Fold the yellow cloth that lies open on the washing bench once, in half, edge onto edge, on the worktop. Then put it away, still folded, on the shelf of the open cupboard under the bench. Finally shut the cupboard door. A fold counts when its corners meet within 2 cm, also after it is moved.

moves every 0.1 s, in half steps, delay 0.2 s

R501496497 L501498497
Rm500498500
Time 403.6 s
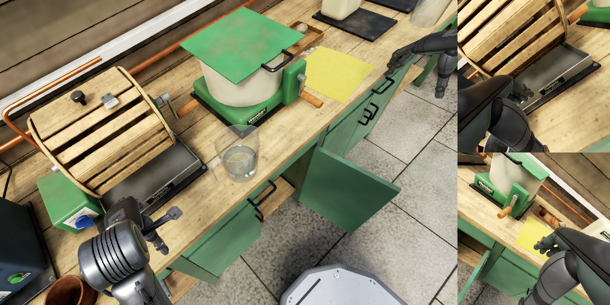C556 R611627383500600500436500576114t518487647i525624648m505625649r485625645l467623622e704538342 L432640294500600500565500424114t518513647i525376648m505376649r485375645l467377622e473643216

Ri497500500m500477498r500488501l500497501
Ri495500500m500448482r500451492l502474508
R502496495i494500499m502436454r502430465l507437495
Rm503453449r503440437l509428462
Rm502480463r503472444l505455445
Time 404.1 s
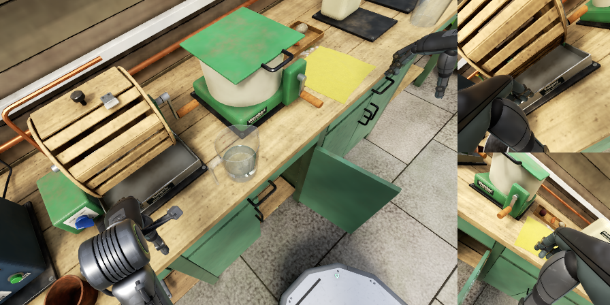C556 R611627383500600500436500576099t518487647i521623648m504585639r485592643l468607628e704538342 L432640294500600500564500424114t518513647i525376648m505376649r485375645l467377622e473643216

Rl502487455
Rm500498492l500502484
Ri499503499m500500495r500500498l501500494
R506496508500502500500t500502501i499502500 L498490496504500498500
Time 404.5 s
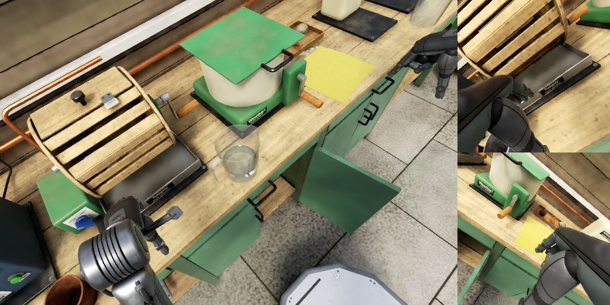C556 R611627383500600500436500576081t518487647i519619649m507552593r488548580l474547575e704537343 L432640294500600500565500424114t518513647i525376648m505376649r485375645l467377622e473643216

R513494527500504500500t500503501 L499474494507500497500
R527494556500508500500t500501500i500499500 L501448488514500493500
R538492584502512499500t500509502i500490502m500500498r500500498l500500498 L504424480519498489500
R547490604502516499500t500501500i500497500m501500500r500500499l500500499 L511406473521500483500
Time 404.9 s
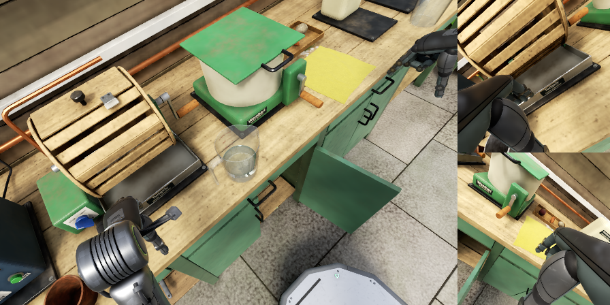C556 R612627386500600499437500577079t518489648i518620649m507552589r488548579l475546572e703535343 L432637293501600502565501424114t518513647i525376648m505376649r485375645l467377622e469641214

R551488617502516499500t500503500i500498500 L520398464517500481500
R551488613502516499500t500503499i500500499m500500501r500500501 L530398455513502481500
R547490604500516500500t500505500 L537402447508502481500
R538492580502512499500t500505500i500496500 L539416442504504480500
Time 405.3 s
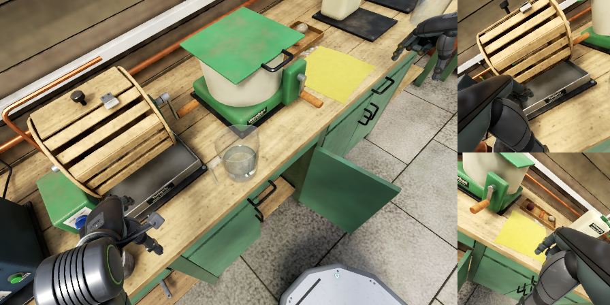C556 R620626404500600500443500583073t518493648i518616649m508552588r488547578l474546571e703537344 L435622289510599514565504424114t518513647i525376648m505375649r485375645l467377622e453633206

R525494552503508501500t500506501i500495501m500500499 L537432443500504482500
R513496527t500516501i500485501m500500497r500501497l501501498 L528452451498502487500
R504496509502502499500t500502500i500498500m500499500r500501500l501500500 L519470465498502492500
Rt500502500i500499500m500500501 L510482480497500495500
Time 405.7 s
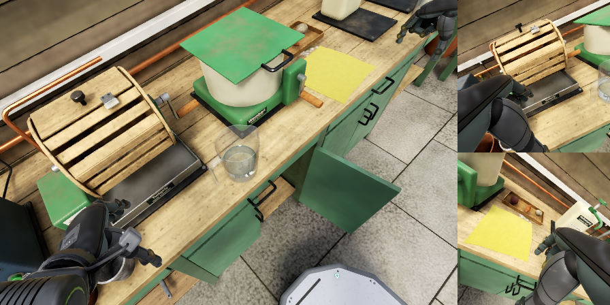C556 R626625418500600499449500586063t518500648i518610650m507552588r488547578l474546571e703545344 L442608281519597516564500423114t518513647i525376648m505375649r485375645l467377622e438620197

Rt500514499i501487499m500500499r500500499l500500499
Rt500498499i500502499m500500501r500500501l500500501
hold
L500500496
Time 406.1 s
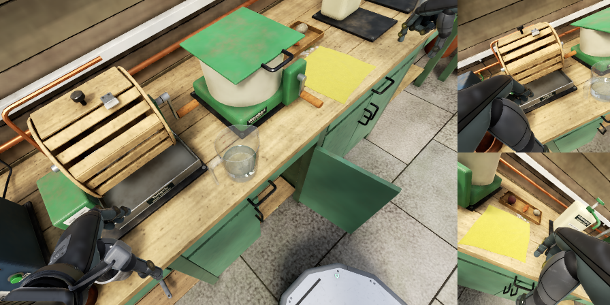C556 R626625419500600500450500586045t518512649i518598650m507552587r488548577l475547570e703546345 L444605278522596515564497423114t518513647i525376648m505375649r485375645l467377622e435618196

hold
Rt500499500
hold
R502494495 L500498496
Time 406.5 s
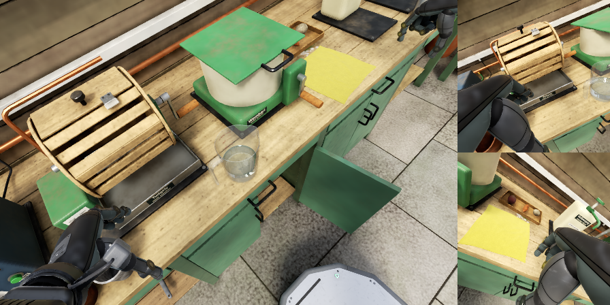C556 R626625419500600500450500586059t518503648i518608649m507552589r488548579l475547571e703546345 L444605277522596515564497423114t518513647i525376648m505375649r485375645l467377622e435618196

hold
L499498494
hold
hold
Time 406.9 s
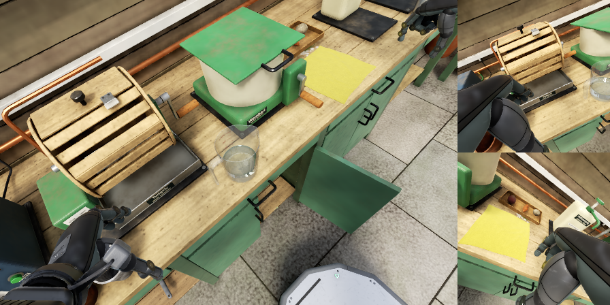C556 R626625419500600500450500586059t518503648i518608649m507552589r488548579l475547571e703545345 L444605277522596515564497423114t518513647i525376648m505375649r485375645l467377622e435617195

R500496496
Rt500502500i500498500 L501498497
R492504497t500505501i500495501m500500499r500500499l500500499 L509500500502506499500
R482514500500498500500t500502500i500498500r500499500l500500499 L521504503501514497500
R473524499500496500500t500504500i500497500l501500500 L542508509500528496500
R468528502497494499500t500508500i500492500m500500499r500500499l500500499 L560512516500540496500
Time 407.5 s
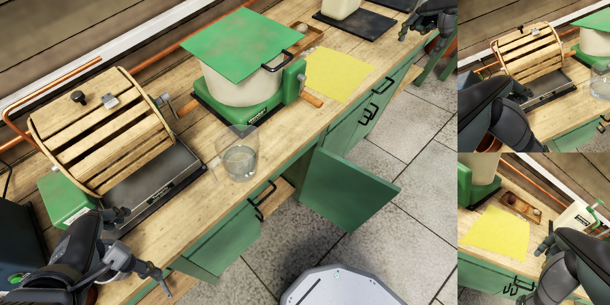C556 R625625419500600500450500586055t518506648i518605649m507552588r488548578l475547571e703549345 L445605277523596515562497422114t518513647i525376648m505375649r485375645l467377622e436618195

R466530503497494499500t499500500i500499500m500500501r500501500l500500501 L576510521502550495500
R464530504499494498500t500501500i500498500m500500501 L586506523504558494500
R463530502499494498500t500503500i500498500r500500501 L591498523506560495500
R462530500499494498500t501509500i501491500m500500499r500500499l501500499 L592492521512562497500
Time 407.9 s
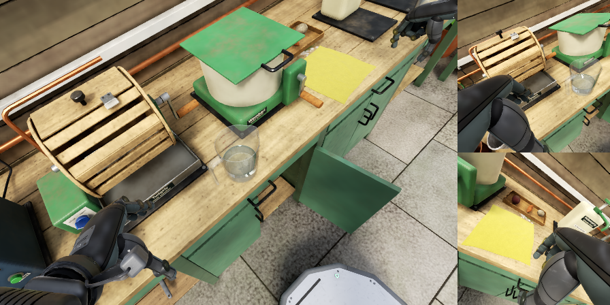C556 R620631420501600498447502585049t518510648i518601649m507551588r488548578l474547571e700567345 L456607280528596509542496409114t518513647i525376648m505375649r485375645l467377622e441623203

R463530502499494498500t500500499i500499500m500501500r500499500l501500500 L591486519514562498500
R465530501499494498500t500501500i500499500 L588480518517562499500
R465530501499494498500t500502500i500498500r500500501 L585474515520560500500
R465530501497494499500t500505500i500495500 L582468514522558500500
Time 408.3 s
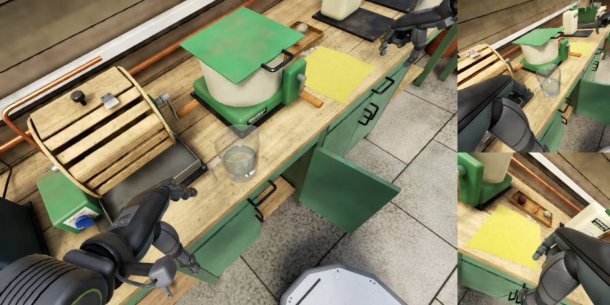C556 R614637420502600498444503583043t518514648i518597649m507552588r488548578l475546571e694582347 L472606284532595503506501400114t518513647i525376648m505375649r485375645l467377622e448627215

R463530502497494499500t500505500i500495500m500499500 L579462513528558502500
R463530502497494499500t500505500i500495500 L578456512529556504500
R463530502500494500500t500504500i500495500 L576450511531556505500
R465530501500494500500t500504500i500495500 L573446510531554505500
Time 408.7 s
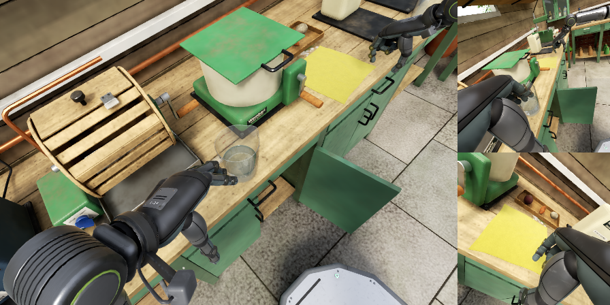C556 R608642421503600496441505580037t518518648i518592649m507552589r488548579l475547571e686594348 L486601288531595505470515406114t518513647i525376648m505375649r485375645l467377622e454629226

R466530503499494498500t500504500i500495500 L569446510532554507500
R466530503499494498500i500495500 L565446507532550507500
R470532503499494498500t500504500 L557450504529546506500
R475532499t500504500 L547456502525538506500
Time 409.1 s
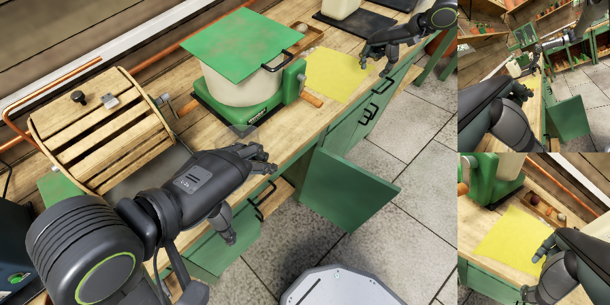C556 R602648422504600495438506578029t518523648i518586649m507551588r488548579l475547571e679603348 L499592290530595513441528424114t518513647i525376648m505375649r485375645l467377622e460626240

R483534497t500501500i500497500r500500499 L535468499519528502500
R488534499500498500500t500507499i500491498m500500498r500500498l500500498 L522478499512518501500
R493532499t500501500i499500500m500501500r500500499l500500499 L512488497506508499500
R497526499t500501500
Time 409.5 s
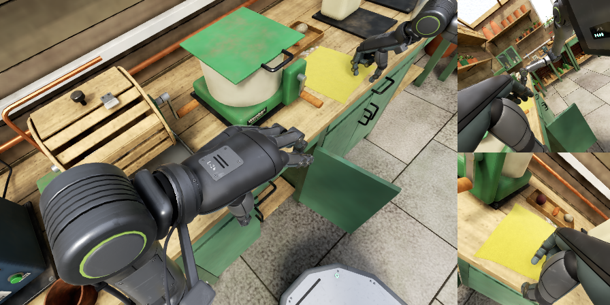C556 R598655422504600495436507577023t518526648i519583649m507551588r488548579l475547571e673609347 L507585292530593520425536444114t518513647i525376648m505375649r485375645l467377622e463623248

R498516496r500500501l500500501 L501498497
Rm500500501 L498500496500500500500
hold
hold
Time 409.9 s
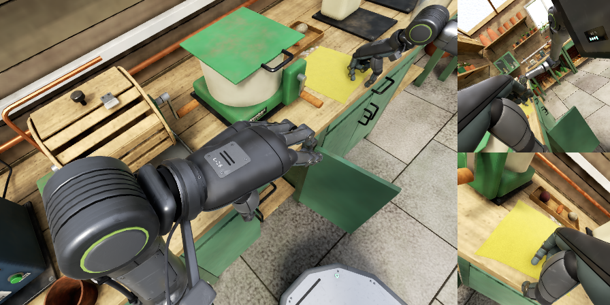C556 R597659423504600494436507576022t518528648i518583649m507552588r489548578l475547571e672612346 L508584292531593521424537446114t518513647i525376648m505375649r485375645l467377622e464623249

hold
L501498497
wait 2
R499498498
hold
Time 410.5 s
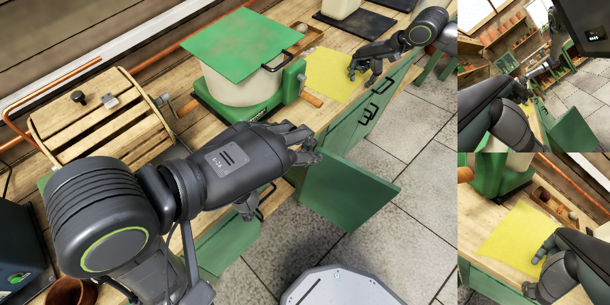C556 R597659423504600495436507576022t518528648i518584649m507552589r489548579l475547571e672612346 L508584292530593520424537446114t518513647i525376648m505375649r485375645l467377622e464623249

hold
R499500498
R499502498
hold
R501502497i500501500
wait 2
R502502481
R504502463i500502500
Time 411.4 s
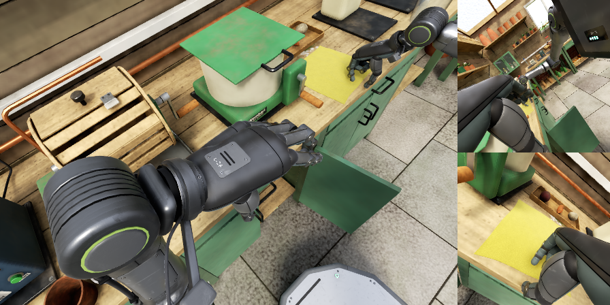C556 R597660423504600495436506576022t518528648i518583649m508552589r489548579l475547571e672612346 L508584292530593520424537446114t518513647i525376648m505375649r485375645l467377622e464623249

R508502443
R516502435
R517502443
R517502457i500498500
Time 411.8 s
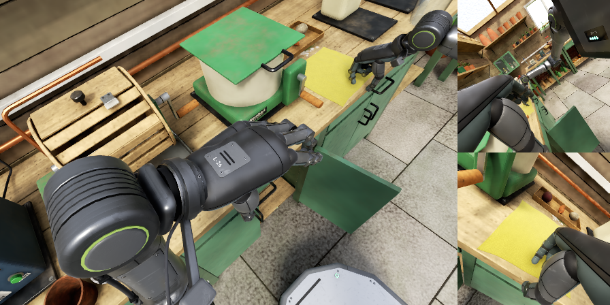C556 R598659416504600495436506576023t518528648i518586649m507552589r489548579l475547571e676612342 L508584292530593520424537446114t518513647i525376648m505375649r485375645l467377622e464623249

R511502473
R507502486502500499500i500497500
R506500488519500502500
R505500487539502504500i501496500
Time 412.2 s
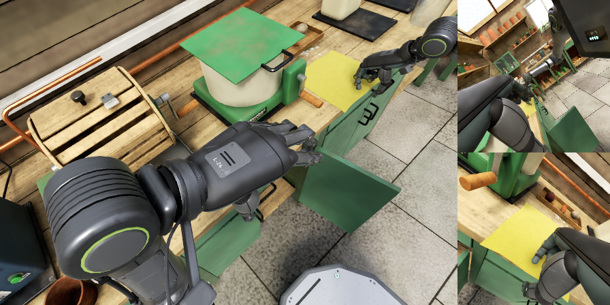C556 R600659411504600496436505576023t518528648i518586649m508552589r489548579l475547571e680611339 L508584292530593520424537446114t518513647i525376648m505375649r485375645l467377622e464623249

R502502481554502507500 L500498496
R497504479562504509500i500499500
R493510481562506509500i499501500
R490514485560510509500
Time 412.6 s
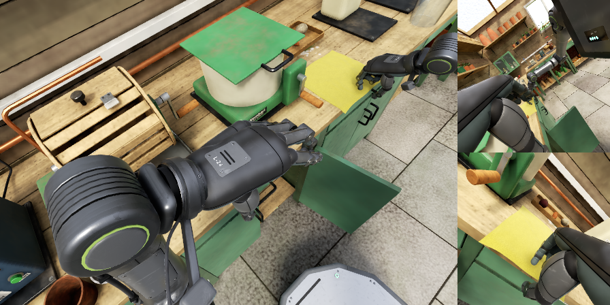C556 R600660410500597522437483576022t518528648i519582649m508552589r489548579l475547571e685617327 L508584292530593520424537446114t518513647i525376648m505375649r485375645l467377622e464623249

R491514486556508516500
R494514487550506523500
R498514490542502524500
R497512493533502524500
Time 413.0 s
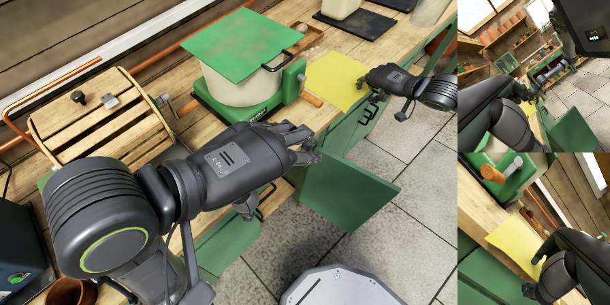C556 R598662410494585553443454568022t518528648i518583649m508552589r489548579l475547571e682629308 L508584292530593520424537446114t518513647i525376648m505375649r485375645l467377622e464623249

R495510494528500522500
R495508494521500517500
hold
R498500496506500504500
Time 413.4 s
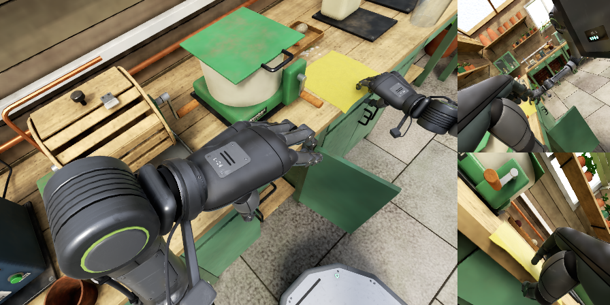C556 R597664409484573567451435559022t518528648i518583649m508552589r489548579l475547571e679634298 L508584292530593520424537446114t518513647i525376648m505375649r485375645l467377622e464623249

hold
hold
hold
R496500502t500502500i500498500
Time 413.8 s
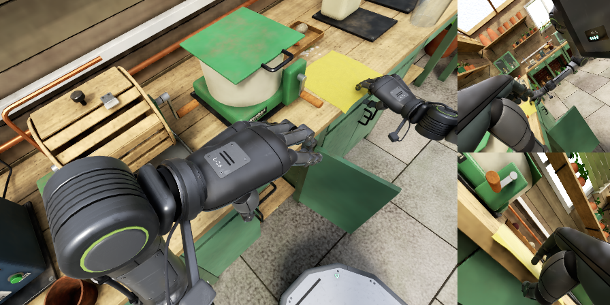C556 R597664409483571569452433557022t518528648i518583649m508552589r489548579l475547571e678635297 L508584292530593520424537446114t518513647i525376648m505375649r485375645l467377622e464623249

R493502508t500503499i500496499m500500499
R490502511t500501500i500498500m500500499
R489500510t500503500i500496500m499500500
R494496505m500500501
R497492499t500503500i500495500
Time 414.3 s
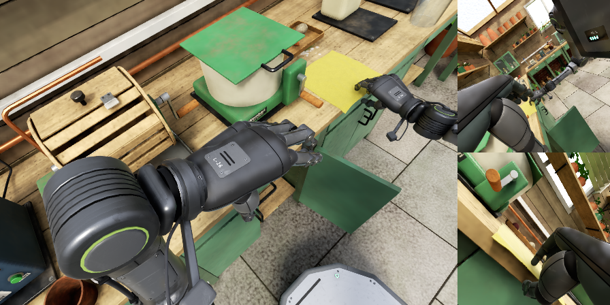C556 R596665411483570569452433557019t518530647i518581649m508552588r489548579l475547571e677636298 L508584292530593520424537446114t518513647i525376648m505375649r485375645l467377622e464623249

R501488497t500503500i500495500
R502488495t500505500i500495500
R504488494t499503500i500495500
R503488492t499504500i500495500
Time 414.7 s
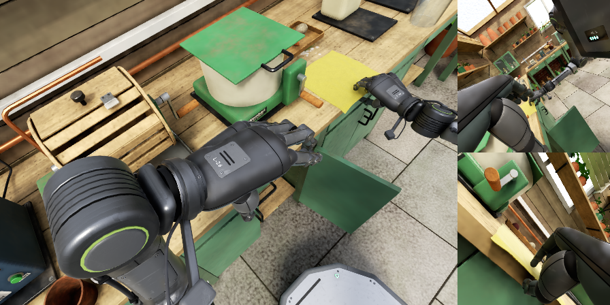C556 R595664412483571569452433557013t518533648i518576649m508552589r489548579l475547571e677636299 L508584292530593520424537446114t518513647i525376648m505375649r485375645l467377622e464623249

R503488492t500503500i501495500
R504490494t500503500i501495500
R504492494t500503500i500496500
R504494494t500503500i500495500
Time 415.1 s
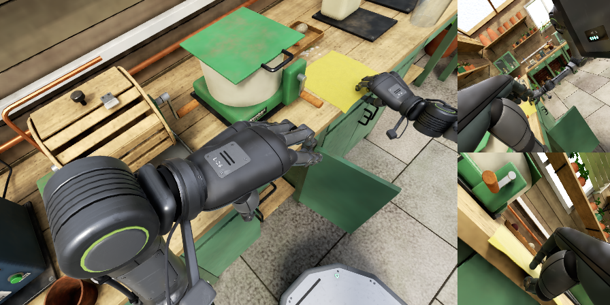C556 R596662411483571569452433557005t518538648i519570649m508552589r489548579l475547571e678635298 L508584292530593520424537446114t518513647i525376648m505375649r485375645l467377622e464623249

Rt500504500i500494500
R502498495i501494500
Rt500504500i501494499
Rt500504500i501494498
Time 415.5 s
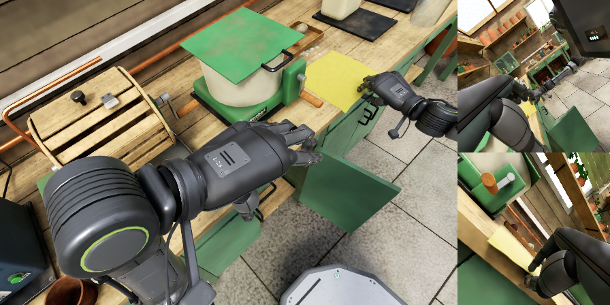C556 R596661410483571569452433557000t518542648i519564650m508552589r489548579l475547571e679635298 L508584292530593520424537446114t518513647i525376648m505375649r485375645l467377622e464623249

Rt500504500
Rt500505500i500498500
Rt500504499i501495499
R502498499t501509497i502489496m500500498r500501498l500500498
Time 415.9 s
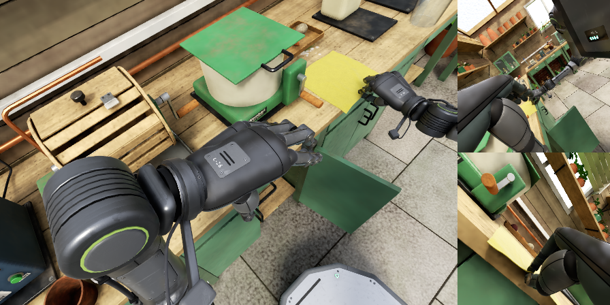C556 R596661410483570569452433557000t518543649i520560649m508552589r489548579l475547571e679635298 L508584292530593520424537446114t518513647i525376648m505375649r485375645l467377622e464623249

R499494503494500496500t502513496i503483494m500500496r500500496l501500497
R497492504489500490500t502514495i503482493
R493488508479500483500m500500496r500500496l501501497
R489486510472500478500m500500496r500500497l501501497
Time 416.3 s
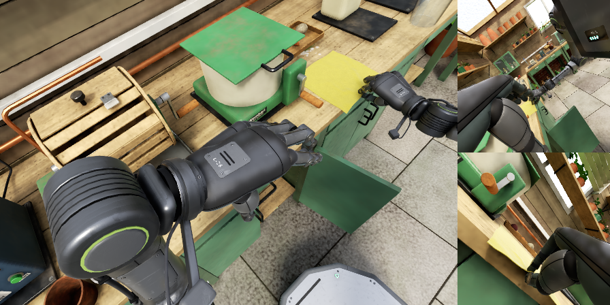C556 R597661410484572568452434558000t518544648i520560649m508552586r489548576l475547569e679634300 L508584292530593520424537446114t518513647i525376648m505375649r485375645l467377622e464623249

R484482514464500471500m500500496r500500497
R481478516457498465500i503484494m500500496r500500497l500500497
R479476517452498459500t501510497i502489496m500500496r499501497
R478476519449498458500t501511497i502488496l500501498
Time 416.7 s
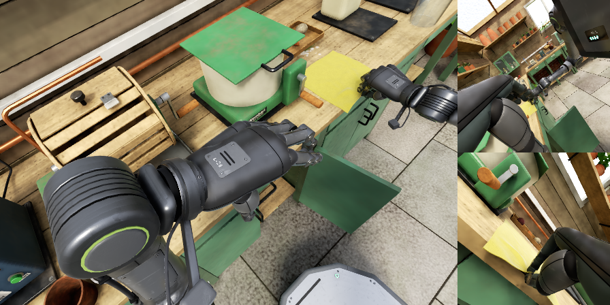C556 R595660412495584554444452568000t518543648i520559649m508552581r489548572l475548565e678630313 L508584292530593520424537446114t518513647i525376648m505375649r485375645l467377622e464623249

R475480523448500456500t500512496i501487495m500501498r499501498
R472482529449500458500t501514496i502486495r500502498l500501499
R468484535448500456500t501515495i502486494m500501498l500501498
R465486539449500458500t502516495i503485494
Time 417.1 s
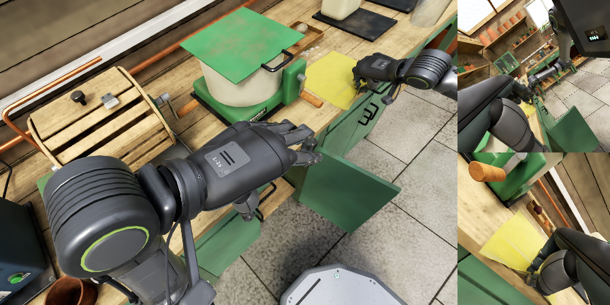C556 R593658415517594528436489576000t518543648i520559649m508553577r488549569l475549563e665627334 L508584292530593520424536446114t518513647i525376648m505375649r485375645l467377622e464623249

R465488539450500460500r500501498
R466490536453502462500m500500499
R462490538460500468500
R455492546470500474500t500515495r499501499l500500499
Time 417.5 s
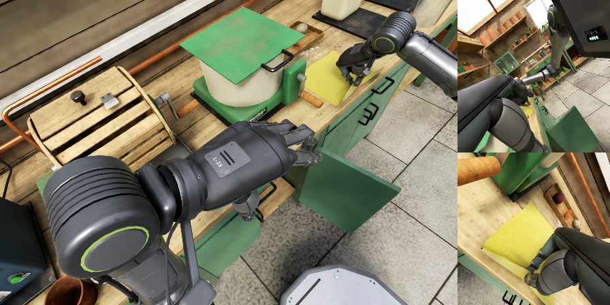C556 R588656421541591499438528573000t519544648i523559649m508553576r488550567l474549561e641623352 L508584292530593520424536446114t518513647i525376648m505375649r485375645l467377622e464623249

R449494555483500484500
R445494561493500490500
R445496561
R445496561503500501500
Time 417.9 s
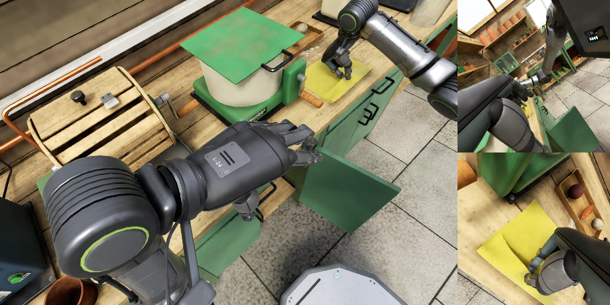C556 R581655429553583483444550566000t519544648i523559649m508553575r488551566l474549560e620616362 L508584292530593520424536446114t518513647i525376648m505375649r485375645l467377622e464623249

R449500560506500504500
R452504558509500505500
R456508552510500506500
R457512549512500507500
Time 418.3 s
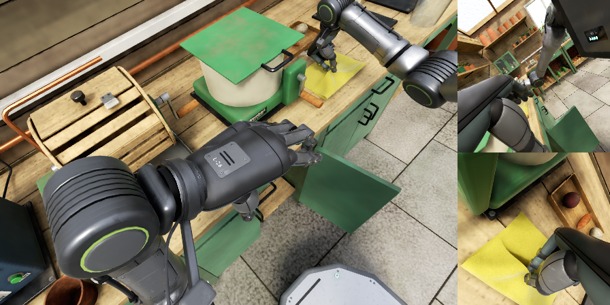C556 R571655440554583483444550566000t519544648i523559649m508553575r488551566l474549560e607608367 L508584292530593520424537446114t518513647i525376648m505375649r485375645l467377622e464623249

R464510541512500507500
R472508531512500506500
R484504518
hold
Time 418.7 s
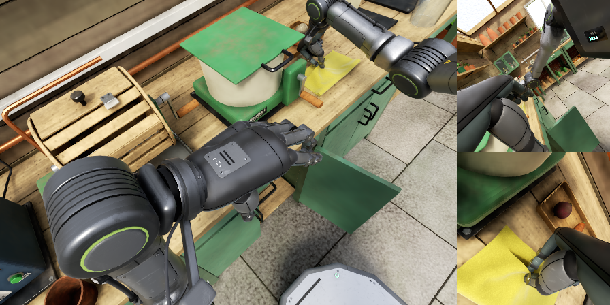C556 R564657448551585487442545568000t519544648i523559649m508553575r488551566l474549560e599604369 L508584292530593520424537446114t518513647i525376648m505375649r485375645l467377622e464623249

R500498500504500503500
R501498497
hold
hold
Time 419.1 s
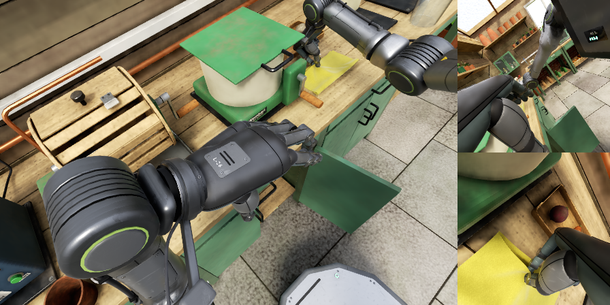C556 R562658450550586489442542569000t519544648i523559649m508553575r488551566l474549560e599604369 L508584292530593520424537446114t518513647i525376648m505375649r485375645l467377622e464623249

hold
R499498498504500505500t500513496i499487495m500500501r500500501l500500501
R500500500508500512500t499509498i498494498m500499506r500498505l500499502
R502500499515502522500t499502499i497506500m500499510r500497509l501498505
R502496499518502529500t500504500i498505501m500501509r500497510l501497508
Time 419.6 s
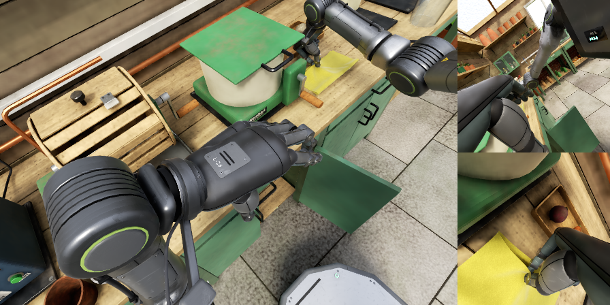C556 R562658450548587490441540570000t518544648i522559649m508553576r488551567l473549561e601605369 L508584292530593520424537446114t518513647i525376648m505375649r485375645l467377622e464623249

R504496498522502532500t501500500i498508500m500500507
R502494499523502534500t501500500
R501496497523502534500t500496500i499506499m500499503r500500502l501500502
R502494499523502534500t500499500i500501500l501500502
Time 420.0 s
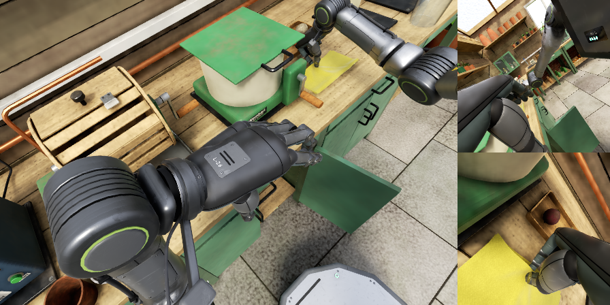C556 R562658451533594500437523574000t518545648i519566650m508553587r488548578l474546569e613612365 L508584292530593520424537446114t518513647i525376648m505375649r485375645l467377622e464623249

R502494499518502529500t500496500i500503500
R500490500515502522500i500501500
R498476501509502514500t500494500i499505500
R498460501t500498500i499501500
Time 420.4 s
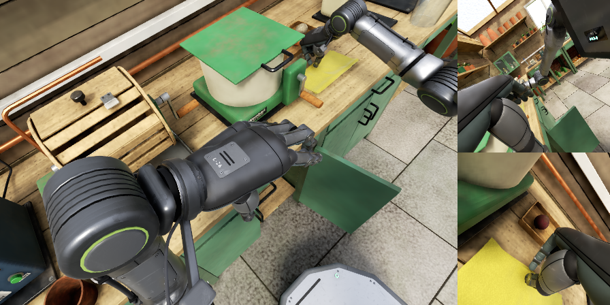C556 R561658452515598511435501576001t518542648i519570649m508552589r488548579l475546571e623617361 L508584292530593520424537446114t518513647i525376648m505375649r485375645l467377622e464623249

R506444504499502503500t500496500i499504500
R521440503494504501500t500494500i499506500
R553458504487510502500t500491500i499510500
R583482503482514504500t500491500i499510500
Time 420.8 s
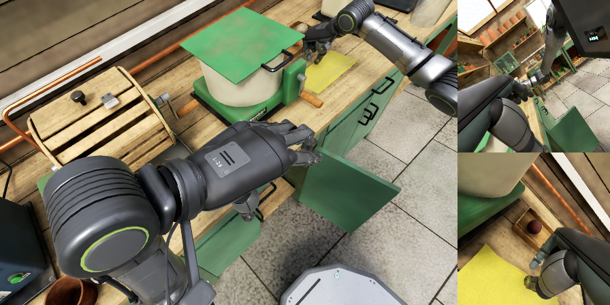C556 R561652453511599513436497577007t518538648i518573649m508552589r488548579l475546571e626615362 L508584292530593520424537446114t518513647i525376648m505375649r485375645l467377622e464623249

R603502502478516504500i500506500
R608506500476518505500
R601506499478516504500
R592506498479516503500
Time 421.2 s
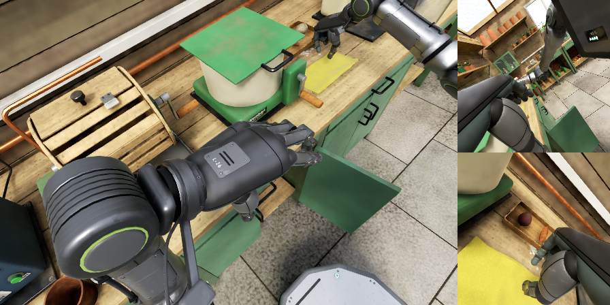C556 R575649454510600502442504582021t517529648i518583649m508552589r488548579l475546571e637609365 L508584292530593520424537446114t518513647i525376648m505375649r485375645l467377622e464623249

R568502499486512502500
R546500498489508501500
hold
R507498497
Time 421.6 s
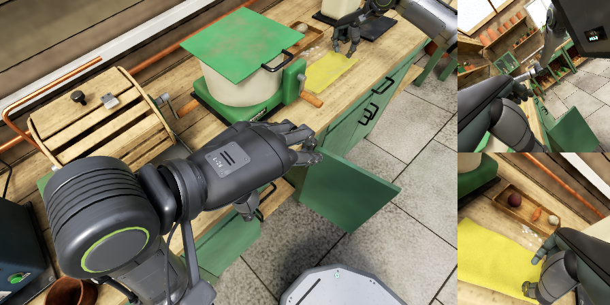C556 R590650453507599490450512586022t517528648i518583649m508552589r488548579l475546571e645605366 L508584292530593520424537446114t518513647i525376648m505375649r485375645l467377622e464623249

R501496497500500500500
hold
hold
R502522495
R502546495
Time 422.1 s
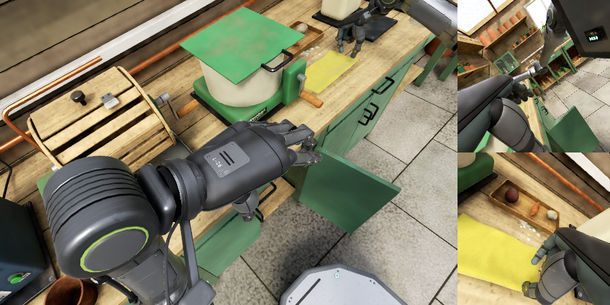C556 R591650453507599488450514586022t517528648i518583649m508552589r488548579l475546571e646604366 L508584292530593520424537446114t518513647i525376648m505375649r485375645l467377622e464623249

R502554495
R501538497
R501518497
R503504496
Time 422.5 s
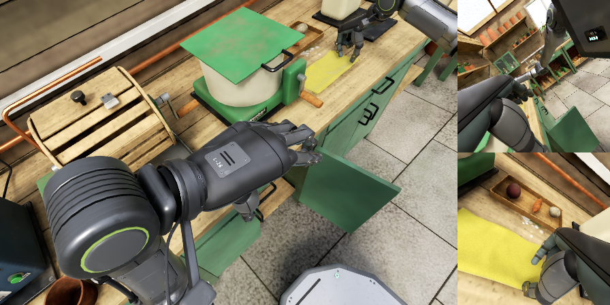C556 R592657453507599488450514586022t517528648i518583649m508552589r488548579l475546571e644607364 L508584292530593520424537446114t518513647i525376648m505375649r485375645l467377622e464623249

R519498502500502500500
R538498511i500501500
R560498520500504500500
R573498523500504500500
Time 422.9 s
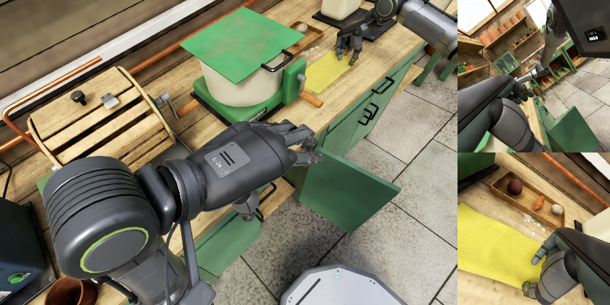C556 R593659453507599488451514586022t517528648i518583649m508552589r488548579l475546571e645607364 L508584292530593520424537446114t518513647i525376648m505375649r485375645l467377622e464623249

R580498520500506500500
R584498513502508499500
R577498495502510499500
R569498472502512499500i499501501
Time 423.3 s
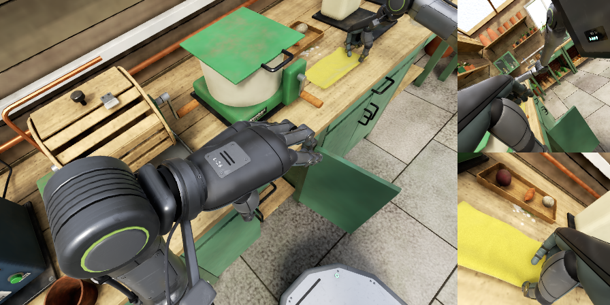C556 R605659458506599487453514587022t517528648i518583649m508552589r488548579l475546571e652603365 L508584292530593520424537446114t518513647i525376648m505375649r485375645l467377622e464623249

R546498443500514500500i499501501
R524498424501514502500
R504500414501514502500
R491500411501512502500
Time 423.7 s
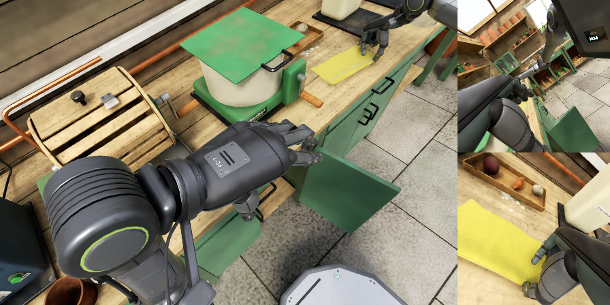C556 R616659453506599488459513590023t517528648i517585650m508552589r488548579l475546571e665602358 L508584292530593520424537446114t518513647i525376648m505375649r485375645l467377622e464623249

R480500412503512501500i500499499
R474500413503512501500
R468500413503512501500i500499499
R464500415503512501500
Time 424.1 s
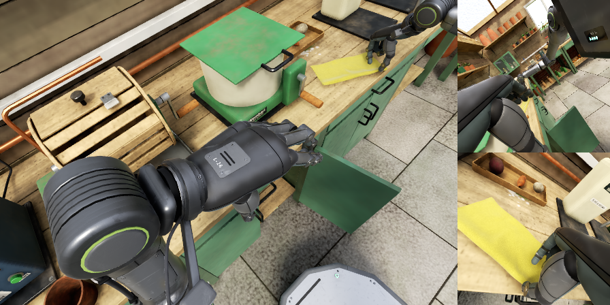C556 R615659439504599490466511594023t517528648i517584649m508552589r488548579l475546571e674605350 L508584292530593520424537446114t518513647i525376648m505375649r485375645l467377622e464623249

R460500419504510503500
R455500424505510502500
R452500426505510502500
R446500428505510502500
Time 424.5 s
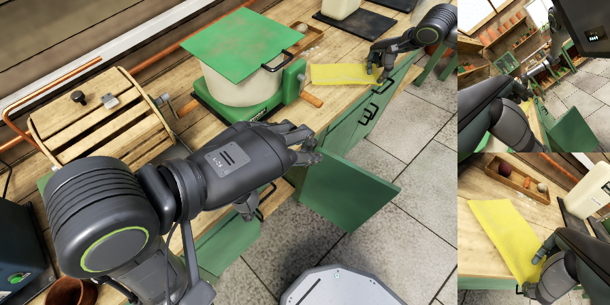C556 R609659425502600492473508596022t517528648i518584649m508552589r488548579l475546571e677611343 L508584292530593520424537446114t518513647i525376648m505375649r485375645l467377622e464623249

R445500431508510503500i500500501
R443500436508510503500
R454500449507508501500
R465500463504506500500i501499500
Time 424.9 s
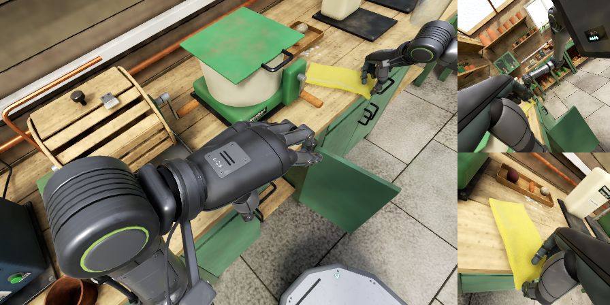C556 R600660413501600497479503598023t517528648i517584649m508552589r488548579l475546571e672621336 L508584292530593520424537446114t518513647i525376648m505375649r485375645l467377622e464623249

R480500481
R491500491504498500500
R501496493518482496500i500499499
R507492492535464495500
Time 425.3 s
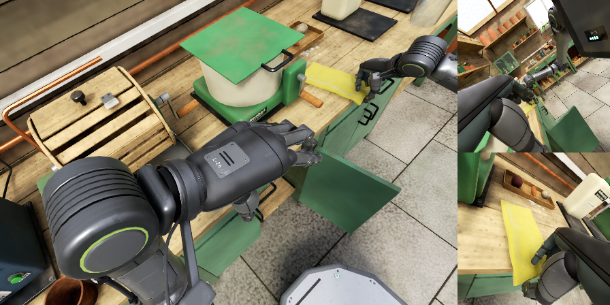C556 R594660407500600500483500598022t517528648i518584650m508552589r488548579l475546571e668627332 L508584292530593520424537446114t518513647i525376648m505375649r485375645l467377622e464623249

R511494490548452493500
R514502491554450497500
R513510494554452501500
R514514496551456505500
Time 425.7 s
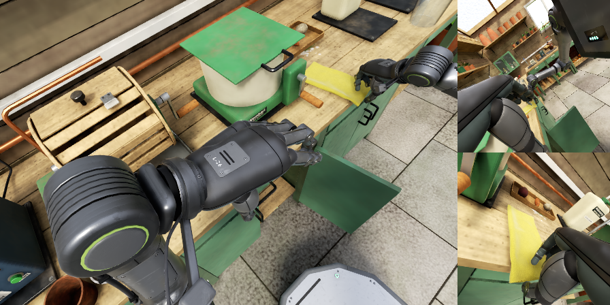C556 R595659408501598520463482591022t517528648i518583649m508552589r488548579l475546571e676627322 L508584292530593520424537446114t518513647i525376648m505375649r485375645l467377622e464623249

R510514498548468513500
R507512497545480521500
R505512496538490524500
R502510495531496523500
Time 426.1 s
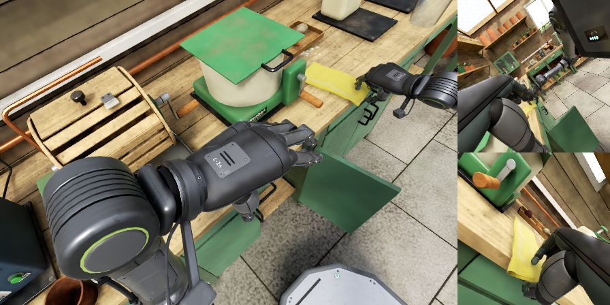C556 R597661409490588547445456571022t517528648i518583649m508552589r488548579l475546571e684628309 L508584292530593520424537446114t518513647i525376648m505375649r485375645l467377622e464623249

R500508496525500521500
R500508496519500517500
hold
hold
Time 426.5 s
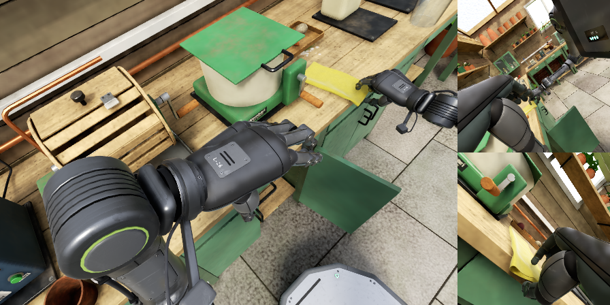C556 R597662409478575562450437559022t517528648i518583649m508552589r488548579l475546571e683631300 L508584292530593520424537446114t518513647i525376648m505375649r485375645l467377622e464623249

hold
hold
R503506507
R507512514t500502500
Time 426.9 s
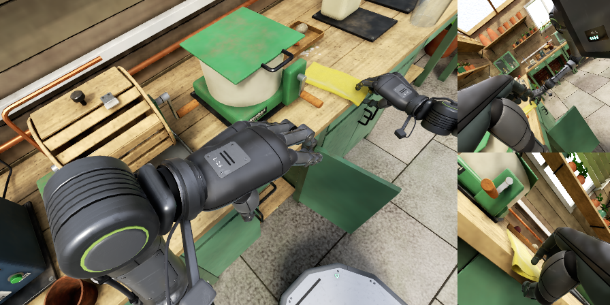C556 R597663409475573564452433557022t517528648i518583649m508552589r488548579l475546571e682632299 L508584292530593520424537446114t518513647i525376648m505375649r485375645l467377622e464623249

R502514519r500500499
R495506518t501506499i500496500m500500498r500500498l500501499
R492498511t500502500i499499501m499500500r500500499l500501500
R494494505t500504500i499497500
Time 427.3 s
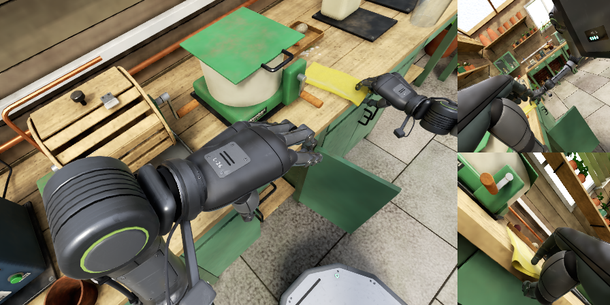C556 R597665412475573564452433557020t518529648i518583649m508552589r488548579l475546571e681632301 L508584292530593520424537446114t518513647i525376648m505375649r485375645l467377622e464623249

R500492500i500496500m500500501r500500501l501500501
R501486497t500501500i500496499
R504482494t500505499i501493499m500500498r500500498l501500499
R503482492t500502500i500498500m499500500r501500500l500499500
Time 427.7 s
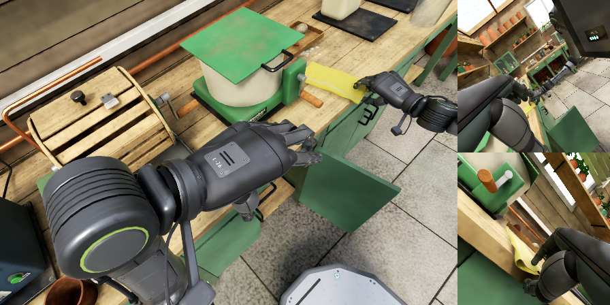C556 R596665413475573564452433557015t518534648i518580649m507552588r488548578l475547571e681632302 L508584292530593520424537446114t518513647i525376648m505375649r485375645l467377622e464623249

R504482494t500503500i500497500m500500501
R504482494t500502501i500498501m500500501r500500501l500500501
R504484494t500503500i500497500
R502486495t500504500i500496500
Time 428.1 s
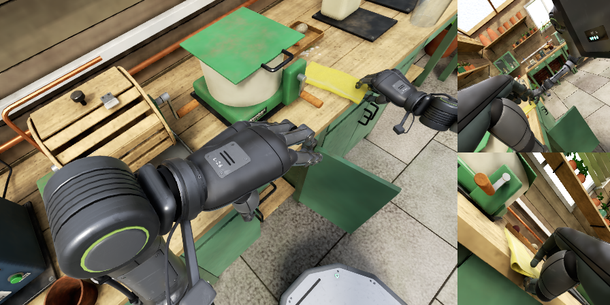C556 R597662412475573564452433557010t518536648i518576649m507551588r489548578l475546571e683631303 L508584292530593520424537446114t518513647i525376648m505375649r485375645l467377622e464623249

Rt500504500i500495500
hold
Rt500502499i500497499l500500499
Rt500507498i501493498m500500497r500501497l500500497
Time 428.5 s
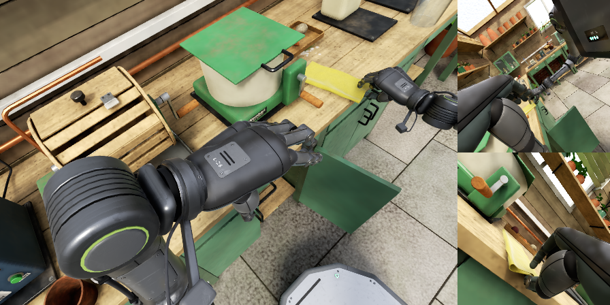C556 R597660412475573564452433557003t518541648i519571649m507552588r488548579l475547571e684630303 L508584292530593520424537446114t518513647i525376648m505375649r485375645l467377622e464623249

Rt499502500i500497500m500501500r500501500l501500500
R501496497t500499500i500501500m500500501l500500501
Rt500503499i500497499m500500499r500500499l501500500
Rt501510497i502490497m500500496r500500496l500500497
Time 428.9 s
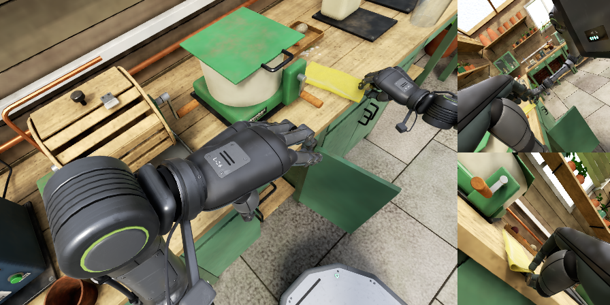C556 R597660412475573564452433557000t518545647i519566649m507552587r488548577l475547570e684630303 L508584292530593520424537446114t518513647i525376648m505375649r485375645l467377622e464623249

Rt501512497i502489497l501500497
Rm500500496r500500497l501500497
R500498496t501510497i501491497m500500496r500500497l501501497
Rr500500497
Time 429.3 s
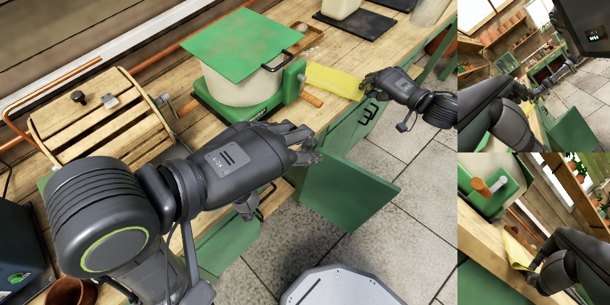C556 R597660412475573564452433557000t518547647i520564648m507552584r488548575l475547568e684630303 L508584292530593520424537446114t518513647i525376648m505375649r485375645l467377622e464623249

Rt501510496i502490496m500500496r500501497l500500497
Rm500500496r500501497l500500497
Rr500501497
Rm500500497r499501497l500501498
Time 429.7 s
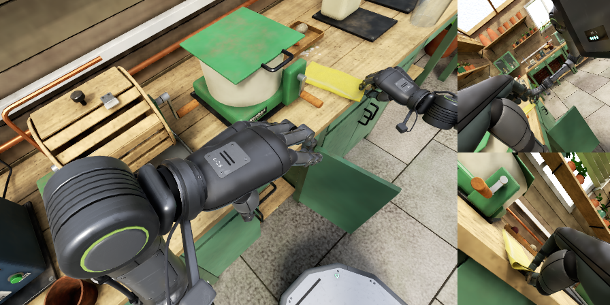C556 R597660412475573564452433557000t518547647i520564648m508552579r489549571l475547564e684630303 L508584292530593520424537446114t518513647i525376648m505375649r485375645l467377622e464623249

Rm500501497l500501498
R500494500r499501498
R492480506496500497500r500502498l500501499
R483460515492500493500l500501499
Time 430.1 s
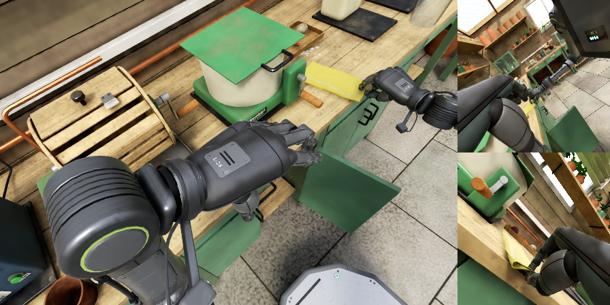C556 R597660412475573564452433557000t519546647i520564648m508553575r488549568l474548561e684630303 L508584292530593520424537446114t518513647i525376648m505375649r485375645l467377622e464623249

R469436523484500485500
R463420529478500482500
R458404529477498480500
R460392523477498480500
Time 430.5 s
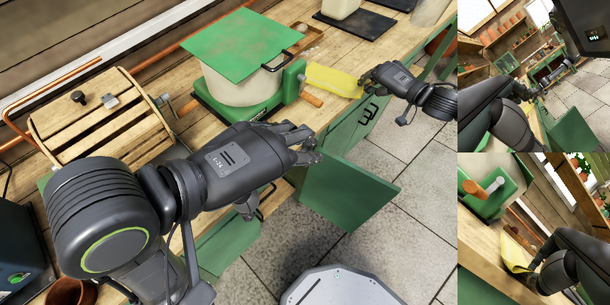C556 R594653415479577560449439561000t519546647i520564648m508553575r488551566l474549560e684626313 L508584292530593520424537446114t518513647i525376648m505375649r485375645l467377622e464623249

R468380513482500484500
R478372500485500487500
R485368492489500490500
R489366485491500491500
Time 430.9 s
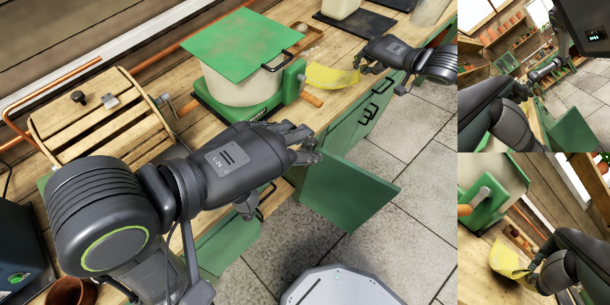C556 R588635419488586550443453568000t519546647i520564648m508553575r488551566l474549560e683614333 L508584292530593520424537446114t518513647i525376648m505375649r485375645l467377622e464623249

R491374471492496493500
R493388452492492493500
R497436424493486494500
R500488398496480497500
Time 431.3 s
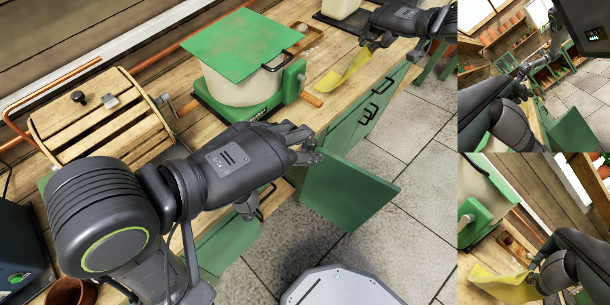C556 R586614416492589545440460569000t519546647i520564648m508553575r488551566l474549560e687593347 L508584292530593520424537446114t518513647i525376648m505375649r485375645l467377622e464623249

R499536385497474499500t500511497
R490558385500472500500
R475572397500472500500
R463582407498472501500
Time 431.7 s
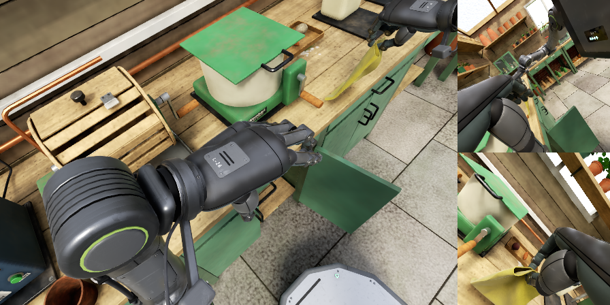C556 R586612399489590542431463562000t519546647i520564648m508553575r488551566l474549560e694589342 L508584292530593520424537446114t518513647i525376648m505375649r485375645l467377622e464623249

R453582418498476501500
R449578425498480501500
R444568429500484500500
R444560433
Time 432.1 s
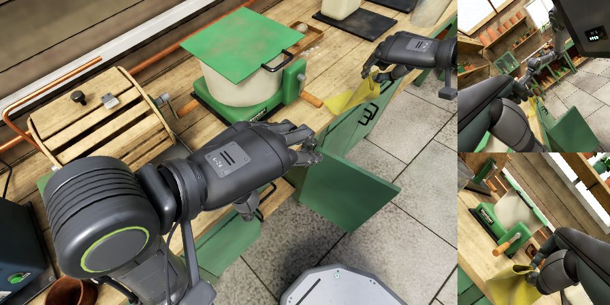C556 R579626383482590539423462551000t519547647i520564648m508553575r488551566l474549560e687615327 L508584292530593520424537446114t518513647i525376648m505375649r485375645l467377622e464623249

R441554437500494500500
R440550440498498501500
R441546441
R441544441499500503500
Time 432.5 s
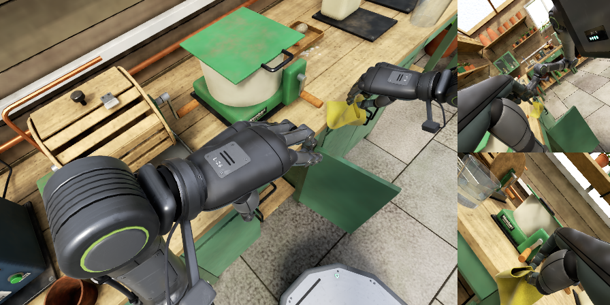C556 R570637372480590539420462546000t519547647i520564648m508553575r488551566l474549560e668638307 L508584292530593520424537446114t518513647i525376648m505375649r485375645l467377622e464623249

R440540438499500507500
R437536432500502513500
R438528430500504518500
R439524427499506521500
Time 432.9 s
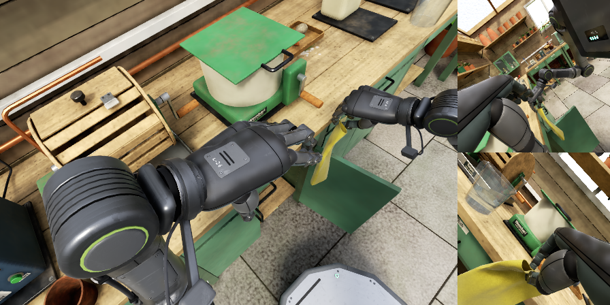C556 R559645362478590538421460547000t519547647i520564648m508553575r488551566l474549560e647651284 L508584292530593520424537446114t518513647i525376648m505375649r485375645l467377622e464623249

R450516437499504521500
R463510455499504516500
R482504475
R492502488
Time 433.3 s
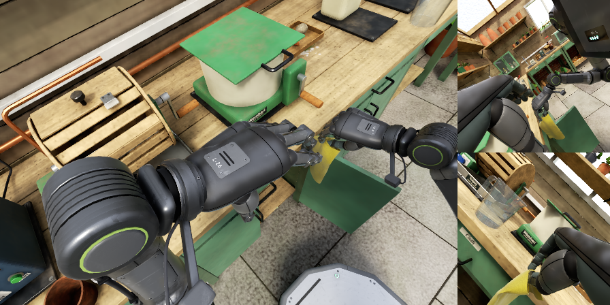C556 R548649350469587538427452549000t519547647i520565648m508553575r488551566l474549560e629652257 L507584291530593520424537446114t518513647i525376648m505375649r485375645l467377622e464623249

hold
hold
hold
hold
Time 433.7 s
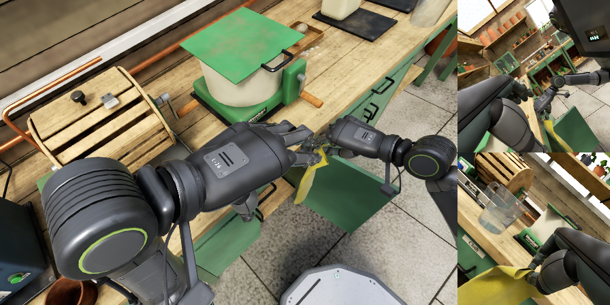C556 R547649348467586538429450550000t519547647i520565648m508553575r488551566l474549560e627652254 L507584292530593520424537446114t518513647i525376648m505375649r485375645l467377622e464623249

R502498499501500502500
hold
hold
hold
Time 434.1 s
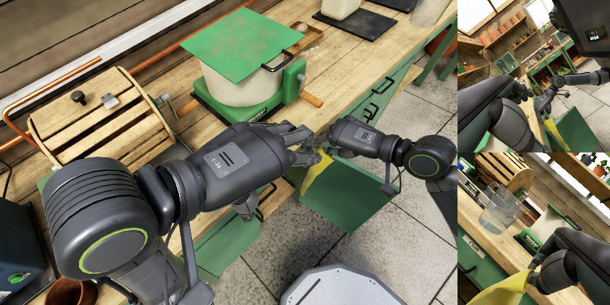C556 R547649348466586539429450550000t519547647i520565648m508553575r488551566l474549560e627652254 L507584292530593520424537446114t518513647i525376648m505375649r485375645l467377622e464623249

hold
hold
hold
hold
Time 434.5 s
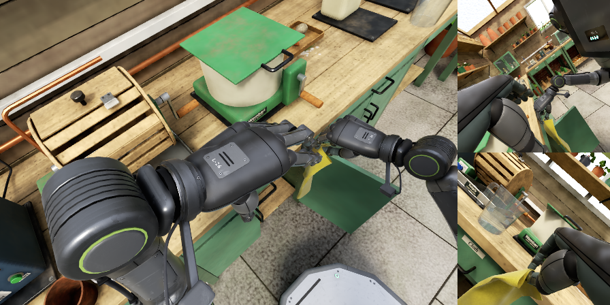C556 R547649349466586539429450550000t519547647i520565648m508553575r488551566l474549560e627652254 L507584292530593520424537446114t518513647i525376648m505375649r485375645l467377622e464623249

R501502497 L501502497
R501510497e497512504 L501508497e500510500
R501520497e497524504 L501520497e500522500
R502532499e498538505 L502532499e498534501
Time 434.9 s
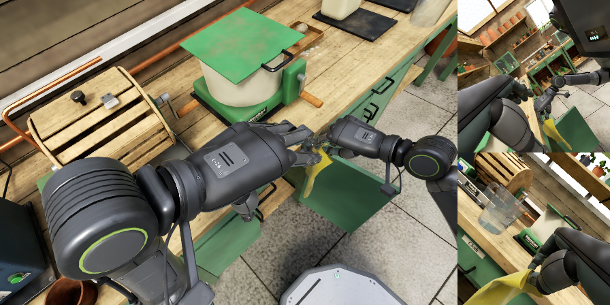C556 R547649349466586539429450550000t519547647i520565648m508553575r488551566l474549560e627652254 L507584292530593520424537446114t518513647i525376648m505375649r485375645l467377622e464624249

R500542500e498546505 L502542499e500544500
R500552500e499550503 L502552499e504554498
R501562497e501552497 L501562497e510564493
R501562497e501552497 L501562497e510564493
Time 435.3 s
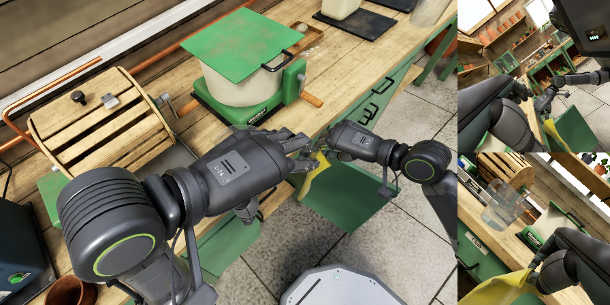C556 R547656349466586539429450550000t519547647i520565648m508553575r488551566l474549560e627659254 L507590292530593520424537446114t518513647i525376648m505375649r485375645l467377622e464631249

R501558497e500552500 L501558497e505558496
R502550499e499554503 L501552497e500554500
R502550499e497554504 L501550497e500552500
R502548499e498554505 L502548499e498550501
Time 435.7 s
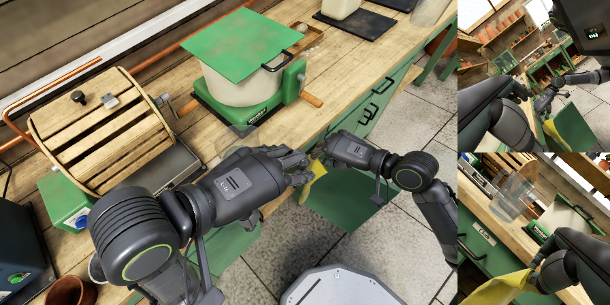C556 R547666348466586539429450550000t519547647i520565648m508553575r488551566l474549560e628668253 L507601291531593520424537446114t518513647i525376648m505375649r485375645l467377622e466641248

R501550497e497554504 L502548499e498550501
R501550497e497554504 L502550499e500554500
R501554497e499554503 L501554497e501556497
R502550499e499554503 L501552497e499554498
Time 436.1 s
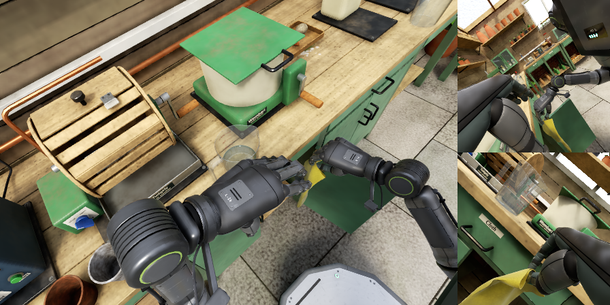C556 R547675349466586539429450550000t519547647i520565648m508553575r488551566l474549560e628677253 L507610292530593520424537446114t518513647i525376648m505375649r485375645l467377622e465650248

R502552499e499554503 L501552497e499554498
R502550499e499554503 L501550497e500552500
R501550497e497554504 L502548499e498552501
R501552497e497554504 L502552499e500554500
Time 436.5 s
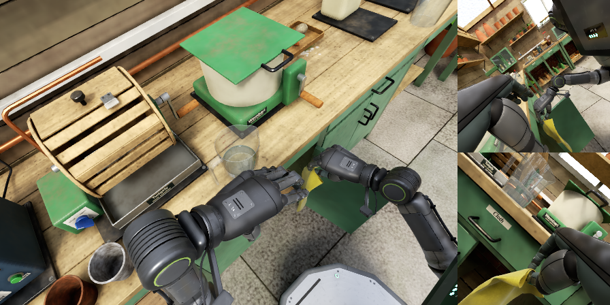C556 R547685349466586539429450550000t519547647i520565648m508553575r488551566l474549560e628687253 L507619291531593520424537446114t518513647i525376648m505375649r485375645l467377622e465660248

R501550497e497556504 L502552499e500554500
R500552500e498556505 L501554497e499556498
R500554500e499554503 L501554497e501556497
R500552500e499554503 L501550497e499552498
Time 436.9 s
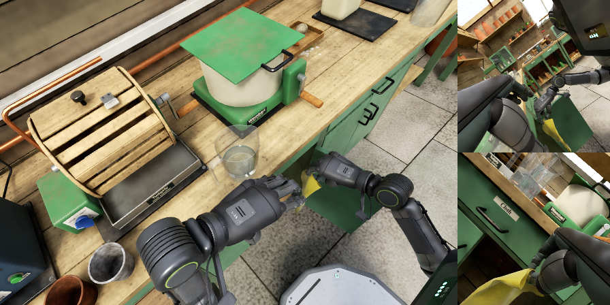C556 R547694348466586539429450550000t519547647i520565648m508553575r488551566l474549560e628696253 L508629292531593520424537446114t518513647i525376648m505375649r485375645l467377622e465669248

R502550499e499552503 L501548497e500552500
R501548497e499552503 L502548499e498550501
R502544499e498554505 L502546499e496548502
R501538497e495554509 L502538499e490542507
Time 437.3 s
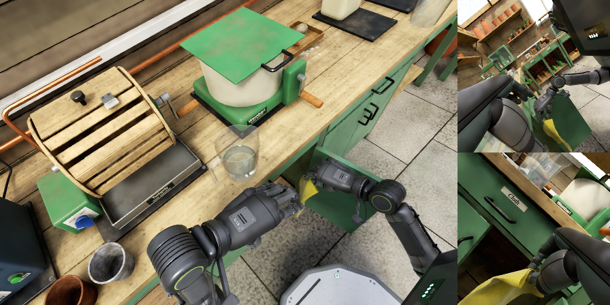C556 R547703349466586539429450550000t519547647i520565648m508553575r488551566l474549560e628705253 L507638291530593520424537446114t518513647i525376648m505375649r485375645l467377622e465678248

R502526499e495542509 L501526497e489530505
R502514499 L501514497
hold
hold
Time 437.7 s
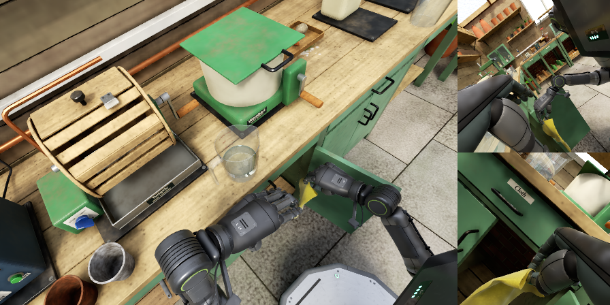C556 R547710348466586539429450550000t519547647i520565648m508553575r488551566l474549560e627713254 L507644291530593520424537446114t518513647i525376648m505375649r485375645l467377622e464684249

hold
hold
R499500498
hold
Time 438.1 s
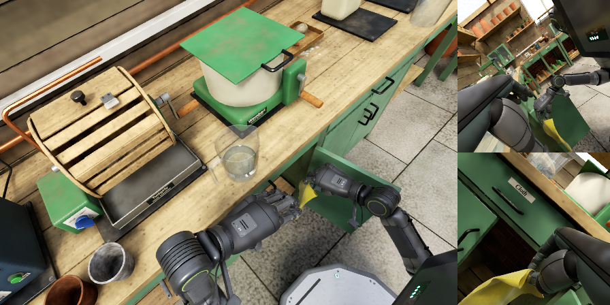C556 R547710348466586539429450550000t519547647i520565648m508553575r488551566l474549560e628713254 L508645291530593520424537446114t518513647i525376648m505375649r485375645l467377622e464684249

R499504498 L502504499
R502514499e499516503 L502512499e500516500
R502526499e500528504 L502524499e500528500
R502536499e498542505 L501536497e496540500
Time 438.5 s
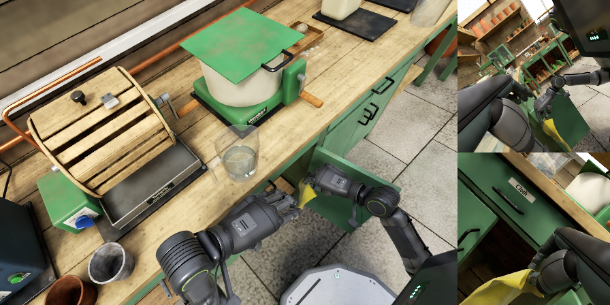C556 R547710348466586539429450550000t519547647i520565648m508553575r488551566l474549560e627713254 L508645291530593520424537446114t518513647i525376648m505375649r485375645l467377622e464685249

R500544500e499548503 L499546498e499548498
R500556500e500550500 L501556497e506558495
R501564497e500550496 L502564499e512564492
R501560497e501552497 L502560499e509560496
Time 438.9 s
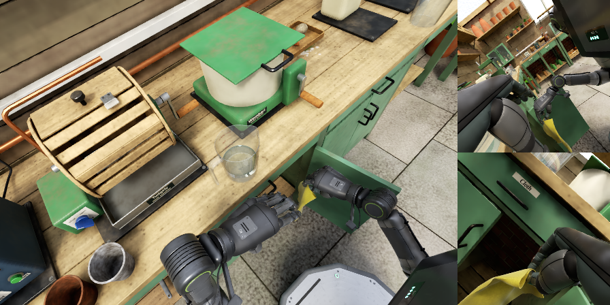C556 R547717349466586539429450550000t519547647i520565648m508553575r488551566l474549560e627721254 L507652291530593520424537446114t518513647i525376648m505375649r485375645l467377622e464692249

R501552497e498554501 L502554499e501556497
R502552499e499554503 L499552498e499554498
R500550500e498554505 L499550498e497552499
R502552499e499552503 L501552497e499554498
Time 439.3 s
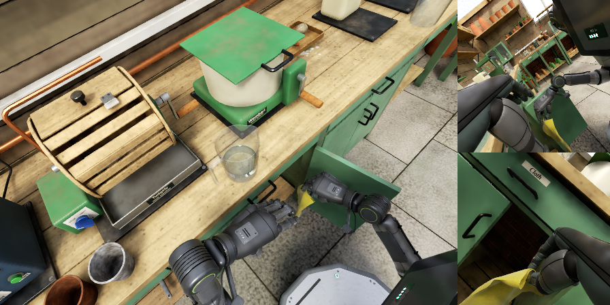C556 R547728348466586539429450550000t519547647i520565648m508553575r488551566l474549560e628730253 L508662292531593520424537446114t518513647i525376648m505375649r485375645l467377622e465702248

R500550500e499554503 L502552499e502554499
R502550499e499554503 L502550499e500552500
R502552499e499554503 L502550499e500552500
R501552497e498554501 L501552497e499554498
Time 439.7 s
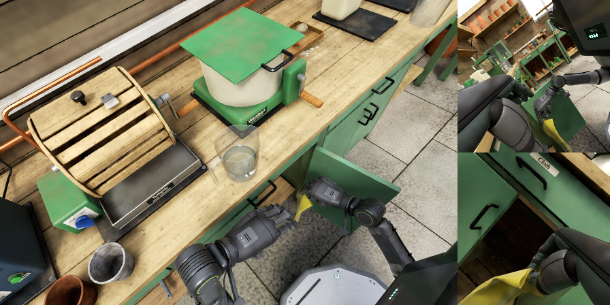C556 R547737348466586539429450550000t519547647i520565648m508553575r488551566l474549560e628739253 L508672291531593520424537446114t518513647i525376648m505375649r485375645l467377622e466712248

R501554497e498554501 L501554497e501556497
R499554498e498554501 L501554497e501556497
R500552500e499554503 L500552500e502554499
R500548500e498554505 L500548500e498550501
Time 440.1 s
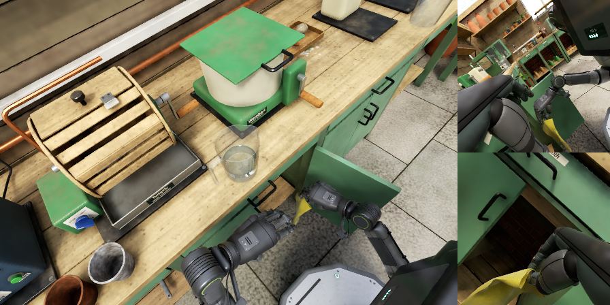C556 R547746348466586539429450550000t519547647i520565648m508553575r488551566l474549560e628748253 L508681291531593520424537446114t518513647i525376648m505375649r485375645l467377622e465721248

R502548499e499554503 L502550499e500552500
R502550499e499554503 L501552497e500554500
R502552499e499554503 L501552497e502554499
R500552500e499552503 L502552499e499554498
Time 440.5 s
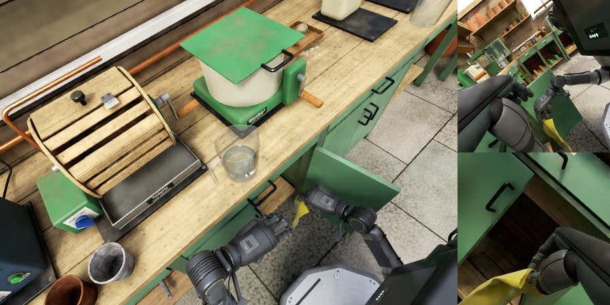C556 R547755348466586539429450550000t519547647i520565648m508553575r488551566l474549560e628758253 L508690291530593520424537446114t518513647i525376648m505375649r485375645l467377622e465730248

R500552500e499552503 L502550499e500552500
R500550500e499552503 L502550499e500552500
R501544497e497552504 L499544498e495546503
R501534497e495552509 L499534498e487538506
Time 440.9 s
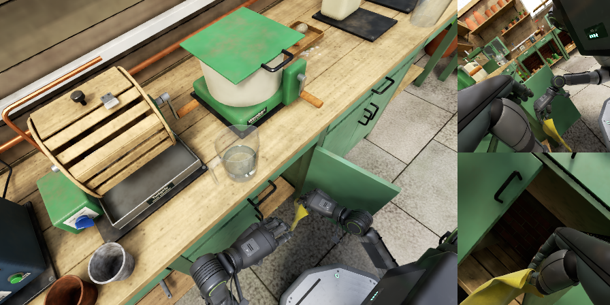C556 R547765349466586539429450550000t519547647i520565648m508553575r488551566l474549560e628767253 L508699291531593520424537446114t518513647i525376648m505375649r485375645l467377622e466739248

R501522497e496538506 L500522500e489526505
R500510500 L502512499
hold
hold
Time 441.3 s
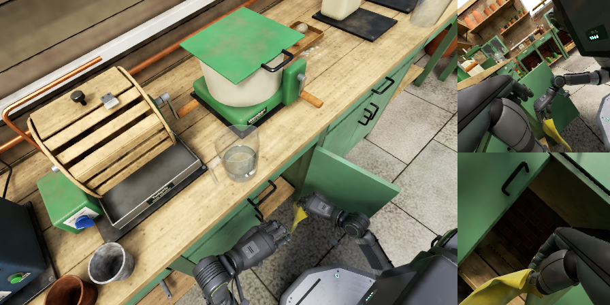C556 R547771348466586539429450550000t519547647i520565648m508553575r488551566l474549560e627774254 L507705291530593520424537446114t518513647i525376648m505375649r485375645l467377622e464744249

hold
hold
hold
hold
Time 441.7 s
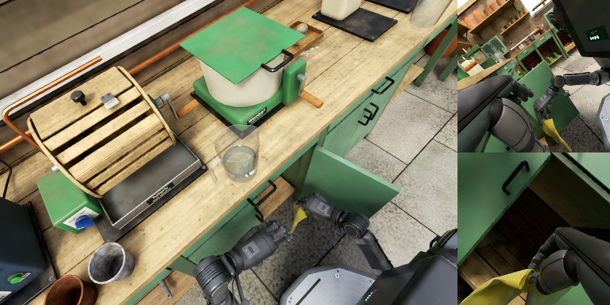C556 R547771348466586539429450550000t519547647i520565648m508553575r488551566l474549560e627774254 L508706291530593520424537446114t518513647i525376648m505375649r485375645l467377622e464745249

hold
hold
R489500514
R475502532499500498500
R452504558
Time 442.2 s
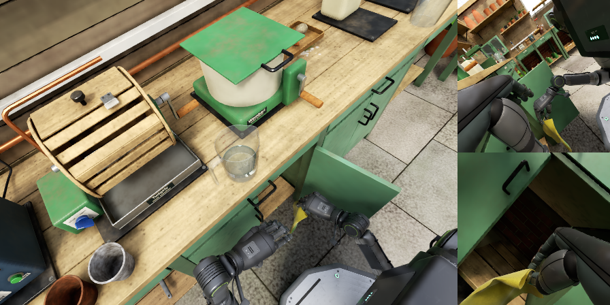C556 R546771349466586539429450550000t519547647i520565648m508553575r488551566l474549560e627774255 L508706291530593520424537446114t518513647i525376648m505375649r485375645l467377622e464745249

R435504577498500496500
R420504593498500496500
R414504603498500496500
R411504606498500496500
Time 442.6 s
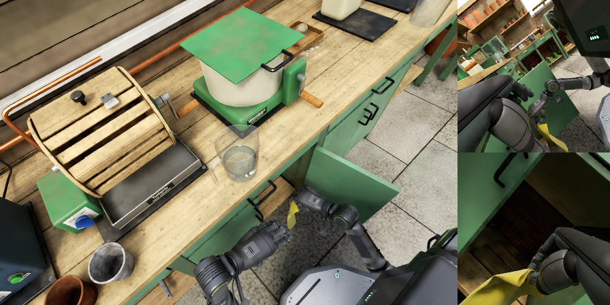C556 R536772361467587537428452550000t519547647i520565648m508553575r488551566l474549560e621776272 L508706291530593520424537446114t518513647i525376648m505375649r485375645l467377622e464745249

R410504609498500496500
R410504609498500496500
R410504609498500496500
R409504607498502496500
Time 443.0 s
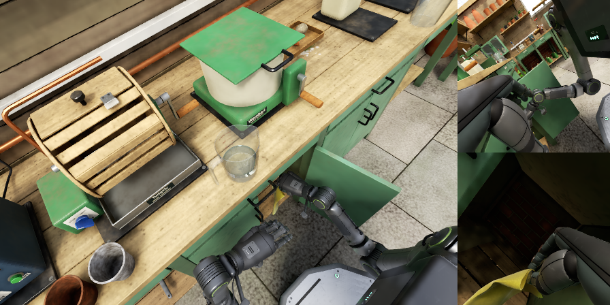C556 R521773380469588536427454551000t519547647i520565648m508553575r488551566l474549560e611775296 L508706291530593520424537446114t518513647i525376648m505375649r485375645l467377622e464745249

R407504608
R407504608501500497500
R409504607499500498500
R409504607498500496500
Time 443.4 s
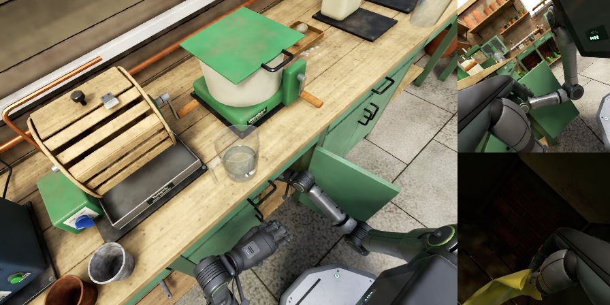C556 R505775398472590534426457552000t519547647i520565648m508553575r488551566l474549560e599768316 L508706291530593520424537446114t518513647i525376648m505375649r485375645l467377622e464745249

R411504606
R412502604498500496500
R417502601
R424502591501500497500
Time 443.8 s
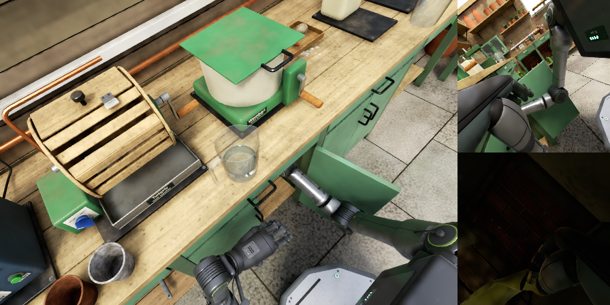C556 R489776417474591532425460552000t519547647i520565648m508553575r488551566l474549560e586756333 L508706291530593520424537446114t518513647i525376648m505375649r485375645l467377622e464745249

R433502578501500497500
R450500557
R469500537
R493508508
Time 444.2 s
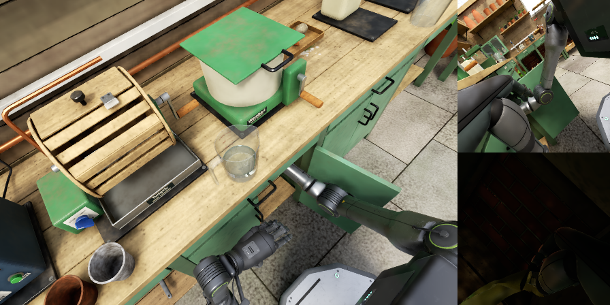C556 R477777432476592532424462552000t519547647i520565648m508553575r488551566l474549560e573741346 L508706291530593520424537446114t518513647i525376648m505375649r485375645l467377622e464745249

R515516484
R530526461
R542534449
R546542443
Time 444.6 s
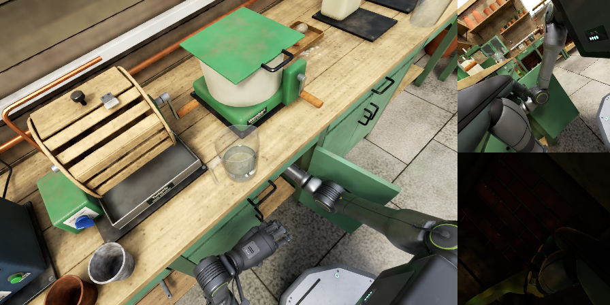C556 R477779431476591532424461552000t519547647i520565648m508553575r488551566l474549560e574742345 L508706291530593520424537446114t518513647i525376648m505375649r485375645l467377622e464745249

R550546441
R549556439
R549564439
R550570441501500502500
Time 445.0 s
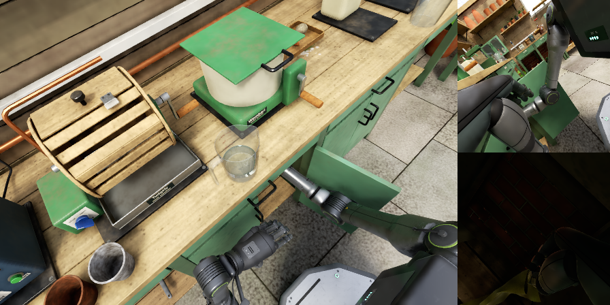C556 R486787421475591533424461552000t519547647i520565648m508553575r488551566l474549560e582754335 L508706291530593520424537446114t518513647i525376648m505375649r485375645l467377622e464745249

R550574443
R550576441
R548576442501500502500
R548576442
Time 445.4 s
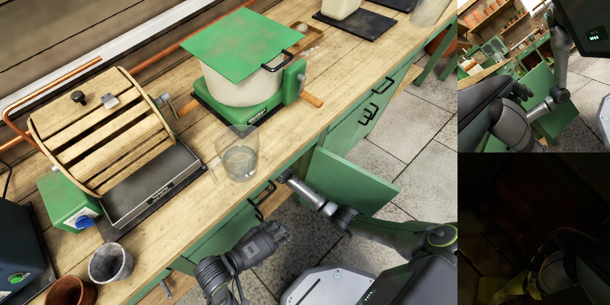C556 R494800411475591533425460552000t519547647i520565648m508553575r488551566l474549560e590763324 L508706291530593520424537446114t518513647i525376648m505375649r485375645l467377622e464745249

R548576442501500502500
R548574442501500502500
R549570444502500504500
R548564446502500504500
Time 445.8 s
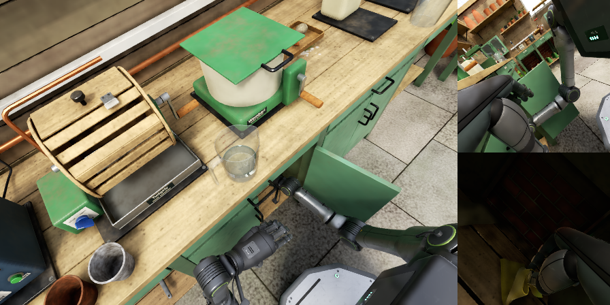C556 R502813401474590534425459552000t519547647i520565648m508553575r488551566l474549560e598769312 L508706291530593520424537446114t518513647i525376648m505375649r485375645l467377622e464745249

R546558447502500504500
R542552449502500504500
R540548450502500504500
R540546453503500505500
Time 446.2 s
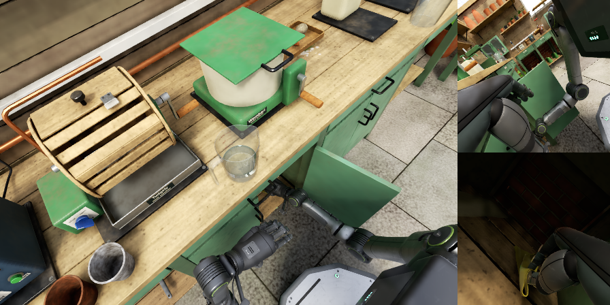C556 R510824392472589535426457552000t519547647i520565648m508553575r488551566l474549560e604773302 L508706291530593520424537446114t518513647i525376648m505375649r485375645l467377622e464745249

R539542455
R533536462502500504500
R525524473
R513512485
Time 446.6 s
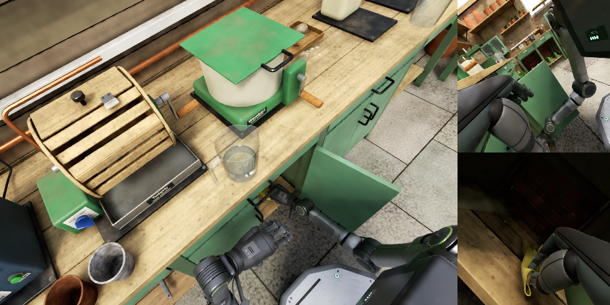C556 R517832384470588536427454551000t519547647i520565648m508553575r488551566l474549560e609775294 L508706291530593520424537446114t518513647i525376648m505375649r485375645l467377622e464745249

R506504493
R501500497
hold
hold
hold
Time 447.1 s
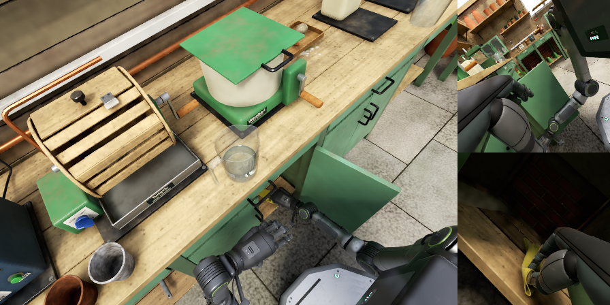C556 R519834382469588536427454551000t519547647i520565648m508553575r488551566l474549560e611775292 L508706291530593520424537446114t518513647i525376648m505375649r485375645l467377622e464745249

hold
hold
R501498502
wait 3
R492482506499502498500
R484462514497506495500
R477440522495510494500
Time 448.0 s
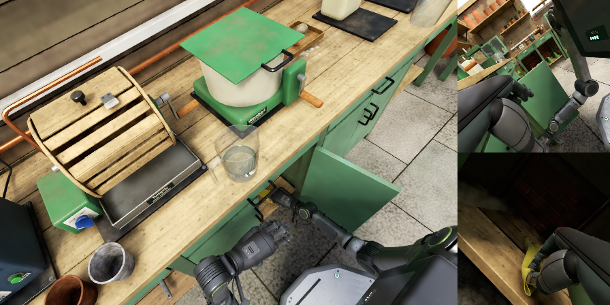C556 R519834383469588536427454551000t519547647i520565648m508553575r488551566l474549560e611775293 L508706291530593520424537446114t518513647i525376648m505375649r485375645l467377622e464745249

R475430527494512492500
R475426532493512490500
R472426533492512488500
R467426538491514486500
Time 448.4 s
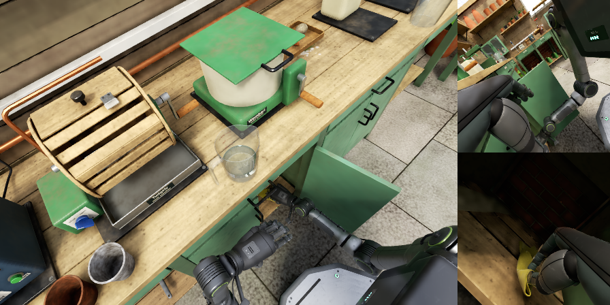C556 R515825386475590535428458556000t519547647i520565648m508553575r488551566l474549560e606774295 L508706291530593520424537446114t518513647i525376648m505375649r485375645l467377622e464745249

R464426541490514487500
R460426546489512485500
R459428548487512486500
R455430550487512486500
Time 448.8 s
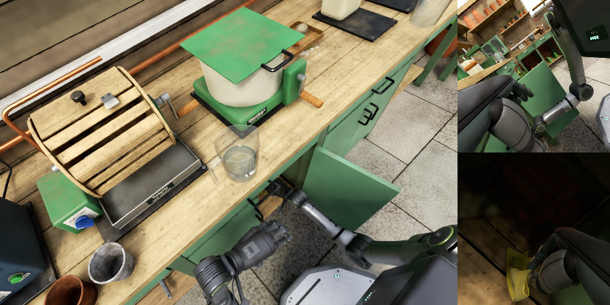C556 R510812393484594531430467564000t519547647i520565648m508553575r488551566l474549560e597771303 L508706291530593520424537446114t518513647i525376648m505375649r485375645l467377622e464745249

R456436552487512486500
R454442553487510486500
R452448554488510488500
R452454554488510488500
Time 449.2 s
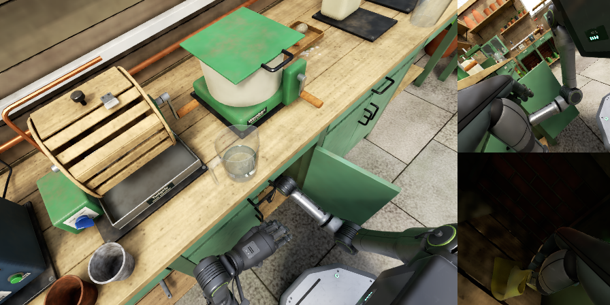C556 R503801401494597524433478571000t519547647i520564648m508553575r488551566l474549560e586764317 L508706291530593520424537446114t518513647i525376648m505375649r485375645l467377622e464745249

R454458553489510490500
R463466544491508491500
R475476532495506494500
R487486515
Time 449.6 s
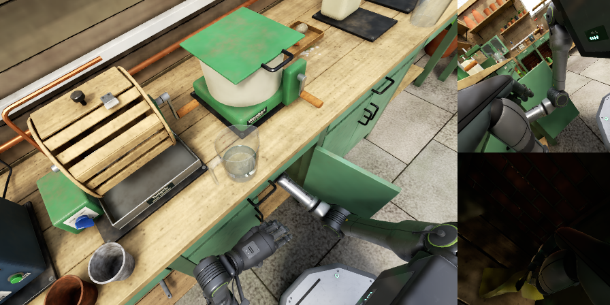C556 R495794410502599516436489576000t519547647i520564648m508553575r488551566l474549560e575753330 L508706291530593520424537446114t518513647i525376648m505375649r485375645l467377622e464745249

R494492507
R498496501500500500500
hold
hold
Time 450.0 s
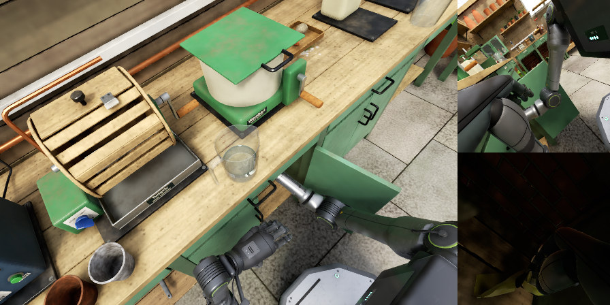C556 R492792413505599514437492577000t519547647i520564648m508553575r488551566l474549560e573750333 L508706291530593520424537446114t518513647i525376648m505375649r485375645l467377622e464745249

hold
hold
hold
hold
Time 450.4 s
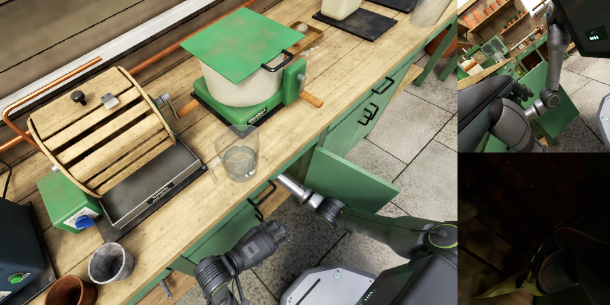C556 R492792413505599514437492577000t519547647i520564648m508553575r488551566l474549560e573750333 L508706291530593520424537446114t518513647i525376648m505375649r485375645l467377622e464745249

hold
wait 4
R494486510501502502500
R487474519504506503500
R479460530506510504500
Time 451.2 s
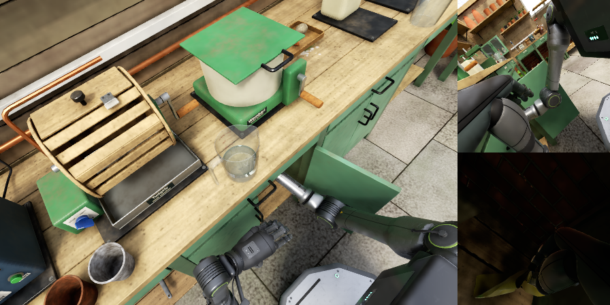C556 R492792414504599514437492577000t519547647i520564648m508553575r488551566l474549560e573750333 L508706291530593520424537446114t518513647i525376648m505375649r485375645l467377622e464745249

R476456533506512504500
R473456537507512506500
R474458539509512505500
R473464537509514505500
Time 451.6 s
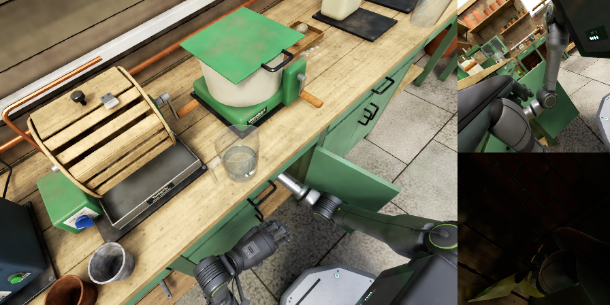C556 R488785420503598517443487581000t519547647i520564648m508553575r488551566l474549560e569745337 L508706291530593520424537446114t518513647i525376648m505375649r485375645l467377622e464745249

R471468536509514505500
R468472535509514505500
R470476534509512505500
R474480530507510506500
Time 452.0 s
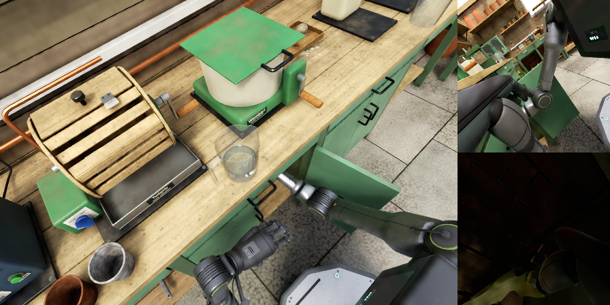C556 R483780426502598522450482585000t519547647i520564648m508553575r488551566l474549560e563739340 L508706291530593520424537446114t518513647i525376648m505375649r485375645l467377622e464745249

R482484522506508504500
R489490514
R495494504
hold
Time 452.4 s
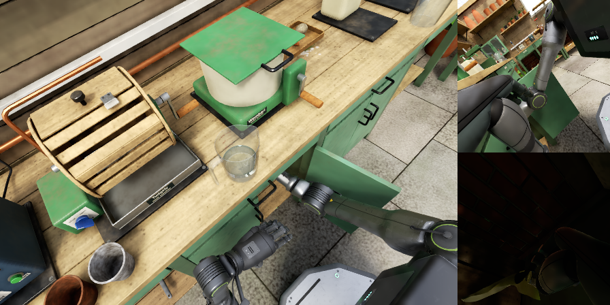C556 R479777431501597525455478587000t518547647i520564648m508553575r488551566l474549560e559733342 L508706291530593520424537446114t518513647i525376648m505375649r485375645l467377622e464745249

hold
hold
hold
hold
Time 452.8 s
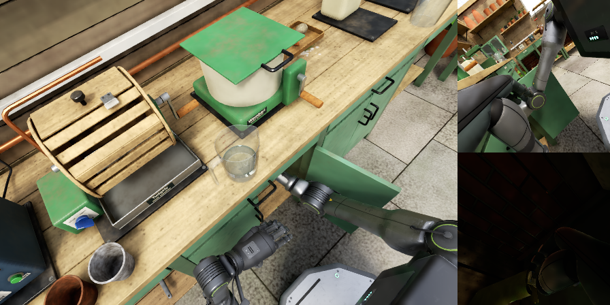C556 R479777431501597525455478586000t518547647i520564648m508553575r488551566l474549560e558733342 L508706291530593520424537446114t518513647i525376648m505375649r485375645l467377622e464745249

hold
hold
hold
hold
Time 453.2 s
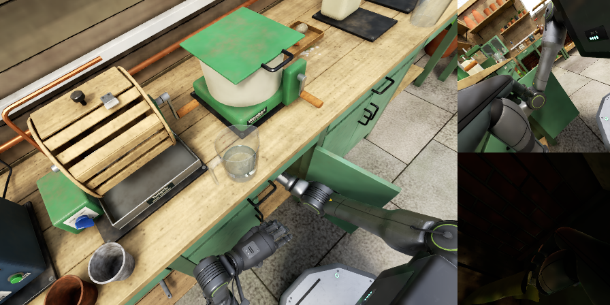C556 R478777431501597525455478586000t518547647i520564648m508553575r488551566l474549560e558733342 L508706291530593520424537446114t518513647i525376648m505375649r485375645l467377622e464745249

hold
hold
hold
hold
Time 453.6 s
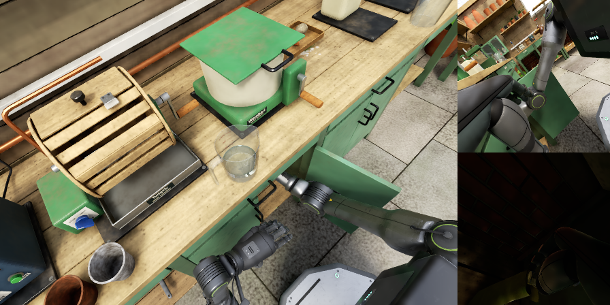C556 R479777431501597525455478586000t518547647i520564648m508553575r488551566l474549560e558733342 L508706291530593520424537446114t518513647i525376648m505375649r485375645l467377622e464745249

hold
hold
hold
hold
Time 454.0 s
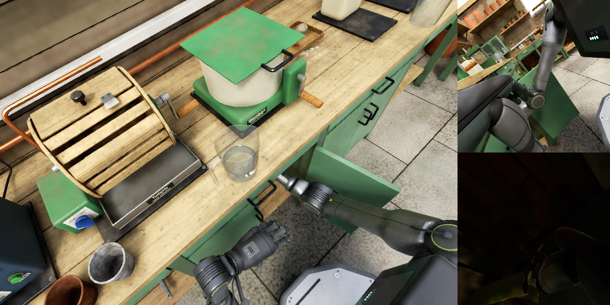C556 R479777431501597525455478586000t518547647i520564648m508553575r488551566l474549560e558733342 L508706291530593520424537446114t518513647i525376648m505375649r485375645l467377622e464745249

hold
hold
hold
hold
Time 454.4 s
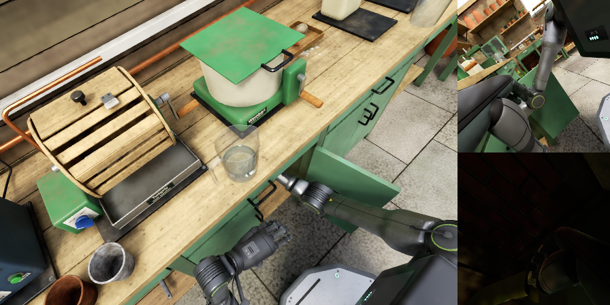C556 R479777431501597525455478586000t518547647i520564648m508553575r488551566l474549560e558733342 L508706291530593520424537446114t518513647i525376648m505375649r485375645l467377622e464745249

R513504485
R526510470497502499500
R543522451495502498500
R551528440492500497500
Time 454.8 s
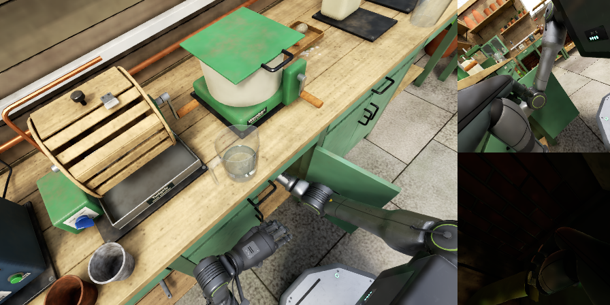C556 R480778429501597525455478587000t518547647i520564648m508553575r488551566l474549560e560736341 L508706291531593520424537446114t518513647i525376648m505375649r485375645l467377622e464745249

R558534431491500495500
R559536428493498494500
R560540430494498496500
R559544432494496496500
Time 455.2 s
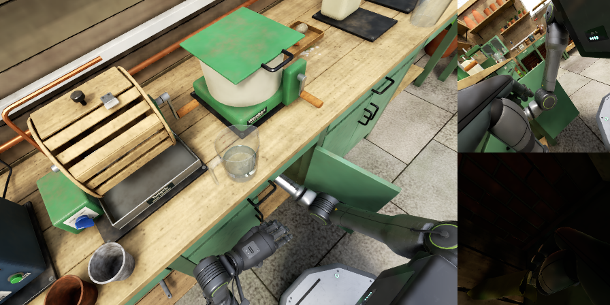C556 R489783418503598521455483587000t518547647i520564648m508553575r488551566l474549560e568748332 L508706291531593520424537446114t518513647i525376648m505375649r485375645l467377622e464745249

R557548433494496496500
R555550434494494496500
R554554437496494497500
R551558438497492499500
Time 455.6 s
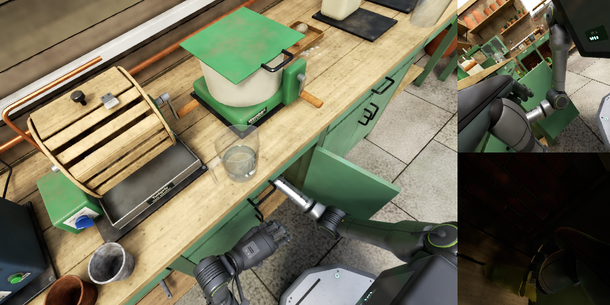C556 R500792407504598518452486587000t518547647i520564648m508553575r488551566l474549560e576758322 L508706291531593520424537446114t518513647i525376648m505375649r485375645l467377622e464745249

R546566443501492502500
R542574449504490503500
R540580454506490504500
R539582455507488506500
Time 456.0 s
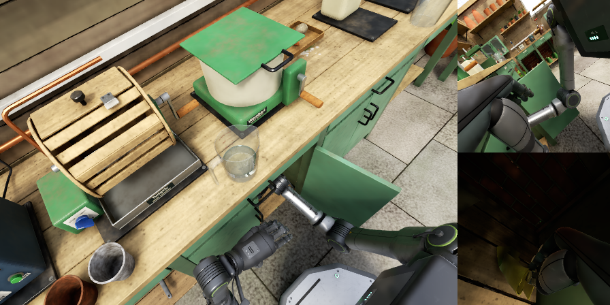C556 R508803397503598519448486584000t518547647i520564648m508553575r488551566l474549560e584766310 L508706291531593520424537446114t518513647i525376648m505375649r485375645l467377622e464745249

R536580459510488506500
R534578460513488509500
R532574465517488512500
R528572467518488516500
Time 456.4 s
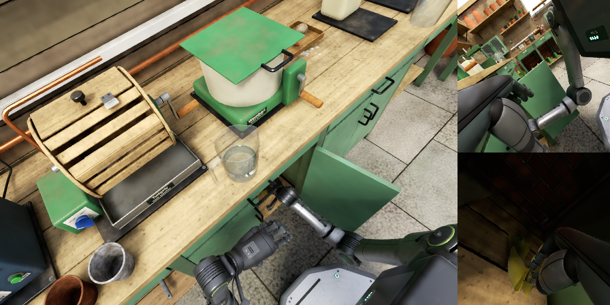C556 R514817390498597524443479579000t519547647i520564648m508553575r488551566l474549560e593771298 L508706291530593520424537446114t518513647i525376648m505375649r485375645l467377622e464745249

R527568472521488517500
R523564474521490517500
R518550478518492514500
R513534485512494512500
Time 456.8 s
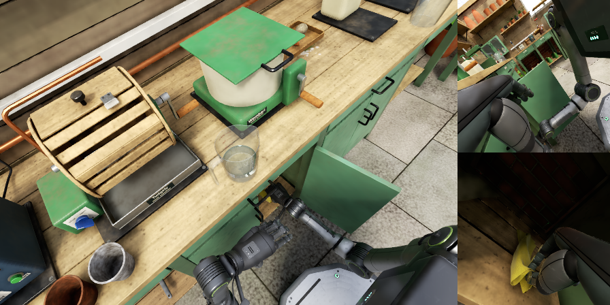C556 R518829385488593535440465572000t519547647i520564648m508553575r488551566l474549560e601774289 L508706291530593520424537446114t518513647i525376648m505375649r485375645l467377622e464745249

R507516492
hold
hold
hold
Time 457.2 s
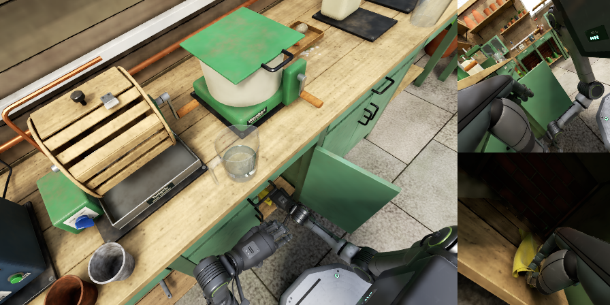C556 R519834383482590539440458568000t519547647i520564648m508553575r488551566l474549560e604775287 L508706291530593520424537446114t518513647i525376648m505375649r485375645l467377622e464745249

R503480496500498500500
R508458494501498502500
R517430490503496501500
R523410487504496503500
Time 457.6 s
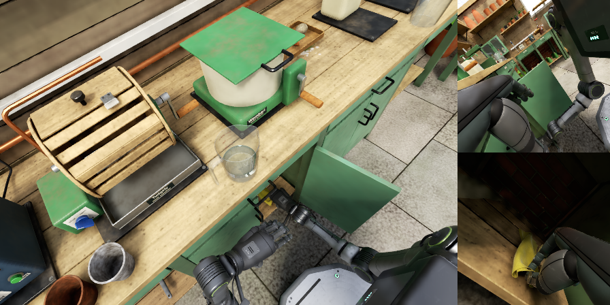C556 R520831383482590539440458568000t519547647i520564648m508553575r488551566l474549560e605775286 L508706291530593520424537446114t518513647i525376648m505375649r485375645l467377622e464745249

R527396483504494503500
R530388479502494504500
R534390473502492504500
R539394466
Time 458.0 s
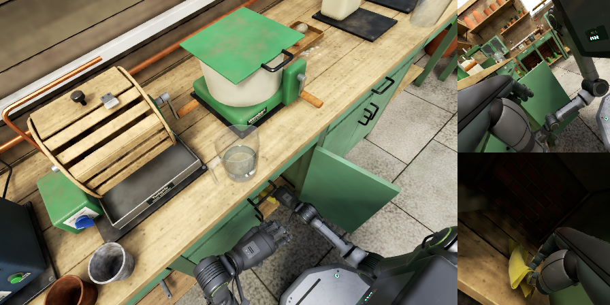C556 R524815380479589541439456565000t519547647i520564648m508553575r488551566l474549560e610776280 L508706291531593520424537446114t518513647i525376648m505375649r485375645l467377622e464745249

R545400459503494501500
R550402452
R551406449501494502500
R551408449
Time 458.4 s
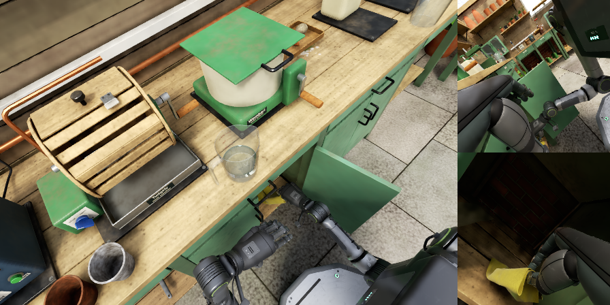C556 R531797374477588541437454563000t519547647i520564648m508553575r488551566l474549560e615776273 L508706291531593520424537446114t518513647i525376648m505375649r485375645l467377622e464745249

R551418449501494502500
R548436453
R532488469
R513542490
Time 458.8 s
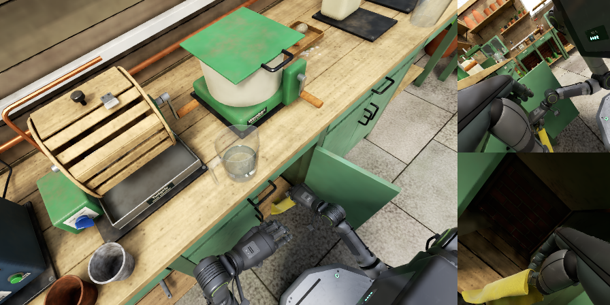C556 R540782365475588541435453560000t519547647i520564648m508553575r488551566l474549560e620776266 L508706291531593520424537446114t518513647i525376648m505375649r485375645l467377622e464745249

R497582504501500502500
R493592508501502502500
R494590507
R494584507501502502500
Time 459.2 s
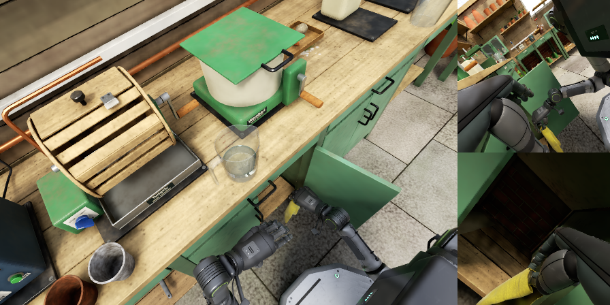C556 R541792364474587541436453560000t519547647i520564648m508553575r488551566l474549560e623775262 L508706291530593520424537446114t518513647i525376648m505375649r485375645l467377622e464745249

R496564506
R497542504
R500520500
hold
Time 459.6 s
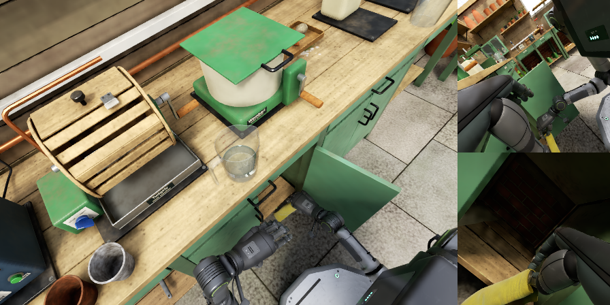C556 R540805366474587541437452561000t519547647i520564648m508553575r488551566l474549560e624775262 L508706291530593520424537446114t518513647i525376648m505375649r485375645l467377622e464745249

hold
hold
hold
hold
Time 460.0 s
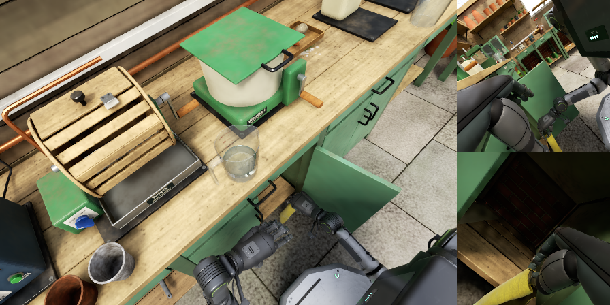C556 R540806365474587541437452561000t519547647i520564648m508553575r488551566l474549560e624775262 L508706291530593520424537446114t518513647i525376648m505375649r485375645l467377622e464745249

hold
hold
hold
hold
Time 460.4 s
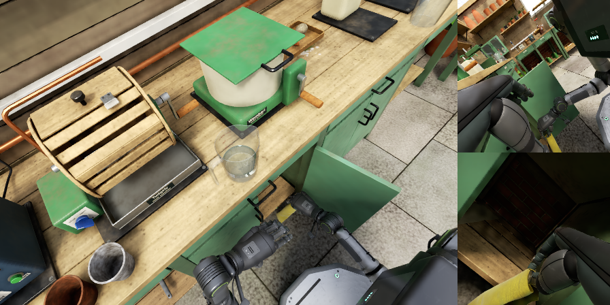C556 R540806365474587541437452561000t519547647i520564648m508553575r488551566l474549560e624775262 L508706291530593520424537446114t518513647i525376648m505375649r485375645l467377622e464745249

R500498500
hold
hold
hold
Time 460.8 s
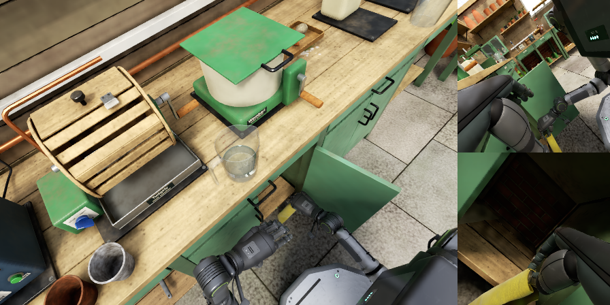C556 R540806365474587541437452561000t519547647i520564648m508553575r488551566l474549560e624775262 L508706291530593520424537446114t518513647i525376648m505375649r485375645l467377622e464745249

hold
hold
hold
hold
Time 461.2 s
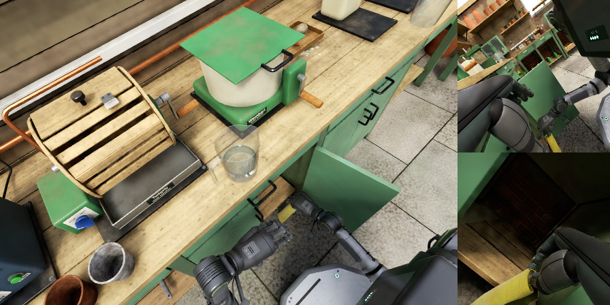C556 R540806366474587541437452561000t519547647i520564648m508553575r488551566l474549560e624775262 L508706291530593520424537446114t518513647i525376648m505375649r485375645l467377622e464745249

hold
hold
hold
hold
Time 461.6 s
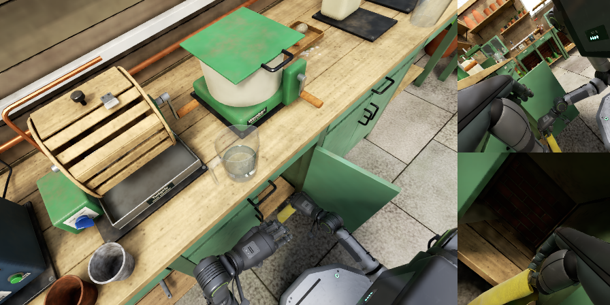C556 R540806366474587541437452561000t519547647i520564648m508553575r488551566l474549560e624775262 L508706291530593520424537446114t518513647i525376648m505375649r485375645l467377622e464745249

hold
hold
hold
hold
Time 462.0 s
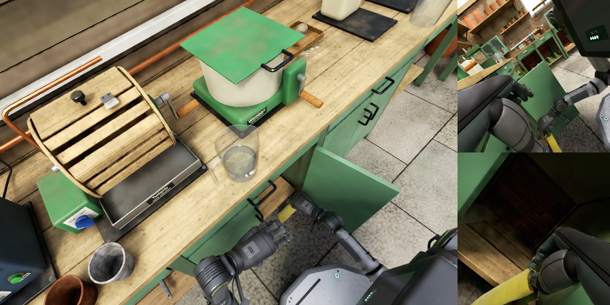C556 R540806366474587541437452561000t519547647i520564648m508553575r488551566l474549560e624775262 L508706291530593520424537446114t518513647i525376648m505375649r485375645l467377622e464745249

hold
hold
hold
hold
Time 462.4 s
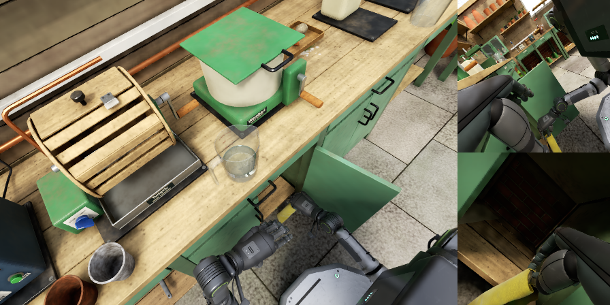C556 R540806366474587541437452561000t519547647i520564648m508553575r488551566l474549560e624775262 L508706291530593520424537446114t518513647i525376648m505375649r485375645l467377622e464745249

hold
hold
hold
hold
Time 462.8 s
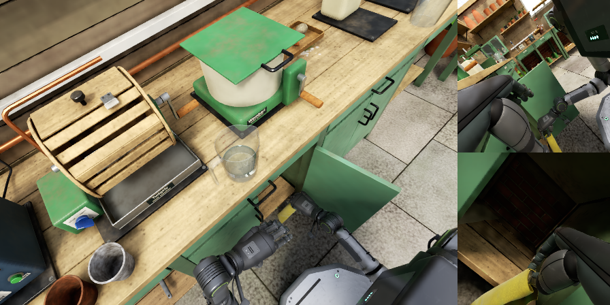C556 R540806366474587541437452561000t519547647i520564648m508553575r488551566l474549560e624775262 L508706291530593520424537446114t518513647i525376648m505375649r485375645l467377622e464745249

hold
hold
hold
hold
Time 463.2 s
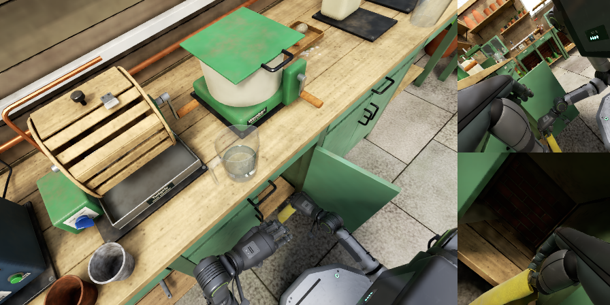C556 R540806366474587541437452561000t519547647i520564648m508553575r488551566l474549560e624775262 L508706291530593520424537446114t518513647i525376648m505375649r485375645l467377622e464745249

hold
hold
R489500514498504496500
R476502529494506492500
R461506545488510488500
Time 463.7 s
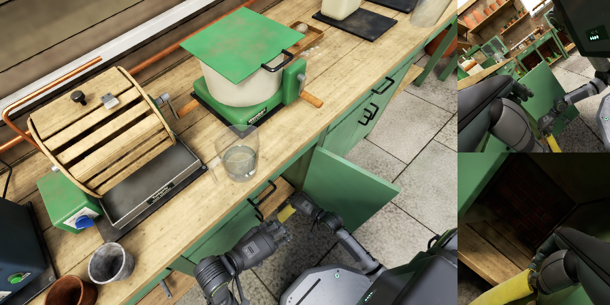C556 R540806366474587541437452561000t519547647i520564648m508553575r488551566l474549560e623775263 L508706291530593520424537446114t518513647i525376648m505375649r485375645l467377622e464745249

R454508553487510486500
R450510557487510486500
R450510557488510488500
R450512557489508490500
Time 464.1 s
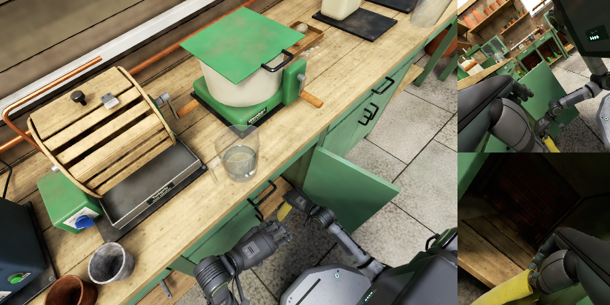C556 R534808373482591537437461567000t519547647i520564648m508553575r488551566l474549560e614776274 L508706291530593520424537446114t518513647i525376648m505375649r485375645l467377622e464745249

R451516556491508491500
R455520554494506492500
R458526551495506494500
R461532545
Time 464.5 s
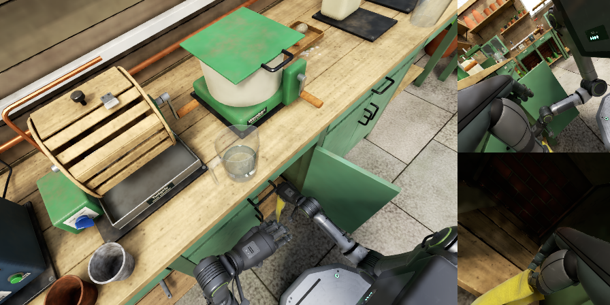C556 R526811383489594531438469572000t519547647i520564648m508553575r488551566l474549560e606775288 L508706291530593520424537446114t518513647i525376648m505375649r485375645l467377622e464745249

R468538540496502497500
R473542533
R478542528
R483536519
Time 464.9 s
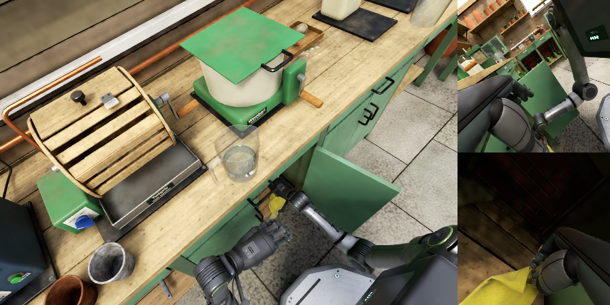C556 R519817390493596528439473574000t519547647i520564648m508553575r488551566l474549560e600773298 L508706291530593520424537446114t518513647i525376648m505375649r485375645l467377622e464745249

R489528514
R493514508
hold
hold
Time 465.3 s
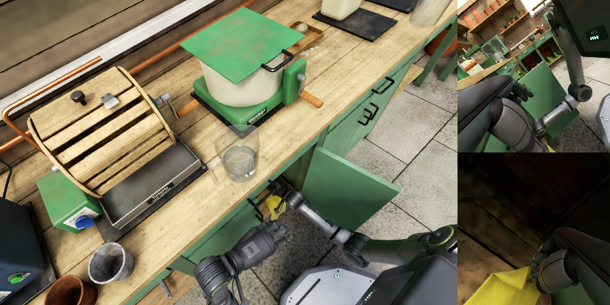C556 R516823394493596528439473575000t519547647i520564648m508553575r488551566l474549560e598772302 L508706291530593520424537446114t518513647i525376648m505375649r485375645l467377622e464745249

hold
hold
hold
hold
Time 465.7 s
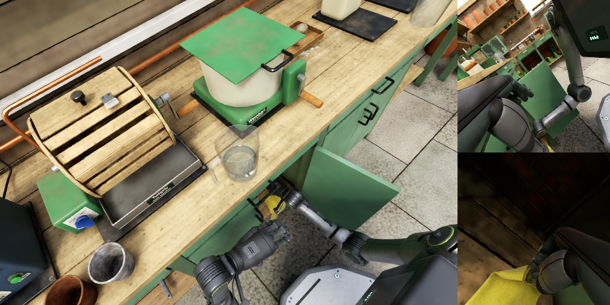C556 R516824394493596528439473574000t519547647i520564648m508553575r488551566l474549560e598772302 L508706291530593520424537446114t518513647i525376648m505375649r485375645l467377622e464745249

hold
hold
hold
hold
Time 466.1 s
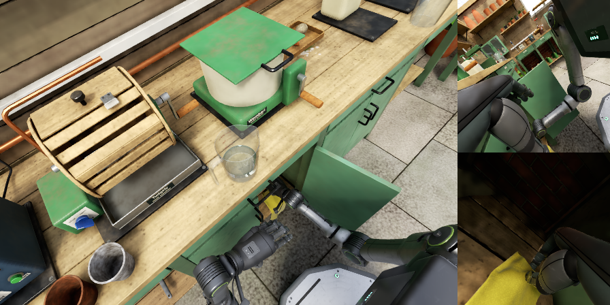C556 R516824394493596528439473574000t519547647i520564648m508553575r488551566l474549560e598772302 L508706291530593520424537446114t518513647i525376648m505375649r485375645l467377622e464745249

hold
hold
hold
hold
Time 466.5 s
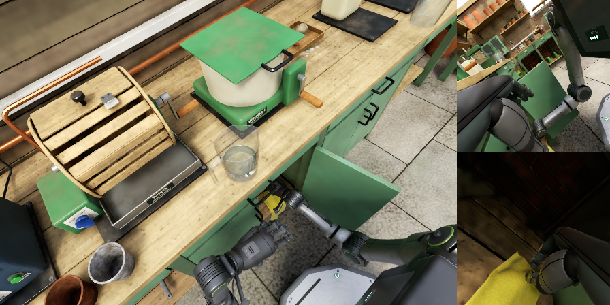C556 R516824394493596528439473574000t519547647i520564648m508553575r488551566l474549560e598772302 L508706291530593520424537446114t518513647i525376648m505375649r485375645l467377622e464745249

hold
R497512504
R493528508
R486542518
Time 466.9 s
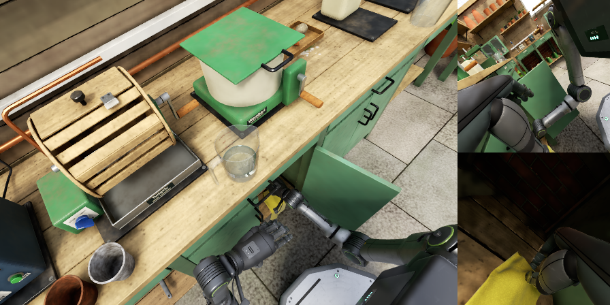C556 R516824394493596528439473574000t519547647i520564648m508553575r488551566l474549560e598772302 L508706291530593520424537446114t518513647i525376648m505375649r485375645l467377622e464745249

R479542525
R471530536499500498500
R466520540496500497500
R462508547496500495500
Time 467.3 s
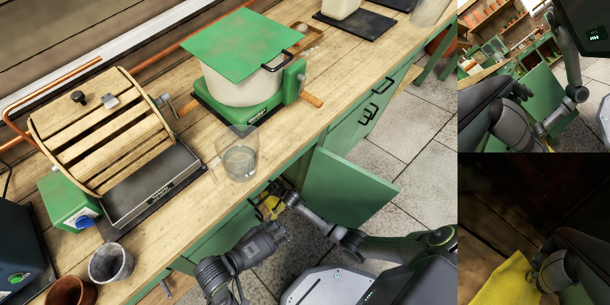C556 R513831397493596528439473575000t519547647i520564648m508553575r488551566l474549560e594770307 L508706291530593520424537446114t518513647i525376648m505375649r485375645l467377622e464745249

R463504544496500495500
R469500537
R479498525
R489498514
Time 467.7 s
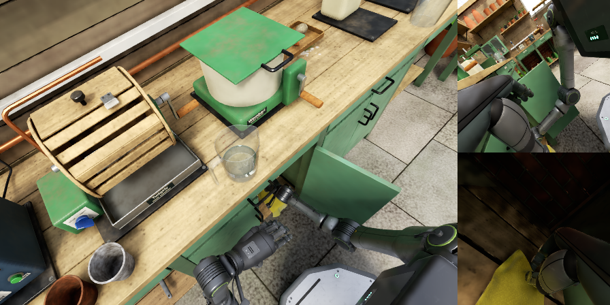C556 R507833405495597526438477575000t518547647i520564648m508553575r488551566l474549560e586764318 L508706291530593520424537446114t518513647i525376648m505375649r485375645l467377622e464745249

R494496507500500500500
hold
hold
hold
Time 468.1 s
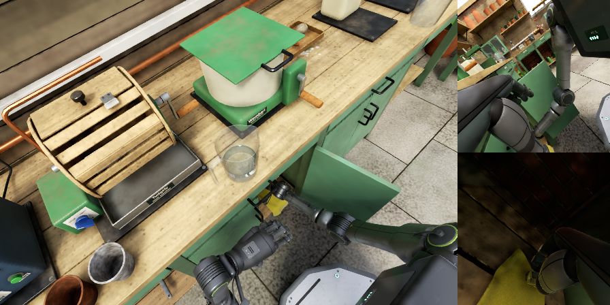C556 R505834408496597525438478575000t518547647i520564648m508553575r488551566l474549560e584762320 L508706291530593520424537446114t518513647i525376648m505375649r485375645l467377622e464745249

hold
hold
hold
hold
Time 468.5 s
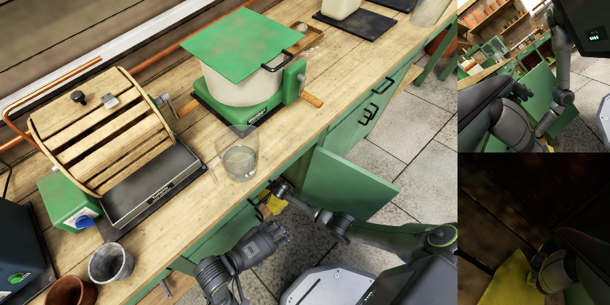C556 R505833408496597525438478575000t518547647i520564648m508553575r488551566l474549560e584762320 L508706291530593520424537446114t518513647i525376648m505375649r485375645l467377622e464745249

L501500497
Re500508500 L501506497e499510498
Re502520499 L502514499e499518498
Re505530496 L500524500e498526501
Re505538496 L500530500e500532500
R501496497e506542495 L500536500e499540498
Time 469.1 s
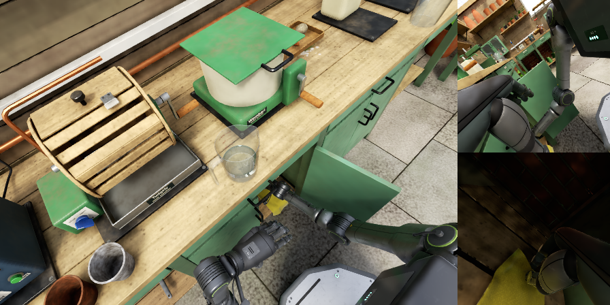C556 R505833408496597525438478575000t518547647i520564648m508553575r488551566l474549560e585765320 L508708291530593520424537446114t518513647i525376648m505375649r485375645l467377622e464747249

Re507548497 L501542497e499544498
Re505552497 L502546499e500548500
R500496500e504554500 L501548497e500552500
Re503552501 L502550499e500552500
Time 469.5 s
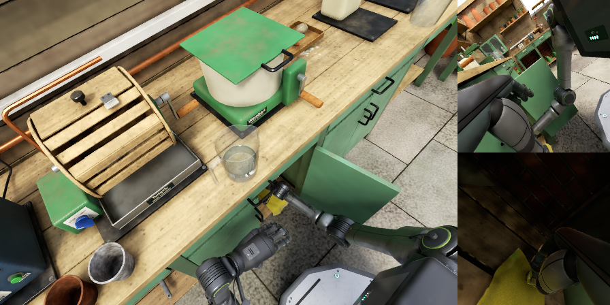C556 R505833408496597525438478575000t518547647i520564648m508553575r488551566l474549560e586773318 L508714291530593520424537446114t518513647i525376648m505375649r485375645l467377622e464754249

Re503552501 L499550498e499552498
Re501550502 L500548500e500552500
R500498500e500548504 L500544500e497548499
Re500542504 L502540499e498544501
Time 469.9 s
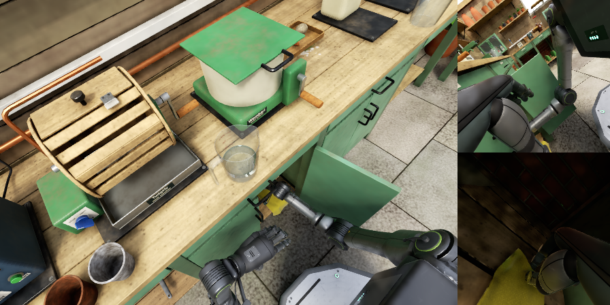C556 R505833408496597525438478575000t518547647i520564648m508553575r488551566l474549560e587782318 L508723291530593520424537446114t518513647i525376648m505375649r485375645l467377622e464763249

Re498536505 L501536497e500538500
R500498500e498528505 L501530497e502532499
Re497522504 L501522497e501526497
L502514499e502518499
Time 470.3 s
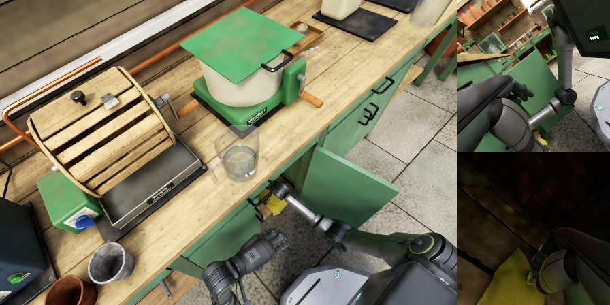C556 R505833408496597525438478575000t518547647i520564648m508553575r488551566l474549560e587789318 L508731291530593520424537446114t518513647i525376648m505375649r485375645l467377622e464770249

hold
hold
hold
R490500511497500499500
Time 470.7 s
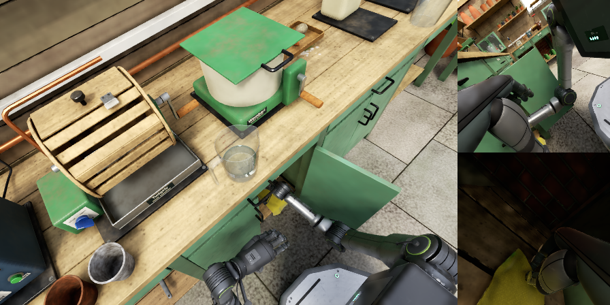C556 R505833408496597525438478575000t518547647i520564648m508553575r488551566l474549560e587791319 L508733291531593520424537446114t518513647i525376648m505375649r485375645l467377622e464772249

R480500523496500497500
R469498537494500496500
R464498541493500494500
R460496546493500494500
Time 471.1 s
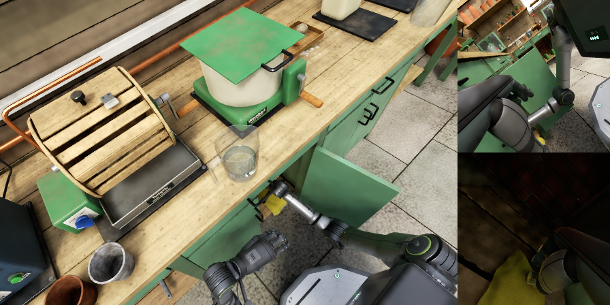C556 R502834411497597523438480576000t518547647i520564648m508553575r488551566l474549560e584788323 L508733291530593520424537446114t518513647i525376648m505375649r485375645l467377622e464772249

R460496546493500494500
R460496546494502496500
R463496544496502495500
R472496533496500497500
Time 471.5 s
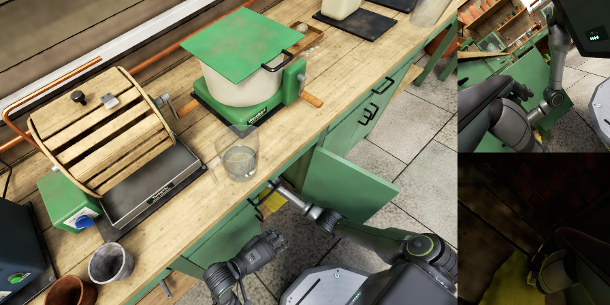C556 R495834419500598519437486577000t518547647i520564648m508553575r488551566l474549560e576779333 L508733291530593520424537446114t518513647i525376648m505375649r485375645l467377622e464772249

R482496522
R492498511
R497498504500500500500
hold
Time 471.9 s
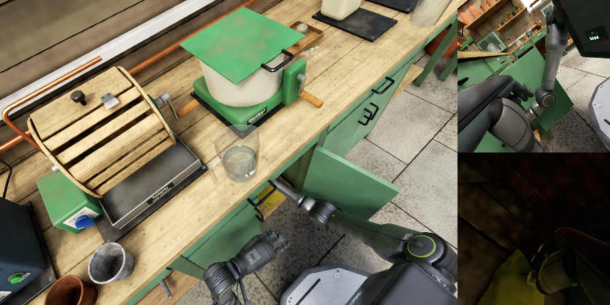C556 R491834423502599517437488577000t518547647i520564648m508553575r488551566l474549560e571772339 L508733291530593520424537446114t518513647i525376648m505375649r485375645l467377622e464772249

R500496500
hold
Ri501490497
R498498501t500507498i500493498m500500502r500499502l501499502
R497498504t500500499i499500500m500500505r500499505l501498506
R496496506t500495501i499506501m500497510r500496508l501497507
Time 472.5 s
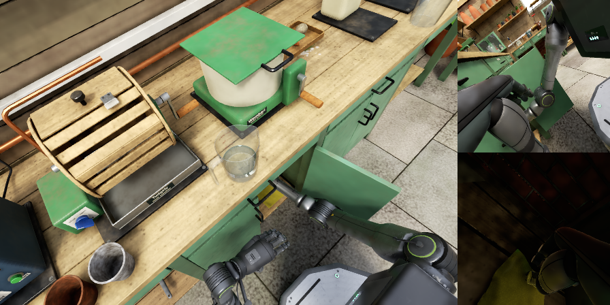C556 R491834424502599517437488577000t518547647i520564648m508553575r488551567l474549561e570772339 L508733291530593520424537446114t518513647i525376648m505375649r485375645l467377622e464772249

R496494506t500496501i499505501m500499510r500498509l501498508
R494494507t500493501i499508501
R493494508t500497500i500503500m500500503
R492492511t500496500i499504500m500500502r500500502
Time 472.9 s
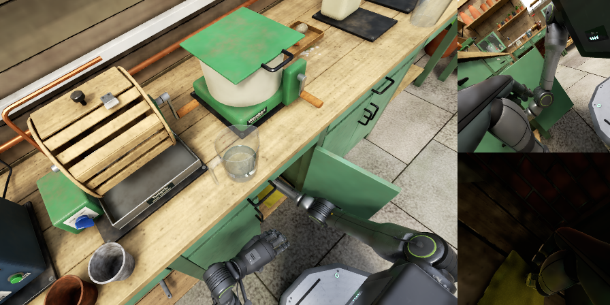C556 R490833425502599517437488577001t518542648i519570649m508552586r488548577l475546570e569770340 L508733291530593520424537446114t518513647i525376648m505375649r485375645l467377622e464772249

R492492511t500499500i500501500
R492492511t500496500i499504500
R492492511t500494500i499506500
R491476509503500501500
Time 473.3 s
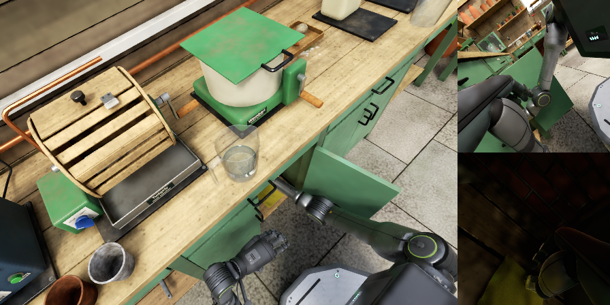C556 R488833427502599517437488577006t518539648i519573649m508552588r488548578l475546571e567767342 L508733291530593520424537446114t518513647i525376648m505375649r485375645l467377622e464772249

R493456508504500503500
R496434502507500506500i500501500
R503422496507500506500
R514424478505498506500
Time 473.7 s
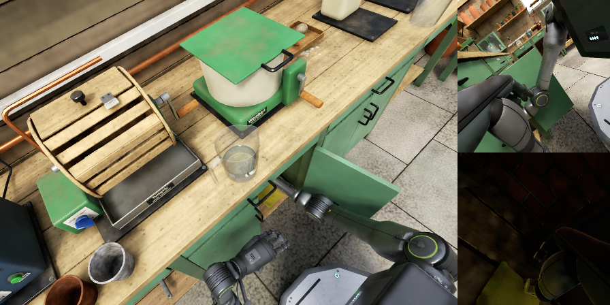C556 R487827428501598519437486577014t518533648i518578649m508552588r488548579l475546571e567767343 L508733291530593520424537446114t518513647i525376648m505375649r485375645l467377622e464772249

R528430460503496507500
R540440444502496508500
R547438431502494508500
R552434422502494508500
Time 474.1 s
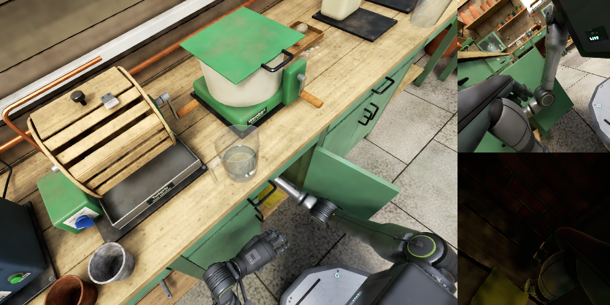C556 R490814423496598522437481575014t518533648i518578649m508552588r488548579l475546571e575775338 L508733291531593520424537446114t518513647i525376648m505375649r485375645l467377622e464772249

R558428413502494508500
R564424406502494508500
R568418401502492508500
R569416399500492509500
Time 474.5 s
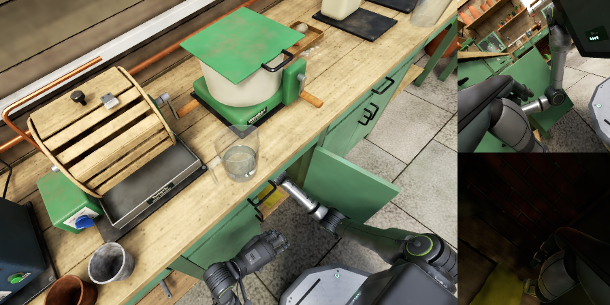C556 R500802409490597523436476573014t518533648i518578649m508552588r488548579l475546571e584786328 L508733291531593520424537446114t518513647i525376648m505375649r485375645l467377622e464772249

R569416399500492509500
R568416397500492509500
R569416399502492508500
R569416399502492510500
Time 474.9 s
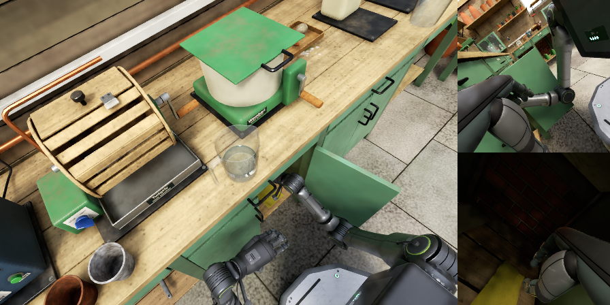C556 R512788392483595524434471570014t518533648i518578649m508552588r488548579l475546571e593793319 L508733291531593520424537446114t518513647i525376648m505375649r485375645l467377622e464772249

R566422405500492509500
R559430415499492507500
R544446433498494505500
R530462455499496503500
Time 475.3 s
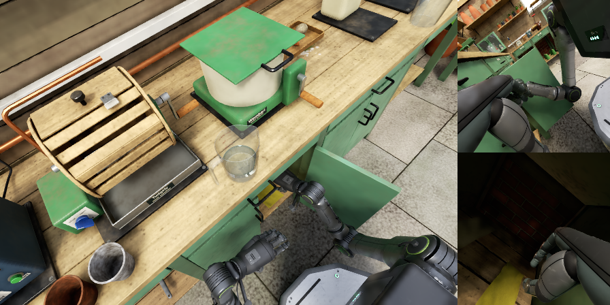C556 R523774376476594525433465566014t518533648i518578649m508552588r488548579l475546571e598796313 L508733291531593520424537446114t518513647i525376648m505375649r485375645l467377622e464772249

R517478474
hold
hold
hold
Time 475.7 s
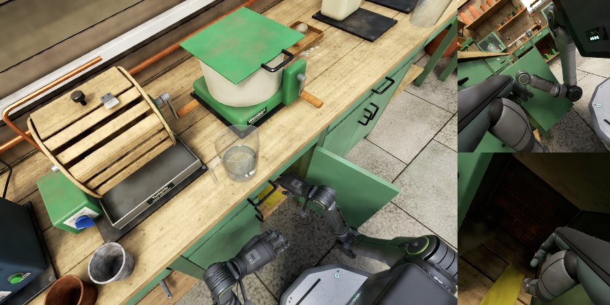C556 R527769370475593525433464565014t518533648i518578649m508552588r488548579l475546571e599796313 L508733291531593520424537446114t518513647i525376648m505375649r485375645l467377622e464772249

hold
L499496498
hold
Re503498492 L499492498e501494497
R499500498 L502490499e504492498
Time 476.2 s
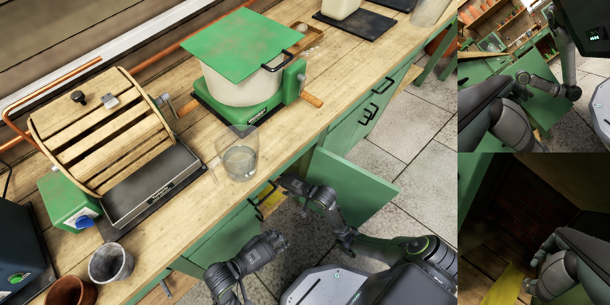C556 R527769370475594524433465565014t518533648i518578649m508552588r488548579l475546571e599796313 L508733291530593520424537446114t518513647i525376648m505375649r485375645l467377622e464772249

R499500498501500502500 L502486499e504488498
Re508492481 L502484499e502486499
Re510488480 L500480500e501482497
Re509486478 L500476500e501480497
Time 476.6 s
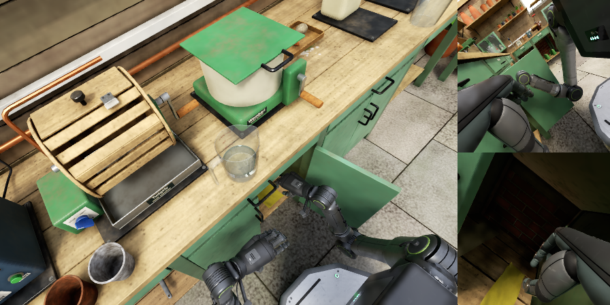C556 R527769370474594524433465565014t518533648i518578649m508552588r488548579l475546571e599795311 L508731291530593520424537446114t518513647i525376648m505375649r485375645l467377622e464770249

Re509484476 L499474498e501476497
Re510482475 L501472497e501474497
Re511480473 L501470497e502472499
Re510476471 L502466499e502470499
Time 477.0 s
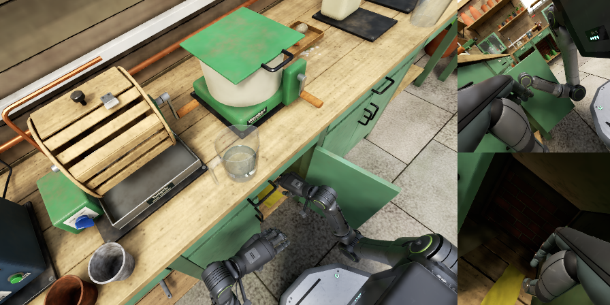C556 R527769370474593525433464565014t518533648i518578649m508552588r488548579l475546571e601792307 L507727291530593520424537446114t518513647i525376648m505375649r485375645l467377622e464766249

Re511474468 L502464499e502466499
Re513472467 L500460500e502464499
Re513468467 L500458500e501462497
Re514466465 L500456500e501460497
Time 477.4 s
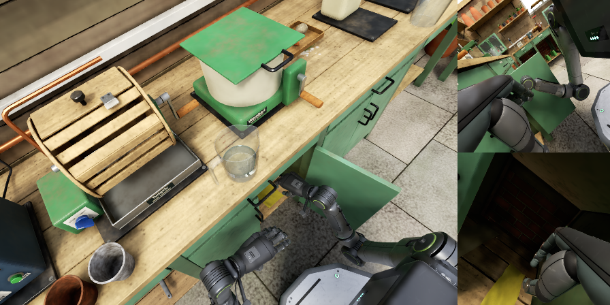C556 R527769370474593525433464565014t518533648i518578649m508552588r488548579l475546571e603788302 L508722291530593520424537446114t518513647i525376648m505375649r485375645l467377622e464760249

Re514464465 L501456497e501458497
Re514460465 L501454497e501456497
R502500499e515458466 L501452497e502454499
Re515456466 L502448499e502452499
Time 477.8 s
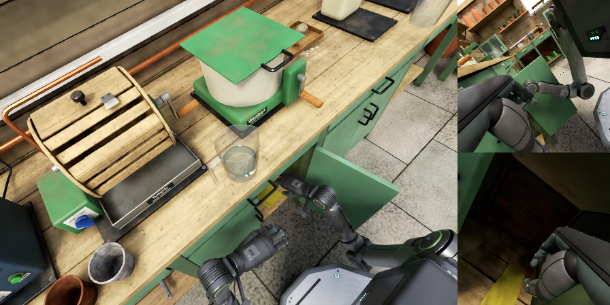C556 R527769370474593524433464565014t518533648i518578649m508552588r488548579l475546571e605782296 L508714291530593520424537446114t518513647i525376648m505375649r485375645l467377622e464752249

Re515454466 L502446499e500450500
Re511454468 L502446499e500448500
Re512454470 L500444500e497448499
Re511452473 L499444498e496446500
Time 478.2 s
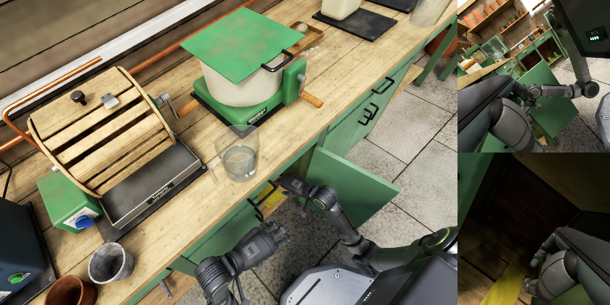C556 R527769370474593525433464565014t518533648i518578649m508552588r488548579l475546571e608774290 L508705291530593520424537446114t518513647i525376648m505375649r485375645l467377622e464743249

Re512452474 L499442498e496444500
Re511450477 L501440497e496444502
Re509450478 L502440499e496444502
Re510450480 L502444499e498446501
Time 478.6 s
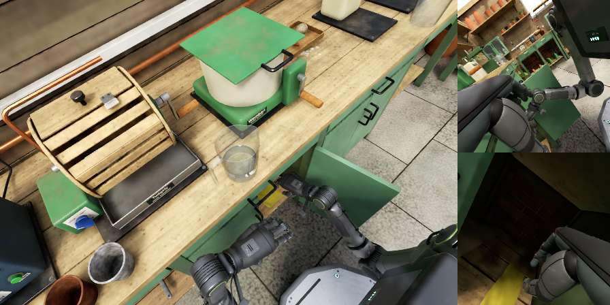C556 R527769370474593524433464565014t518533648i518578649m508552588r488548579l475546571e610766285 L507696291530593520424537446114t518513647i525376648m505375649r485375645l467377622e463734250

Re509450482 L502446499e500450500
Re508450483 L501448497e501452497
Re508450485 L501448497e501450497
Re507450486 L499446498e499450498
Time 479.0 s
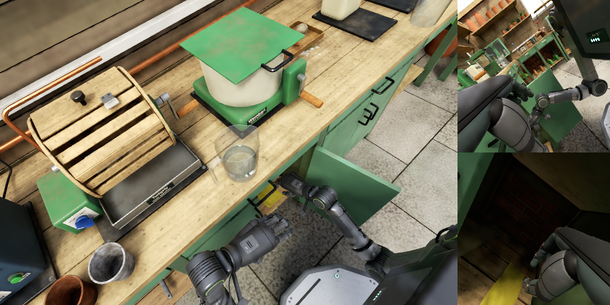C556 R527769370474593524433464565014t518533648i518578649m508552588r488548579l475546571e612757282 L508686291530593520424537446114t518513647i525376648m505375649r485375645l467377622e463724250

Re506450488 L500448500e502450499
Re506450490 L500448500e500450500
Re505450491 L502450499e502452499
Re506450493 L501450497e501452497
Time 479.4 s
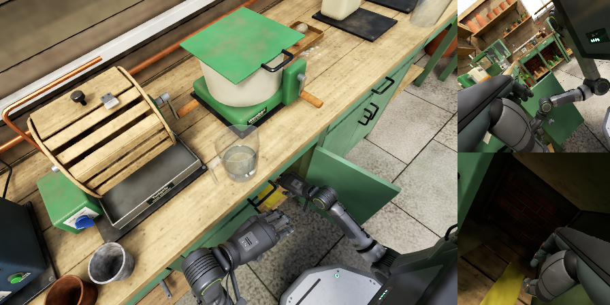C556 R527769370474593525433464565014t518533648i518578649m508552588r488548579l475546571e613749279 L507677291530593520424537446114t518513647i525376648m505375649r485375645l467377622e462715250

Re504450494 L501450497e501452497
Re505450496 L501448497e501452497
Re503448496 L502448499e502450499
Re504448498 L502446499e502448499
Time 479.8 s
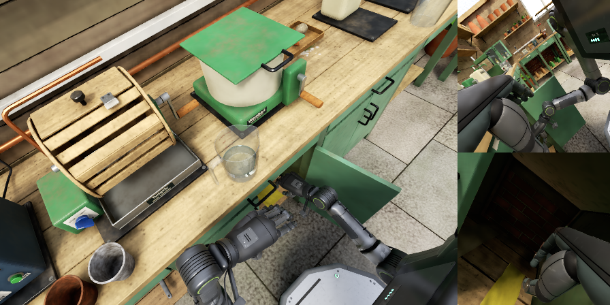C556 R527769370474593525433464565014t518533648i518578649m508552588r488548579l475546571e614740278 L507669291530593520424537446114t518513647i525376648m505375649r485375645l467377622e462707250

Re502448499 L502446499e502448499
Re501448502 L502446499e500448500
Re501448502 L502448499e499450498
Re500450504 L501448497e501452497
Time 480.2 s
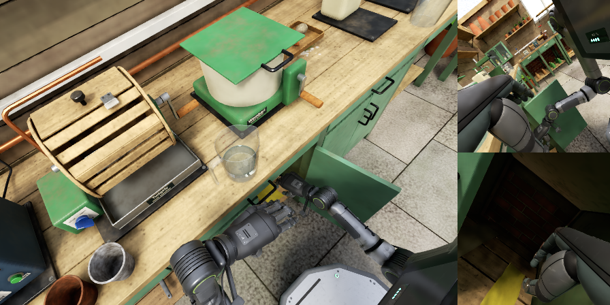C556 R527769370474593525433464565014t518533648i518578649m508552588r488548579l475546571e615731277 L508660291530593520424537446114t518513647i525376648m505375649r485375645l467377622e463698250

Re500448504 L501450497e503452496
R502496499e499448507 L501452497e505454496
Re497448508 L502454499e508456494
Re497448508 L502458499e508458494
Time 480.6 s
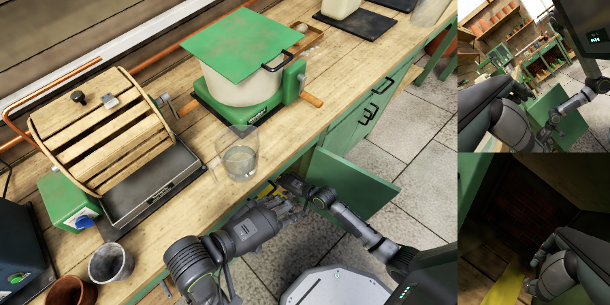C556 R527769370474593525433464565014t518533648i518578649m508552588r488548579l475546571e615722278 L508651291530593520424537446114t518513647i525376648m505375649r485375645l467377622e463689250

Re495454509 L500460500e505460496
Re495460509 L501462497e503464496
Re495464509 L501464497e499466498
Re495468509 L501466497e500468500
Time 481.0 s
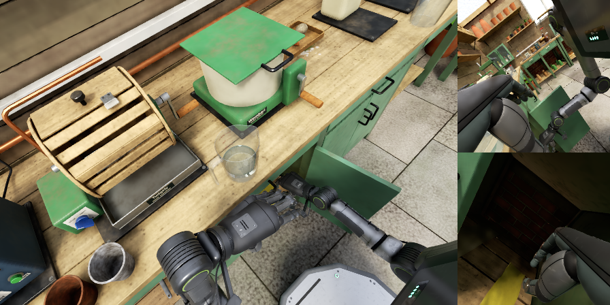C556 R527769370474593525433464565014t518533648i518578649m508552588r488548579l475546571e615714279 L508644292530593520424537446114t518513647i525376648m505375649r485375645l467377622e464682249

Re495470509 L502468499e500470500
Re495474509 L502470499e500474500
Re495476509 L502474499e500476500
Re496480506 L501478497e499480498
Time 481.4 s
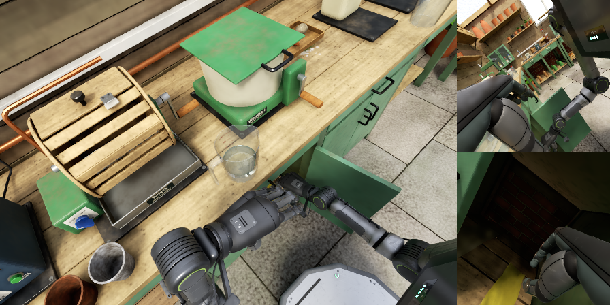C556 R527769370474593525433464565014t518533648i518578649m508552588r488548579l475546571e614708280 L508638291530593520424537446114t518513647i525376648m505375649r485375645l467377622e464677249

L501480497e499482498
L501482497e499486498
L502486499e500488500
R500496500 L502490499e500492500
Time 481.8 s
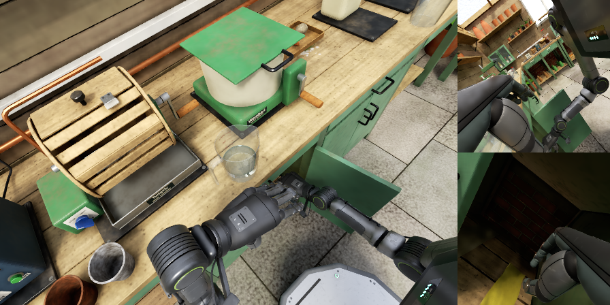C556 R527769370474593525433464565014t518533648i518578649m508552588r488548579l475546571e614705281 L508635291530593520424537446114t518513647i525376648m505375649r485375645l467377622e464673249

L502492499
hold
hold
hold
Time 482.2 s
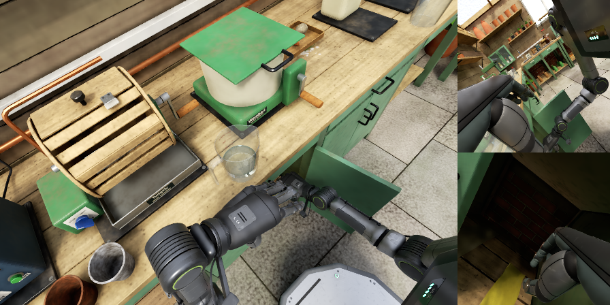C556 R527769370474593525433464565014t518533648i518578649m508552588r488548579l475546571e614704281 L508633292530593520424537446114t518513647i525376648m505375649r485375645l467377622e464672249

R515490484500498500500t500503500i500498500
R529480468t500504499i500497499
R552468442500496500500t500502500i500499500 L501498497
R568456424501494502500t500503500i500497500
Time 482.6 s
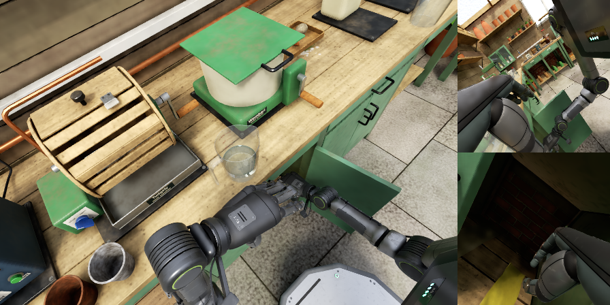C556 R529768368474593524432465564011t518535648i518576649m508552588r488548579l475546571e616704279 L508633292531593520424537446114t518513647i525376648m505375649r485375645l467377622e464672249

R581442413501492502500t500503501i500497501
R583426414501492502500t500504500i500496500
R578404430t500505500i501495500
R566384449t500505500i501494500
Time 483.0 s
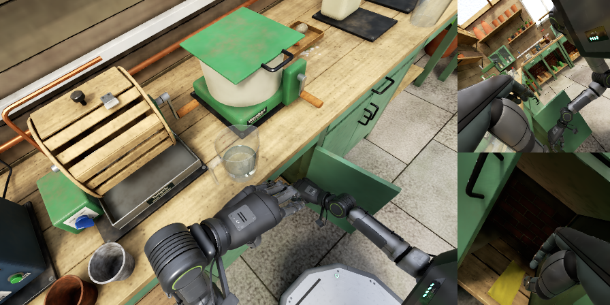C556 R541759354473593524430464562006t518539648i518573650m508552588r488548579l475546571e626703262 L508633291531593520424537446114t518513647i525376648m505375649r485375645l467377622e464672249

R550368474t500505500
R539358493497500499500t500505500i500495500
R530354508496502497500t500505500i501494500
R526352512t500505500i501494500
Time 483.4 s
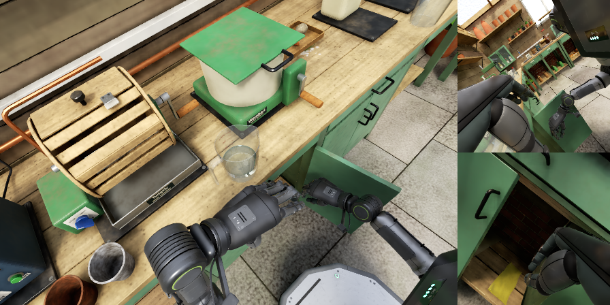C556 R551738348472593524430464561000t518545648i519567650m508552588r488548579l475546571e635700253 L508633291531593520424537446114t518513647i525376648m505375649r485375645l467377622e464672249

R525352515496504497500
R529356515496504497500t500505498i501494498r500500499
R542372524496506495500t500510497i501489497m500500497r500500497l500501498
R557392533495506494500t500506498i500494498m500500496r500500496l501500497
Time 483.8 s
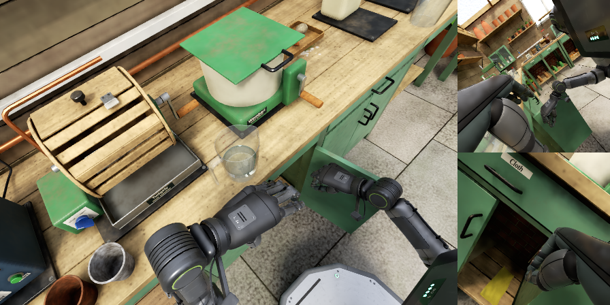C556 R556713350474594523430466563000t518548648i520562650m508552588r488548578l475546571e639701263 L508633291531593520424537446114t518513647i525376648m505375649r485375645l467377622e464672249

R571424542495508494500
R580454548495508494500m500500496r500500497l500500497
R584478551495508494500t501504498i501495498r500501497l500501498
R588488551495508494500
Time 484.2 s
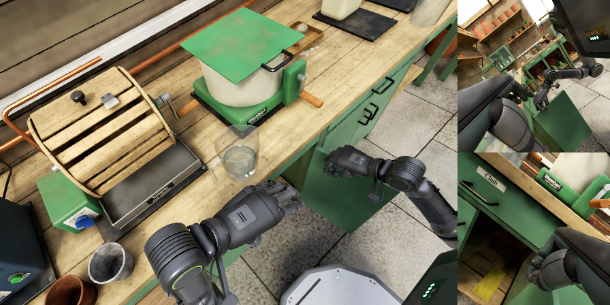C556 R567698357478595520432470567000t518549648i520562650m508552584r489548574l475546567e657697287 L508633292531593520424537446114t518513647i525376648m505375649r485375645l467377622e464672249

R589494553496508495500m500500499l500501499
R594498553495508494500t500504499i501496499
R598504558495508494500
R601508559495508494500
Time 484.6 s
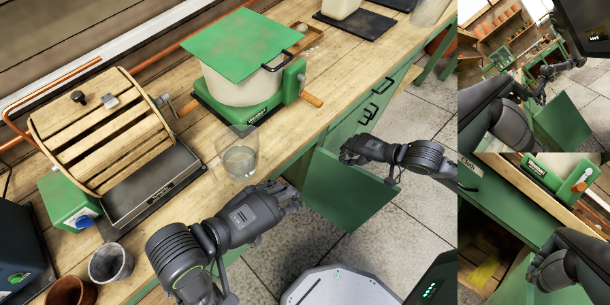C556 R583697366482597518434475571000t518548648i520562649m508552581r489549572l474548565e683679304 L508633292530593520424537446114t518513647i525376648m505375649r485375645l467377622e464672249

R584534547496508495500
R557564531
R528588513
R510598502
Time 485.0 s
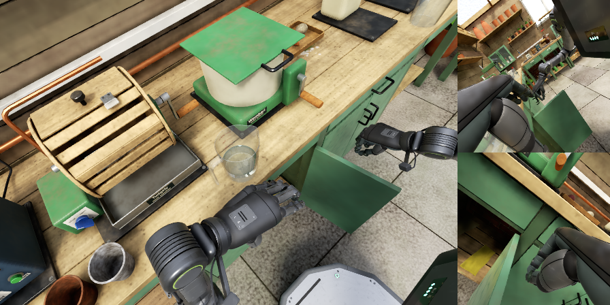C556 R598703375486598515437479574000t518548648i520562650m508552581r489549572l474548565e699661310 L508633292530593520424537446114t518513647i525376648m505375649r485375645l467377622e464672249

R494590483502496499500
R482578462502490499500
R467550436503480501500
R450524413504474503500i500497499
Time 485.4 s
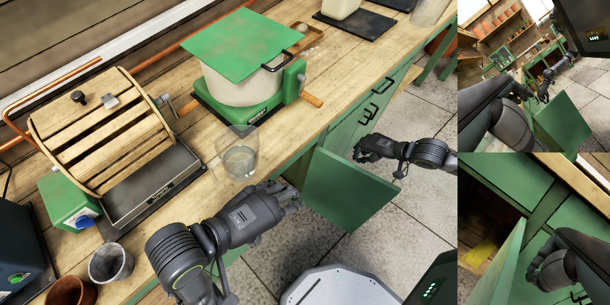C556 R598719373486598515435479573000t518548648i520562650m508552581r489549572l474548565e693673297 L508633292530593520424537446114t518513647i525376648m505375649r485375645l467377622e464672249

R435506405504468505500t500503498
R420498405505466506500t501504498i501495498
R411496414507466510500t501509497i502490497m500500499
R402496424508466512500t502514496i503486495m500501497r499501498l500501498
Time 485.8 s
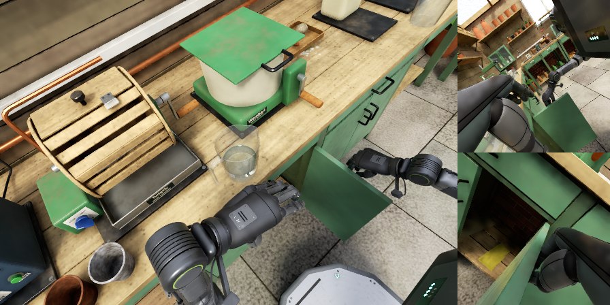C556 R588722358481597515424476560000t517548647i520562649m508552581r489549572l474548565e684683282 L508633292530593520424537446114t518513647i525376648m505375649r485375645l467377622e464672249

R395498437507468514500i502486495m500500496r499501497l500501497
R388498447508468516500t502514496r500501497
R384498460507470519500m500501497r500501497l500501497
R383498471508474521500t501512496i501489496m500501497r500501497
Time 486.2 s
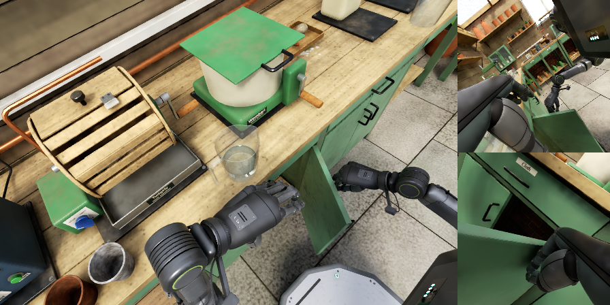C556 R570722347472595516416467543000t518549648i521561649m508552577r488550569l474549563e667693271 L508633292530593520424537446114t518513647i525376648m505375649r485375645l467377622e464672249

R380498486507482523500t500503499i500497499m500501497r500501497l500501498
R381500496507488523500t501503498i501497499m500500501r500501500l501500501
R381500510507494525500t501503498i501497499m500499503r500500503l501499502
R381500521509498524500t501503498i501497499m500499505r500499504l501498503
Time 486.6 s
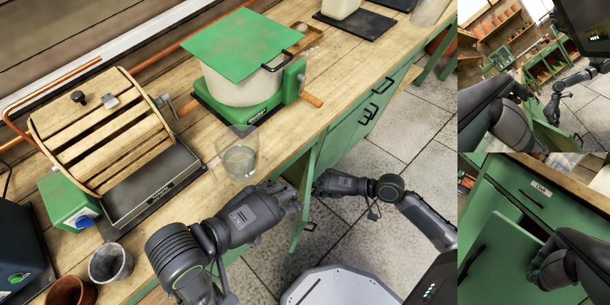C556 R549722343458589516416455531000t517548648i520562650m508553575r488551567l474550561e648700267 L508633292530593520424537446114t518513647i525376648m505375649r485375645l467377622e464672249

R392502529509500524500l501499503
R403504533509500524500m500500503r500499502
R425506533508500521500
R445506528507500519500
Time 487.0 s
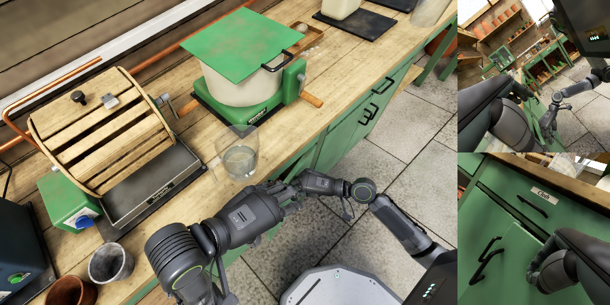C556 R528722348445581520423442527000t517548647i520562650m508552580r488550571l475548564e631703268 L507633291530593520424537446114t518513647i525376648m505375649r485375645l467377622e464672249

R465504523504500514500l500499501
R468506522502500510500
R472506520
R474506519t500504499
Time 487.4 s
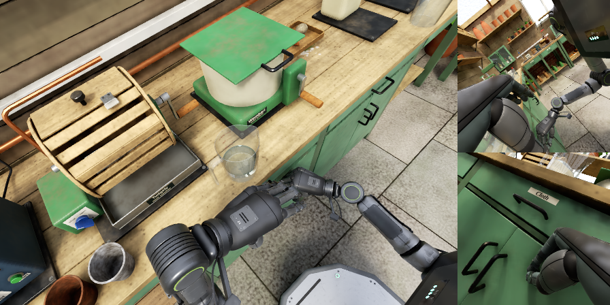C556 R523723351437574525431433525000t517547647i521560649m508550578r489548569l474548565e627704269 L508633291530593521424537447114t518513647i525376648m505375649r485375645l467377622e464672249

Ri500501500
R479506512t500504499
hold
R483506510m500501502r499501502
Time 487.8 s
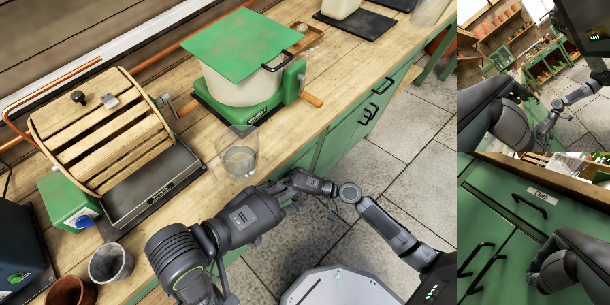C556 R521723352436572527433431525000t517546647i521559648m508550577r489547569l474547565e626704269 L508633291530593521424537446114t518513647i525376648m505375649r485375645l467377622e464672249

R495506503t501502499i500503501m500500502r500500502l501500501
R511506490t500499499i499507502m499502506r500501506l501500502
R533504482t500493500i499514502m500501507r500500506l500500504
R554502474t500495500i499510501r500500505
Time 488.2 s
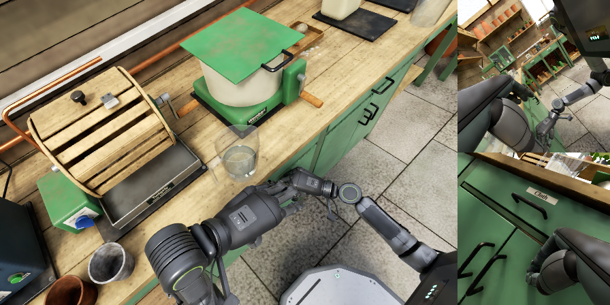C556 R522723351436572526432431525000t517546647i521561649m508550579r489547570l475547566e627704268 L507633291530593520424537446114t518513647i525376648m505375649r485375645l467377622e464672249

R571496477t500494500i499508500m500501506r499500503
R582496486t500497500i499503500r500500503l500500502
R582494496t501495501i499505500m500500503
R581496504t501497501i499503500m500500501r500500502
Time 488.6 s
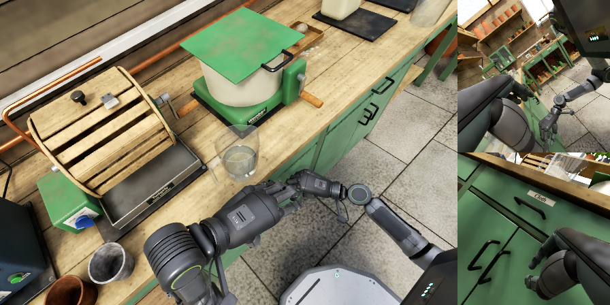C556 R532723348437574523430433525005t517539647i519573650m508552588r488547576l474547569e637702266 L508633291531593520424537446114t518513647i525376648m505375649r485375645l467377622e464672249

R578496505t501495501i499505500r500501502l501499501
R571496506t500499500i499502500 L497500499
R560496505t500497500i499504500
R544496504t500495500i499506500
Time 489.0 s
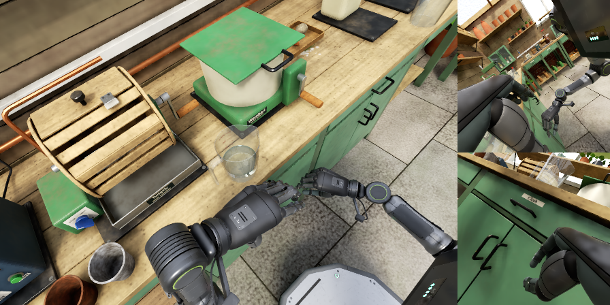C556 R546723349437574523430433525012t518535648i518577650m508552589r489548579l475546571e652699268 L508633292530593520424537446114t518513647i525376648m505375649r485375645l467377622e464672249

R525498501
Rt500497500
hold
hold
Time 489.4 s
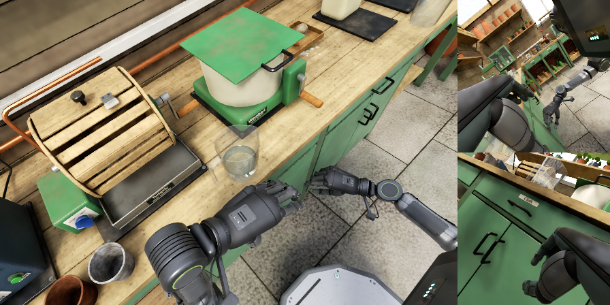C556 R552722349437574523430433525019t518530648i518582650m508552589r489548579l475546571e658697269 L508633292530593520424537446114t518513647i525376648m505375649r485375645l467377622e464672249

L501498497
hold
hold
hold
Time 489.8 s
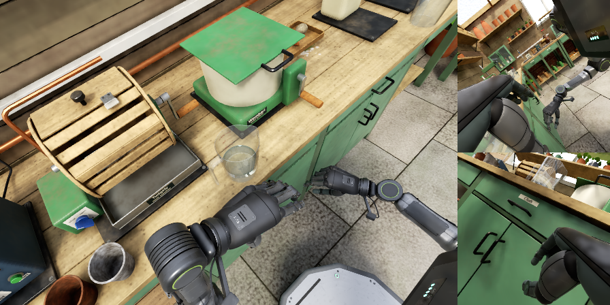C556 R552722349437574523430433525019t518530648i518583650m508552589r489548579l475546571e658697269 L508633292530593520424537446114t518513647i525376648m505375649r485375645l467377622e464672249

hold
hold
hold
hold
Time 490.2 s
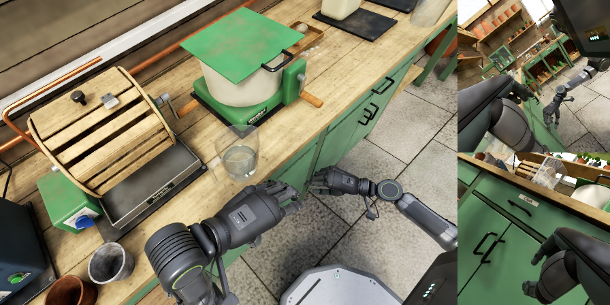C556 R552722349437574523430433525019t518530648i518583650m508552589r489548579l475546571e658697269 L508633292530593520424537446114t518513647i525376648m505375649r485375645l467377622e464672249

done
